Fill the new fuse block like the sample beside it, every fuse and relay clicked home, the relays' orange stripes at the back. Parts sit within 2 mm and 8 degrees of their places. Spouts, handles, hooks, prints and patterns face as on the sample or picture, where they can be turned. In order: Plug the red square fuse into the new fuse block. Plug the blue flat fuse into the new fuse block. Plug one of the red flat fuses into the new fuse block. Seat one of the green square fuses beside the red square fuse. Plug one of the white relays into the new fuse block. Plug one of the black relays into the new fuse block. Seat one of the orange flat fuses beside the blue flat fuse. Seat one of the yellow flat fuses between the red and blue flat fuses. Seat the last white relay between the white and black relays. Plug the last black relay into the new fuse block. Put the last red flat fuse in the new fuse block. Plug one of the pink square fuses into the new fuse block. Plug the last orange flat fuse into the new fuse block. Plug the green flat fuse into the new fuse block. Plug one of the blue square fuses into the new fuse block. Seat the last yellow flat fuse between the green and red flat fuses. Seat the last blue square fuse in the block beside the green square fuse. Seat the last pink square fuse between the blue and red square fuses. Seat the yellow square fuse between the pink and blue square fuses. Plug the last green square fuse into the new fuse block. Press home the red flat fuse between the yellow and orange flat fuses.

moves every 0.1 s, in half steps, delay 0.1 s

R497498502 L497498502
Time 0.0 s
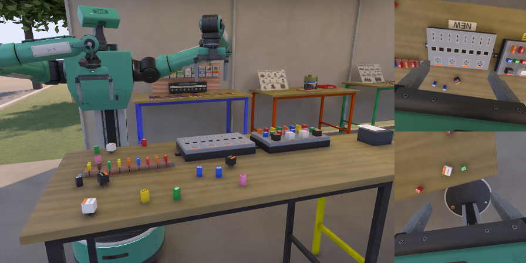C516 R397543531500600500402500481110e309500507 L517524536500600500598500519110e534490625

B501504502
B504515509
B507529517
B510543524
B513552529
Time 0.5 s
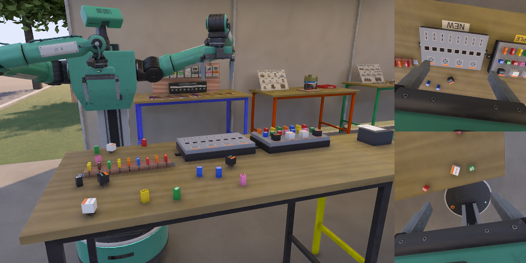C516 R408543531501600501403501478110e319500505 L527524540501600500597500523110e541490629

B514558532
B513558532
B512553530
B511545527
B508533520
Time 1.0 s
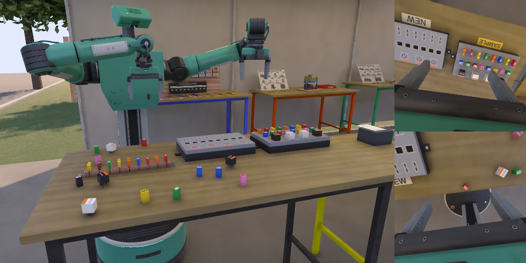C516 R452543536499600500406500467110e364500499 L569525558499600499594501534110e570490648

B505520511
hold
hold
hold
hold
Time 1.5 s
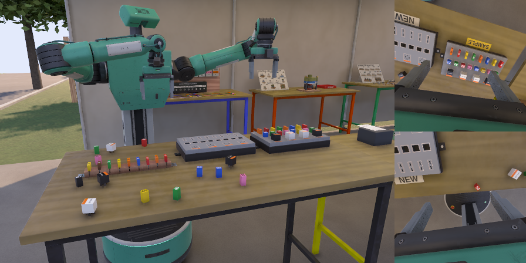C516 R460543537500600501407500464110e378500499 L577524563500600500593500536110e579490654

hold
R504500502
hold
hold
hold
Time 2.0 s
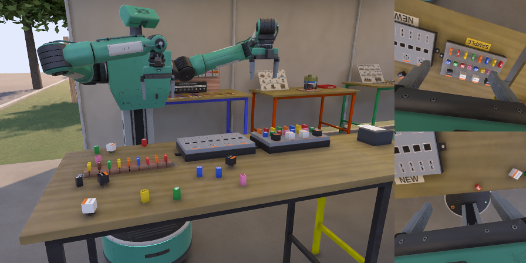C516 R461543538500600500407500464110e378500499 L578524563500600500593500536110e579490654

hold
R483504498500488500460 L482504499500508500460
R462512493500474500460 L460510497500520500460
R432524486500454500460 L428516492500536500460
R411530482500440500460 L404522490500546500460
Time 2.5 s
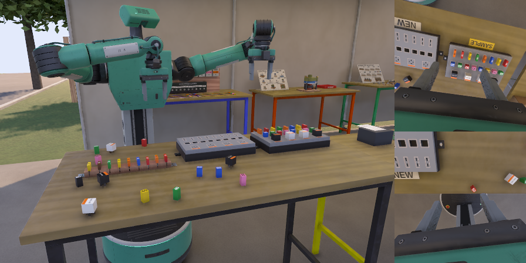C516 R454546536500600500415500448059e371504497 L570527562500600500597500523066e579490653

R401536479500430500473 L393528488500554500467e498482474
R401536479500428500500 L393528488500556500500e496476468
R401538479500428500500 L393528488498554501500e494472462
R400538481500428500500 L393530488498554501500
R400536481498428501500 L393530488500554500500
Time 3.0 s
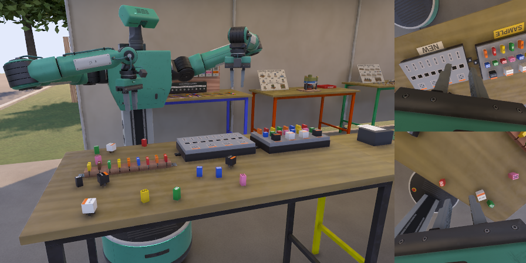C516 R428556531500600501464501407032e342515500 L542535558500600499596500473033e578484645

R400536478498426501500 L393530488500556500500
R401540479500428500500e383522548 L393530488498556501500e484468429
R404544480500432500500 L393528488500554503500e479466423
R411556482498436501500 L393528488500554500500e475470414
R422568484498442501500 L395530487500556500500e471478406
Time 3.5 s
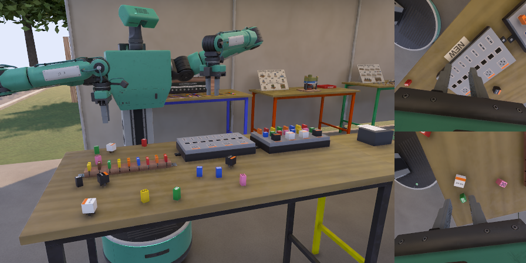C516 R403568525500600500527500404032e311522513 L514543555501600500571499429033e574476625

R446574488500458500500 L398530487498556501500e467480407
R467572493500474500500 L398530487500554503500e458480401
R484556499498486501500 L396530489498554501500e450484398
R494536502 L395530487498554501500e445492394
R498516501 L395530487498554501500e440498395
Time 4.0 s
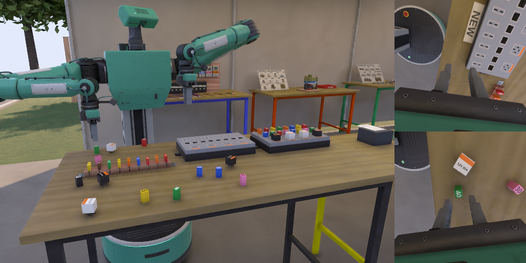C516 R394584523500600500548500412032e302527521 L489551551500600499532499405033e565472604

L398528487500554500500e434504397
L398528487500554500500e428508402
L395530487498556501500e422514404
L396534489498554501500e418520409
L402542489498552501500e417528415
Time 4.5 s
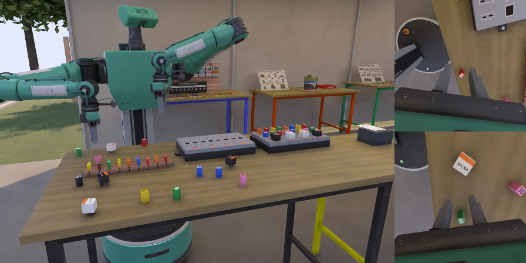C516 R394585523500600500548500412032e302528521 L458561547500600500477500403033e542473572

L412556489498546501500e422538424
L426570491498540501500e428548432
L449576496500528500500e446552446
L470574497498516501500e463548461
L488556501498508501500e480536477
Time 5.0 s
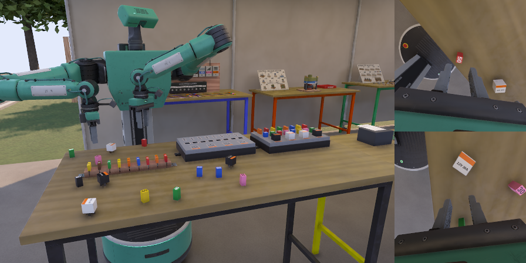C516 R394585523500600500548500412032e302528521 L441577545500600500448500414033e526482557

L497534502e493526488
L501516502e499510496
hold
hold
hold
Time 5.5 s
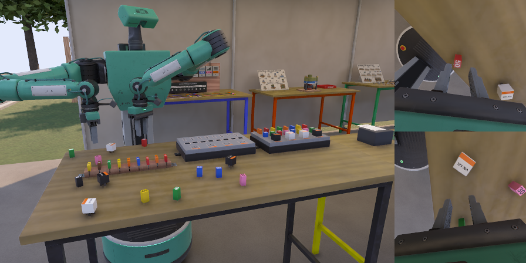C516 R394585523500600500548500412032e302528521 L440584545500600499446499416033e523487554

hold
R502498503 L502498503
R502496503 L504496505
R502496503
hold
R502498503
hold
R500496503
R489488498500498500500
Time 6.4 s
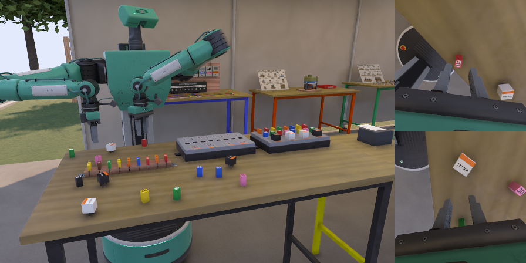C516 R394585523500600500548500412032e302528521 L440584545500600499446499416033e523487554

R475480494
R447482483500494500500
R423488471500490500500
R417498470500490500500
R428506474500490500500
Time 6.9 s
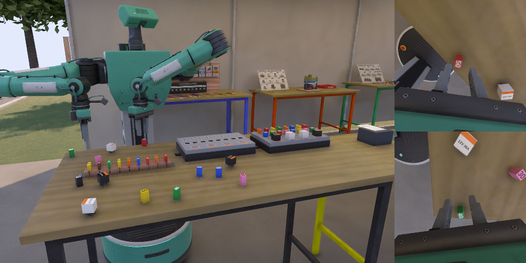C516 R381582518500600500553500415032e288523535 L440584545500600499446499416033e523487554

R455510484
R476512491500498503500
R492508499
R498502501
hold
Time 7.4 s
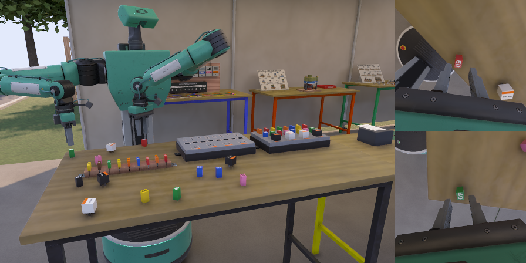C516 R372585515499600500556500417032e284522540 L440584545500600499446499416033e523487554

hold
L505514506500498500500
L508530507
L508536507502498499500
L502532503
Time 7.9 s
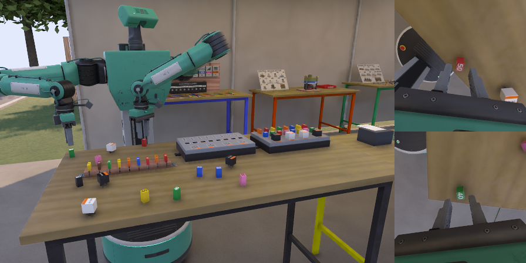C516 R372585515499600500556500417032e284522540 L441588546500600499447500415033e523489554

L500524503
L501514502
L502506503498500501500
hold
hold
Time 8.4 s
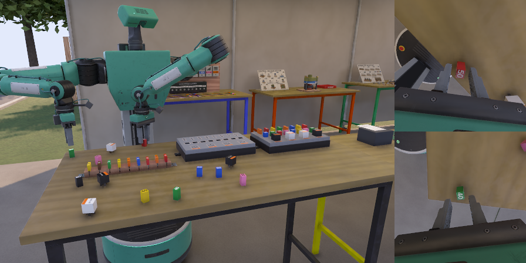C516 R372585515499600500556500417032e284522540 L441593546500600500448500415033e523493552

L501498502500500500467
hold
hold
hold
L500496503
L500482503
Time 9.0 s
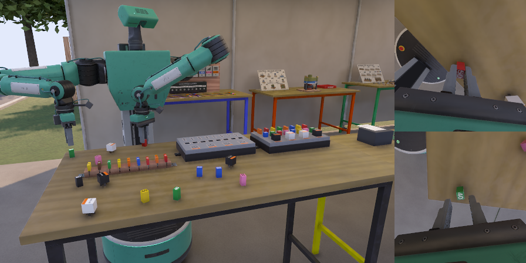C516 R372585515499600500556500417032e284522540 L441593546500600500448500415014e523493552

L504464502
L521440494500494500500e525462523
L542428489500486500500e543454537
R502498503 L565436480500476500500e565462549
L586456475500470500500e577478555
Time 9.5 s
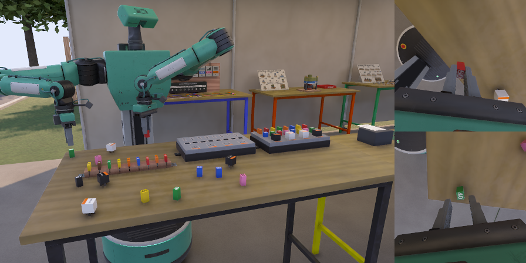C516 R372585515500600500556500417032e284522540 L449578543500600499456500410014e532484560

L598476471500466500500e577492555
L601488468500464500500e572498556
L601496468500464500500e567504555
L601498468499464498500e560508552
L600498467499462498500e553508550
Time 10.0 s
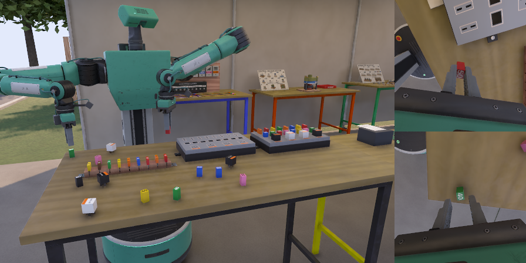C516 R372585515499600500556500417032e284522540 L473575535499600500484500401014e548483572

L601500468500464500500e546508548
L601500468500464500500
L598500471499464498500
L585504473499470498500
L569508478500476500500
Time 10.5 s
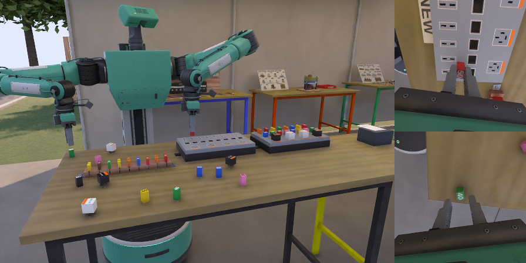C516 R372585515499600500556500417032e284522540 L499575526500600499517499402014e561485586

L545512486500484500500
L525512493499490498500
L510506500
hold
hold
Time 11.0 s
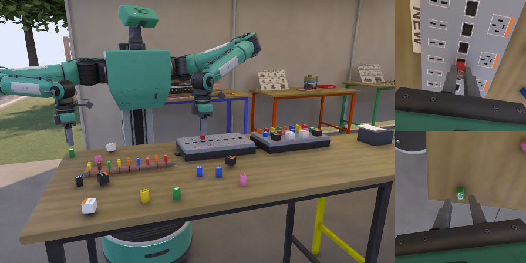C516 R372585515499600500556500417032e284522540 L508578523500600499528499404014e564488589

hold
L501500502
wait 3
L501506502e495500494
L501512502e494500492
L501514502
L501512502
L500516503
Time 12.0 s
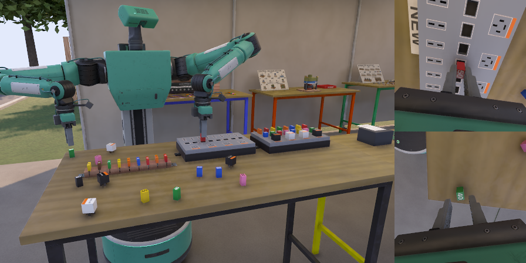C516 R372585515499600500556500417032e284522540 L508580523500600499528499404014e564488589

L500518503
L500522503501500502500
L500526503
L500524503
hold
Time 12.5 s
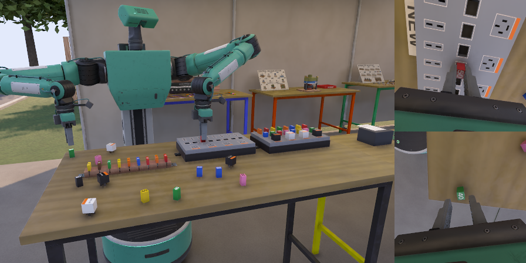C516 R372584515499600500556500417032e284522540 L508583523500600499528499404014e564490588

hold
L500522503494500499500
L500524503492500499500
L500524503504500502500
L501524502516500505500
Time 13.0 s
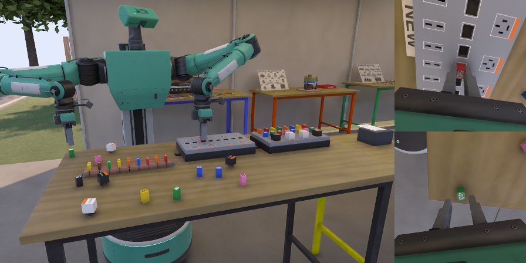C516 R372585515499600500556500417032e284522540 L508583523501600496528496404014e564490588

L501524502510500503500
L500522503496500501500
L500520503492500499500
L500520503
hold
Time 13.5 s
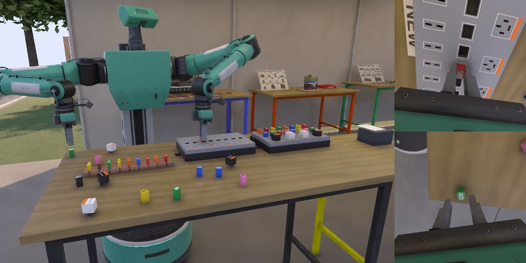C516 R372584515499600500556500417032e284522540 L508584523500600499528499404014e564491587

hold
L500510503e495500494
L500504503501500502513
L500502503
hold
L500496503
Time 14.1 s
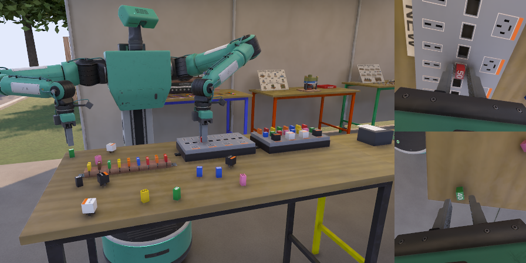C516 R372585515499600500556501417032e284522540 L508585523500600500528500404027e564491587

L500494503
L500482503
L498468501
L491462494500492500500
L479464486500482500500
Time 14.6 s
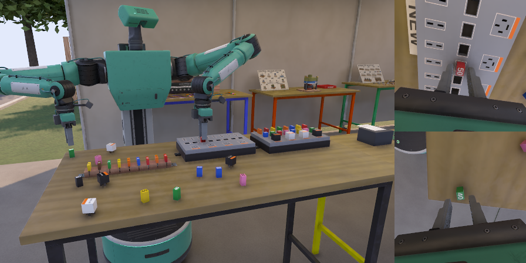C516 R372584515499600500556500417032e284522540 L508581523500600500528500404027e564489588

L454474469500464500500e463482458
L432486454500448500495e443484435
L419496443500438500500e429488423
L415502441500434500500e424496422
L415502441499434498500e420498428
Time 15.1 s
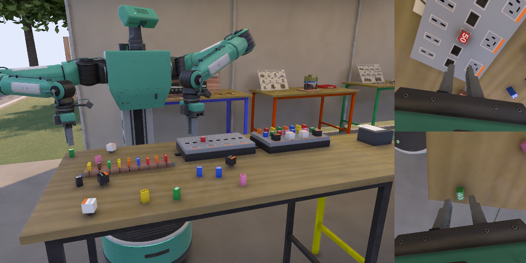C516 R372585515499600500556500417032e284522540 L494576513500600500560500420022e553485577

L416504443497434500500e418502432
L418504442498432501500e417506437
L418504442498432501500e412508441
L416504443500434500500e409512446
L416504443500434500500e407516450
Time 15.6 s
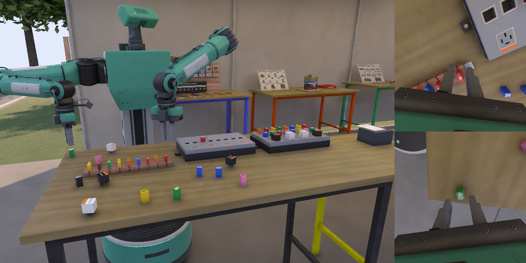C516 R372585515499600500556500417032e284522540 L472577497500600500595500470022e531484559

L420504445498436501500e409518456
L426506448498440501500e414522463
L441508459498452501500e431524472
L458508471497466500500
L478510484497480500500
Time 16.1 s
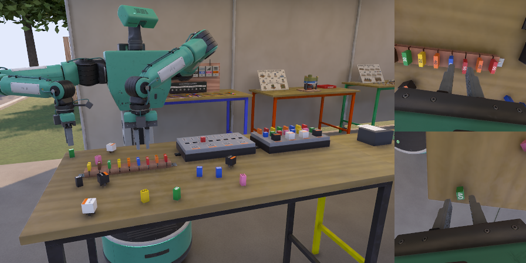C516 R372585515499600500556500417032e284522540 L452579482500600501597500525022e508489548

L492512496
hold
L502502503500500500500
hold
hold
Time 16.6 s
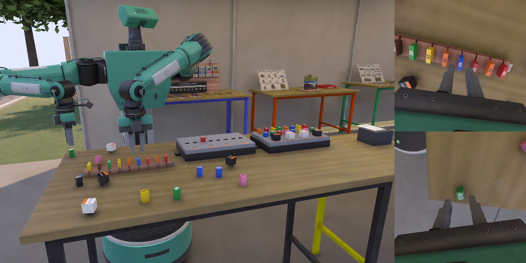C516 R372585515499600500556500417032e284522540 L448581480500600500594500533022e504491547

hold
hold
hold
L501496504
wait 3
L501514502
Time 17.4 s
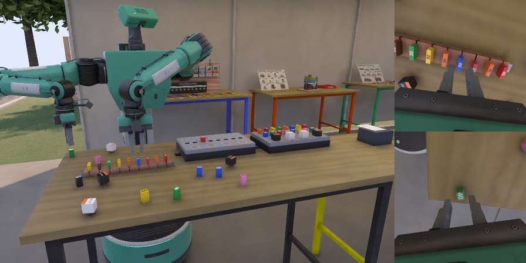C516 R372585515499600500556500417032e284522540 L448581480500600500594500533022e504491547

L501530502500502500500
L501536502
L501532502
L502526503e491516494
L501514502
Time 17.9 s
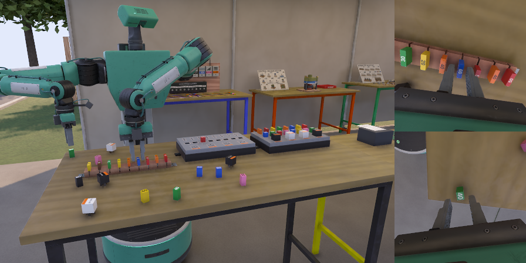C516 R372585515499600500556500417032e284522540 L448589480500600500595500532022e504496545

L500504503
hold
hold
L501498502498502501478
hold
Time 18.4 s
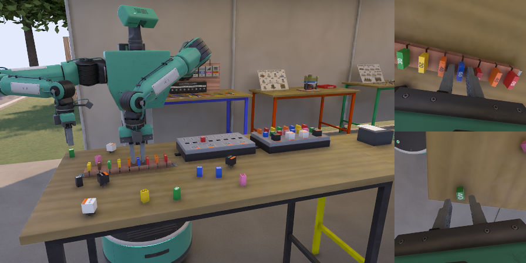C516 R372585515499600500556500417032e284522540 L448590480500600500595500532022e503496545

L502498503500500500500
hold
L501494502
L501480502
L504460505
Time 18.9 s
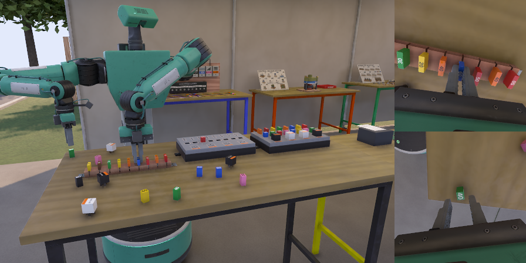C516 R372585515499600500556500417032e284522540 L448590480500600500595500532008e503496545

L512434513
L526418521e530446523
L549424538e550440532
L570446555e571448541
L582468565501502502500e582460545
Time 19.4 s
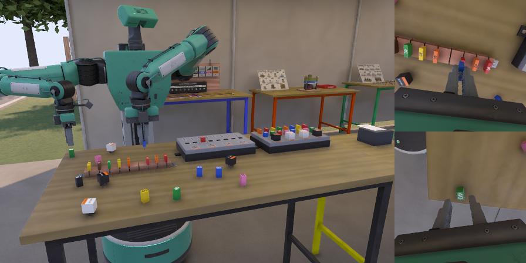C516 R372585515500600500556500417032e284522540 L458572487500600499595500532008e515482553

L588484569e582468548
L587494572
L587498572502502499500
L586498570e574484557
L588498569e574488562
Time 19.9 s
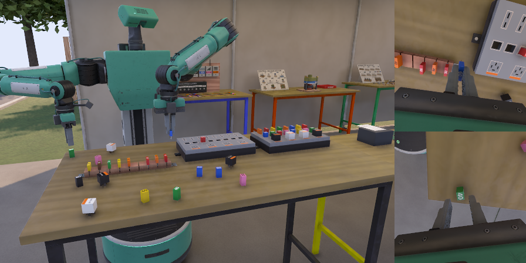C516 R372585515499600500556500417032e284522540 L481570505500600500595500530008e537474568

L588498569e588512566
L588500569500502500500
L589500571e586528577
L588498569e583534583
L586500570e575534586
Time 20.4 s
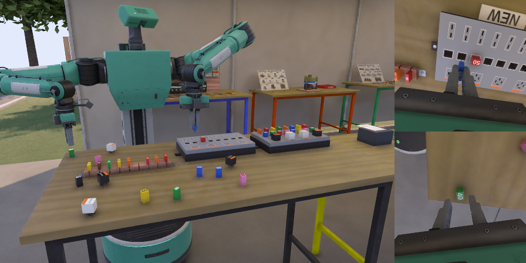C516 R372585515499600500556500417032e284522540 L504570523500600499596501529008e560479589

L586500570502502499500e573542593
L585504569e564542594
L582510565
L566520553500502500500e541546574
L547528539e530550553
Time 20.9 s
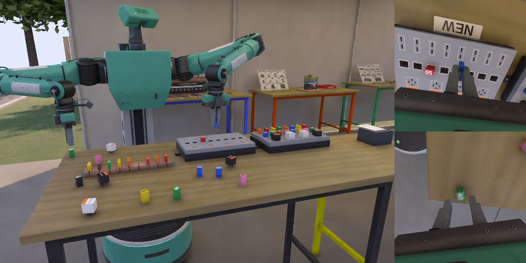C516 R372585515499600500556500417032e284522540 L524572539500600500596500528008e574487610

L529532525
L513526510
L502514503
hold
hold
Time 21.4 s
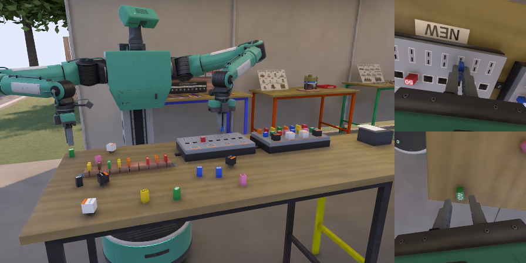C516 R372585515499600500556500417032e284522540 L529578543500600500596500527008e578495618

hold
hold
hold
L498498501
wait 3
L500506500
L500512500
L501514502
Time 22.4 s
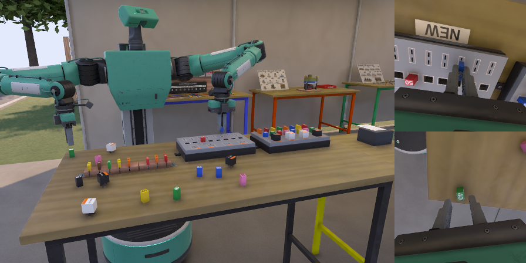C516 R372585515499600500556500417032e284522540 L529580543500600500596500527008e578495617

L500514503
L500514503
L498516501
L498522501
L498526501
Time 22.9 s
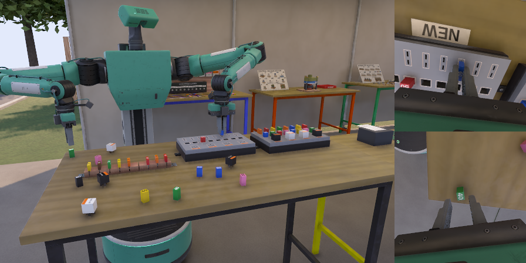C516 R372584515499600500556500417032e284522540 L529583543500600499596500527008e578496616

hold
L500522503
hold
hold
L497522502502500496500
L497522502502500493500e496512478
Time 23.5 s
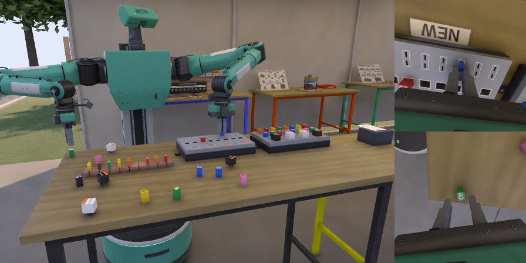C516 R372585515499600500556500417032e284522540 L529583543502600500596498528008e578497615

L500524503498500504500e508530507
L500524503496500518500e516536531
L500522503497500512500
L498520501500500497500
hold
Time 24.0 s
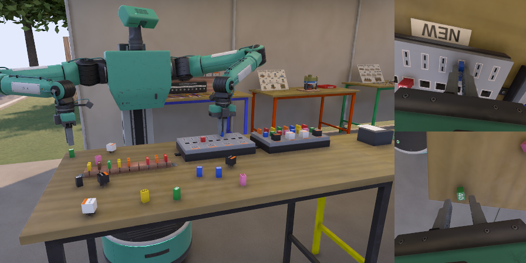C516 R372584515499600500556500417032e284523540 L529584543498600499596502528008e579500617

L498520501
hold
hold
L498510501
L498502501500500500513
L498500501
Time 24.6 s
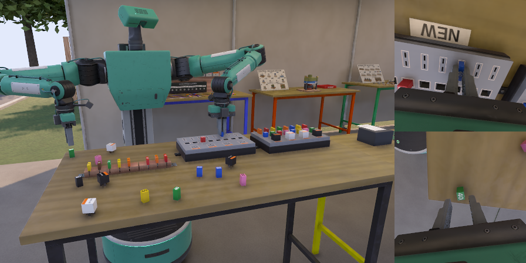C516 R372585515499600500556500417032e284523540 L529584543500600500596500528009e579500616

hold
hold
L498494504
L500480503
L499466498
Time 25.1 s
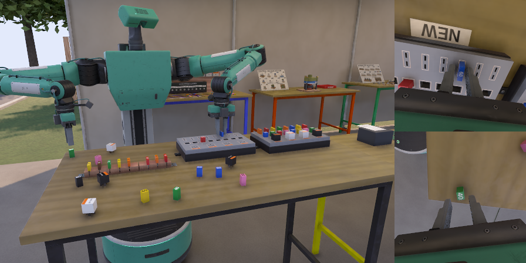C516 R372584515499600500556500417032e284522540 L529584543500600500596500528021e579500616

L490460490
L476466478
L452478456
L434490437e463480408
L422496426e453482395
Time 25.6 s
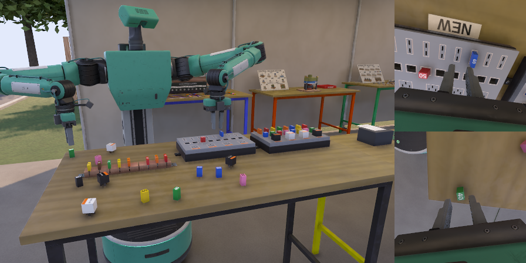C516 R372584515499600500556500417032e284522540 L520576534500600500596500528021e574495605

L422500426e447492397
L422504426e442500401
L422504426e439502406
L420504425e434506410
L422504426e431510416
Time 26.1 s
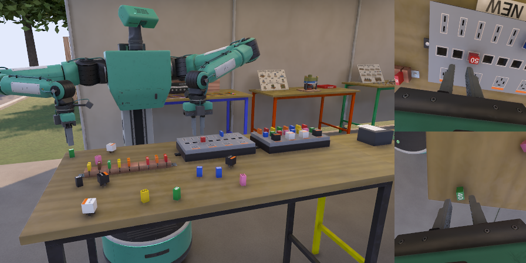C516 R372584515499600500556500417032e284522540 L499577513500600500596500528021e559494579

L422504426e427512420
L423502425e423512425
L426504428e422518431
L429506433e424520440
L444508447e435522451
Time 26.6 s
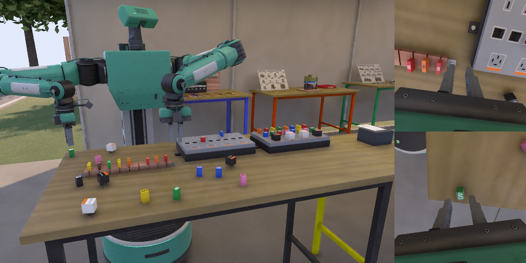C516 R372585515499600500556500417032e284522540 L480578495500600500596500528021e542496563

L460510460e452520466
L479512479498500501500e469514479
L492512493e484510489
L500508500e498512497
Le498508497
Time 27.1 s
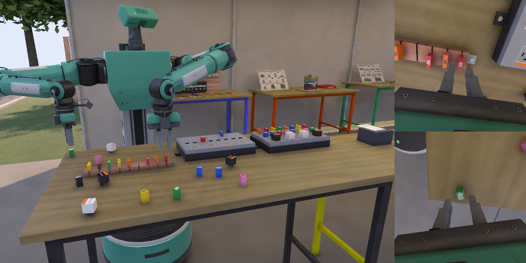C516 R372585515499600500556500417032e284522540 L472581487500600500596500528021e531500555

hold
hold
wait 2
L502498503
L504498505
hold
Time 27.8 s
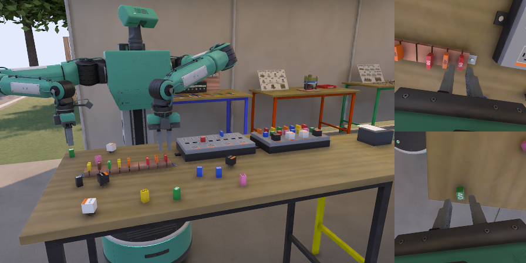C516 R372585515499600500556500417032e284522540 L472581487500600500596500528021e532501555

hold
hold
R502514503499502498500 L500512503
R502528503499506498500 L500526503500498500500
R500536503500506500500 L501536502
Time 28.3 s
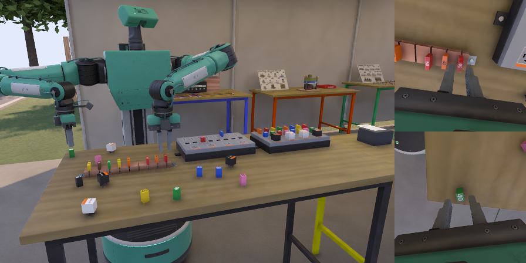C516 R372587515500600500555500416032e284522540 L472583487500600500596500528021e532501555

R501532502 L501534502
R501524502 L500526503
R501514502500500500468 L501514504498500501479
L501506504
L502500503500500500500
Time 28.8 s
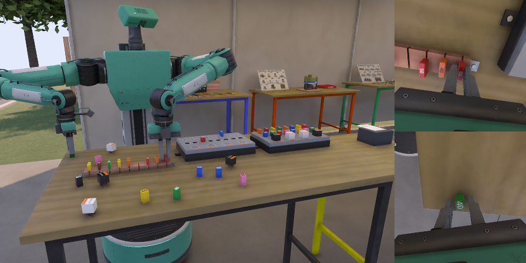C516 R372594515500600500553500415017e285524540 L472590487500600500596501529009e531506554

hold
R501496502 L501496502
R501480502 L501482502
R505458504 L502460503500502500500
R526436505500502500500 L510432510500512500500e512464513
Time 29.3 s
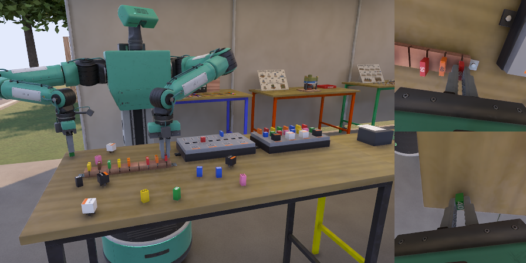C516 R372591515500600500553500415014e285524540 L472588487500600500596500528008e531505554

R553424507500504500500 L520416520500524500500e521452521
R583436507500504500500e565498420 L539424531500544500500e540460533
R603460507500506500500 L553450543500562500500e554478542
R613480507500506500500 L563472550500572500500e559490545
R617492509500508500500 L563486553500576500500
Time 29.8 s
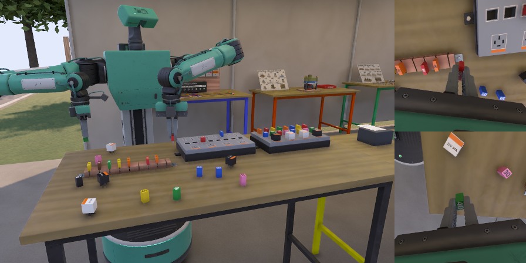C516 R391577516500600500550500413014e297523525 L481571494500600499600500491008e540496562

R617496509500508500500 L563492553500578500500
R614498508500508500500 L564496554502578499500
R614498508499506498500e619508442 L564498554502576499500e553506553
R614498508499506498500e621504451 L561498554500576500500e554506557
R614498508499508498500e621504461 L561498554500578500500e549508558
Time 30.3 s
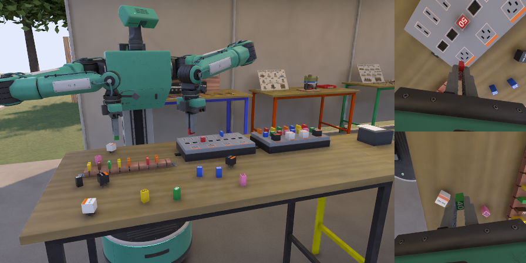C516 R422576517500600500544500410014e328527505 L498570508500600500570500428008e557497576

R614498508500508500500 L564500554500578500500e549514561
R613498507500508500500 L563498553500578500500e544514562
R613498507499506498500 L561498554500578500500e541510564
R612498508499506498500 L561498554502578499500
R612496508499508498500 L560498552502578499500
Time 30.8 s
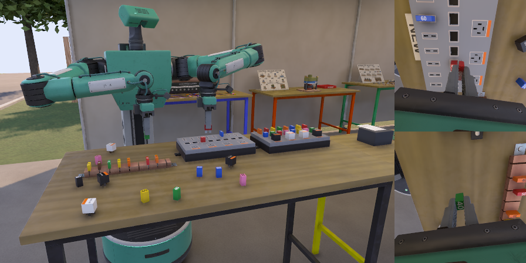C516 R453577519499600500538500407014e361528497 L515570522499600499505499400008e570499594

R613498507499508498500 L560498552500578500500
R613500507499506498500 L560498552500576500500e530508573
R610500507500508497500 L560498552500578500500
R608500506500508497500 L560498552500578500500
R596502505499506498500 L560502552500578500500
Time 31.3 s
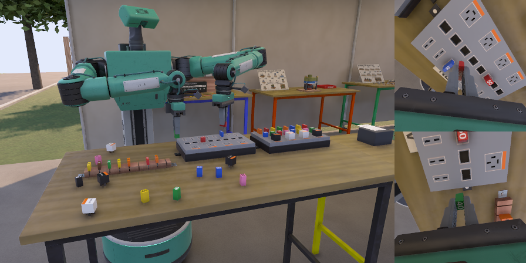C516 R486577520499600500530501405014e396528502 L533570537499600499433499426008e580503618

R581506504499504498500e579494528 L559508551499576498500
R554510502499504498500 L549518545499568498500
R527512499 L538528537502554499500
R507508500 L521530521502532499500
R499502498 L509526508500514500500e502504509
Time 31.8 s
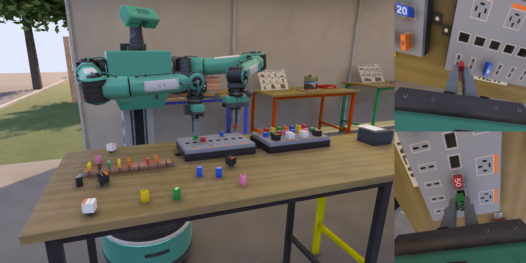C516 R500580521499600500527500404014e409528506 L545576547500600500405500470008e583508632

L501514504
hold
L497498502
hold
hold
hold
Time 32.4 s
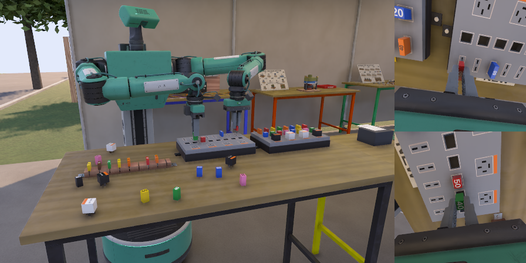C516 R500580521500600500527500404014e409528506 L546578548499600500404499472008e583508633

L494498499
R493498500 L493498498
hold
L496496501
hold
hold
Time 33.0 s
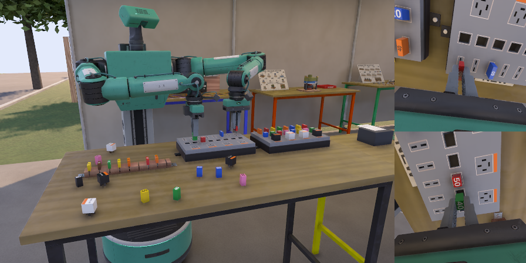C516 R499580521500600500527500404014e408528506 L545578547499600500404499472008e583508632

R498506501 L498504501
R498514501 L498510501
R498514501 L498512501
R498512501 L498512501
R498514501 L497514502
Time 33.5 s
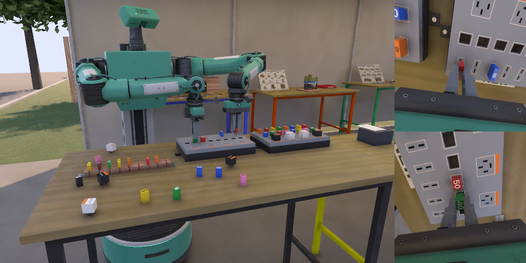C516 R499582521500600500527500404014e408530506 L545581547499600500404499472008e583509632

R498518501 L496516501
R497522502 L496522501
R498524501502500499500 L496526501
R498522501
hold
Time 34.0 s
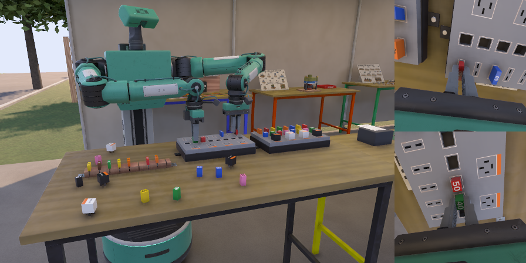C516 R499585521501600499527499404014e408531507 L545583548501600499404500472008e583510631

R498520501
hold
hold
L497520502499500508500
L498522501497500510500
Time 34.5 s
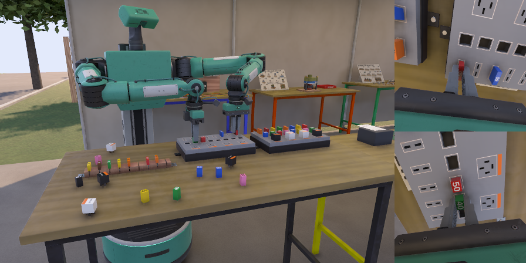C516 R499585520500600499527499404014e408532507 L545583547500600499404500472008e583510631

L496522501502500499500
L496520501506500485500
L496520501504500492500
L496520501499500506500
L498520501
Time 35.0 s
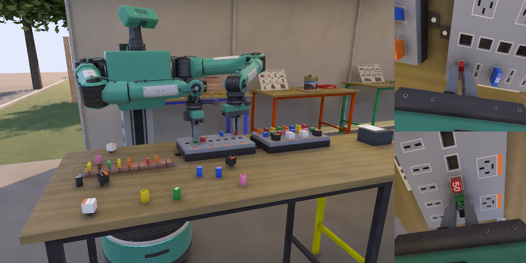C516 R499585520501600500527499404014e408532507 L545584547503600500404502472008e583510630

hold
hold
R498508501 L496510501
R497502502501500502513 L496502501500500503513
R497500502 L496500501
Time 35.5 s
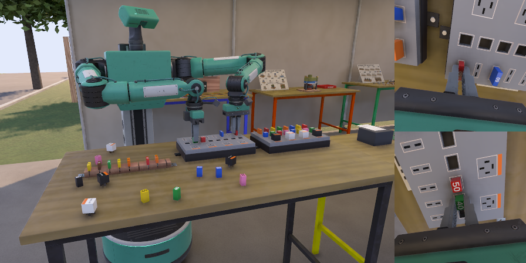C516 R499585520500600500527500404014e408532507 L545584547500600500404500472008e583510631

L496498501500500500500
L495494504
R497492502 L495492504
R498480501 L498480501
R496464501499498498500 L497466500e499484498
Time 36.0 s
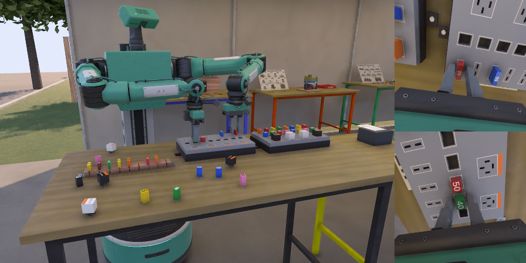C516 R499585521500600500527500404027e408532507 L545583548500600500404500472021e583510631

R479446496499490498500 L483460498500496500500
R459436486500480500500 L462464496500492500500
R434446472500468500500e443470475 L433476491500486500500
R413462461500456500520e420476470 L406486486500480500526
R402480457500450500500e405486471 L392494484500478500500
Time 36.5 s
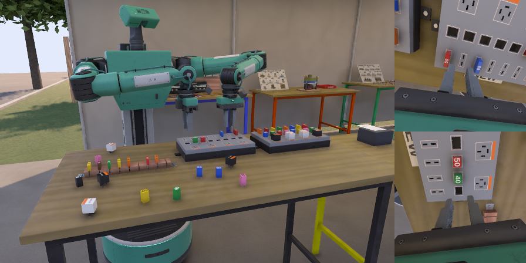C516 R489571516500600499544499410029e401525503 L536575546500600499406500465022e582507628

R397490457501448502500 L389500483500476500500e477488414
R400496458501448502500 L391502485500476500500e470486407
R400498458500448500500 L391502485500476500500e465486404
R399500459500448500500 L391504485500476500500
R399498459498448501500 L389502483498476501500
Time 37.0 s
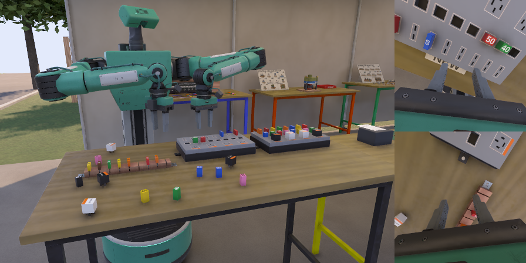C516 R463570505501600500581499441047e374523497 L507576541500600500416500445047e576503605

R400500458500448503500 L391504485498476501500
R399498456501448502500 L391502485500476500500e440496405
R400498458500448500500 L391502485501476502500e433492408
R400498458500448500500 L389502483501476502500
R401498459498448501500 L391504485500476500500
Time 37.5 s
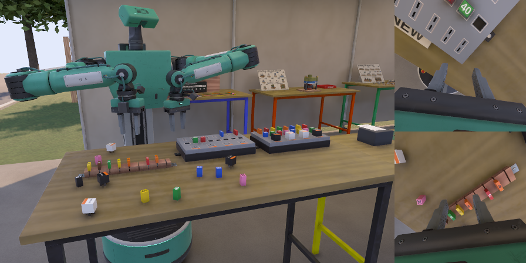C516 R436570493500600500599500485047e347522499 L478577537500600500430500428047e561501580

R401498459498446501500 L391504485498478501500
R401500459500446500500 L394502485498478501500e416502429
R402500457500448500500 L394502485498476501500e409500433
R403500458498448501500 L394502485500476500500e408504439
R404500460500448503500 L391504485500476500500e405506444
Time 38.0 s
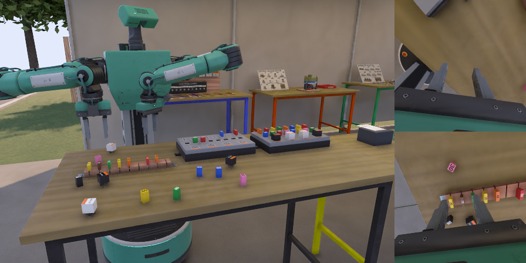C516 R408570480500600500593500537047e320522508 L446578532500600500449500414047e533502556

R416504466501454502500 L394504485498476501500
R434508472500464500500 L395502484498476501500
R457510483498476501500 L398502485500476500500
R476510491498486501500 L403504488500478500500e405508471
L421508492498484501500
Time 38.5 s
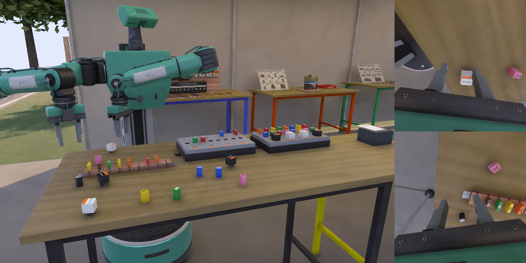C516 R392572474500600500579500562047e310522514 L420579527501600500467501406047e512504546

L442508494498488501500
R502498503 L468510497498492501500
L487512500
L498510501
hold
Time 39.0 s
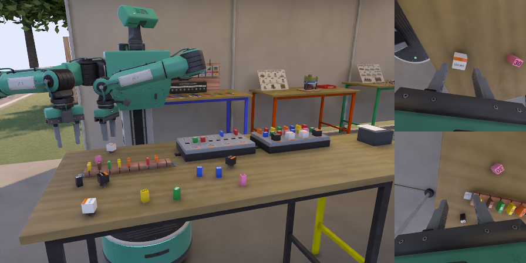C516 R391573473500600500578500563047e309523515 L409582526500600500475500403047e498506543

hold
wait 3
R505498504 L504498505
L506498505
R505496504
R502496503
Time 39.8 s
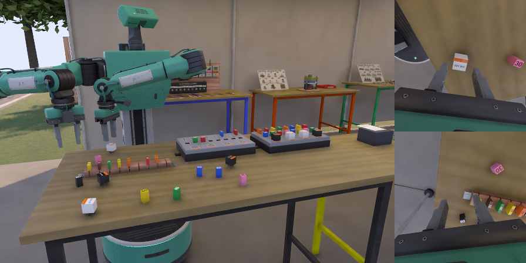C516 R392573473500600500578500563047e310523515 L410582526500600500475500403047e499506543

hold
hold
L500508503
L500522503500502500500
L501534504
L502540503
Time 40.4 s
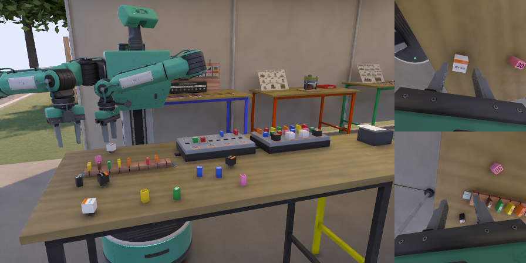C516 R392573474500600500578500563047e310523515 L410585526500600500474500403047e499507543

L502534503
L501520502
L500510503
Le497500500
hold
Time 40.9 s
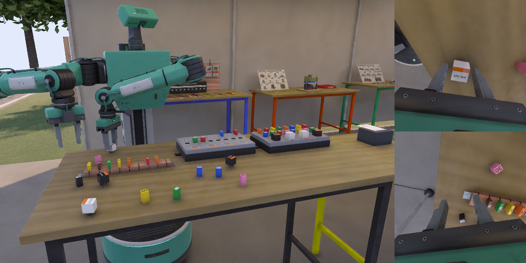C516 R392573474500600500578500563047e310523515 L410592526500600500474500403047e498512542

L501498502500500500460
L502498503500500500460
L502498503500500500462
hold
hold
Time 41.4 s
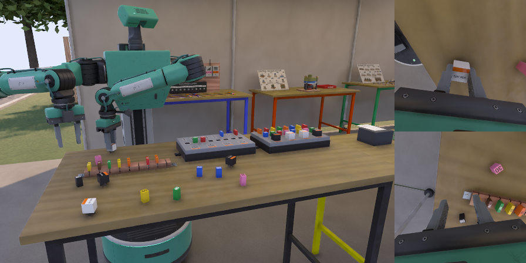C516 R392573473500600500578500563047e310523515 L410592526500600500474500403028e498511542

L501486502
L501470502
L508444501498502501500
L523420500500506500500e529458508
L547416499500512500500e549450515
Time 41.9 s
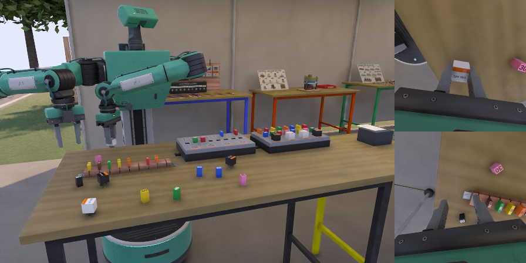C516 R392573473500600500578500563047e310523515 L411584526500600499473499404028e500508543

Re503496498 L573428497500518500500
L592450495500522500500
L604470491500524500500
L607488492502526499500
L608494493502526499500e590504539
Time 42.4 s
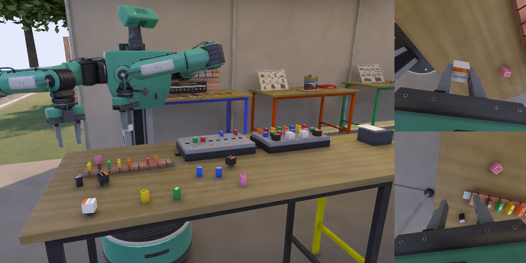C516 R392573474500600500578500563047e310522514 L433570524500600499456499410028e519499549

L608498493500526500500e587502545
L608498493500524500500e585504549
L611500494500526500500e579508551
L608498493499526498500
L608498493499526498500
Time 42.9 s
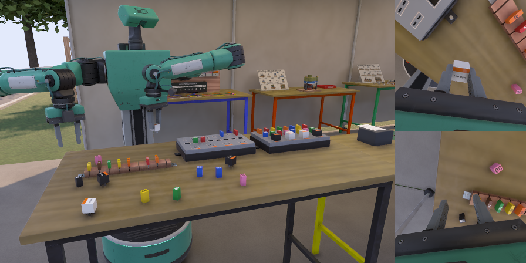C516 R392573474500600500578500563047e310522515 L462570521499600500436500424028e542500562

L606498495500526500500
L608500493500526500500e559508558
L608498493500524500500e555506559
L607498492499524498500e547506555
L608498493499526498500e545512556
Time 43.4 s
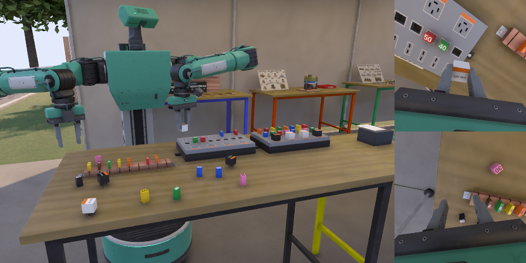C516 R392573474500600500578500563047e309522515 L493570519499600500418499443028e562503581

L608498493500526500500e537508552
L608498493500526500500
L605502493500526500500
L602508493499526498500
L589518495499522498500
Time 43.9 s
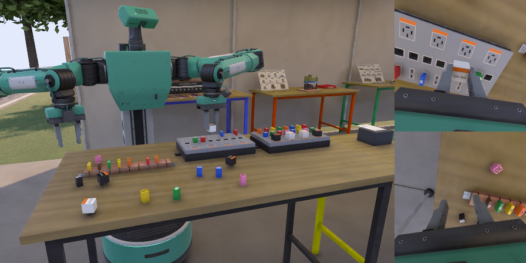C516 R392572474500600500578500563047e309522515 L519570517499600500408499461028e570505593

L570526497500516500500e512516519
L544528499500510500500e505512506
L520526500499506498500e501508502
L506518501
L501506502
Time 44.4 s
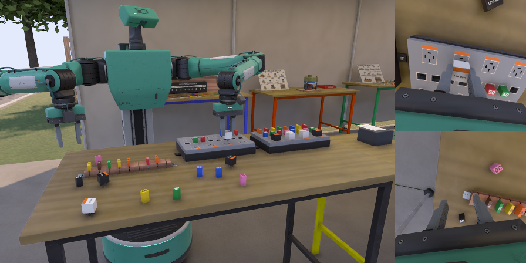C516 R392573474500600500578500563047e309522515 L532578516500600500404500472028e574509599

hold
hold
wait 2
L498498501
L496498501
hold
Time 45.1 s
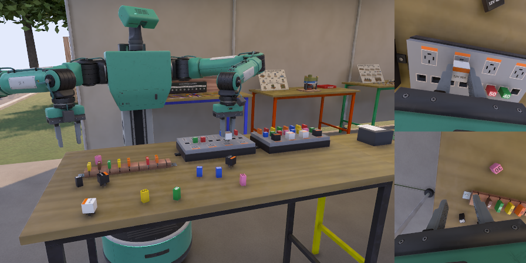C516 R392573474500600500578500563047e310522515 L532578516500600499404500472028e574509599

hold
hold
L500504503
L501510502
L501514502
L500512503
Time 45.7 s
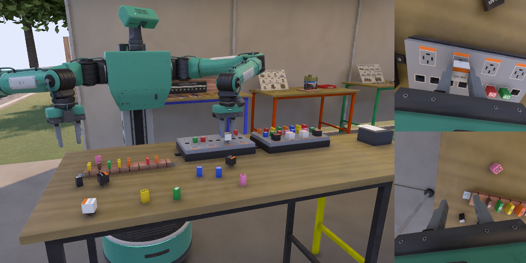C516 R392573474500600500578500563047e310522515 L532579516500600500404500472028e574510599

L500512503
L500514503
L500520503
L500526503
L500530503
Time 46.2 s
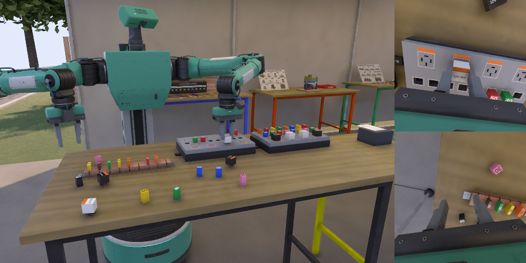C516 R392572474500600500578500563047e310522515 L532582516500600499404500472028e574511598

L500534503
hold
hold
L500532503
hold
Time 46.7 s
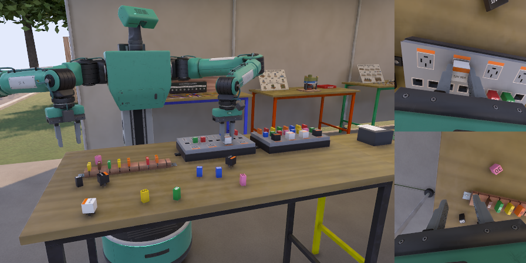C516 R392573474500600500578500563047e310522514 L532582515501600499404500472028e574512598

hold
L500530503499500508500
L501532502498500511500
L500532503502500499500
L497530502504500485500
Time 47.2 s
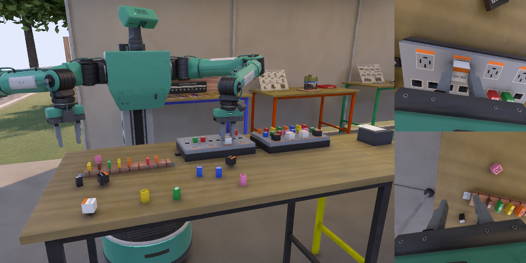C516 R392572474500600500578500563047e310522514 L532583516497600499404496472028e574513599

L498530501503500490500
L500528503499500506500
hold
hold
hold
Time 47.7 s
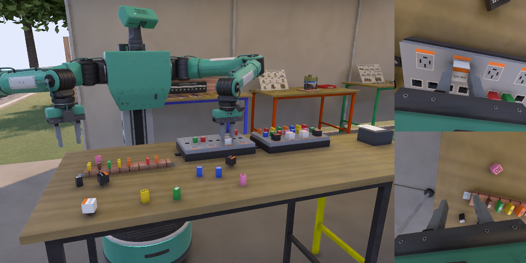C516 R392572474500600500578500563047e310522514 L532583515500600499404500472028e574512598

hold
L500514503
L500504503501502502513
L500500503
Le499492498
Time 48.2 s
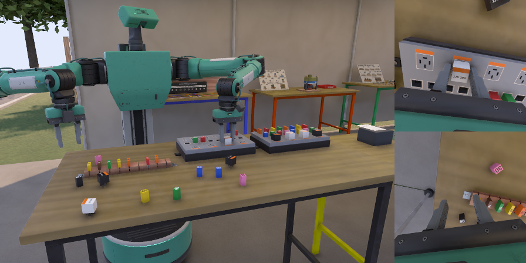C516 R392573473500600500578500563047e310522514 L532584515500600500404500472041e574512598

hold
L498492504
L500482503
L497464500
L484446499
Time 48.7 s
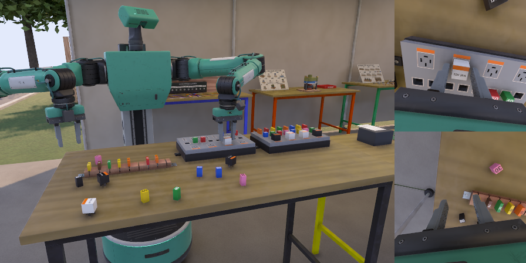C516 R392572474500600500578500563047e309522515 L532581516500600500404500473041e574511598

L467438500
L436448498
L411464495500500500482e472476453
L395480494
L392490494
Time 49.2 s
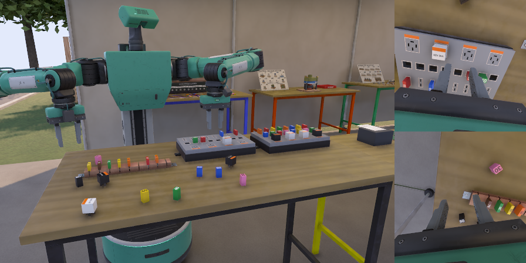C516 R392572474500600500578500563047e310522515 L514568514500600500404500473023e568504590

L391496495
L391498495e448492432
L389500496
L391500495
L391500495
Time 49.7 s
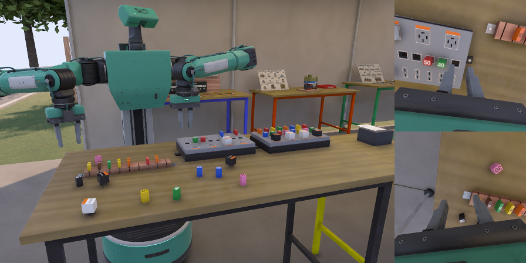C516 R392573474500600500578500563047e310522515 L487568512500600500404500473023e558502576

L392498494e429496436
L391498495500502500500e427494440
L391498495e420498440
L391500495e418504445
L391500495498500501500e417504450
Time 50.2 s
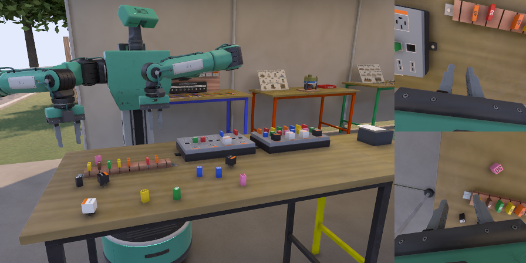C516 R392573474500600500578500563047e310522515 L458568510501600500404501473023e539501560

L395500497e416502456
L402500497
L419502496
L442506499
L467510500
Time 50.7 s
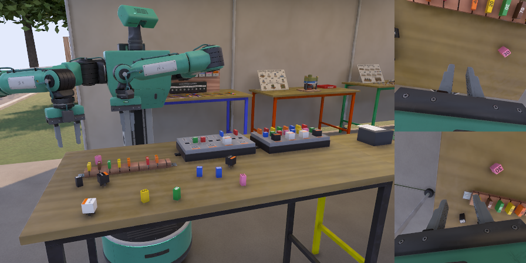C516 R392573473500600500578500563047e310522515 L431569509500600500404500473023e516503547

L488512501
L500508503
hold
hold
hold
hold
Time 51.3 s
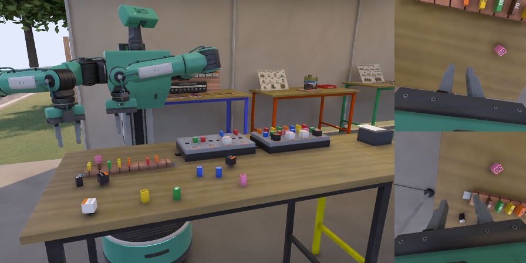C516 R392573474500600500578500563047e310522515 L430571508500600500404500473023e514504547

hold
L502498503
hold
L502498503
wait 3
B507505500
B518513500
B531521500
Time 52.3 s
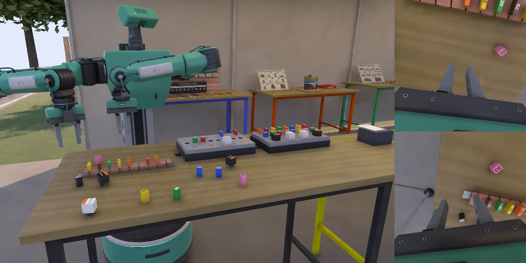C516 R393572473500600500578500563047e311522514 L431571508500600499404500474023e515504546

B541528500
B547532500
B548533500
B545531500
B538526499
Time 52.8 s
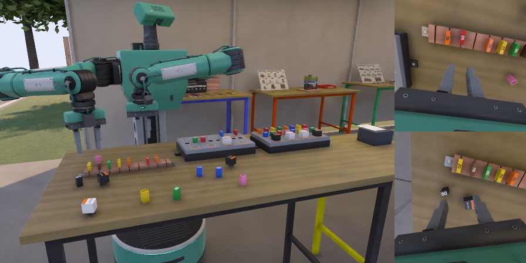C516 R419573455499600500578500563047e336522496 L457572490500600500404500473023e541504529

B528519500
B515511500
hold
hold
hold
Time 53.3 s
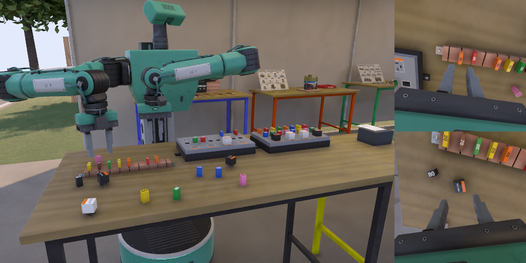C516 R426572450500600500578500563047e344522491 L464571485500600500404500474023e549504523

hold
hold
hold
hold
hold
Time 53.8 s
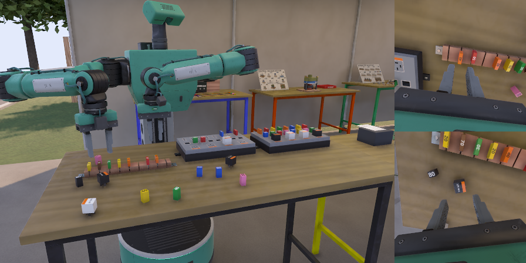C516 R426573450500600500578500563047e344522491 L464571485500600500404500473023e549504523

hold
hold
R501518502 L502516503
R501536504 L501534504
R501546504 L501544504
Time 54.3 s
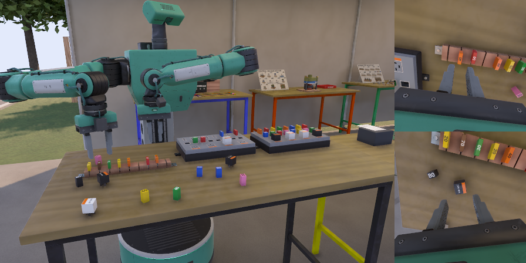C516 R426576450500600500578500563047e344523491 L464575485500600500404500474023e549506523

R500546503 L501542502
R500544503 L502542503
R501544504 L502540503
R501544504 L501538504e496518498
R501540502 L500536503
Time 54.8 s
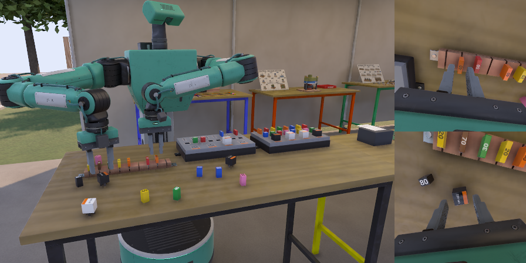C516 R426588450500600500578500563047e344527492 L464585485500600500404500474023e548512522

R501528502 L501524502
R501514502500502500460 L501514502500498500477
R502504503500502500460
R502500503500500500466
hold
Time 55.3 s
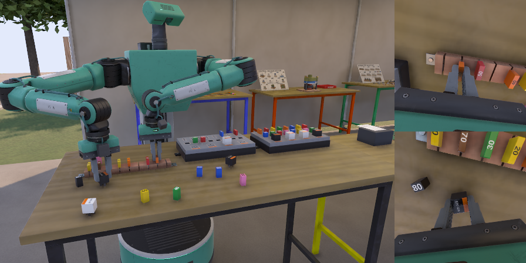C516 R426593450500600500578500562027e344530492 L464590485500600500404500473008e548514522

R500496503 L501496502
R500482503 L501482502
R504464505500502500500e500484497 L504460505
R516440515500512500500e507478492 L511434514
R533426527500524500500e513476488 L524418525
R555436543500540500500 L545426546
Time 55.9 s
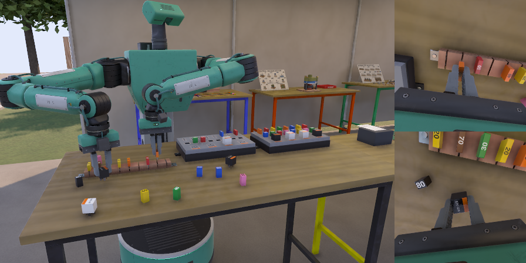C516 R427587451500600500581500559027e344527491 L465583486500600500404500473008e549510523

R574454557500554500500 L566444563
R582474565500562500500 L577468575e581476541
R585486566500564500500 L579484578e586484547
R584494567500566500500 L578494579e584492551
R584498567500566500500 L579500581e584494557
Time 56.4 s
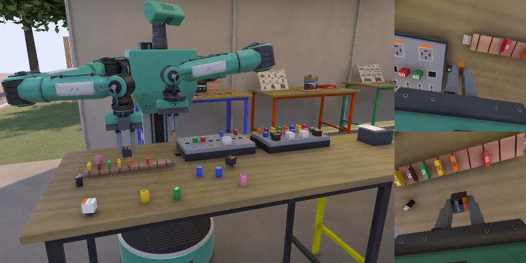C516 R445577465500600500599500516027e355525484 L481570502500600499404500473008e568501532

R584498567500566500500 L579500581
R584498567502566499500 L580500580
R584498567502566499500 L580500580500500500500
R584498567500566500500 L579502581
R584498567500566500500e597506482 L578506579e571504587
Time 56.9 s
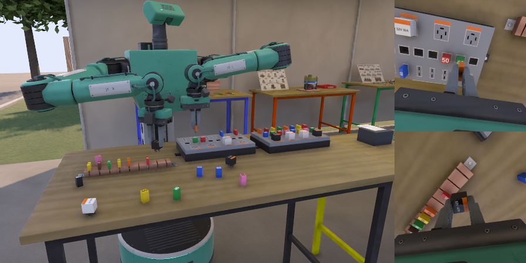C516 R468576482500600500590500457027e376528477 L502570522500600499404499473008e590501550

R582498565502564499500 L574510574e561506587
R582500565502566499500 L560520562
R578502564500564500500 L543530547
R570504555500554500500 L525530526
R555508543499544498500 L510524513
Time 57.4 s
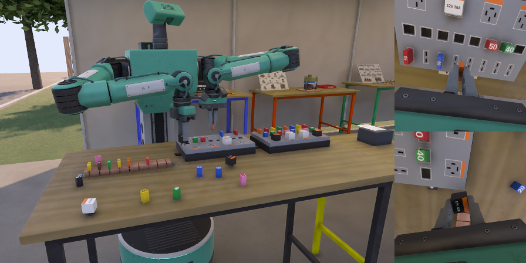C516 R492577501500600500546500411027e407531474 L520576540499600499404499473008e607505573

R533510530500530497500 L501514504
R516510518502518499500
R505506506
R500502503
hold
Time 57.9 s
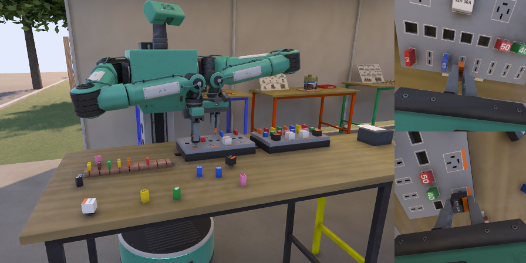C516 R499579506500600501527501404027e413534475 L521579541500600499404500473008e607507573

hold
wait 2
R496498501 L494500499
R494498499 L493500498
hold
hold
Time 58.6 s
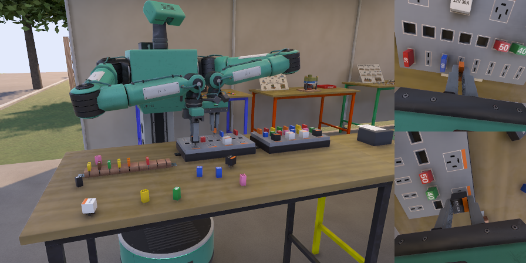C516 R499579506500600501528501404027e413534475 L521579541500600499404500473008e607507572

hold
R497504502 L498504504
R497510502497500500500 L498510504
R498514501 L498512501
R498512501 L498512501
R498512501 L498514501
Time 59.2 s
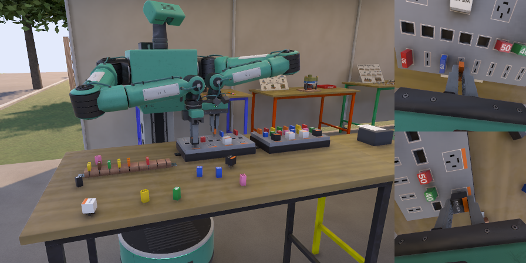C516 R498582506500600500528500404027e412535475 L521581541500600499404500473008e607508572

R498514501 L497518502
R498520501 L498522501
R497524500 L498526501
R497528500
R497534500 L498522501
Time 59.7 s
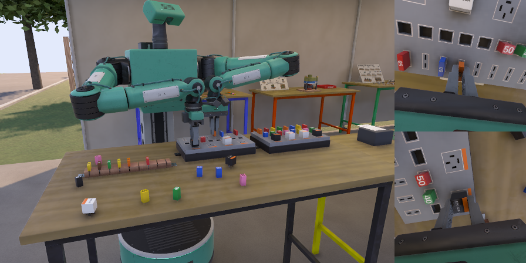C516 R498583507501600499528499404027e412536476 L521583541500600499404500473008e606510571

L498520501503500500500
L498520501
hold
hold
L498520501500500507500
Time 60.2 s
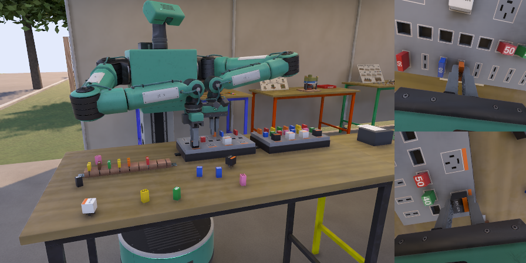C516 R498585507501600499528499404027e412537476 L521584541501600499404500472008e606510571

L498522501497500510500
L498522501502500499500
L497522500505500486500e475498457
R497526500 L497522500506500491500
L498520501501500504500
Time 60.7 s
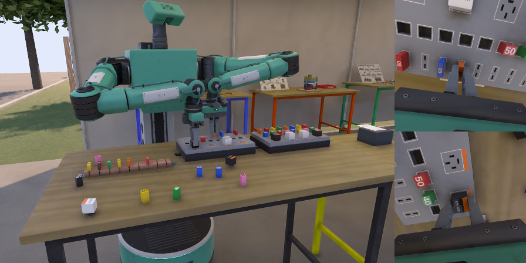C516 R499585507500600499528499404027e412537476 L521584541504600501404504473008e605509569

hold
hold
hold
R498514501 L498510501
R497504502501500502512 L497502502501500502513
R497502502 L497500502
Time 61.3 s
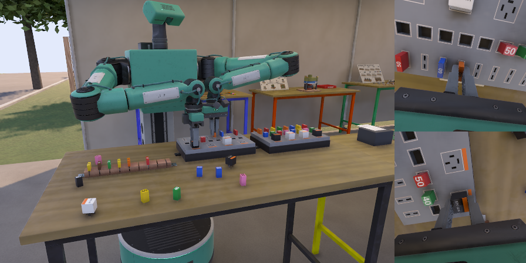C516 R499585507500600499528499404027e412537476 L521584541501600499404501472008e606510571

R497498502
L496496505
R498492504
R498480501
R496466498499502498500 L498496501
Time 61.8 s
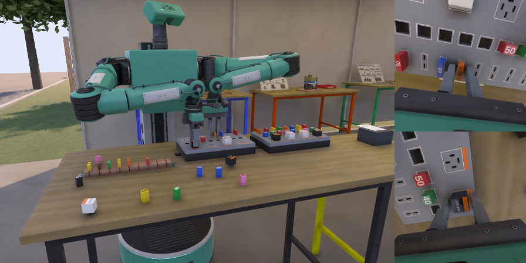C516 R498584507499600500528500404039e412536476 L521584541500600500404500472021e606510571

R488460487499508498500 L498480501
R475466471500516500500 L496464498
R458480444502530499500e445482494 L482460489
R442490421500542500507e424490495 L465468477
R433498408500548500500e417498500 L437480457
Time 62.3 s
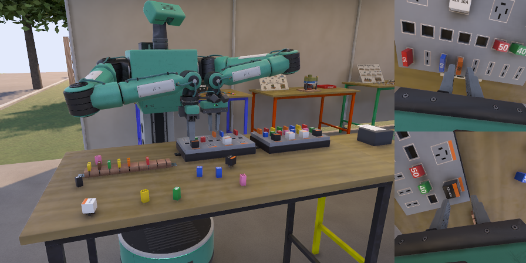C516 R494576500500600500516500401039e406532474 L520578540500600500404500472021e605506570

R433502408500548500500e421504505 L418490442
R434504407500548500500e425500507 L406498436
R434504407500548500500e429498509 L405502434
R435504411500548500500e437498510 L406502436
R435504411500548500500 L408502435
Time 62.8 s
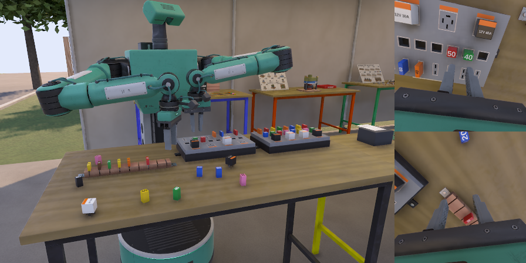C516 R475577472500600500467500406046e382531476 L497576523500600501404501472021e583504542

R434504410498550501500 L408504435e408506432
R435504408497548500500 L408504435e410506441
R435504408497548500500 L408504435e406512446
R435504408500548500500 L408504435e405518451
R437504410500548500500 L409504433e406514459
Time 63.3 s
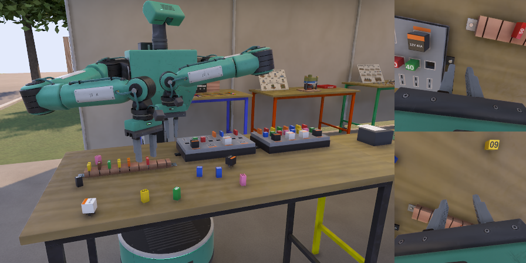C516 R459578450500600500433500426046e372531478 L474577507501600501404501472021e563505529

R438504412498548501500 L409504433e402516464
R438504412498548501500 L410504435e399516469
R438500409497550500500 L409502433e395516474
R438504412497548500500 L410504435e398518482
R443504418500544500500 L416506439498498501500e398520487
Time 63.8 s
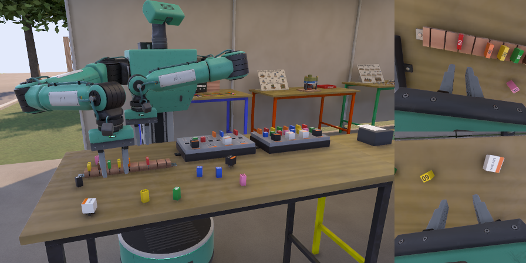C516 R440580423500600500405500468046e367529480 L447578487501600501404501472021e530510518

R454506432500536500500 L431506449
R467508450498528501500 L448508462
R482512473498516501500 L471512479
R496512491 L488514491
hold
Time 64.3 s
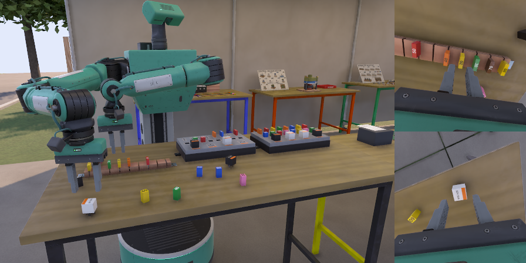C516 R430583409500600500400500493046e370530479 L432580477500600501404501471021e515513518

R502500503 L501502502
hold
hold
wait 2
R502498503 L504498505
R505496504 L506498505
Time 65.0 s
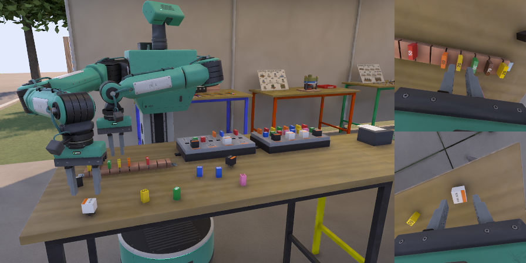C516 R430584408500600500400500493046e370530479 L432582476500600500404500471021e515514518

hold
hold
R501498504
hold
R501502504 L500502503
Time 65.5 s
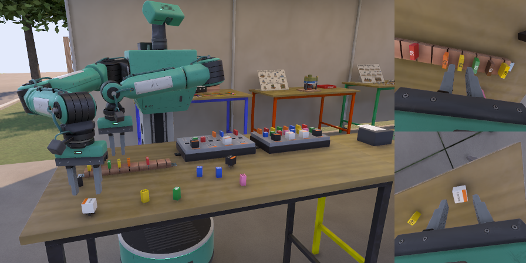C516 R431584409500600500400500493046e370530479 L432582476500600500404500471021e516514518

R501516504 L500514503498502501500
R501530504 L501526502
R502538503 L502534503
R502536503 L501532502
R500526503 L500524503
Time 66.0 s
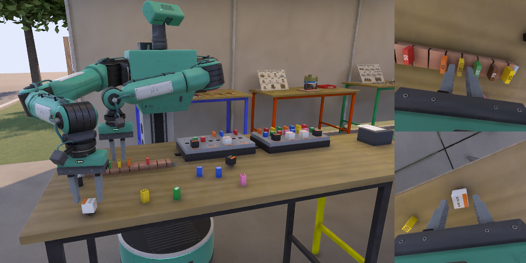C516 R431592409499600500400499492046e371534479 L432589476500600500404500472021e515518517

R500512503499500498460 L502512503499500498479
R500502503500500500460
R500498503500500500460
R501498502498500501490
R502492503498500501490 L501492502e498494501
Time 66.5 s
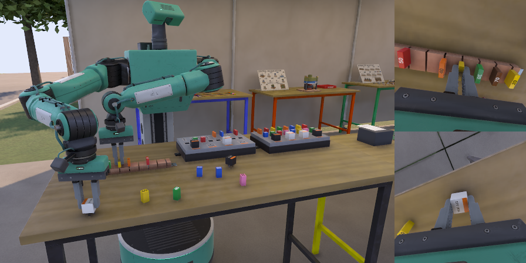C516 R430594409500600500400500492027e371535480 L432590476500600499404500472008e515519518

R502474503500500500490 L500476503e497484500
R503450508500498500500e500478497 L504456505e504476499
R513420520500492500500e498464494 L514430512e520464497
R528406537500484500500e499462496 L533416523e540456503
R548420559500474500500e502472496 L557428539e570460507
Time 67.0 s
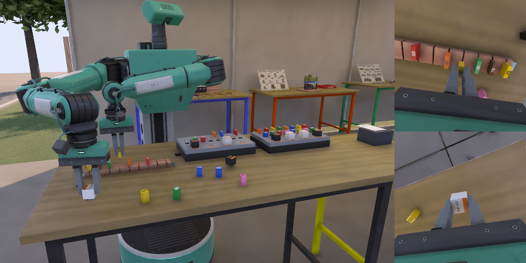C516 R432582411500600500401500488027e369530479 L434580478500600499404500472008e517513517

R561444574500464500500 L579450551e590468509
R570468585501458502500 L589472558e602478515
R572484588500456500500 L592488561e600488519
R573494590500456500500 L593496563e599490525
R573498590502456499500 L593498563e595496529
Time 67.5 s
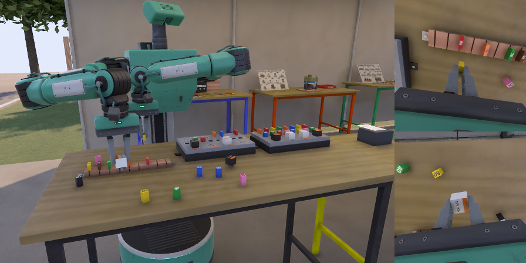C516 R449571432500600499411499455027e370526479 L455570491500600499404500472008e541505521

R576498590503456500500 L593500563e597498535
R576498590500456500500 L594500564e593498540
R575498592500456500500 L594500564e596498547
R573498590500458500500 L593500563e593500553
R573498590500458500500 L593500563e589500558
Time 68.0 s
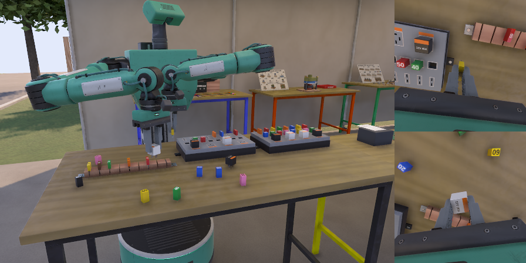C516 R469571455500600500436500423027e379527476 L480570508500600499404500472008e566503531

R573498590500456500500 L593500563e590500565
R573498590500456500500 L594500564e591504574
R573498590500456500500 L593500563e586504580
R575498592500456500500 L593500563e585506589
R573498590500456500500 L593500563e581508597
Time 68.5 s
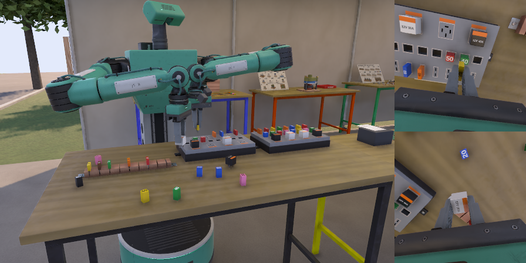C516 R489571479500600499472499404027e396528474 L504570524500600499404500472008e590502550

R571498590502456499500 L590500562e573504603
R571500590502456499500 L590500562
R569504588500458500500 L588504559
R567510582500460500500 L581512554
R555522569500466500500 L565524546
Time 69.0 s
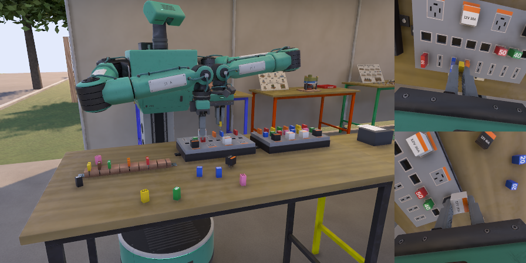C516 R508572502500600500511500401027e418529475 L529571540500600499404500472008e609505579

R538528549500476500500 L545530533
R518530527502486499500 L523528517
R506524511 L508522507
R500512503 L498510501
R498502501
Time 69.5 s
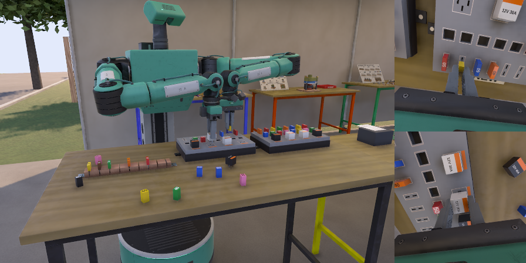C516 R516579511500600500527500404027e430533479 L538578546500600500404500472008e615510595

hold
L498498501
hold
hold
R494498499 L494498499
R493498500 L493500498
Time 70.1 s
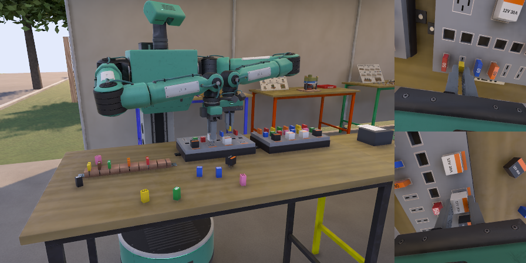C516 R516579511500600500527500404027e430533479 L538578546500600499404500472008e615511595

R494498499
hold
hold
hold
R497504502 L497504502
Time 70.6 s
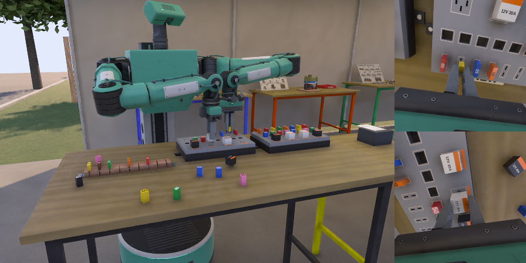C516 R515580511500600500527500404027e429533479 L537579545500600499404500472008e615511594

R495512504499498498500 L497510502
R497514502 L498512501e502500499
R498512501500500500500 L498512501
R498514501 L497514502
R497516502 L497518502
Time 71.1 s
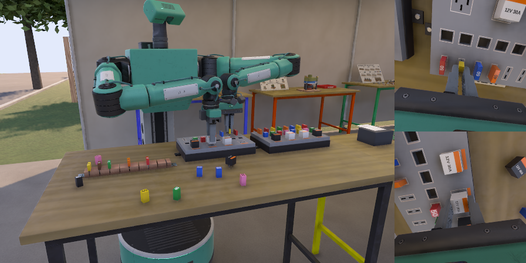C516 R515582511500600500527500404027e429534479 L537582545500600499404500472008e615511594

R496520501 L498520501
R496526501 L497524500
R498528501 L497522500501500502500
R498534501
R498534501
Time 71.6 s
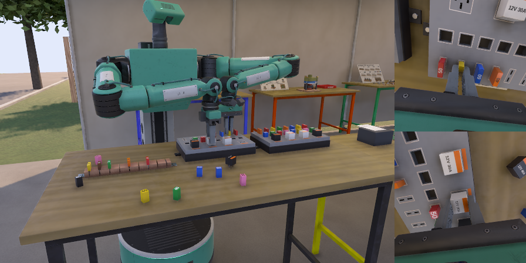C516 R515584511501600499527499404027e429535479 L537584545501600499404500472008e615513593

hold
hold
hold
R498514501 L498506501
R497502502500500500512 L497500500501500502513
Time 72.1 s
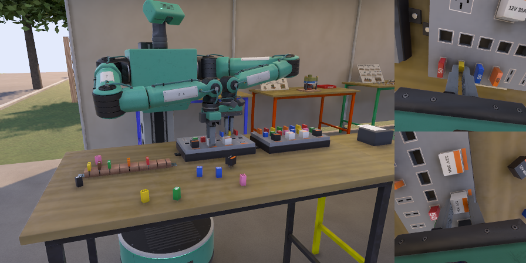C516 R515585511500600500527499404027e429536479 L537584545500600499404500472008e615513593

R497498502
R497498502500500500500 L497498502
hold
R495492504 L495492504
R496480501 L497480500
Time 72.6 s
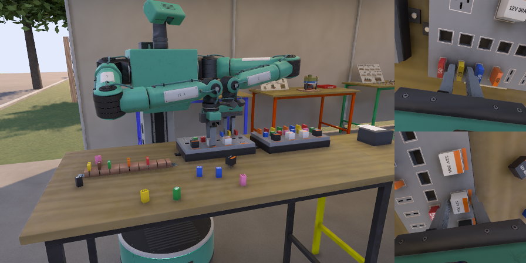C516 R515585511500600500527500404039e429536479 L537584546500600500404500472021e615513593

R496466498500498500500 L499464498
R485462494500490500500 L497450492500498500500
R469466489500478500500 L496446478500494500500
R439478473500458500500 L492460446500484500500e484474459
R417490460500440500483 L489482416500476500526e480484437
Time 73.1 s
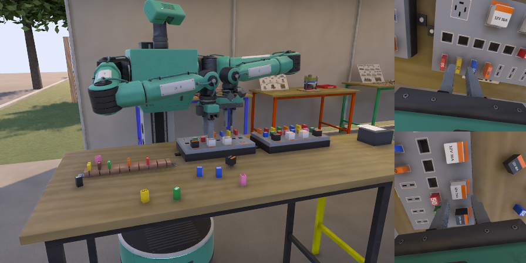C516 R511577509500600500538500408039e426532478 L537573542499600500405499469021e615509593

R402500451500430500500 L487496394500472500500e471492422
R402504451500426500500 L489504390499470498500e465496418
R402508454500426503500 L489510393499470498500
R402506454500426503500e393486501 L489510393500470500500
R402506454500426500500 L491510392498470501500
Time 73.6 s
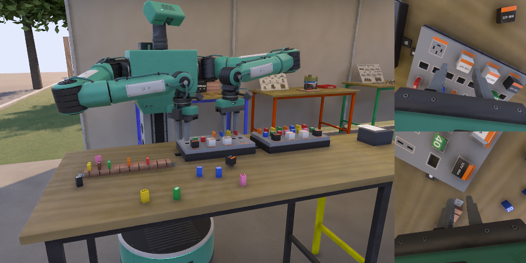C516 R483578495500600500590500455022e394529474 L534574511500600501418500443047e605506570

R401506452500426500500 L489512390497470500500
R405508454500428500500 L490514397499472498500e456510433
R412508457498432501500 L491516409499474498500e457508440
R426510466498444501500 L495516434499480498500e467512457
R446512476498458501500 L499520458497486500500e474514469
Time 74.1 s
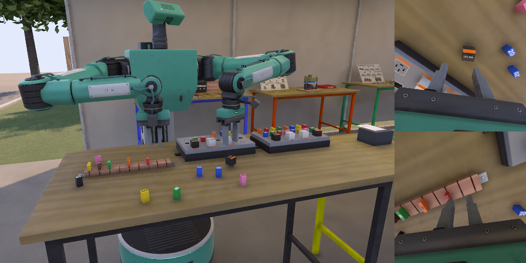C516 R461580484500600500599500511022e371527478 L532577487500600500433500426047e596508556

R473512488500476500500 L501522482
R489512496 L502524496
R498506501500498500500 L501516502500500500500
hold
hold
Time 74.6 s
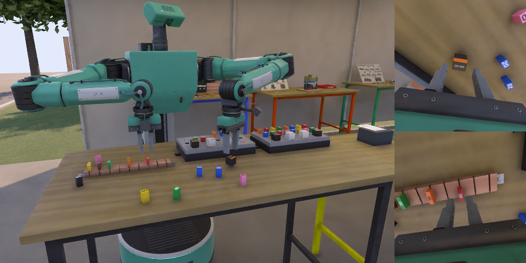C516 R456583481501600500596499527022e363529481 L532582483500600500436500423047e593511552

hold
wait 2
R502500503 L502498503
hold
L501498504
R501498502
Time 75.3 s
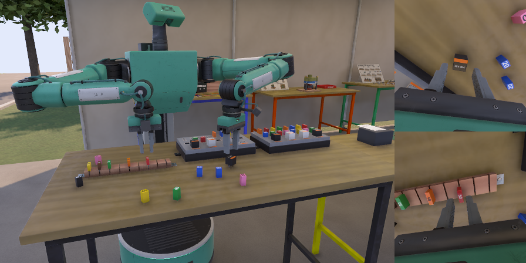C516 R456583482500600500596500526022e364529481 L532582483500600500436500423047e593511552

hold
R501500502 L501500502
R500512503500498500500 L501512502
R500526503 L500526503
R500534503501498502500 L500538503
R501532502 L498540501
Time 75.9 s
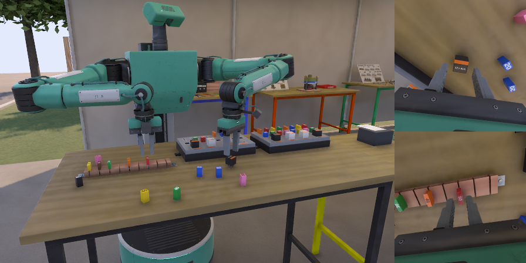C516 R456587482500600500596500527022e364531481 L532586483500600500436500423047e593514552

R501526502 L500530503
R498516501499500498477 L500516503500500500460
R498506501 L500506503500500500460
L498500501500500500462
hold
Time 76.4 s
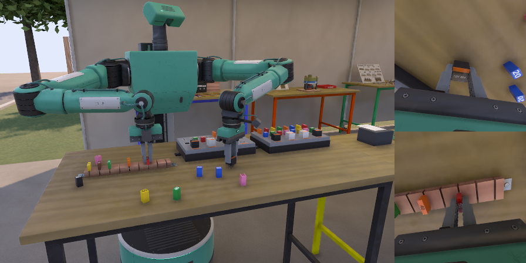C516 R456592482500600500596500528008e364533481 L532592483500600500436500423028e593516551

R501496502
R501484502 L501484502
R501468504 L501468504
R504450512 L504440512498504501500e510470513
R515440524 L509422526500512500500e518460524
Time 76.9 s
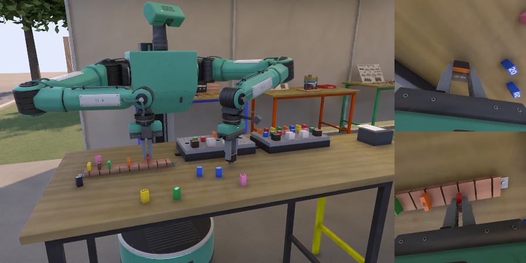C516 R456586482500600500596500528007e364531481 L533586484500600500435500424028e594513553

R532446546 L522422549500522500500e527458539
R548460567 L530442570500532500500
R559476578 L540464585500538500500
R563486583 L542482591500540500500
R563496586e591498481 L541496594502542499500
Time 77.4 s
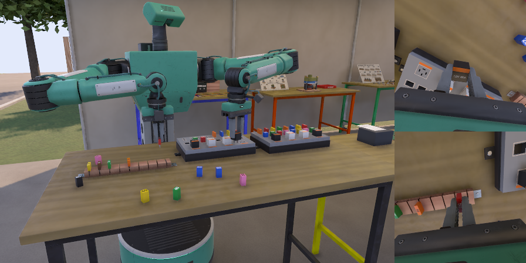C516 R467577496500600500596500528007e376528477 L540573500500600499418499443028e602506565

R561498584e598500486 L538504589502540499500
R561498584 L531512577501534502500
R560500582 L524518557501526502500
R560502582 L515520536502516499500
R558502579 L505518519502508499500
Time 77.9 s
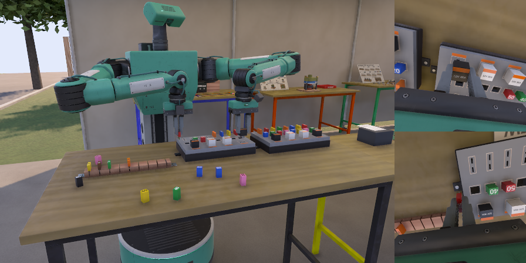C516 R486577521500600500596500528007e407529474 L549576520500600500404500471028e613510587

R550504572 L500510507500504500500
R540508560
R525510539500502500500 L497498502
R513510523 L496498501
R504506509
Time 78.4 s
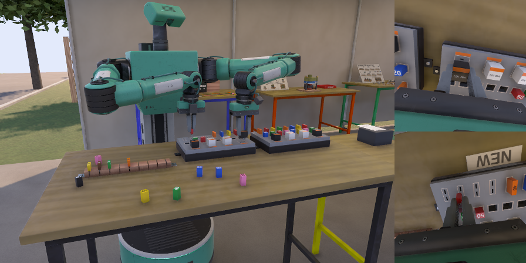C516 R496579533500600500596500527007e423531476 L549578521499600500404499473028e613510587

hold
hold
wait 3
R494500499 L496498501
hold
L496498501
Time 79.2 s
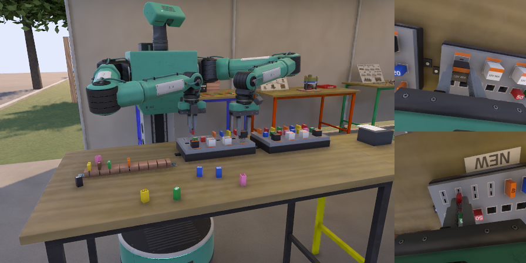C516 R496580534500600500596500527007e424532477 L549578520499600500404499473028e613510587

hold
hold
R496504501 L497502502
R496510501 L496508501
R498512501 L497512500
R498512501 L498512501
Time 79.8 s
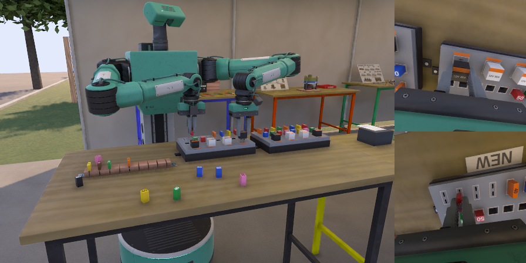C516 R495581534500600500596500527007e424532477 L549579520499600500404499473028e613511587

R498514501 L498512501
R497518502 L498514501
R497522500 L498518501
R497524500 L498522501
R497522500 L498526501e498506494
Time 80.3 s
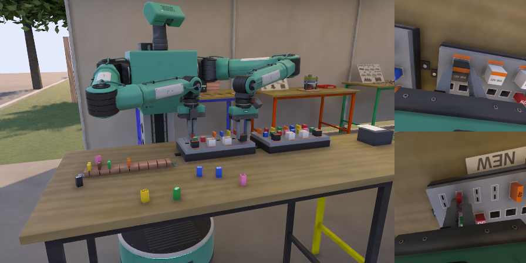C516 R496584534500600500596500527007e424534477 L549582520500600499404500473028e613512586

L498530501
L498530501
hold
hold
hold
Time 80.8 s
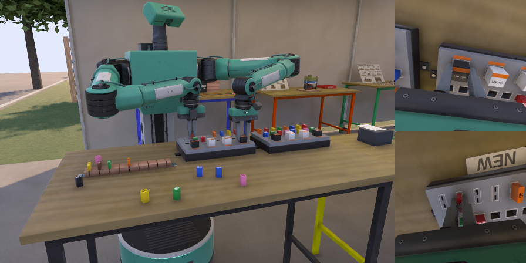C516 R496585534500600500596500527007e424535477 L549583520500600499404500473028e613512586

R497508500 L498512501
R498502501501500502513 L497502502500500500512
R498500501 L497500502
hold
R495496504 L497494502
R495492504 L497492502
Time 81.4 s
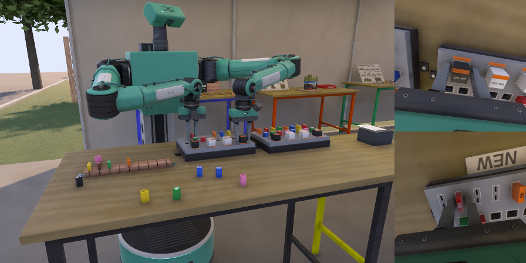C516 R496585534500600500596500527020e424535477 L549584520500600500404500473040e613512586

R497480502 L498480501
R496466498 L499468498
R487462490 L496462488
R473466478 L492464473
R452478456 L488478444500502500500
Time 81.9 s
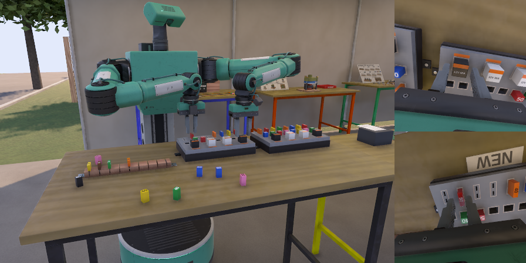C516 R494578533500600500596500527020e421530476 L548577519500600499404500473040e612509585

R432488436 L484490416500504500493e468488429
R423498425 L481500402500506500500
R420502425500498500500e380492498 L480504397
R420504425 L481508399500504500500
R422506426 L482508401499506498500
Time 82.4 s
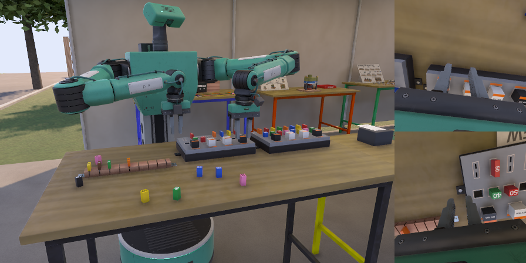C516 R478576517500600500596500528020e397529474 L545576498500600500403500476033e605508569

R420506425 L482508401499506498500
R420504425 L483508398
R420504425 L483510398498504501500e437512427
R423506425 L484510399498506501500
R424506427 L486510402497506500500
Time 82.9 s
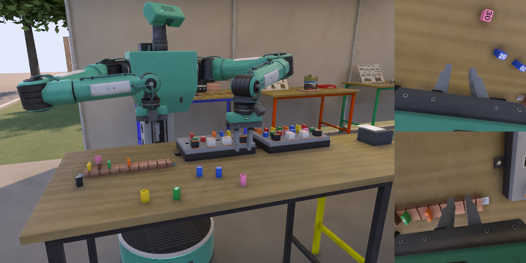C516 R457578496500600500596500528020e367528480 L540578470500600500402500480033e590511549

R429508433 L485512411499504498500
R443508445 L488512428
R460510460 L491512449497502500500
R477510480 L499514473
R492512493 L503514490
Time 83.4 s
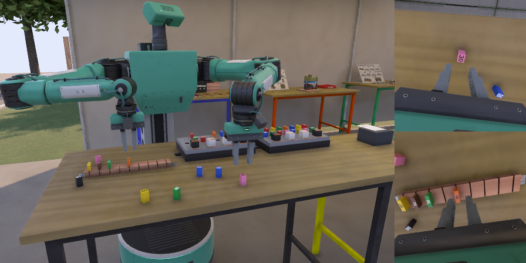C516 R440581479500600500596500528020e348527489 L537582448500600500401500484033e573516534

L503508500
R502502503
hold
R500498503500498500500
hold
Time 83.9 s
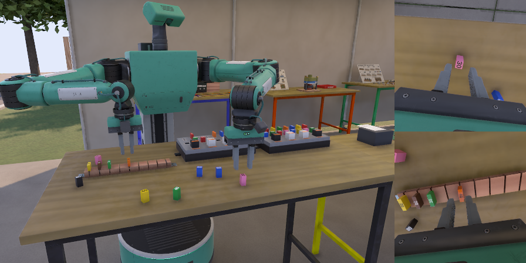C516 R439583479500600500596500528020e348528489 L537583447500600499401500484033e572517534

R501498502
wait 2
R502498503 L502498503
R504498505 L505498504
R504498505
hold
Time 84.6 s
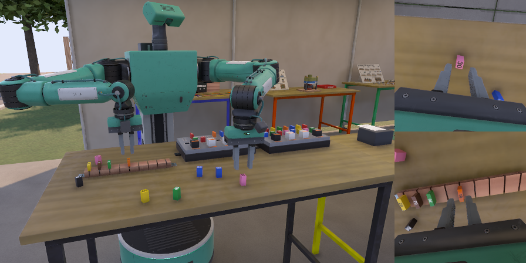C516 R440583479500600500596500529020e348528489 L537583447500600499401500484033e573517534

hold
R501514502 L500512503500502500500
R501528502500502500500e502506499 L500528503500504500500e491512494
R500536503 L500536503
R501532502 L501532502
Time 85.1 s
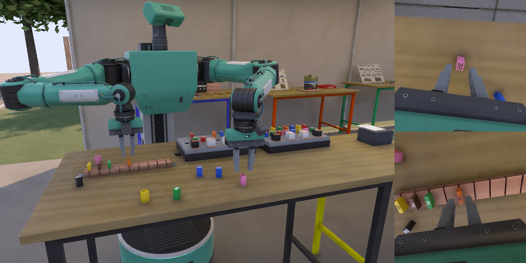C516 R440586479500600500596500528020e348529489 L537586447500600499401500485033e572518534

R501524502 L501524504
R501514502500500500479 L501514504500500500467
hold
hold
L501500502
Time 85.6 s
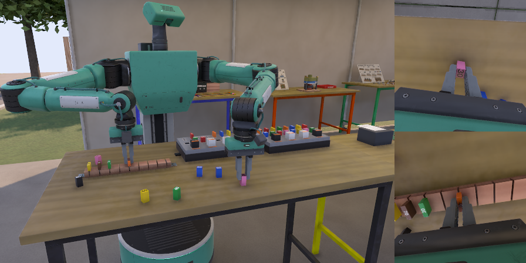C516 R440591479500600501596500528008e349531489 L537592447500600500401500486014e572521533

R500496503 L501496502
R500482503 L501482502
R504462505 L501460504500498500500
R512446516 L501432514500494500500
R525438529 L501410527500486500500e521448517
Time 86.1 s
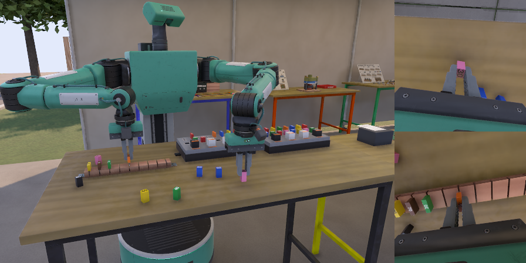C516 R440587479500600501596500528007e348530489 L537587448500600500401500485014e572519534

R544448552e542484473 L504410552500472500500
R562462568e561488464 L504424575500458500500
R570478580 L507450595501448502500
R573490583 L507472605501442502500
R576496583 L505488609501438502500
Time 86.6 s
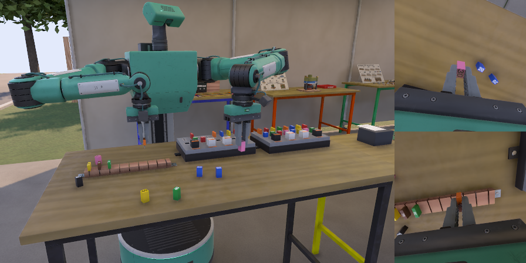C516 R456576497500600500596500528007e366527480 L538568468500600499415500447014e588505547

R573500583 L503494610501438502500
R573500583 L505498612501438502500e551490564
R573498583 L505500612503436500500e547488565
R573500583499502498500 L505500612503436500500e541490564
R570502582 L505502612503436500500
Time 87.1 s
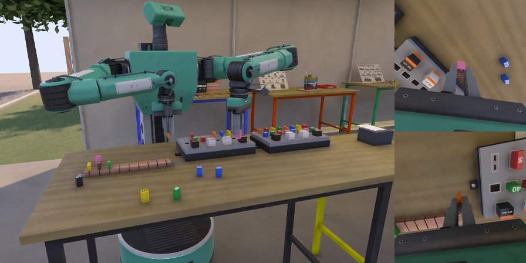C516 R476577518500600500596500527007e396529474 L540568497500600499457499410014e602502566

R562504571 L503500613500436500500
R550508560 L503502613500436500500
R532512539 L502510609501438502500
R516512521 L501518597503444500500e526508561
R504508509 L499532578503456500500e517508545
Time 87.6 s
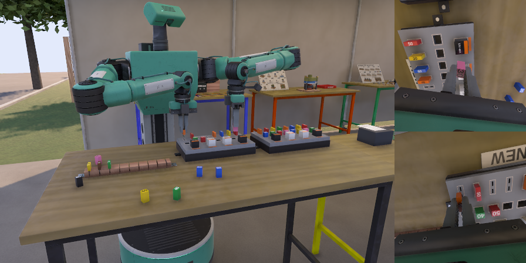C516 R487579531500600500596500527007e415531475 L541569523499600499507499400014e610503582

L498540554502468499500e516518531
L499538531500482500500e505522514
L498530514500492500500
L499516506
hold
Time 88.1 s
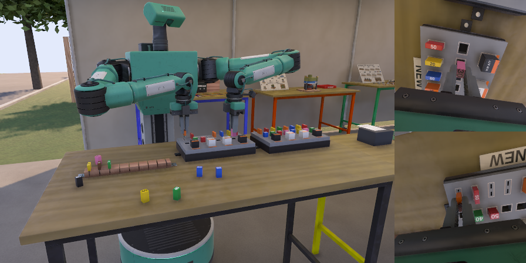C516 R488580532500600500596500527007e416532475 L541579533500600500528500404014e613507589

hold
R498498501
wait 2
R496498501 L496498498
R494498499 L493498498
hold
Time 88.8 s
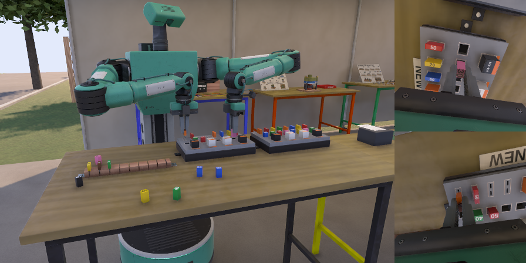C516 R488579532500600500596500527007e416532475 L541579532500600500528500404014e613507589

hold
hold
R497506500 L498504501
R497512500 L497510502e501498494
R497514500 L496512501
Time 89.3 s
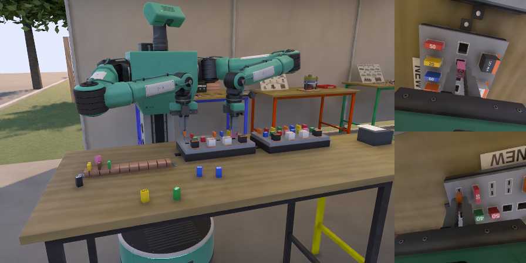C516 R487580531500600500596500527007e415532475 L541580532500600500528500404014e613507589

R497512502 L496512501
R497518502 L498516501
R498518501 L498516501
R498522501 L498522501
R498524501 L497524500
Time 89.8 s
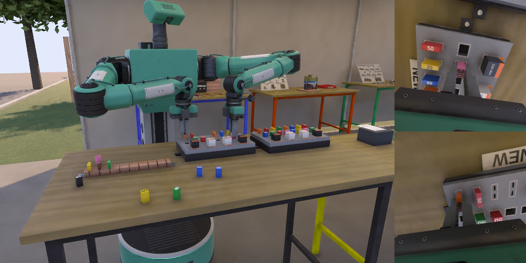C516 R487584532500600500596500527007e415533476 L541583532500600499528499404014e613508588

R497526500 L497522500
hold
hold
R498518501501500502500
hold
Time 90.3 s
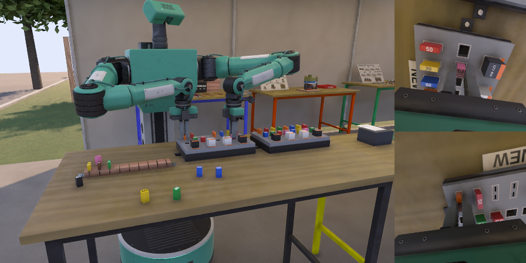C516 R487585532500600500596500527007e414534476 L541584532500600499528499404014e613509587

hold
R498508501 L498506501
R498502501501500502513 L498502501500500500513
R498500501 L498500501
hold
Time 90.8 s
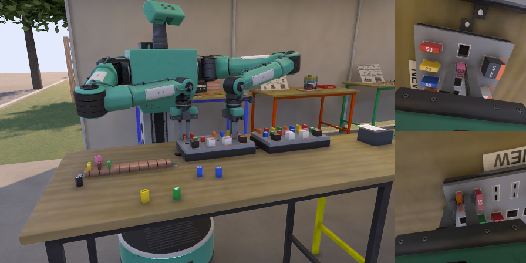C516 R487585531499600500596501527021e415534476 L541584532500600500528500404027e613509587

hold
R497494502 L495492504
R497480502 L496478501
R494468499 L496460498
R487462492 L493448490500496500500
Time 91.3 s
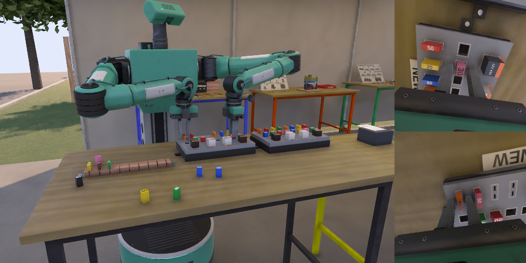C516 R487583532499600500596501527020e415533476 L541581532500600499528499404027e613508587

R477464483 L484448479500488500500
R455474464 L468464449500474500500e474472442
R435488444 L454484419500460500509
R421498432 L445500404500452500500
R421500429 L441508402500450500500
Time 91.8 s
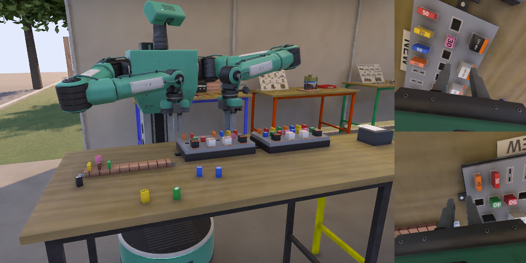C516 R477576522499600500596500527020e402529474 L534573519500600500548500412036e608502577

R421502432500498500500 L442514404500448500500
R421504432 L443514402498448501500e435506408
R420504430 L445514401498450501500e433508415
R421504432 L445514401497450500500e430512420
R421504432 L445516401499448498500e425514424
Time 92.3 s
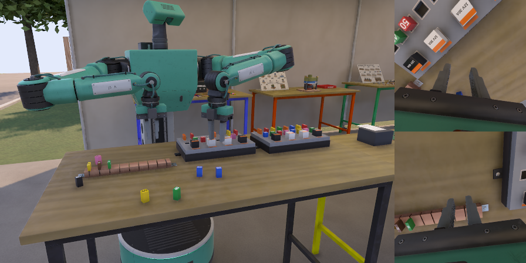C516 R454577501500600501596500528020e364527481 L517577490500600500585500448036e588503548

R422504431 L446516403500450500500e420516428
R422504431 L448514409498452501500e422518436
R424504432 L454512417497456500500e427520447
R426504436 L467508437497468500500e439514459
R432504441 L479506459497478500500
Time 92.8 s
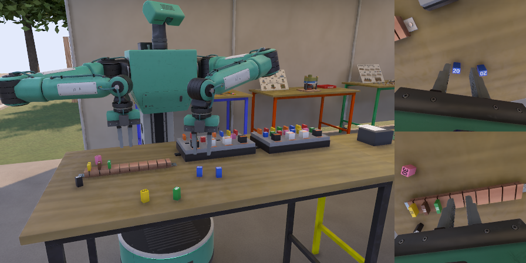C516 R435579484500600501596500528020e345525491 L505580468500600500599500484036e572507534

R447506453 L493514480498488501500
R462508466498498501500 L502522496
R478512481 L504516502
R491514492
R498508501
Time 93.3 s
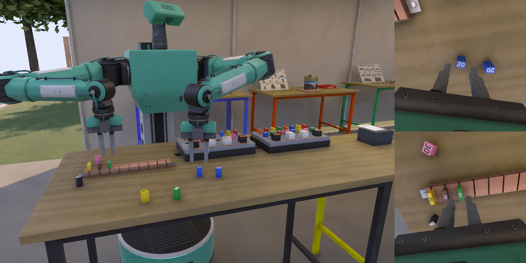C516 R423582474499600500596500529020e335525498 L503584464500600500600500491036e566509530

hold
hold
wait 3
R504498505 L504498505
hold
hold
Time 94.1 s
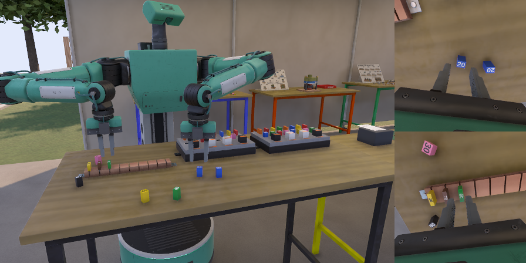C516 R424582474499600500596501529020e335525498 L503584464500600500600500491036e567509531

L502500503
R501498502
hold
R502510503500502500500
R502526503
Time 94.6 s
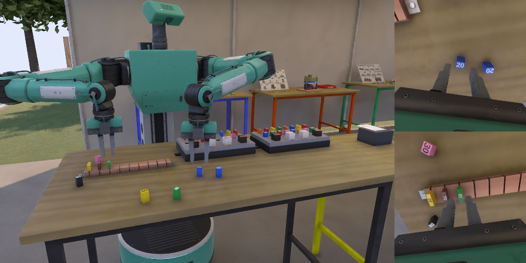C516 R424582474499600500596501529020e335525498 L503584464500600500600500491036e567509531

R501536502
R501534502
R500526503
R500514503499500498479
R501506502
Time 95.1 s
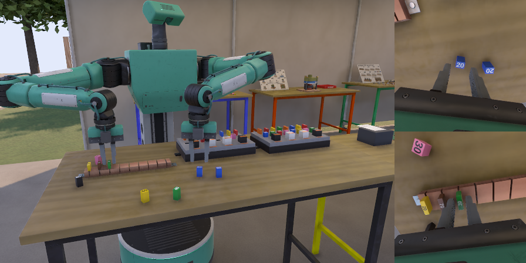C516 R424591474499600500596500528020e335528499 L503584464500600500600500491036e567509531

hold
L501498502
R501498502 L501498502
R500482503e500486497
R501462504500502500500e502480496
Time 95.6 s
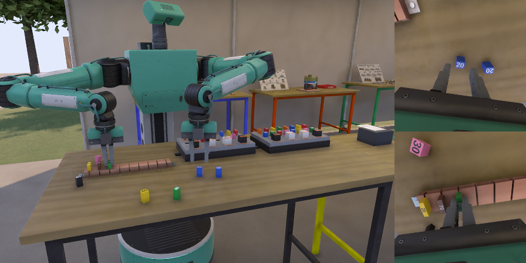C516 R424591474500600500596500528007e335528499 L503584464500600500600500491036e567509531

R511434512500512500500
R526416521500522500500
R544422535500542500500
R562444546501560502500
R573470553501572502500
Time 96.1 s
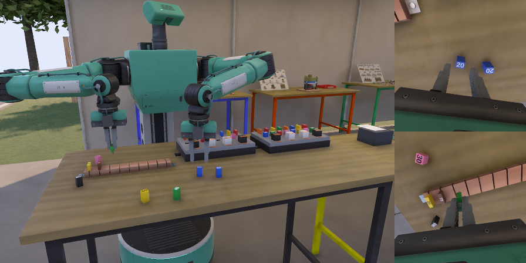C516 R430574479500600500600500505007e341523493 L503584464500600500600500491036e567509531

R575484556500578500500
R578494559500580500500e575502453
R576498558500578500500
R578498559500578500500
R576498558500578497500
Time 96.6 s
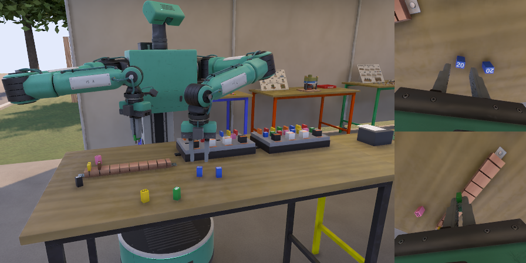C516 R448571492499600500584501445007e357523483 L503584464500600500600500491036e567509531

R576498558500578497500
R576498558500578500500
R576498558500578500500e599502475
R578498556500580500500
R576498558502580499500
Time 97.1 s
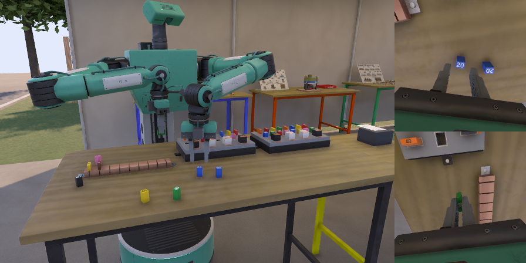C516 R471571508500600500520500402007e389525474 L503584464500600500600500491036e567509531

R576500558502578499500
R575500559499578498500
R575498556499578498500
R575498556500578500500
R575500556502578499500
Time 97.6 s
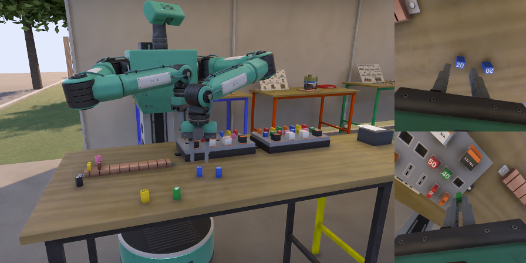C516 R491571523500600500450500413007e417526475 L503584464500600500600500491036e567509531

R576502558500580497500
R572506556499578498500
R562518548500566500500
R549530538500552500500
R528532524500532497500e528516514
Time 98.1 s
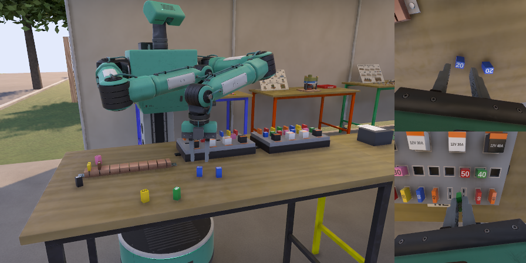C516 R508573535499600500409499458007e436529480 L504584464500600500600500491036e567509531

R511526512500516497500
R502514503
hold
R498500501
hold
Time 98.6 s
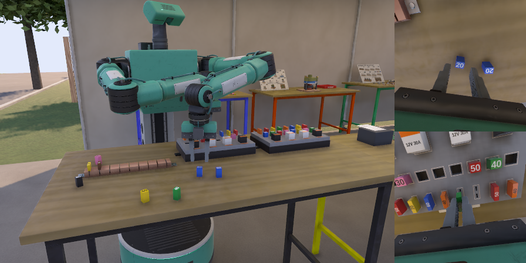C516 R513579538500600500404500473007e440532482 L504584464500600500600500491036e567509531

hold
hold
R497498502
R496498501
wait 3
R497506502 L498512501499502498500
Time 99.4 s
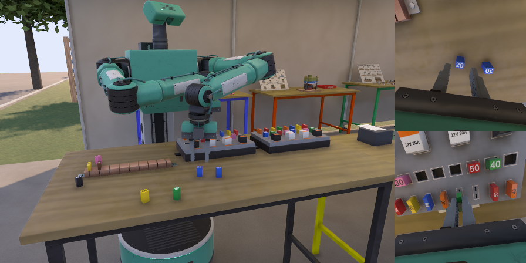C516 R512579538500600500404500473007e440532482 L504584464500600500600500491036e567509531

R498512504 L498528501499506498500
R498514501 L498536501
R500512500 L500534503
R498514501 L500524503
R498518501 L498514501500500500464
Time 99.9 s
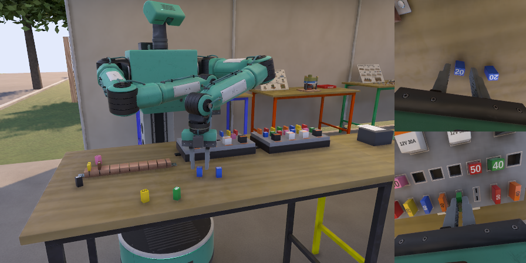C516 R512582538500600501404500473007e440533482 L504591464500600500599500488036e566513530

R498524501
R498526501
R498526501
hold
hold
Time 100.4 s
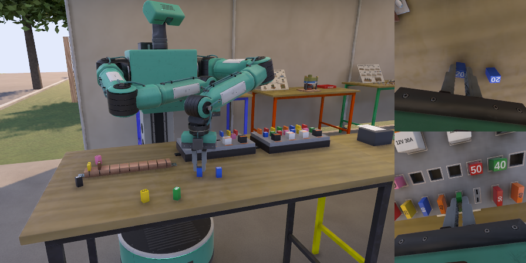C516 R512584538501600500404501473007e440535483 L503592464500600500599500488017e566515530

hold
R498520501502500496500
R497522500502500493500
R498522501500500503500
R501524502495500516500
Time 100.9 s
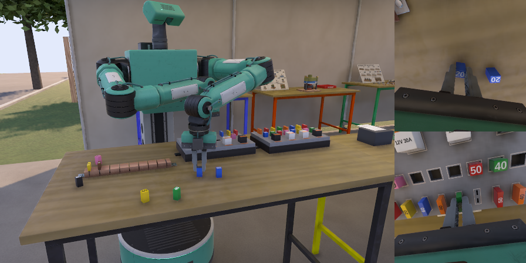C516 R512585538502600501404503473007e439536482 L503592464500600500599500488017e566515530

R500524500496500511500
R498524501500500497500
hold
hold
hold
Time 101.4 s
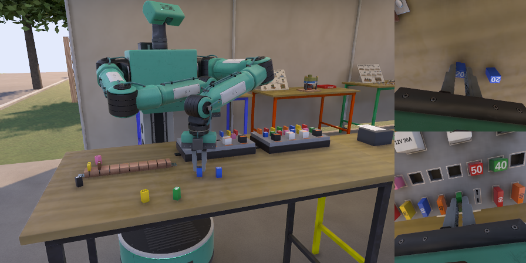C516 R512585538500600500404500472007e440535483 L503592464500600500599500488017e566515530

R498512501
R498504501500500500513
R498500501
hold
hold
R497496502 L498496504
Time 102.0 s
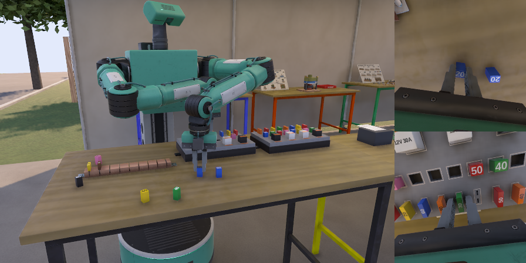C516 R512585538500600500404500472020e440535483 L504592464500600500599500488017e566515530

R498482501 L498482504
R497466500 L500462503500502500500e501480502
R486460495 L502434509500510500500e508462507
R471464485 L503416518500520500500e514454512
R445476467 L510418533500538500500
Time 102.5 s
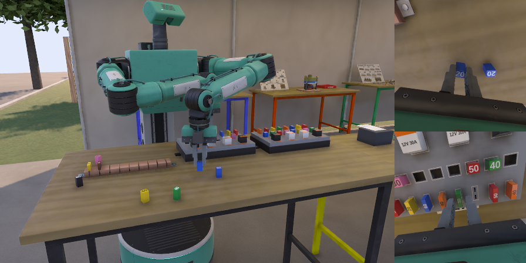C516 R510578537500600500404500472020e437531481 L504583465500600499599500483017e568507532

R421488452 L514436545500556500500
R411494442 L517460555500566500500
R407498440e382494477 L518478559502572499500e540490530
R408502442e379494484 L519490561502574499500e536492528
R408504442e378496492 L520496563502576499500
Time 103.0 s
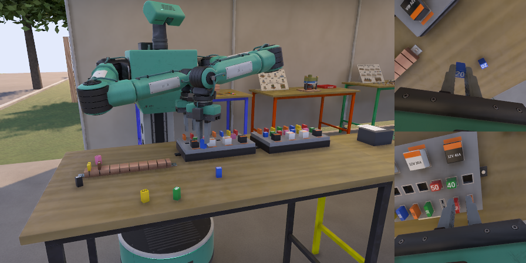C516 R492576525500600500404500472020e415530475 L508571477500600499579500439017e577502538

R408504442 L520500563500576500500
R408502442 L520500563500574500500
R409502443 L520500563502574499500
R408502442 L520498563502576499500e537502535
R408502442 L519498561500576500500e535500536
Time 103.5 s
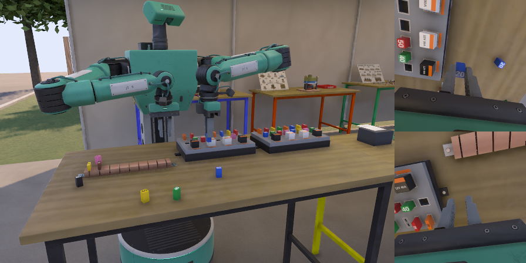C516 R465577508500600500404500472020e375529477 L514570494500600499515499401017e590503550

R409502443 L520498563500574500500
R408504442 L520500563502576499500
R411502442 L520500563502576499500
R410502441e406484554 L520500563502576499500e533504540
R408502442e412482557 L520500563500576500500e531504541
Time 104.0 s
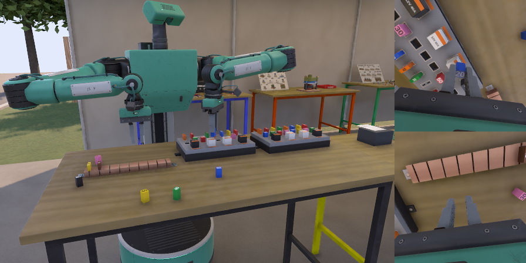C516 R443578493500600501404500472020e351527487 L518570509500600499454500411017e597504558

R408502442 L522502561500574500500e526504541
R411502442 L520508560500572500500e526510541
R412504444 L517522552500564500500e525518536
R417504447 L514532542502552499500e519522525
R433506458 L509532526502532499500e508520511
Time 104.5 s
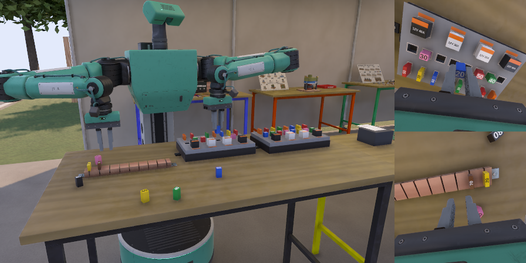C516 R416579476500600501404500472020e327523506 L524574525500600499407500463017e605507570

R451508469 L504526512e506514505
R472512483 L502514506500504500500e500508500
R490512493 L500504503e503502500
R500508500
hold
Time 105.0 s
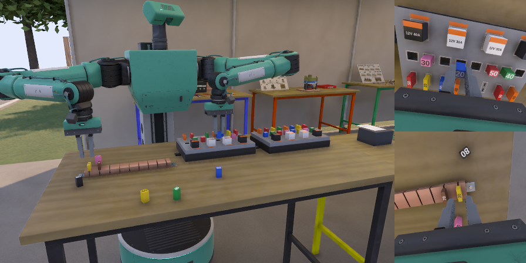C516 R407582470500600500404500472020e324523509 L525579528500600500404500473017e606509571

hold
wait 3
R502496503
hold
R502498503
hold
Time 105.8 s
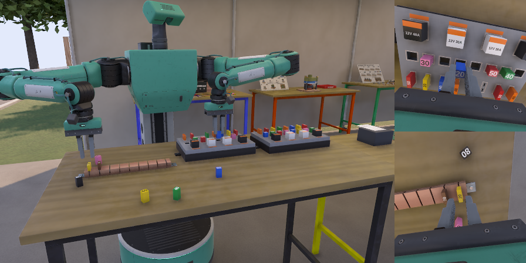C516 R408582470500600500404500472020e324523509 L524579528500600500404500473017e606509570

hold
R500512503 L501504502
R500528503 L501512502
R500536503 L500514503
R501534502 L500514503
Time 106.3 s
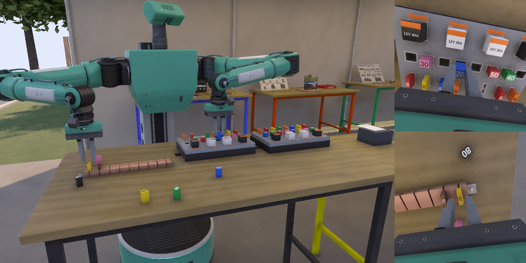C516 R408588470500600500404500472020e325524509 L524581527500600500404500473017e606510570

R501524502 L501514504
R500514503500500500479 L502518503
R501506502 L501524502
L501526502
R501500502 L501524502
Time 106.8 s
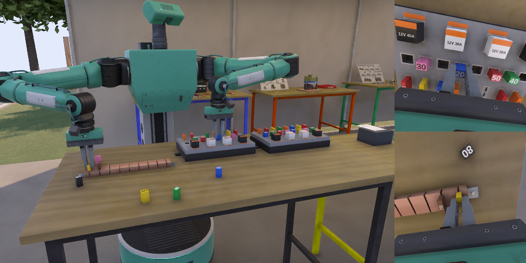C516 R408591470500600500404500472008e325525509 L524583528501600499404500473017e606511570

hold
hold
hold
hold
hold
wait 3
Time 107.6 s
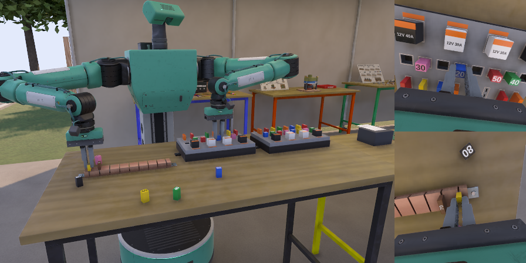C516 R408591471500600501404500472007e325525509 L524584528500600500404500473017e606512570

L501510502
L501502502500500500513
L501500502
hold
hold
R500496503 L500494503
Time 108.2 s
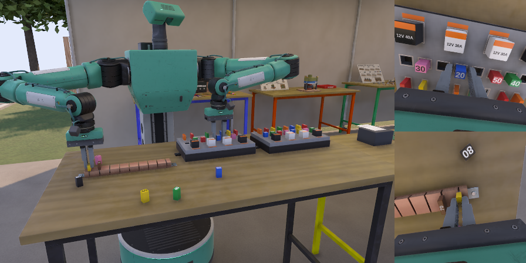C516 R408591470500600501404500472007e325525509 L525584527500600500404500473030e606512570

R500480503 L500482503
R502458503 L501466502498498501500
R510432510 L500452497498496501500
R523416520 L499448486500490500500e498468497
R549426535 L496462458500472500500e485474476
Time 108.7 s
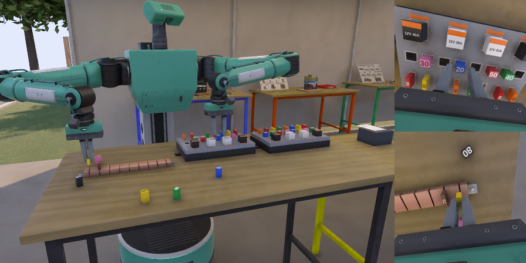C516 R408584471500600500404500472007e325524509 L524578527500600499404500472030e606509571

R573448550 L495482431500456500503e475486461
R589470561500500500500 L495500411501444502500
R595486566e567498436 L493508402500438500500
R595496569e579502435 L492512400500434500500
R594496567 L492514400500436500500
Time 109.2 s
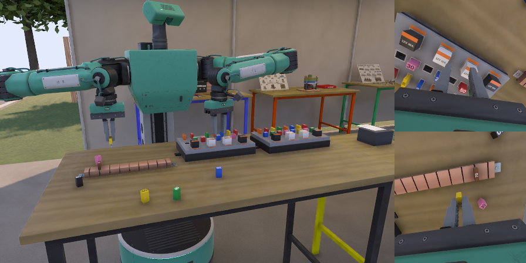C516 R427571484500600500404500473007e337522497 L523574508500600500423500436033e599506560

R595498569 L492516400497436500500
R595500569 L492516400497436500500e449510443
R594500567 L492514400497436500500
R595498569 L492516400498436501500
R594500567 L492516410500442500500
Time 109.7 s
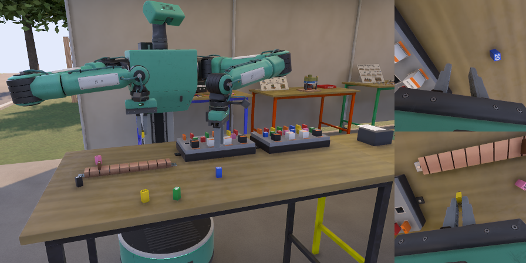C516 R452571501500600500404500473007e363524481 L521577481500600500473500404033e587508546

R594500567e628504470 L495512424499450498500
R595498569e631498478 L496508445497464500500
R595496569 L497508467497478500500
R594498567 L500514487497490500500
R594500567 L499518496e494508495
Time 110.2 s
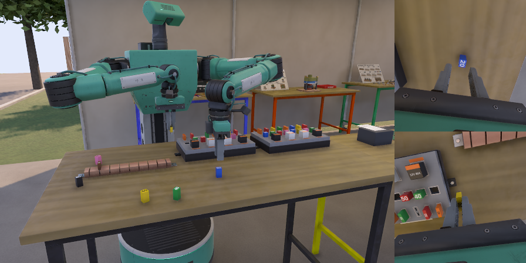C516 R480571520500600500404500473007e405525473 L520581462500600500513500401033e576513536

R592504565 L501514502e495504496
R584510561 L500504503500500500500
R568522549
R549524535
R526530521 L497498502
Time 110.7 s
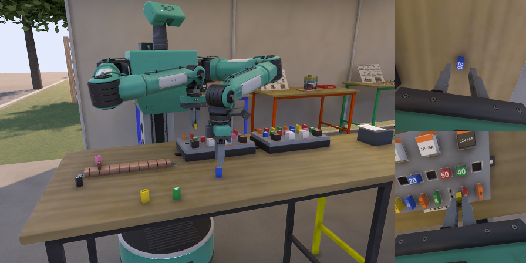C516 R502574535499600500404499473007e432528478 L520584462500600500514500401033e575513536

R509526508
R500516503
hold
hold
hold
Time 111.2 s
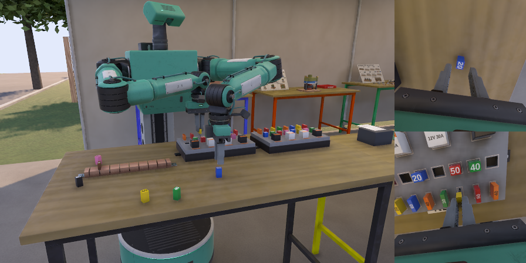C516 R504579537500600500404500473007e433530479 L520584462500600500514500401033e575513536

hold
R497500500
R496500498 L496498501
hold
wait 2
R498504504 L498512501500504500500
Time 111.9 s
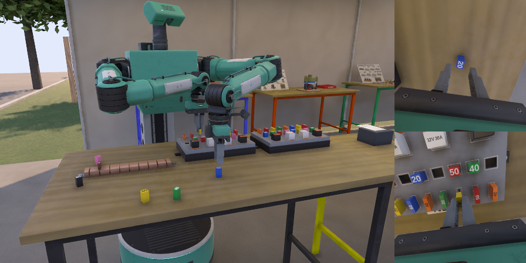C516 R504579536500600500404500473007e432530479 L519584462500600500514500401033e575513536

R498512504 L498526501500508500500
R498514501 L500536503
R498512501 L498534501
R498514501 L498524501
R498518501 L498514501499500498467
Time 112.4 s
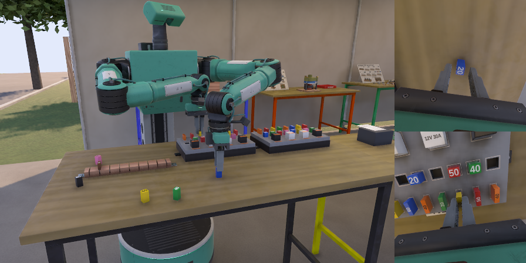C516 R504582536500600500404500472007e432532479 L519591462500600500510500401033e575518535

R498524501
R498528501 L498502501500500500500
R498524501
hold
hold
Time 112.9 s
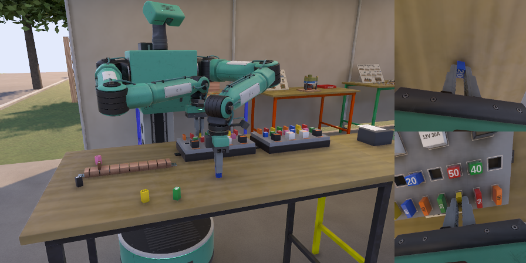C516 R504584536501600500404500472007e432533479 L519592462500600499510499401014e574518535

hold
hold
hold
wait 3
R498520501502500496500
R496522501504500492500
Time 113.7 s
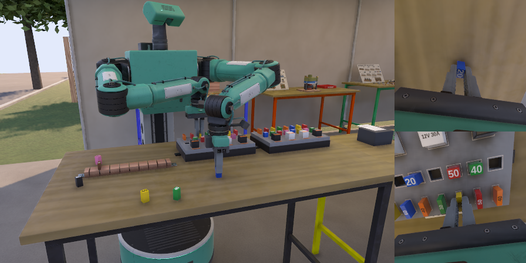C516 R504584536501600500404501472007e432533479 L519592462500600500510500401014e574518535

R498522501500500503500
R500524503496500515500
hold
R498522501502500499500
hold
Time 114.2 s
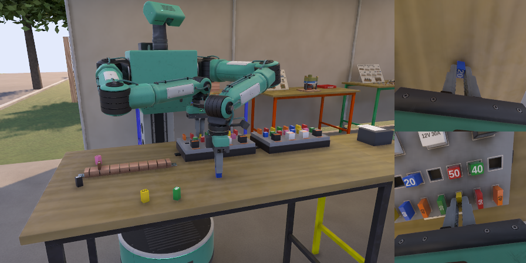C516 R504585536498600499404498472007e433533480 L519592462500600499510499401014e574518535

R497522500502500496500
hold
hold
R498512501
R497502500501500502513
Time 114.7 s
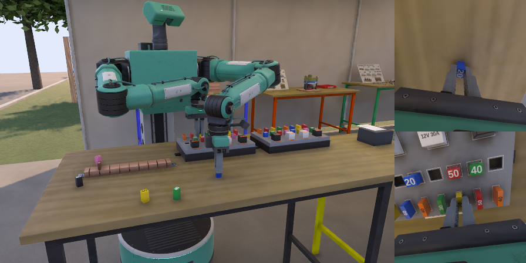C516 R504585536501600500404501472007e432534479 L519592462500600499510499401014e574518535

R497500500
hold
hold
R498494504 L500496503
R498480504 L500482503
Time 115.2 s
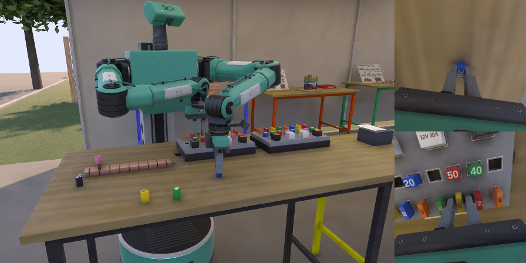C516 R504585536500600501404500472020e432534479 L519592462500600500510500401014e575518535

R496464501e496474495 L498460504
R484460495500490500500 L494430512
R463466488500474500500 L487410525500498500500e509450508
R435480474500454500500 L475412547500496500500e512446513
R412492464500436500512 L465426567500494500500
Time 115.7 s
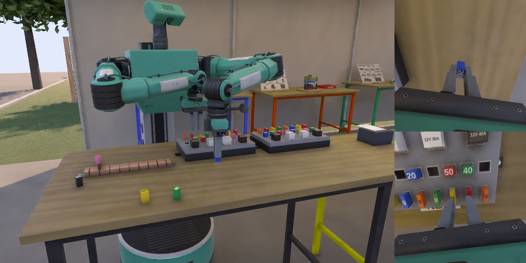C516 R496577533500600501411500455020e424528476 L517575467500600499512499401014e577507538

R397500457500426500500 L456450584500492500500
R395502457498424501500 L451470595502492499500
R396506459498424501500 L449488599503492500500e510488510
R397506457498424501500 L451496600501490502500e510488510
R396506456500424500500 L451502600501490502500e504492505
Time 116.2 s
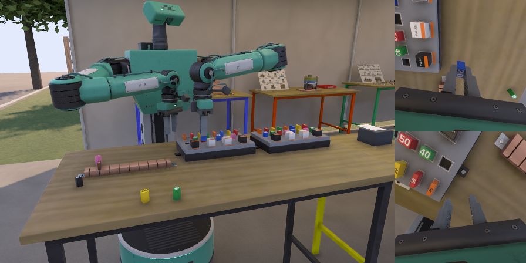C516 R472577523500600500453500412032e398527474 L506568488500600499518499402014e582502542

R396506456498424501500 L449504602503492500500e500498500
R396506456500424503500 L451510598502492499500e494498495
R397506457500424503500 L456518591500492500500e491504492
R397506457498424501500 L466532574501494502500e489516488
R399506459498424501500 L476542554501496502500e488524487
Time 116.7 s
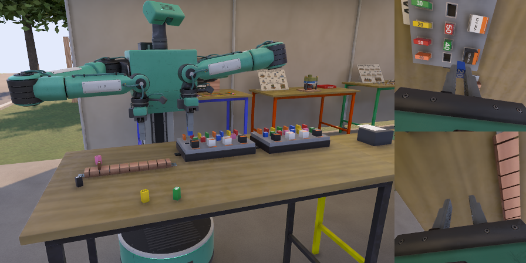C516 R444579511500600500521500402032e360524482 L494571513500600499526499403014e581500542

R399506459500424503500 L486538528e493520490
R397506457500422503500 L495530514
R400506458500424500500 L499516506
R405506461500428500500
R423508468498440501500
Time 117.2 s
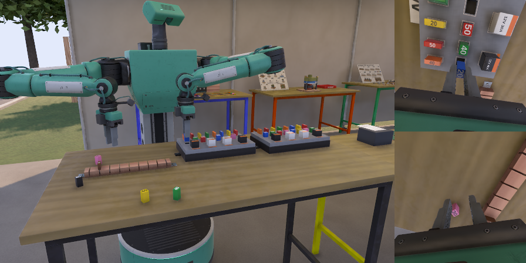C516 R417581499500600501578500438032e328521505 L491579519500600500527500404014e580504540

R442510476498454501500
R469512489498474501500
R486514495498490501500
hold
R501502502500498500500
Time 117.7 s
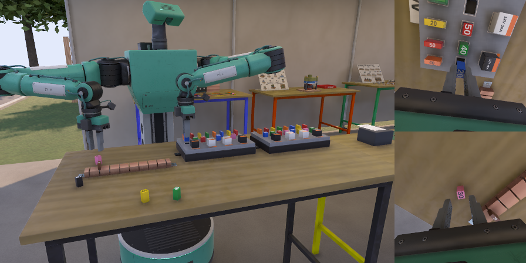C516 R406585495500600500593500463032e318520518 L491579518500600500527500404014e580504540

hold
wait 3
R502498503 L502500503
R505498504
hold
L502498503
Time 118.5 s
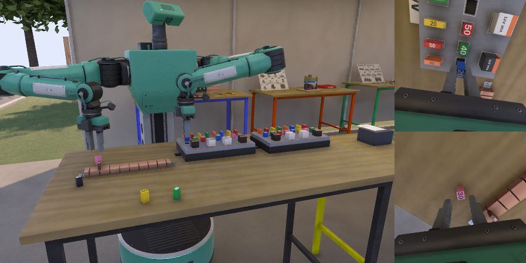C516 R406585495500600500593500463032e318520518 L491579519500600500527500404014e580504540

hold
hold
R501512504500502500500 L501504502
R501528504 L502512503
R501536504 L502514503
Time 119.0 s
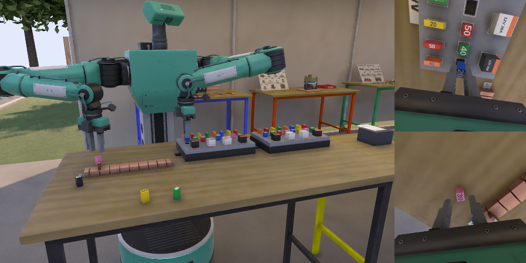C516 R407588495500600500593500463032e318521517 L491580519500600500527500404014e580505540

R501532502 L501512502
R501524502 L501514502
R501514502500500500467 L501518502
L501522502
R501500502 L501522502
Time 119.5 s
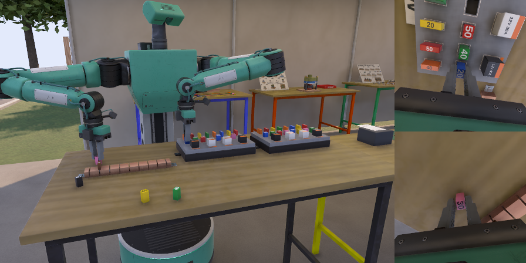C516 R406594495500600500593500463015e319522517 L491583519500600500527500404014e580507540

L501522502
hold
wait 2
L501508502
L501502502500498500513
hold
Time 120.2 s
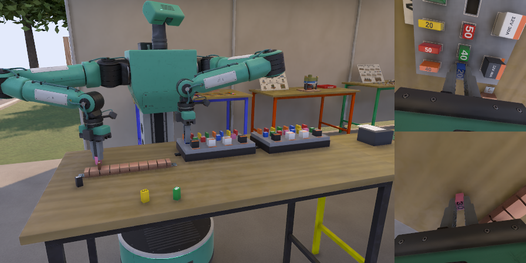C516 R406594495500600500593500463014e319522517 L491584519500600500527500404014e580508539

L501500502
hold
R502496503 L501494504
R501480504 L502482503
R502458503e497482500 L506468505
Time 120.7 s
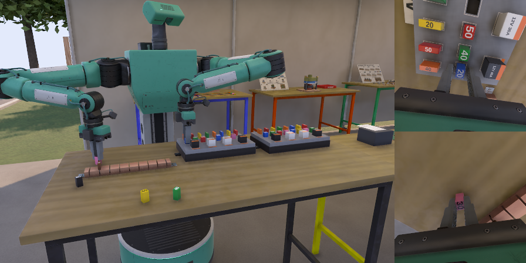C516 R407592495500600500593500463014e318522517 L491583519500600500528500404027e580507539

R513430508500504500500 L522464516
R531412511500508500500 L546470531
R560418520501514502500 L572476546
R584438524501518502500 L588478556500500500533e579484584
R600462529500522500500 L596480560e579486598
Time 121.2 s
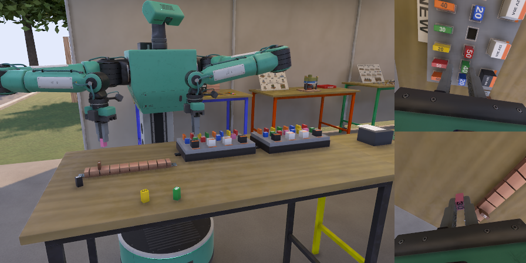C516 R415575498500600500590500455014e322518511 L503576526500600499528499404027e589504548

R605482533500524500500 L597480562e579492611
R605492533500526500500 L594480561e572498618
R607498532500526500500 L594482561e569502631
R608500533499526498500 L594482561e557506638
R610500532499526498500 L596482563
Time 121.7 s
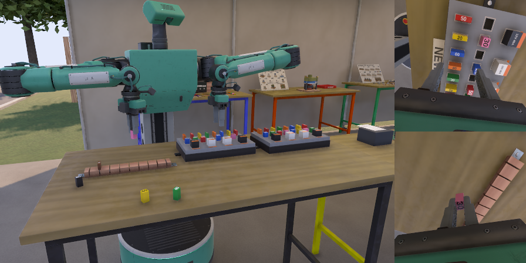C516 R443571505499600500577501436014e350518487 L528571541500600499528499404060e609502579

R607498532499526498500 L594482561
R605498533502526499500e628496460 L594482561
R605498533502526499500 L594482561
R607498532499526498500 L594480561
R606498530499526498500 L593480560
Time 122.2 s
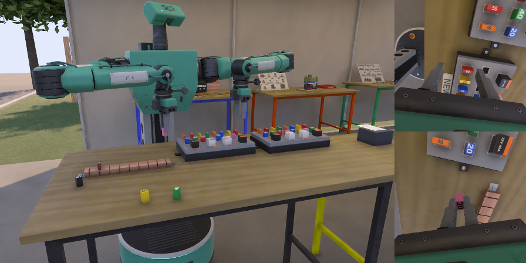C516 R472571513499600501560501420014e386517474 L554567558500600499528499404060e618509622

R603500530500526497500 L593480560
R603500530502526499500 L593480560
R603500530500524500500 L593480560
R601504531499524498500 L593482560
R595510529499524498500 L592482558e455538579
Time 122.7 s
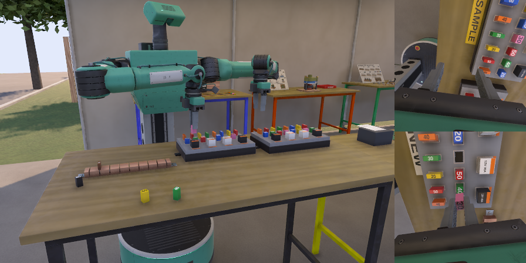C516 R501572521499600500539501408014e419518475 L579562574499600499528499404060e609520659

R574520522500518497500 L587482555e459536561
R551528514500512497500 L573484547
R526530508499508498500 L551488534
R508526504 L531490521e487490520
R500514500 L514494509
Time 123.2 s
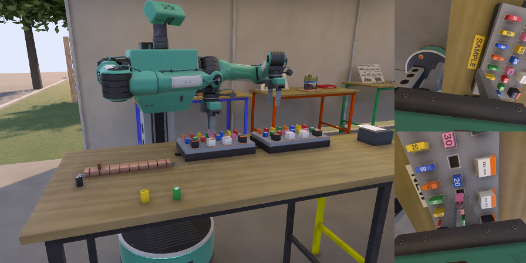C516 R516579526500600500527500404014e436522480 L599558586500600499528499404060e598527677

R497504500
hold
hold
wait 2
R494498499 L494496499
R492498499 L493496500
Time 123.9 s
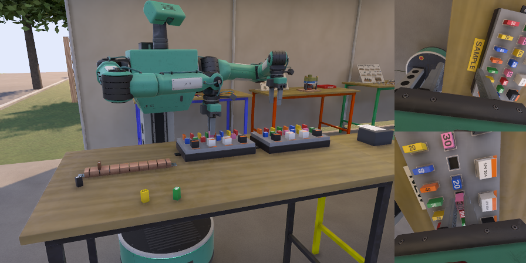C516 R516580525500600500527500404014e436522480 L599558586500600499528499404060e598526677

L494496499
hold
hold
hold
R498506501 L497498502
R497512502
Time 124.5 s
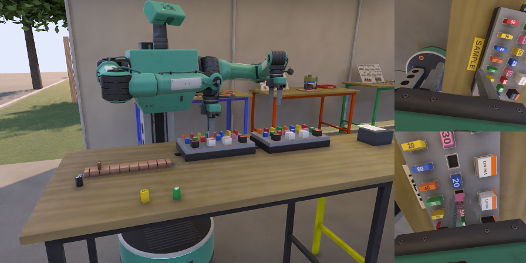C516 R516580525500600500527500404014e436522479 L599558586500600499528499404060e598526677

R497514502
R498512501
R497514500
R497518500
R497522500
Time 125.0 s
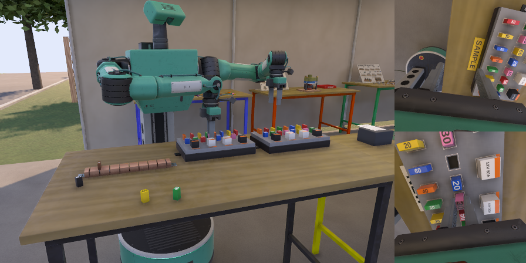C516 R516583525500600500527500404014e436525480 L599558586500600499528499404060e598526677

R497524500
R497524500
hold
hold
hold
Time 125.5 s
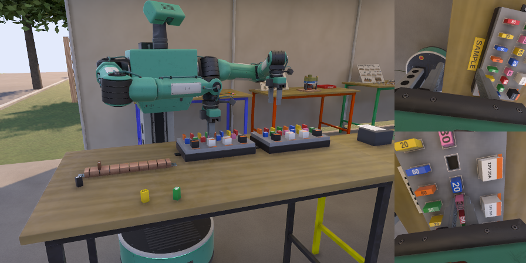C516 R516585525500600500527500404014e436526480 L599558586500600499528499404060e598526677

R497508500
R497500500500500500513
hold
hold
R497496502
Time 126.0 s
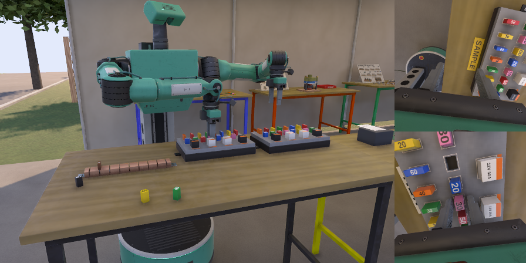C516 R516585525500600500527500404027e436526480 L599558586500600499528499404060e598526677

R497492502
R498478501
R497462500500502500500e502476499
R491448492500508500500e494464495
R483446478500518500500
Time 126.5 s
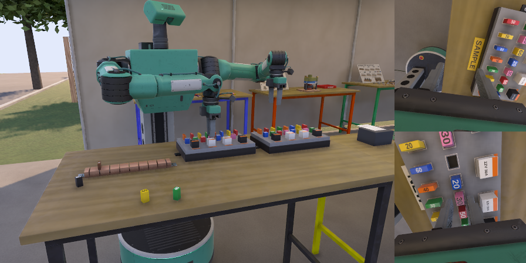C516 R515578524500600500525500403027e435521479 L599558586500600499528499404060e598527677

R470462450500540500500
R458480421500562500506
R447496404500574500500
R444504400500578500500
R445508398500578500500
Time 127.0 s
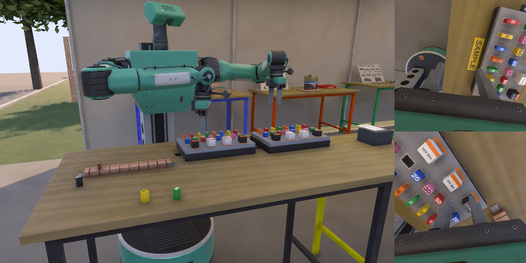C516 R505574504500600500470500405033e417519474 L599558586500600499528499404060e598527677

R447508400500578500500e423502491
R445510401500578500500 Le500492500
R447510400500580500500
R447508400499580498500
R445510401497578500500
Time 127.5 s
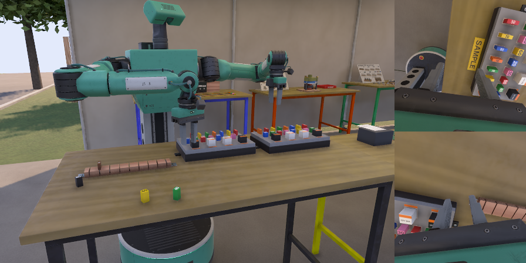C516 R492576480500600501418500443033e402519473 L599558586500600499528499404060e598526677

R445508398498578501500
R447508400500580500500
R447508400500578500500
R444510400499578498500
R444510400497580500500e481498502
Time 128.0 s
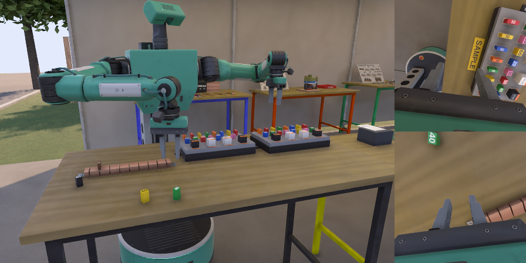C516 R478579453500600501401500512033e389522474 L599558586500600499528499404060e598526677

R448508402498578501500
R450506408500574500500
R454508417499566498500
R463506435497550500500
R476504458498534501500
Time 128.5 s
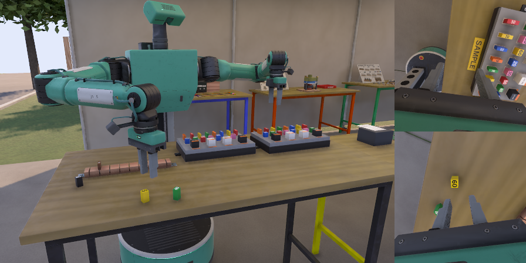C516 R465582426500600500432500574033e386523474 L599558586500600499528499404060e598527677

R488512481500516500500
R496520495
R498516501
hold
hold
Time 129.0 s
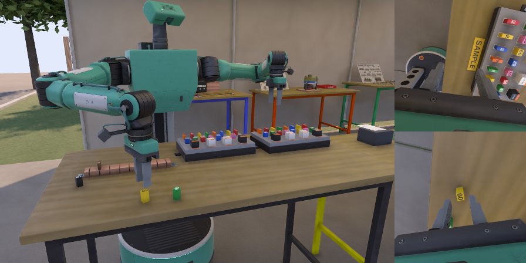C516 R463585424500600500438499578033e386525475 L599558586500600499528499404060e598527677

hold
R498512501
R498526501
R497536502e507514500
R497534502e507512500
R498524501e506510501
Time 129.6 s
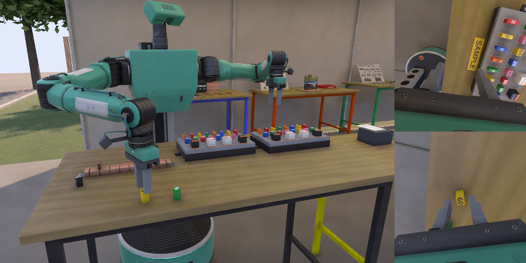C516 R463592424500600500438499578033e387528475 L599558586500600499528499404060e598526677

R498514501500498500467e507506500
hold
R498500501499500498500
hold
R497496502
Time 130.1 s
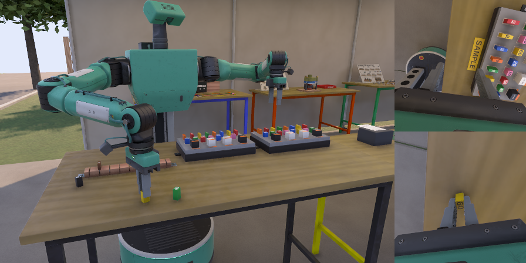C516 R463594424500600500437500578014e387528475 L599558586500600499528499404060e598526677

R497480502
R498458504500498500500
R504428512500492500500
R512410526500482500500
R528408547500466500500
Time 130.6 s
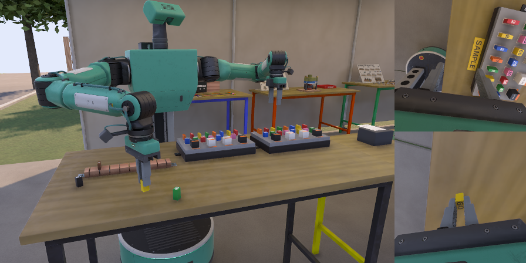C516 R464583425500600500434500575014e386525475 L599558586500600499528499404060e598526677

R542428569501452502500e515464496
R551454584501440502500e522476496
R556474590500434500500e525490496
R557490595500430500500e528496497
R557496595500430500500e539496495
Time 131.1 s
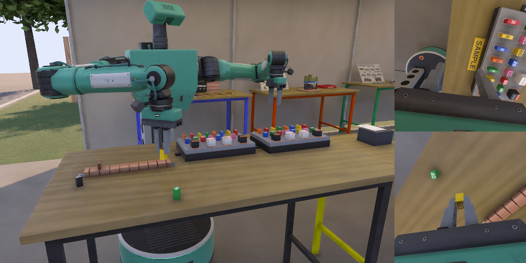C516 R477569445500600499406500534014e389518474 L599558586500600499528499404060e598526677

R559498594502430499500
R560498595502430499500
R558498596500430500500
R558500596500430500500
R558500596501430502500e566496500
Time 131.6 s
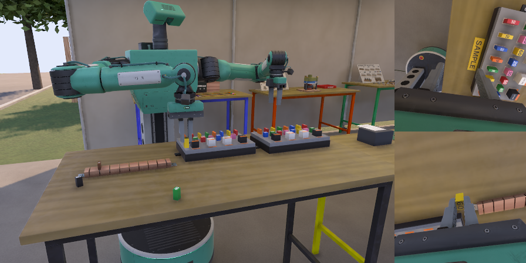C516 R495569473500600499407500463014e403518473 L599558586500600499528499404060e598527677

R559498594501430502500
R559498594500430500500
R558498596502430499500
R559498598502430499500
R558498596502430499500
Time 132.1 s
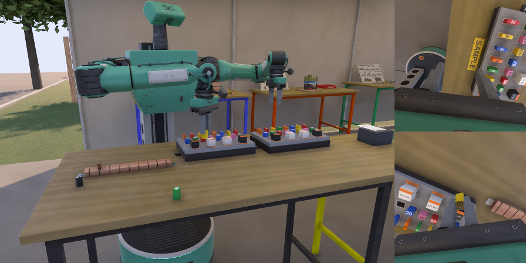C516 R510569496500600500443500418014e418517475 L599558586500600499528499404060e598527677

R557500595500432500500e583496523
R559500594500430500500e586494527
R557506592500432500500e584500531
R554516587502436499500
R543528570500448497500
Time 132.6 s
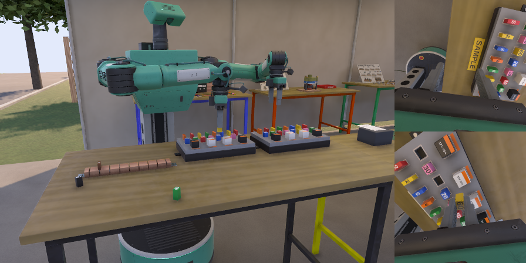C516 R526571520499600500503500400014e440517481 L599558586500600499528499404060e598527677

R530540550500464497500
R515540529500480500500
R505530514500490500500
R500514503
hold
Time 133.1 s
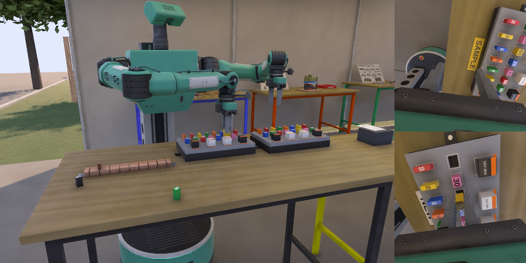C516 R532579530500600500528500404014e451522487 L599558586500600499528499404060e598527677

hold
hold
R498504501
R498512501
R498514501
R498512501
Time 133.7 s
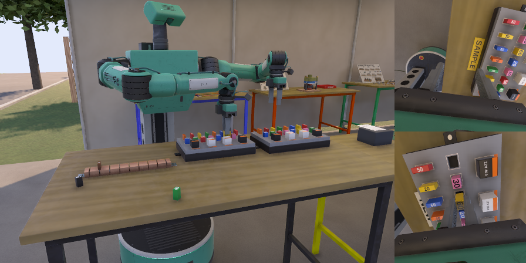C516 R532582530500600500527500404014e451524487 L599558586500600499528499404060e598527677

R498514501
R497516500
R497522500
R497524500
R497522500
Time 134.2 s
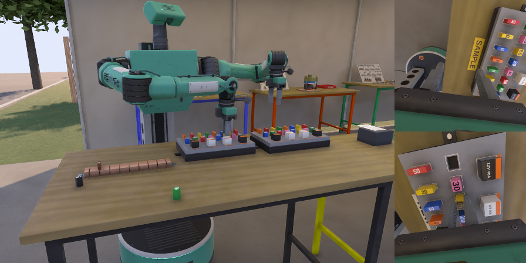C516 R532584530500600500527500404014e451526487 L599558586500600499528499404060e598527677

hold
hold
hold
R497508500
R497500500500500500513
hold
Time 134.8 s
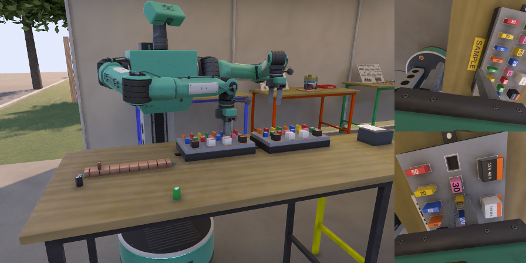C516 R532585530500600500527500404014e451526487 L599558586500600499528499404060e598527677

hold
hold
R497492502
R497478502
R496460501500502500500
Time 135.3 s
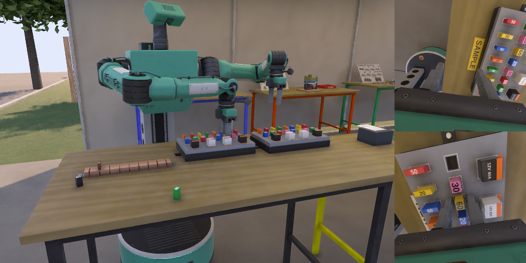C516 R532585530500600500527500404027e451526487 L599558586500600499528499404060e598527677

R494448492500508500500e498470497
R487446477500516500500e484464489
R473462448500532500500
R461480419500550500506
R453494402500562500500
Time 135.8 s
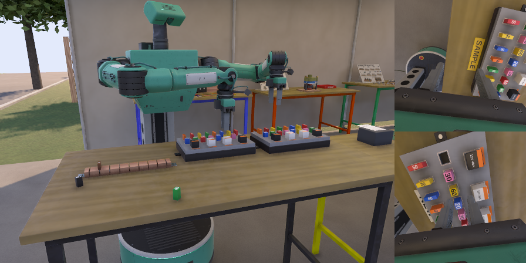C516 R530574524500600500515500401027e447519484 L599558586500600499528499404060e598527677

R450504398500566500500
R450508398500566500500
R451508399500564500500
R453508398498566501500
R453508398497566500500e445498487
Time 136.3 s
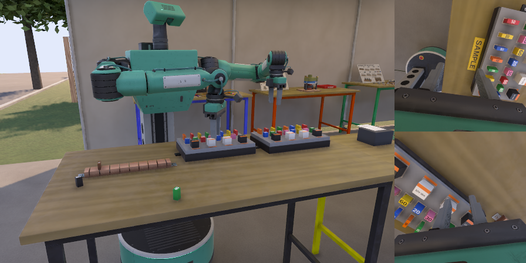C516 R518575497500600501457501410033e427521477 L599558586500600499528499404060e598527677

R451508396499566498500 Le502494499
R450508398500564500500
R450508398500566500500
R451510399500566500500
R451508396499566498500
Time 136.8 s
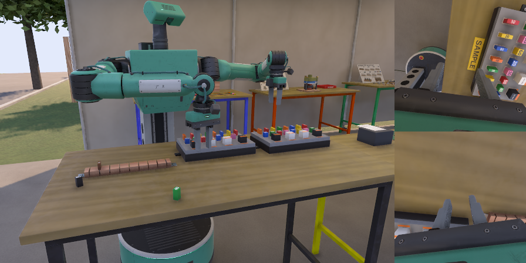C516 R505578470500600501413500451033e413521474 L599558586500600499528499404060e598526677

R453508398498564501500
R451508399498564501500
R453508402499564498500
R456508405499560498500e493502500
R458506411500556500500e503496500
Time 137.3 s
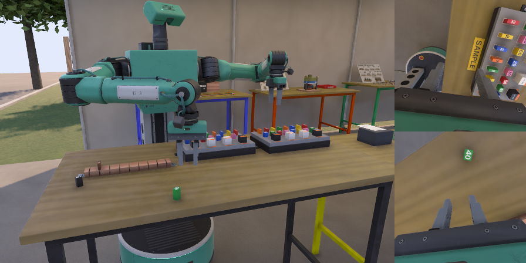C516 R493581442500600500400500509033e406524473 L599558586500600499528499404060e598526677

R468504434498542501500
R479506459497528500500
R490512480497514500500
R494518495
R498514501
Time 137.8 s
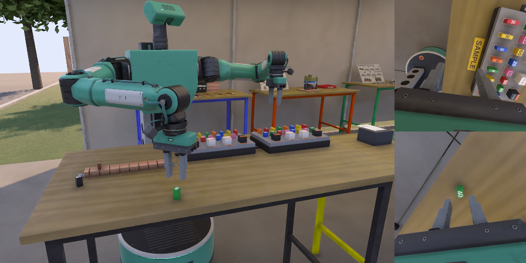C516 R486583426500600500409500542033e406524473 L599558586500600499528499404060e598526677

hold
hold
R497498502
R497500502
R497512502500496500500
R497526502500494500500
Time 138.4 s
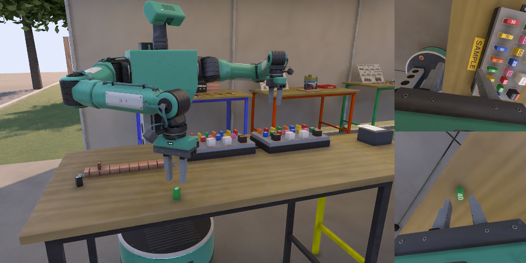C516 R486585426500600500409500542033e406525474 L599558586500600499528499404060e598526677

R498534501
R498534501
R498524501
R497514502500500500467
R498504501
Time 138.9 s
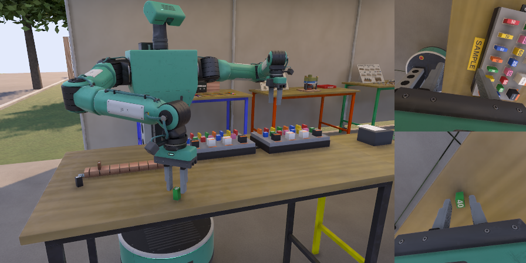C516 R486593427499600500408500540033e407529474 L599558586500600499528499404060e598526677

hold
hold
R497496502
R497480502
R498458504
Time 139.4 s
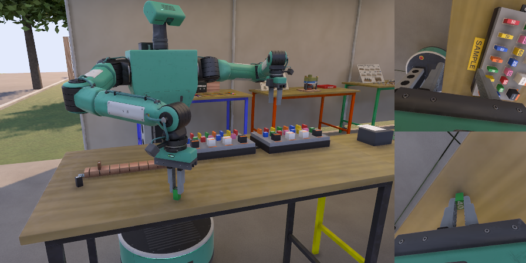C516 R486594427499600500408499540014e407529474 L599558586500600499528499404060e598526677

R504428512502494499500e500466497
R511410524502484499500e502450496
R523410547500472500500e508454497
R535428569500460500500
R547452585500450500500
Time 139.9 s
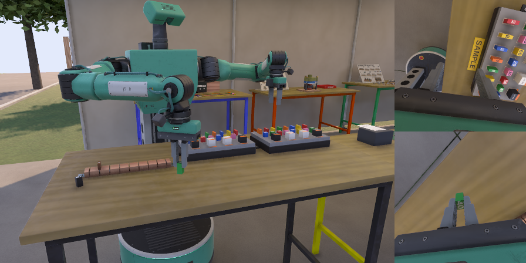C516 R490574434500600500403500525014e406520473 L599558586500600499528499404060e598526677

R550474592500446500500
R553488596500444500500
R554494597501442502500e538494504
R555498599501442502500
R554498597502442499500
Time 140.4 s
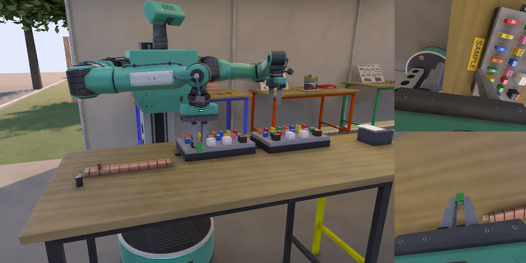C516 R506569461499600500405499469014e415517474 L599558586500600499528499404060e598526677

R554500597502442499500
R553500596500442500500
R554498597500442500500e560494512
R555498599500442500500
R554498597500444500500
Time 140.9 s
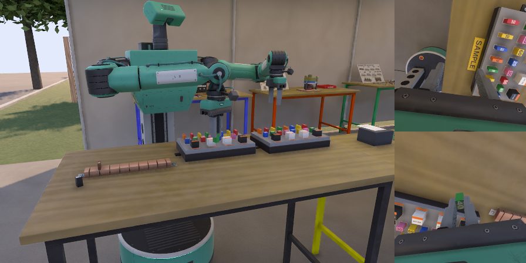C516 R519569484500600500430500428014e426517476 L599558586500600499528499404060e598526677

R554498597502444499500
R553498596502442499500
R552498598500442500500
R552498598500442500500
R553500596500444500500e573498540
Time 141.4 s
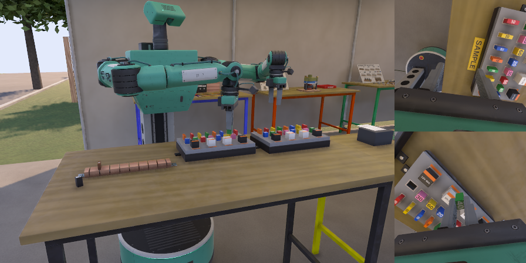C516 R536569513499600500482500402014e448518485 L599558586500600499528499404060e598526677

R553508593502446499500e573496543
R549516588500448497500e569504545
R537530572499458498500
R526538551500470500500
R513538528502482499500
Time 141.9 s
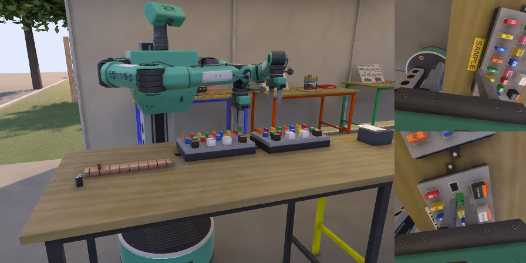C516 R548575533499600500524500403014e464520495 L599558586500600499528499404060e598527677

R504530512
hold
hold
R497498502
hold
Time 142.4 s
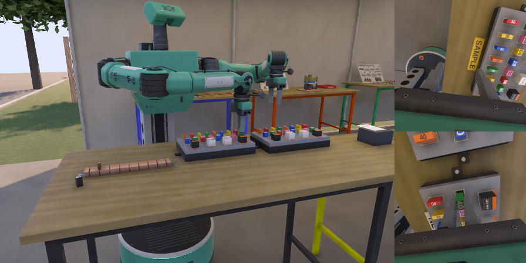C516 R549580534500600501527500404014e465523496 L599558586500600499528499404060e598527677

hold
R497498500
R497502500
R497508500
R498512501
R498512501
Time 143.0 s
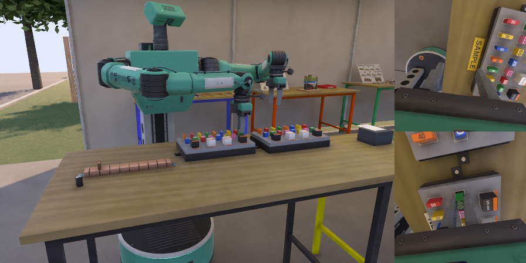C516 R549581534500600500527500404014e465524496 L599558586500600499528499404060e598527677

R498512501
R497516502
R498520501
R498524501
R498524501
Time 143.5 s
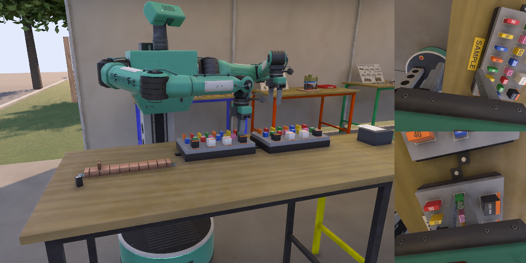C516 R549584534500600500527500404014e465525496 L599558586500600499528499404060e598527677

R498522501
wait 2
R498508501
R497502500500500500513
R497500500
hold
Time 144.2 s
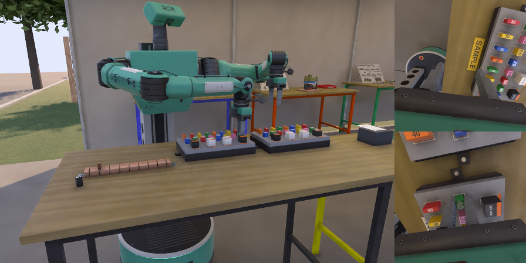C516 R549585534500600500527500404027e464526496 L599558586500600499528499404060e598527677

R497496502
R497494502
R497482502
R497468500
R497462482
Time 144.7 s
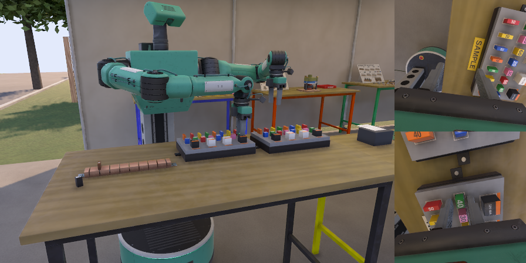C516 R549583534500600500527500404027e464525496 L599558586500600499528499404060e598527677

R493464460e490478490
R488464434e478474481
R486462415500500500533
R487462404
R489460406
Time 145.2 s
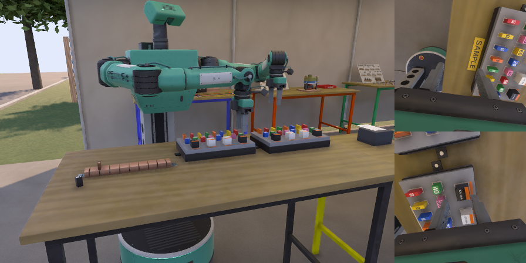C516 R547574519500600500527500404052e459519492 L599558586500600499528499404060e598526677

R486462405
R486462405
R486464402e482478489
R486466405e490474493 Le502504496
R489468416
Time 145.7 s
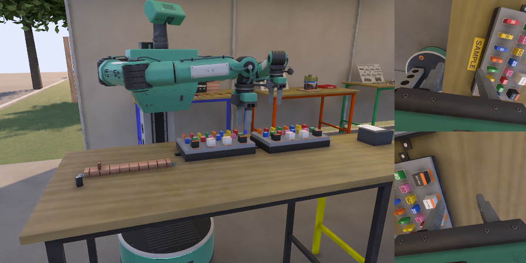C516 R544563490500600500527500404060e451513487 L599558586500600499528499404060e598525677

R490472430
R492478450
R493488470
R495492486
hold
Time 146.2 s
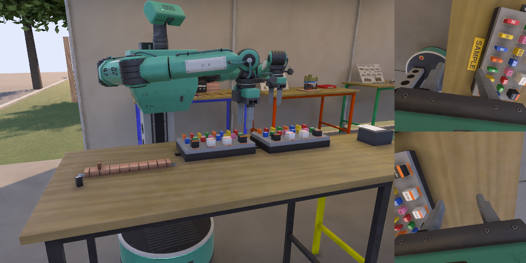C516 R542559478500600500527500404060e450511486 L599558586500600499528499404060e598527677

hold
hold
hold
R492502516500500500460
R485506536500500500460
R474512562500500500460
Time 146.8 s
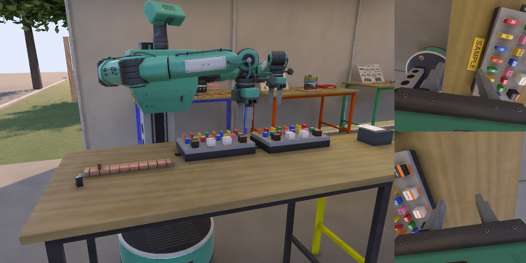C516 R541560481500600500527500404034e449512485 L599558586500600499528499404060e598527677

R466518584500500500466e472510486
R461520595e479510489
R461520600e487512492
R461522600e488516494
R462524599e492516496
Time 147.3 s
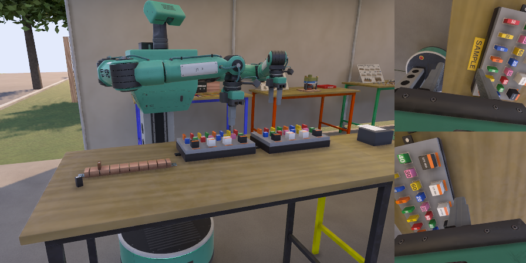C516 R533565503500600500527500404000e444514483 L599558586500600499528499404060e598526677

R463528593
R463534591
R470542573
R480544553
R487538530
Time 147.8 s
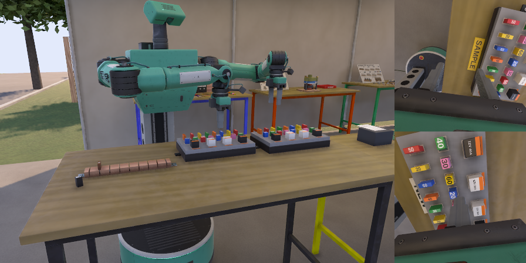C516 R525574525500600500527500404000e443519482 L599558586500600499528499404060e598526677

R492528513
R496524505
R497524502
R498522501
R497520500
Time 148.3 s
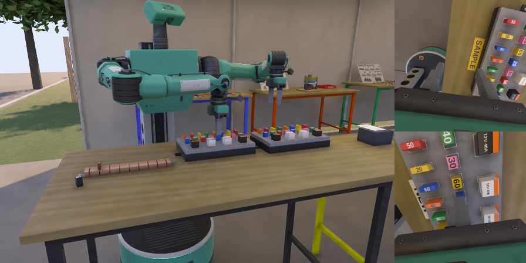C516 R524582528500600500527500404000e443525483 L599558586500600499528499404060e598526677

R497522500
R497528500
hold
R497526500
R497516500
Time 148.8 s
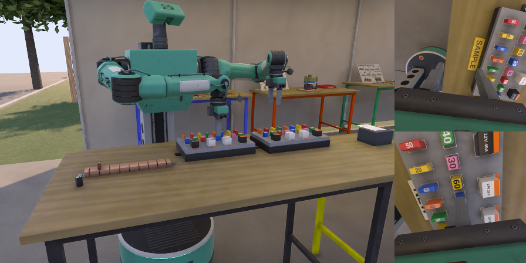C516 R524582528500600500527500404000e443525483 L599558586500600499528499404060e598526677

R497504500
R497492500
R494482499e499486498
R480478497e487480492
R468484494
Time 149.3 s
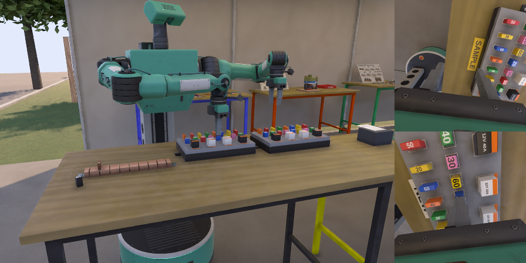C516 R524580527500600501527501404000e443524483 L599558586500600499528499404060e598526677

R458496491
R461504492
R475512494
R489516498
R498518501
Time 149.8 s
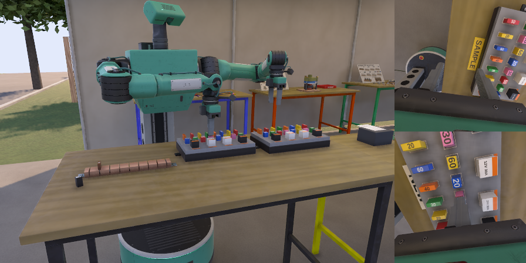C516 R516581525500600501527501404000e436524479 L599558586500600499528499404060e598527677

R498520501
R498522501
R498528501
hold
hold
R498514501
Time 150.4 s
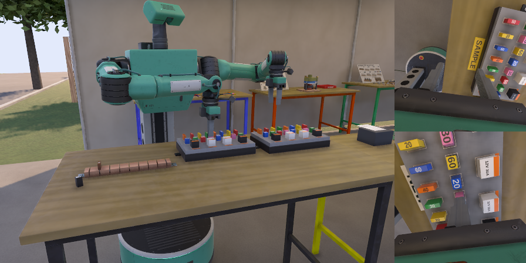C516 R516582525500600500527500404000e436524480 L599558586500600499528499404060e598526677

R498504501
R498492501
R493482500
R467480493
R436484486
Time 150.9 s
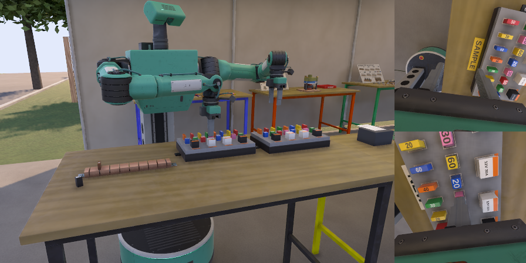C516 R515580525500600500527501404000e433523479 L599558586500600499528499404060e598527677

R420496480
R423506481
R453512488
R482516496
R498518501
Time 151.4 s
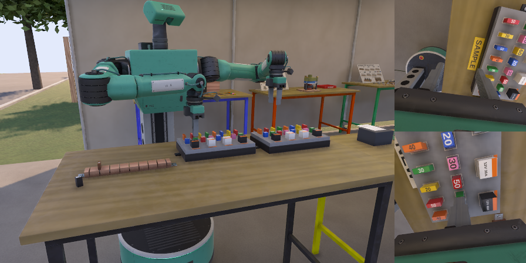C516 R499580521500600501527500404000e419524475 L599558586500600499528499404060e598527677

R500520503e503504500
R498522501
R498526501
R498526501
R498524501
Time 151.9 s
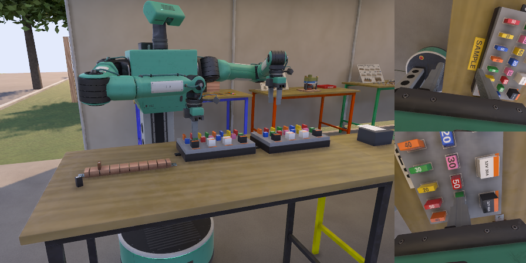C516 R499582521500600500527500404000e419524475 L599558586500600499528499404060e598527677

R498514501
R498504501
R498492501
R498482507
R491480527
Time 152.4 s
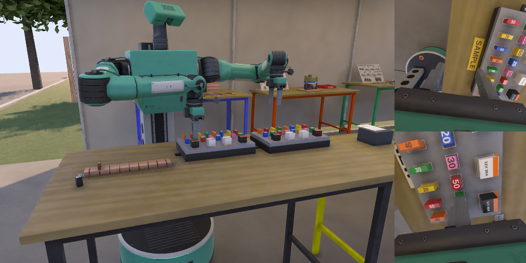C516 R499581521500600501527501404000e419524475 L599558586500600499528499404060e598527677

R483484551
R482494562
R482504559
R488512537
R495516514
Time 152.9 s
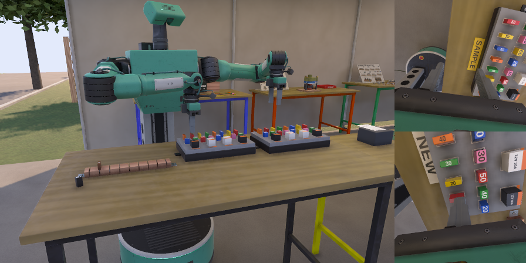C516 R496580534500600500527500404000e424524476 L599558586500600499528499404060e598527677

R498518501
R497520500
R497524500
R497528500
R497526500
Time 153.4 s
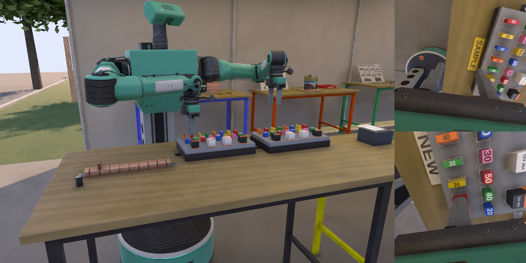C516 R496582534500600500527500404000e424525476 L599558586500600499528499404060e598527677

hold
R497516500
R497502500
R497486500
R497468500500500500540
R496446501499500498540
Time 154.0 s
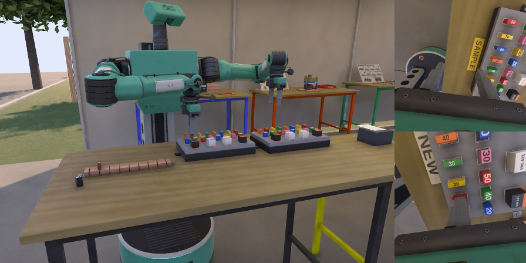C516 R496579534499600501527501404000e424524476 L599558586500600499528499404060e598527677

R496432498499500498540
R495424494500500500540e496450498 Le500498500
R496422491500500500540
R495434494
R495450496
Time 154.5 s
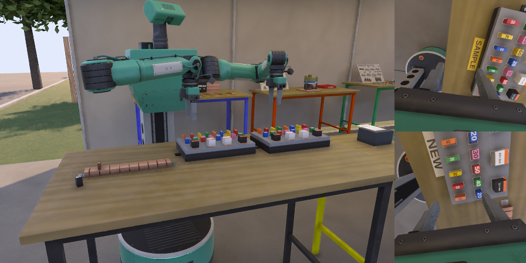C516 R495562532500600500527500404080e423514475 L599558586500600499528499404060e598527677

R496470498
hold
hold
hold
hold
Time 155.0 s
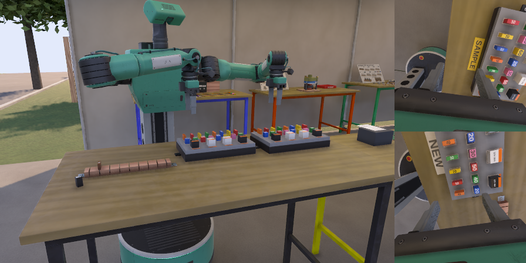C516 R495557532500600500527500404080e422510476 L599558586500600499528499404060e598527677

hold
R498500501
hold
R498500501
hold
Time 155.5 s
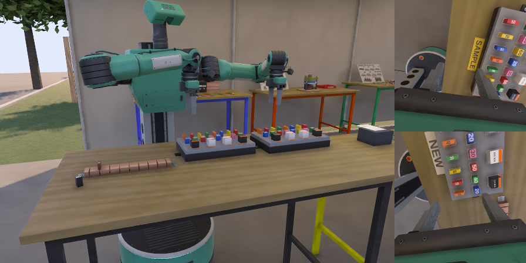C516 R495557532500600500527500404080e422510476 L599558586500600499528499404060e598527677

hold
hold
hold
hold
hold
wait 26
done
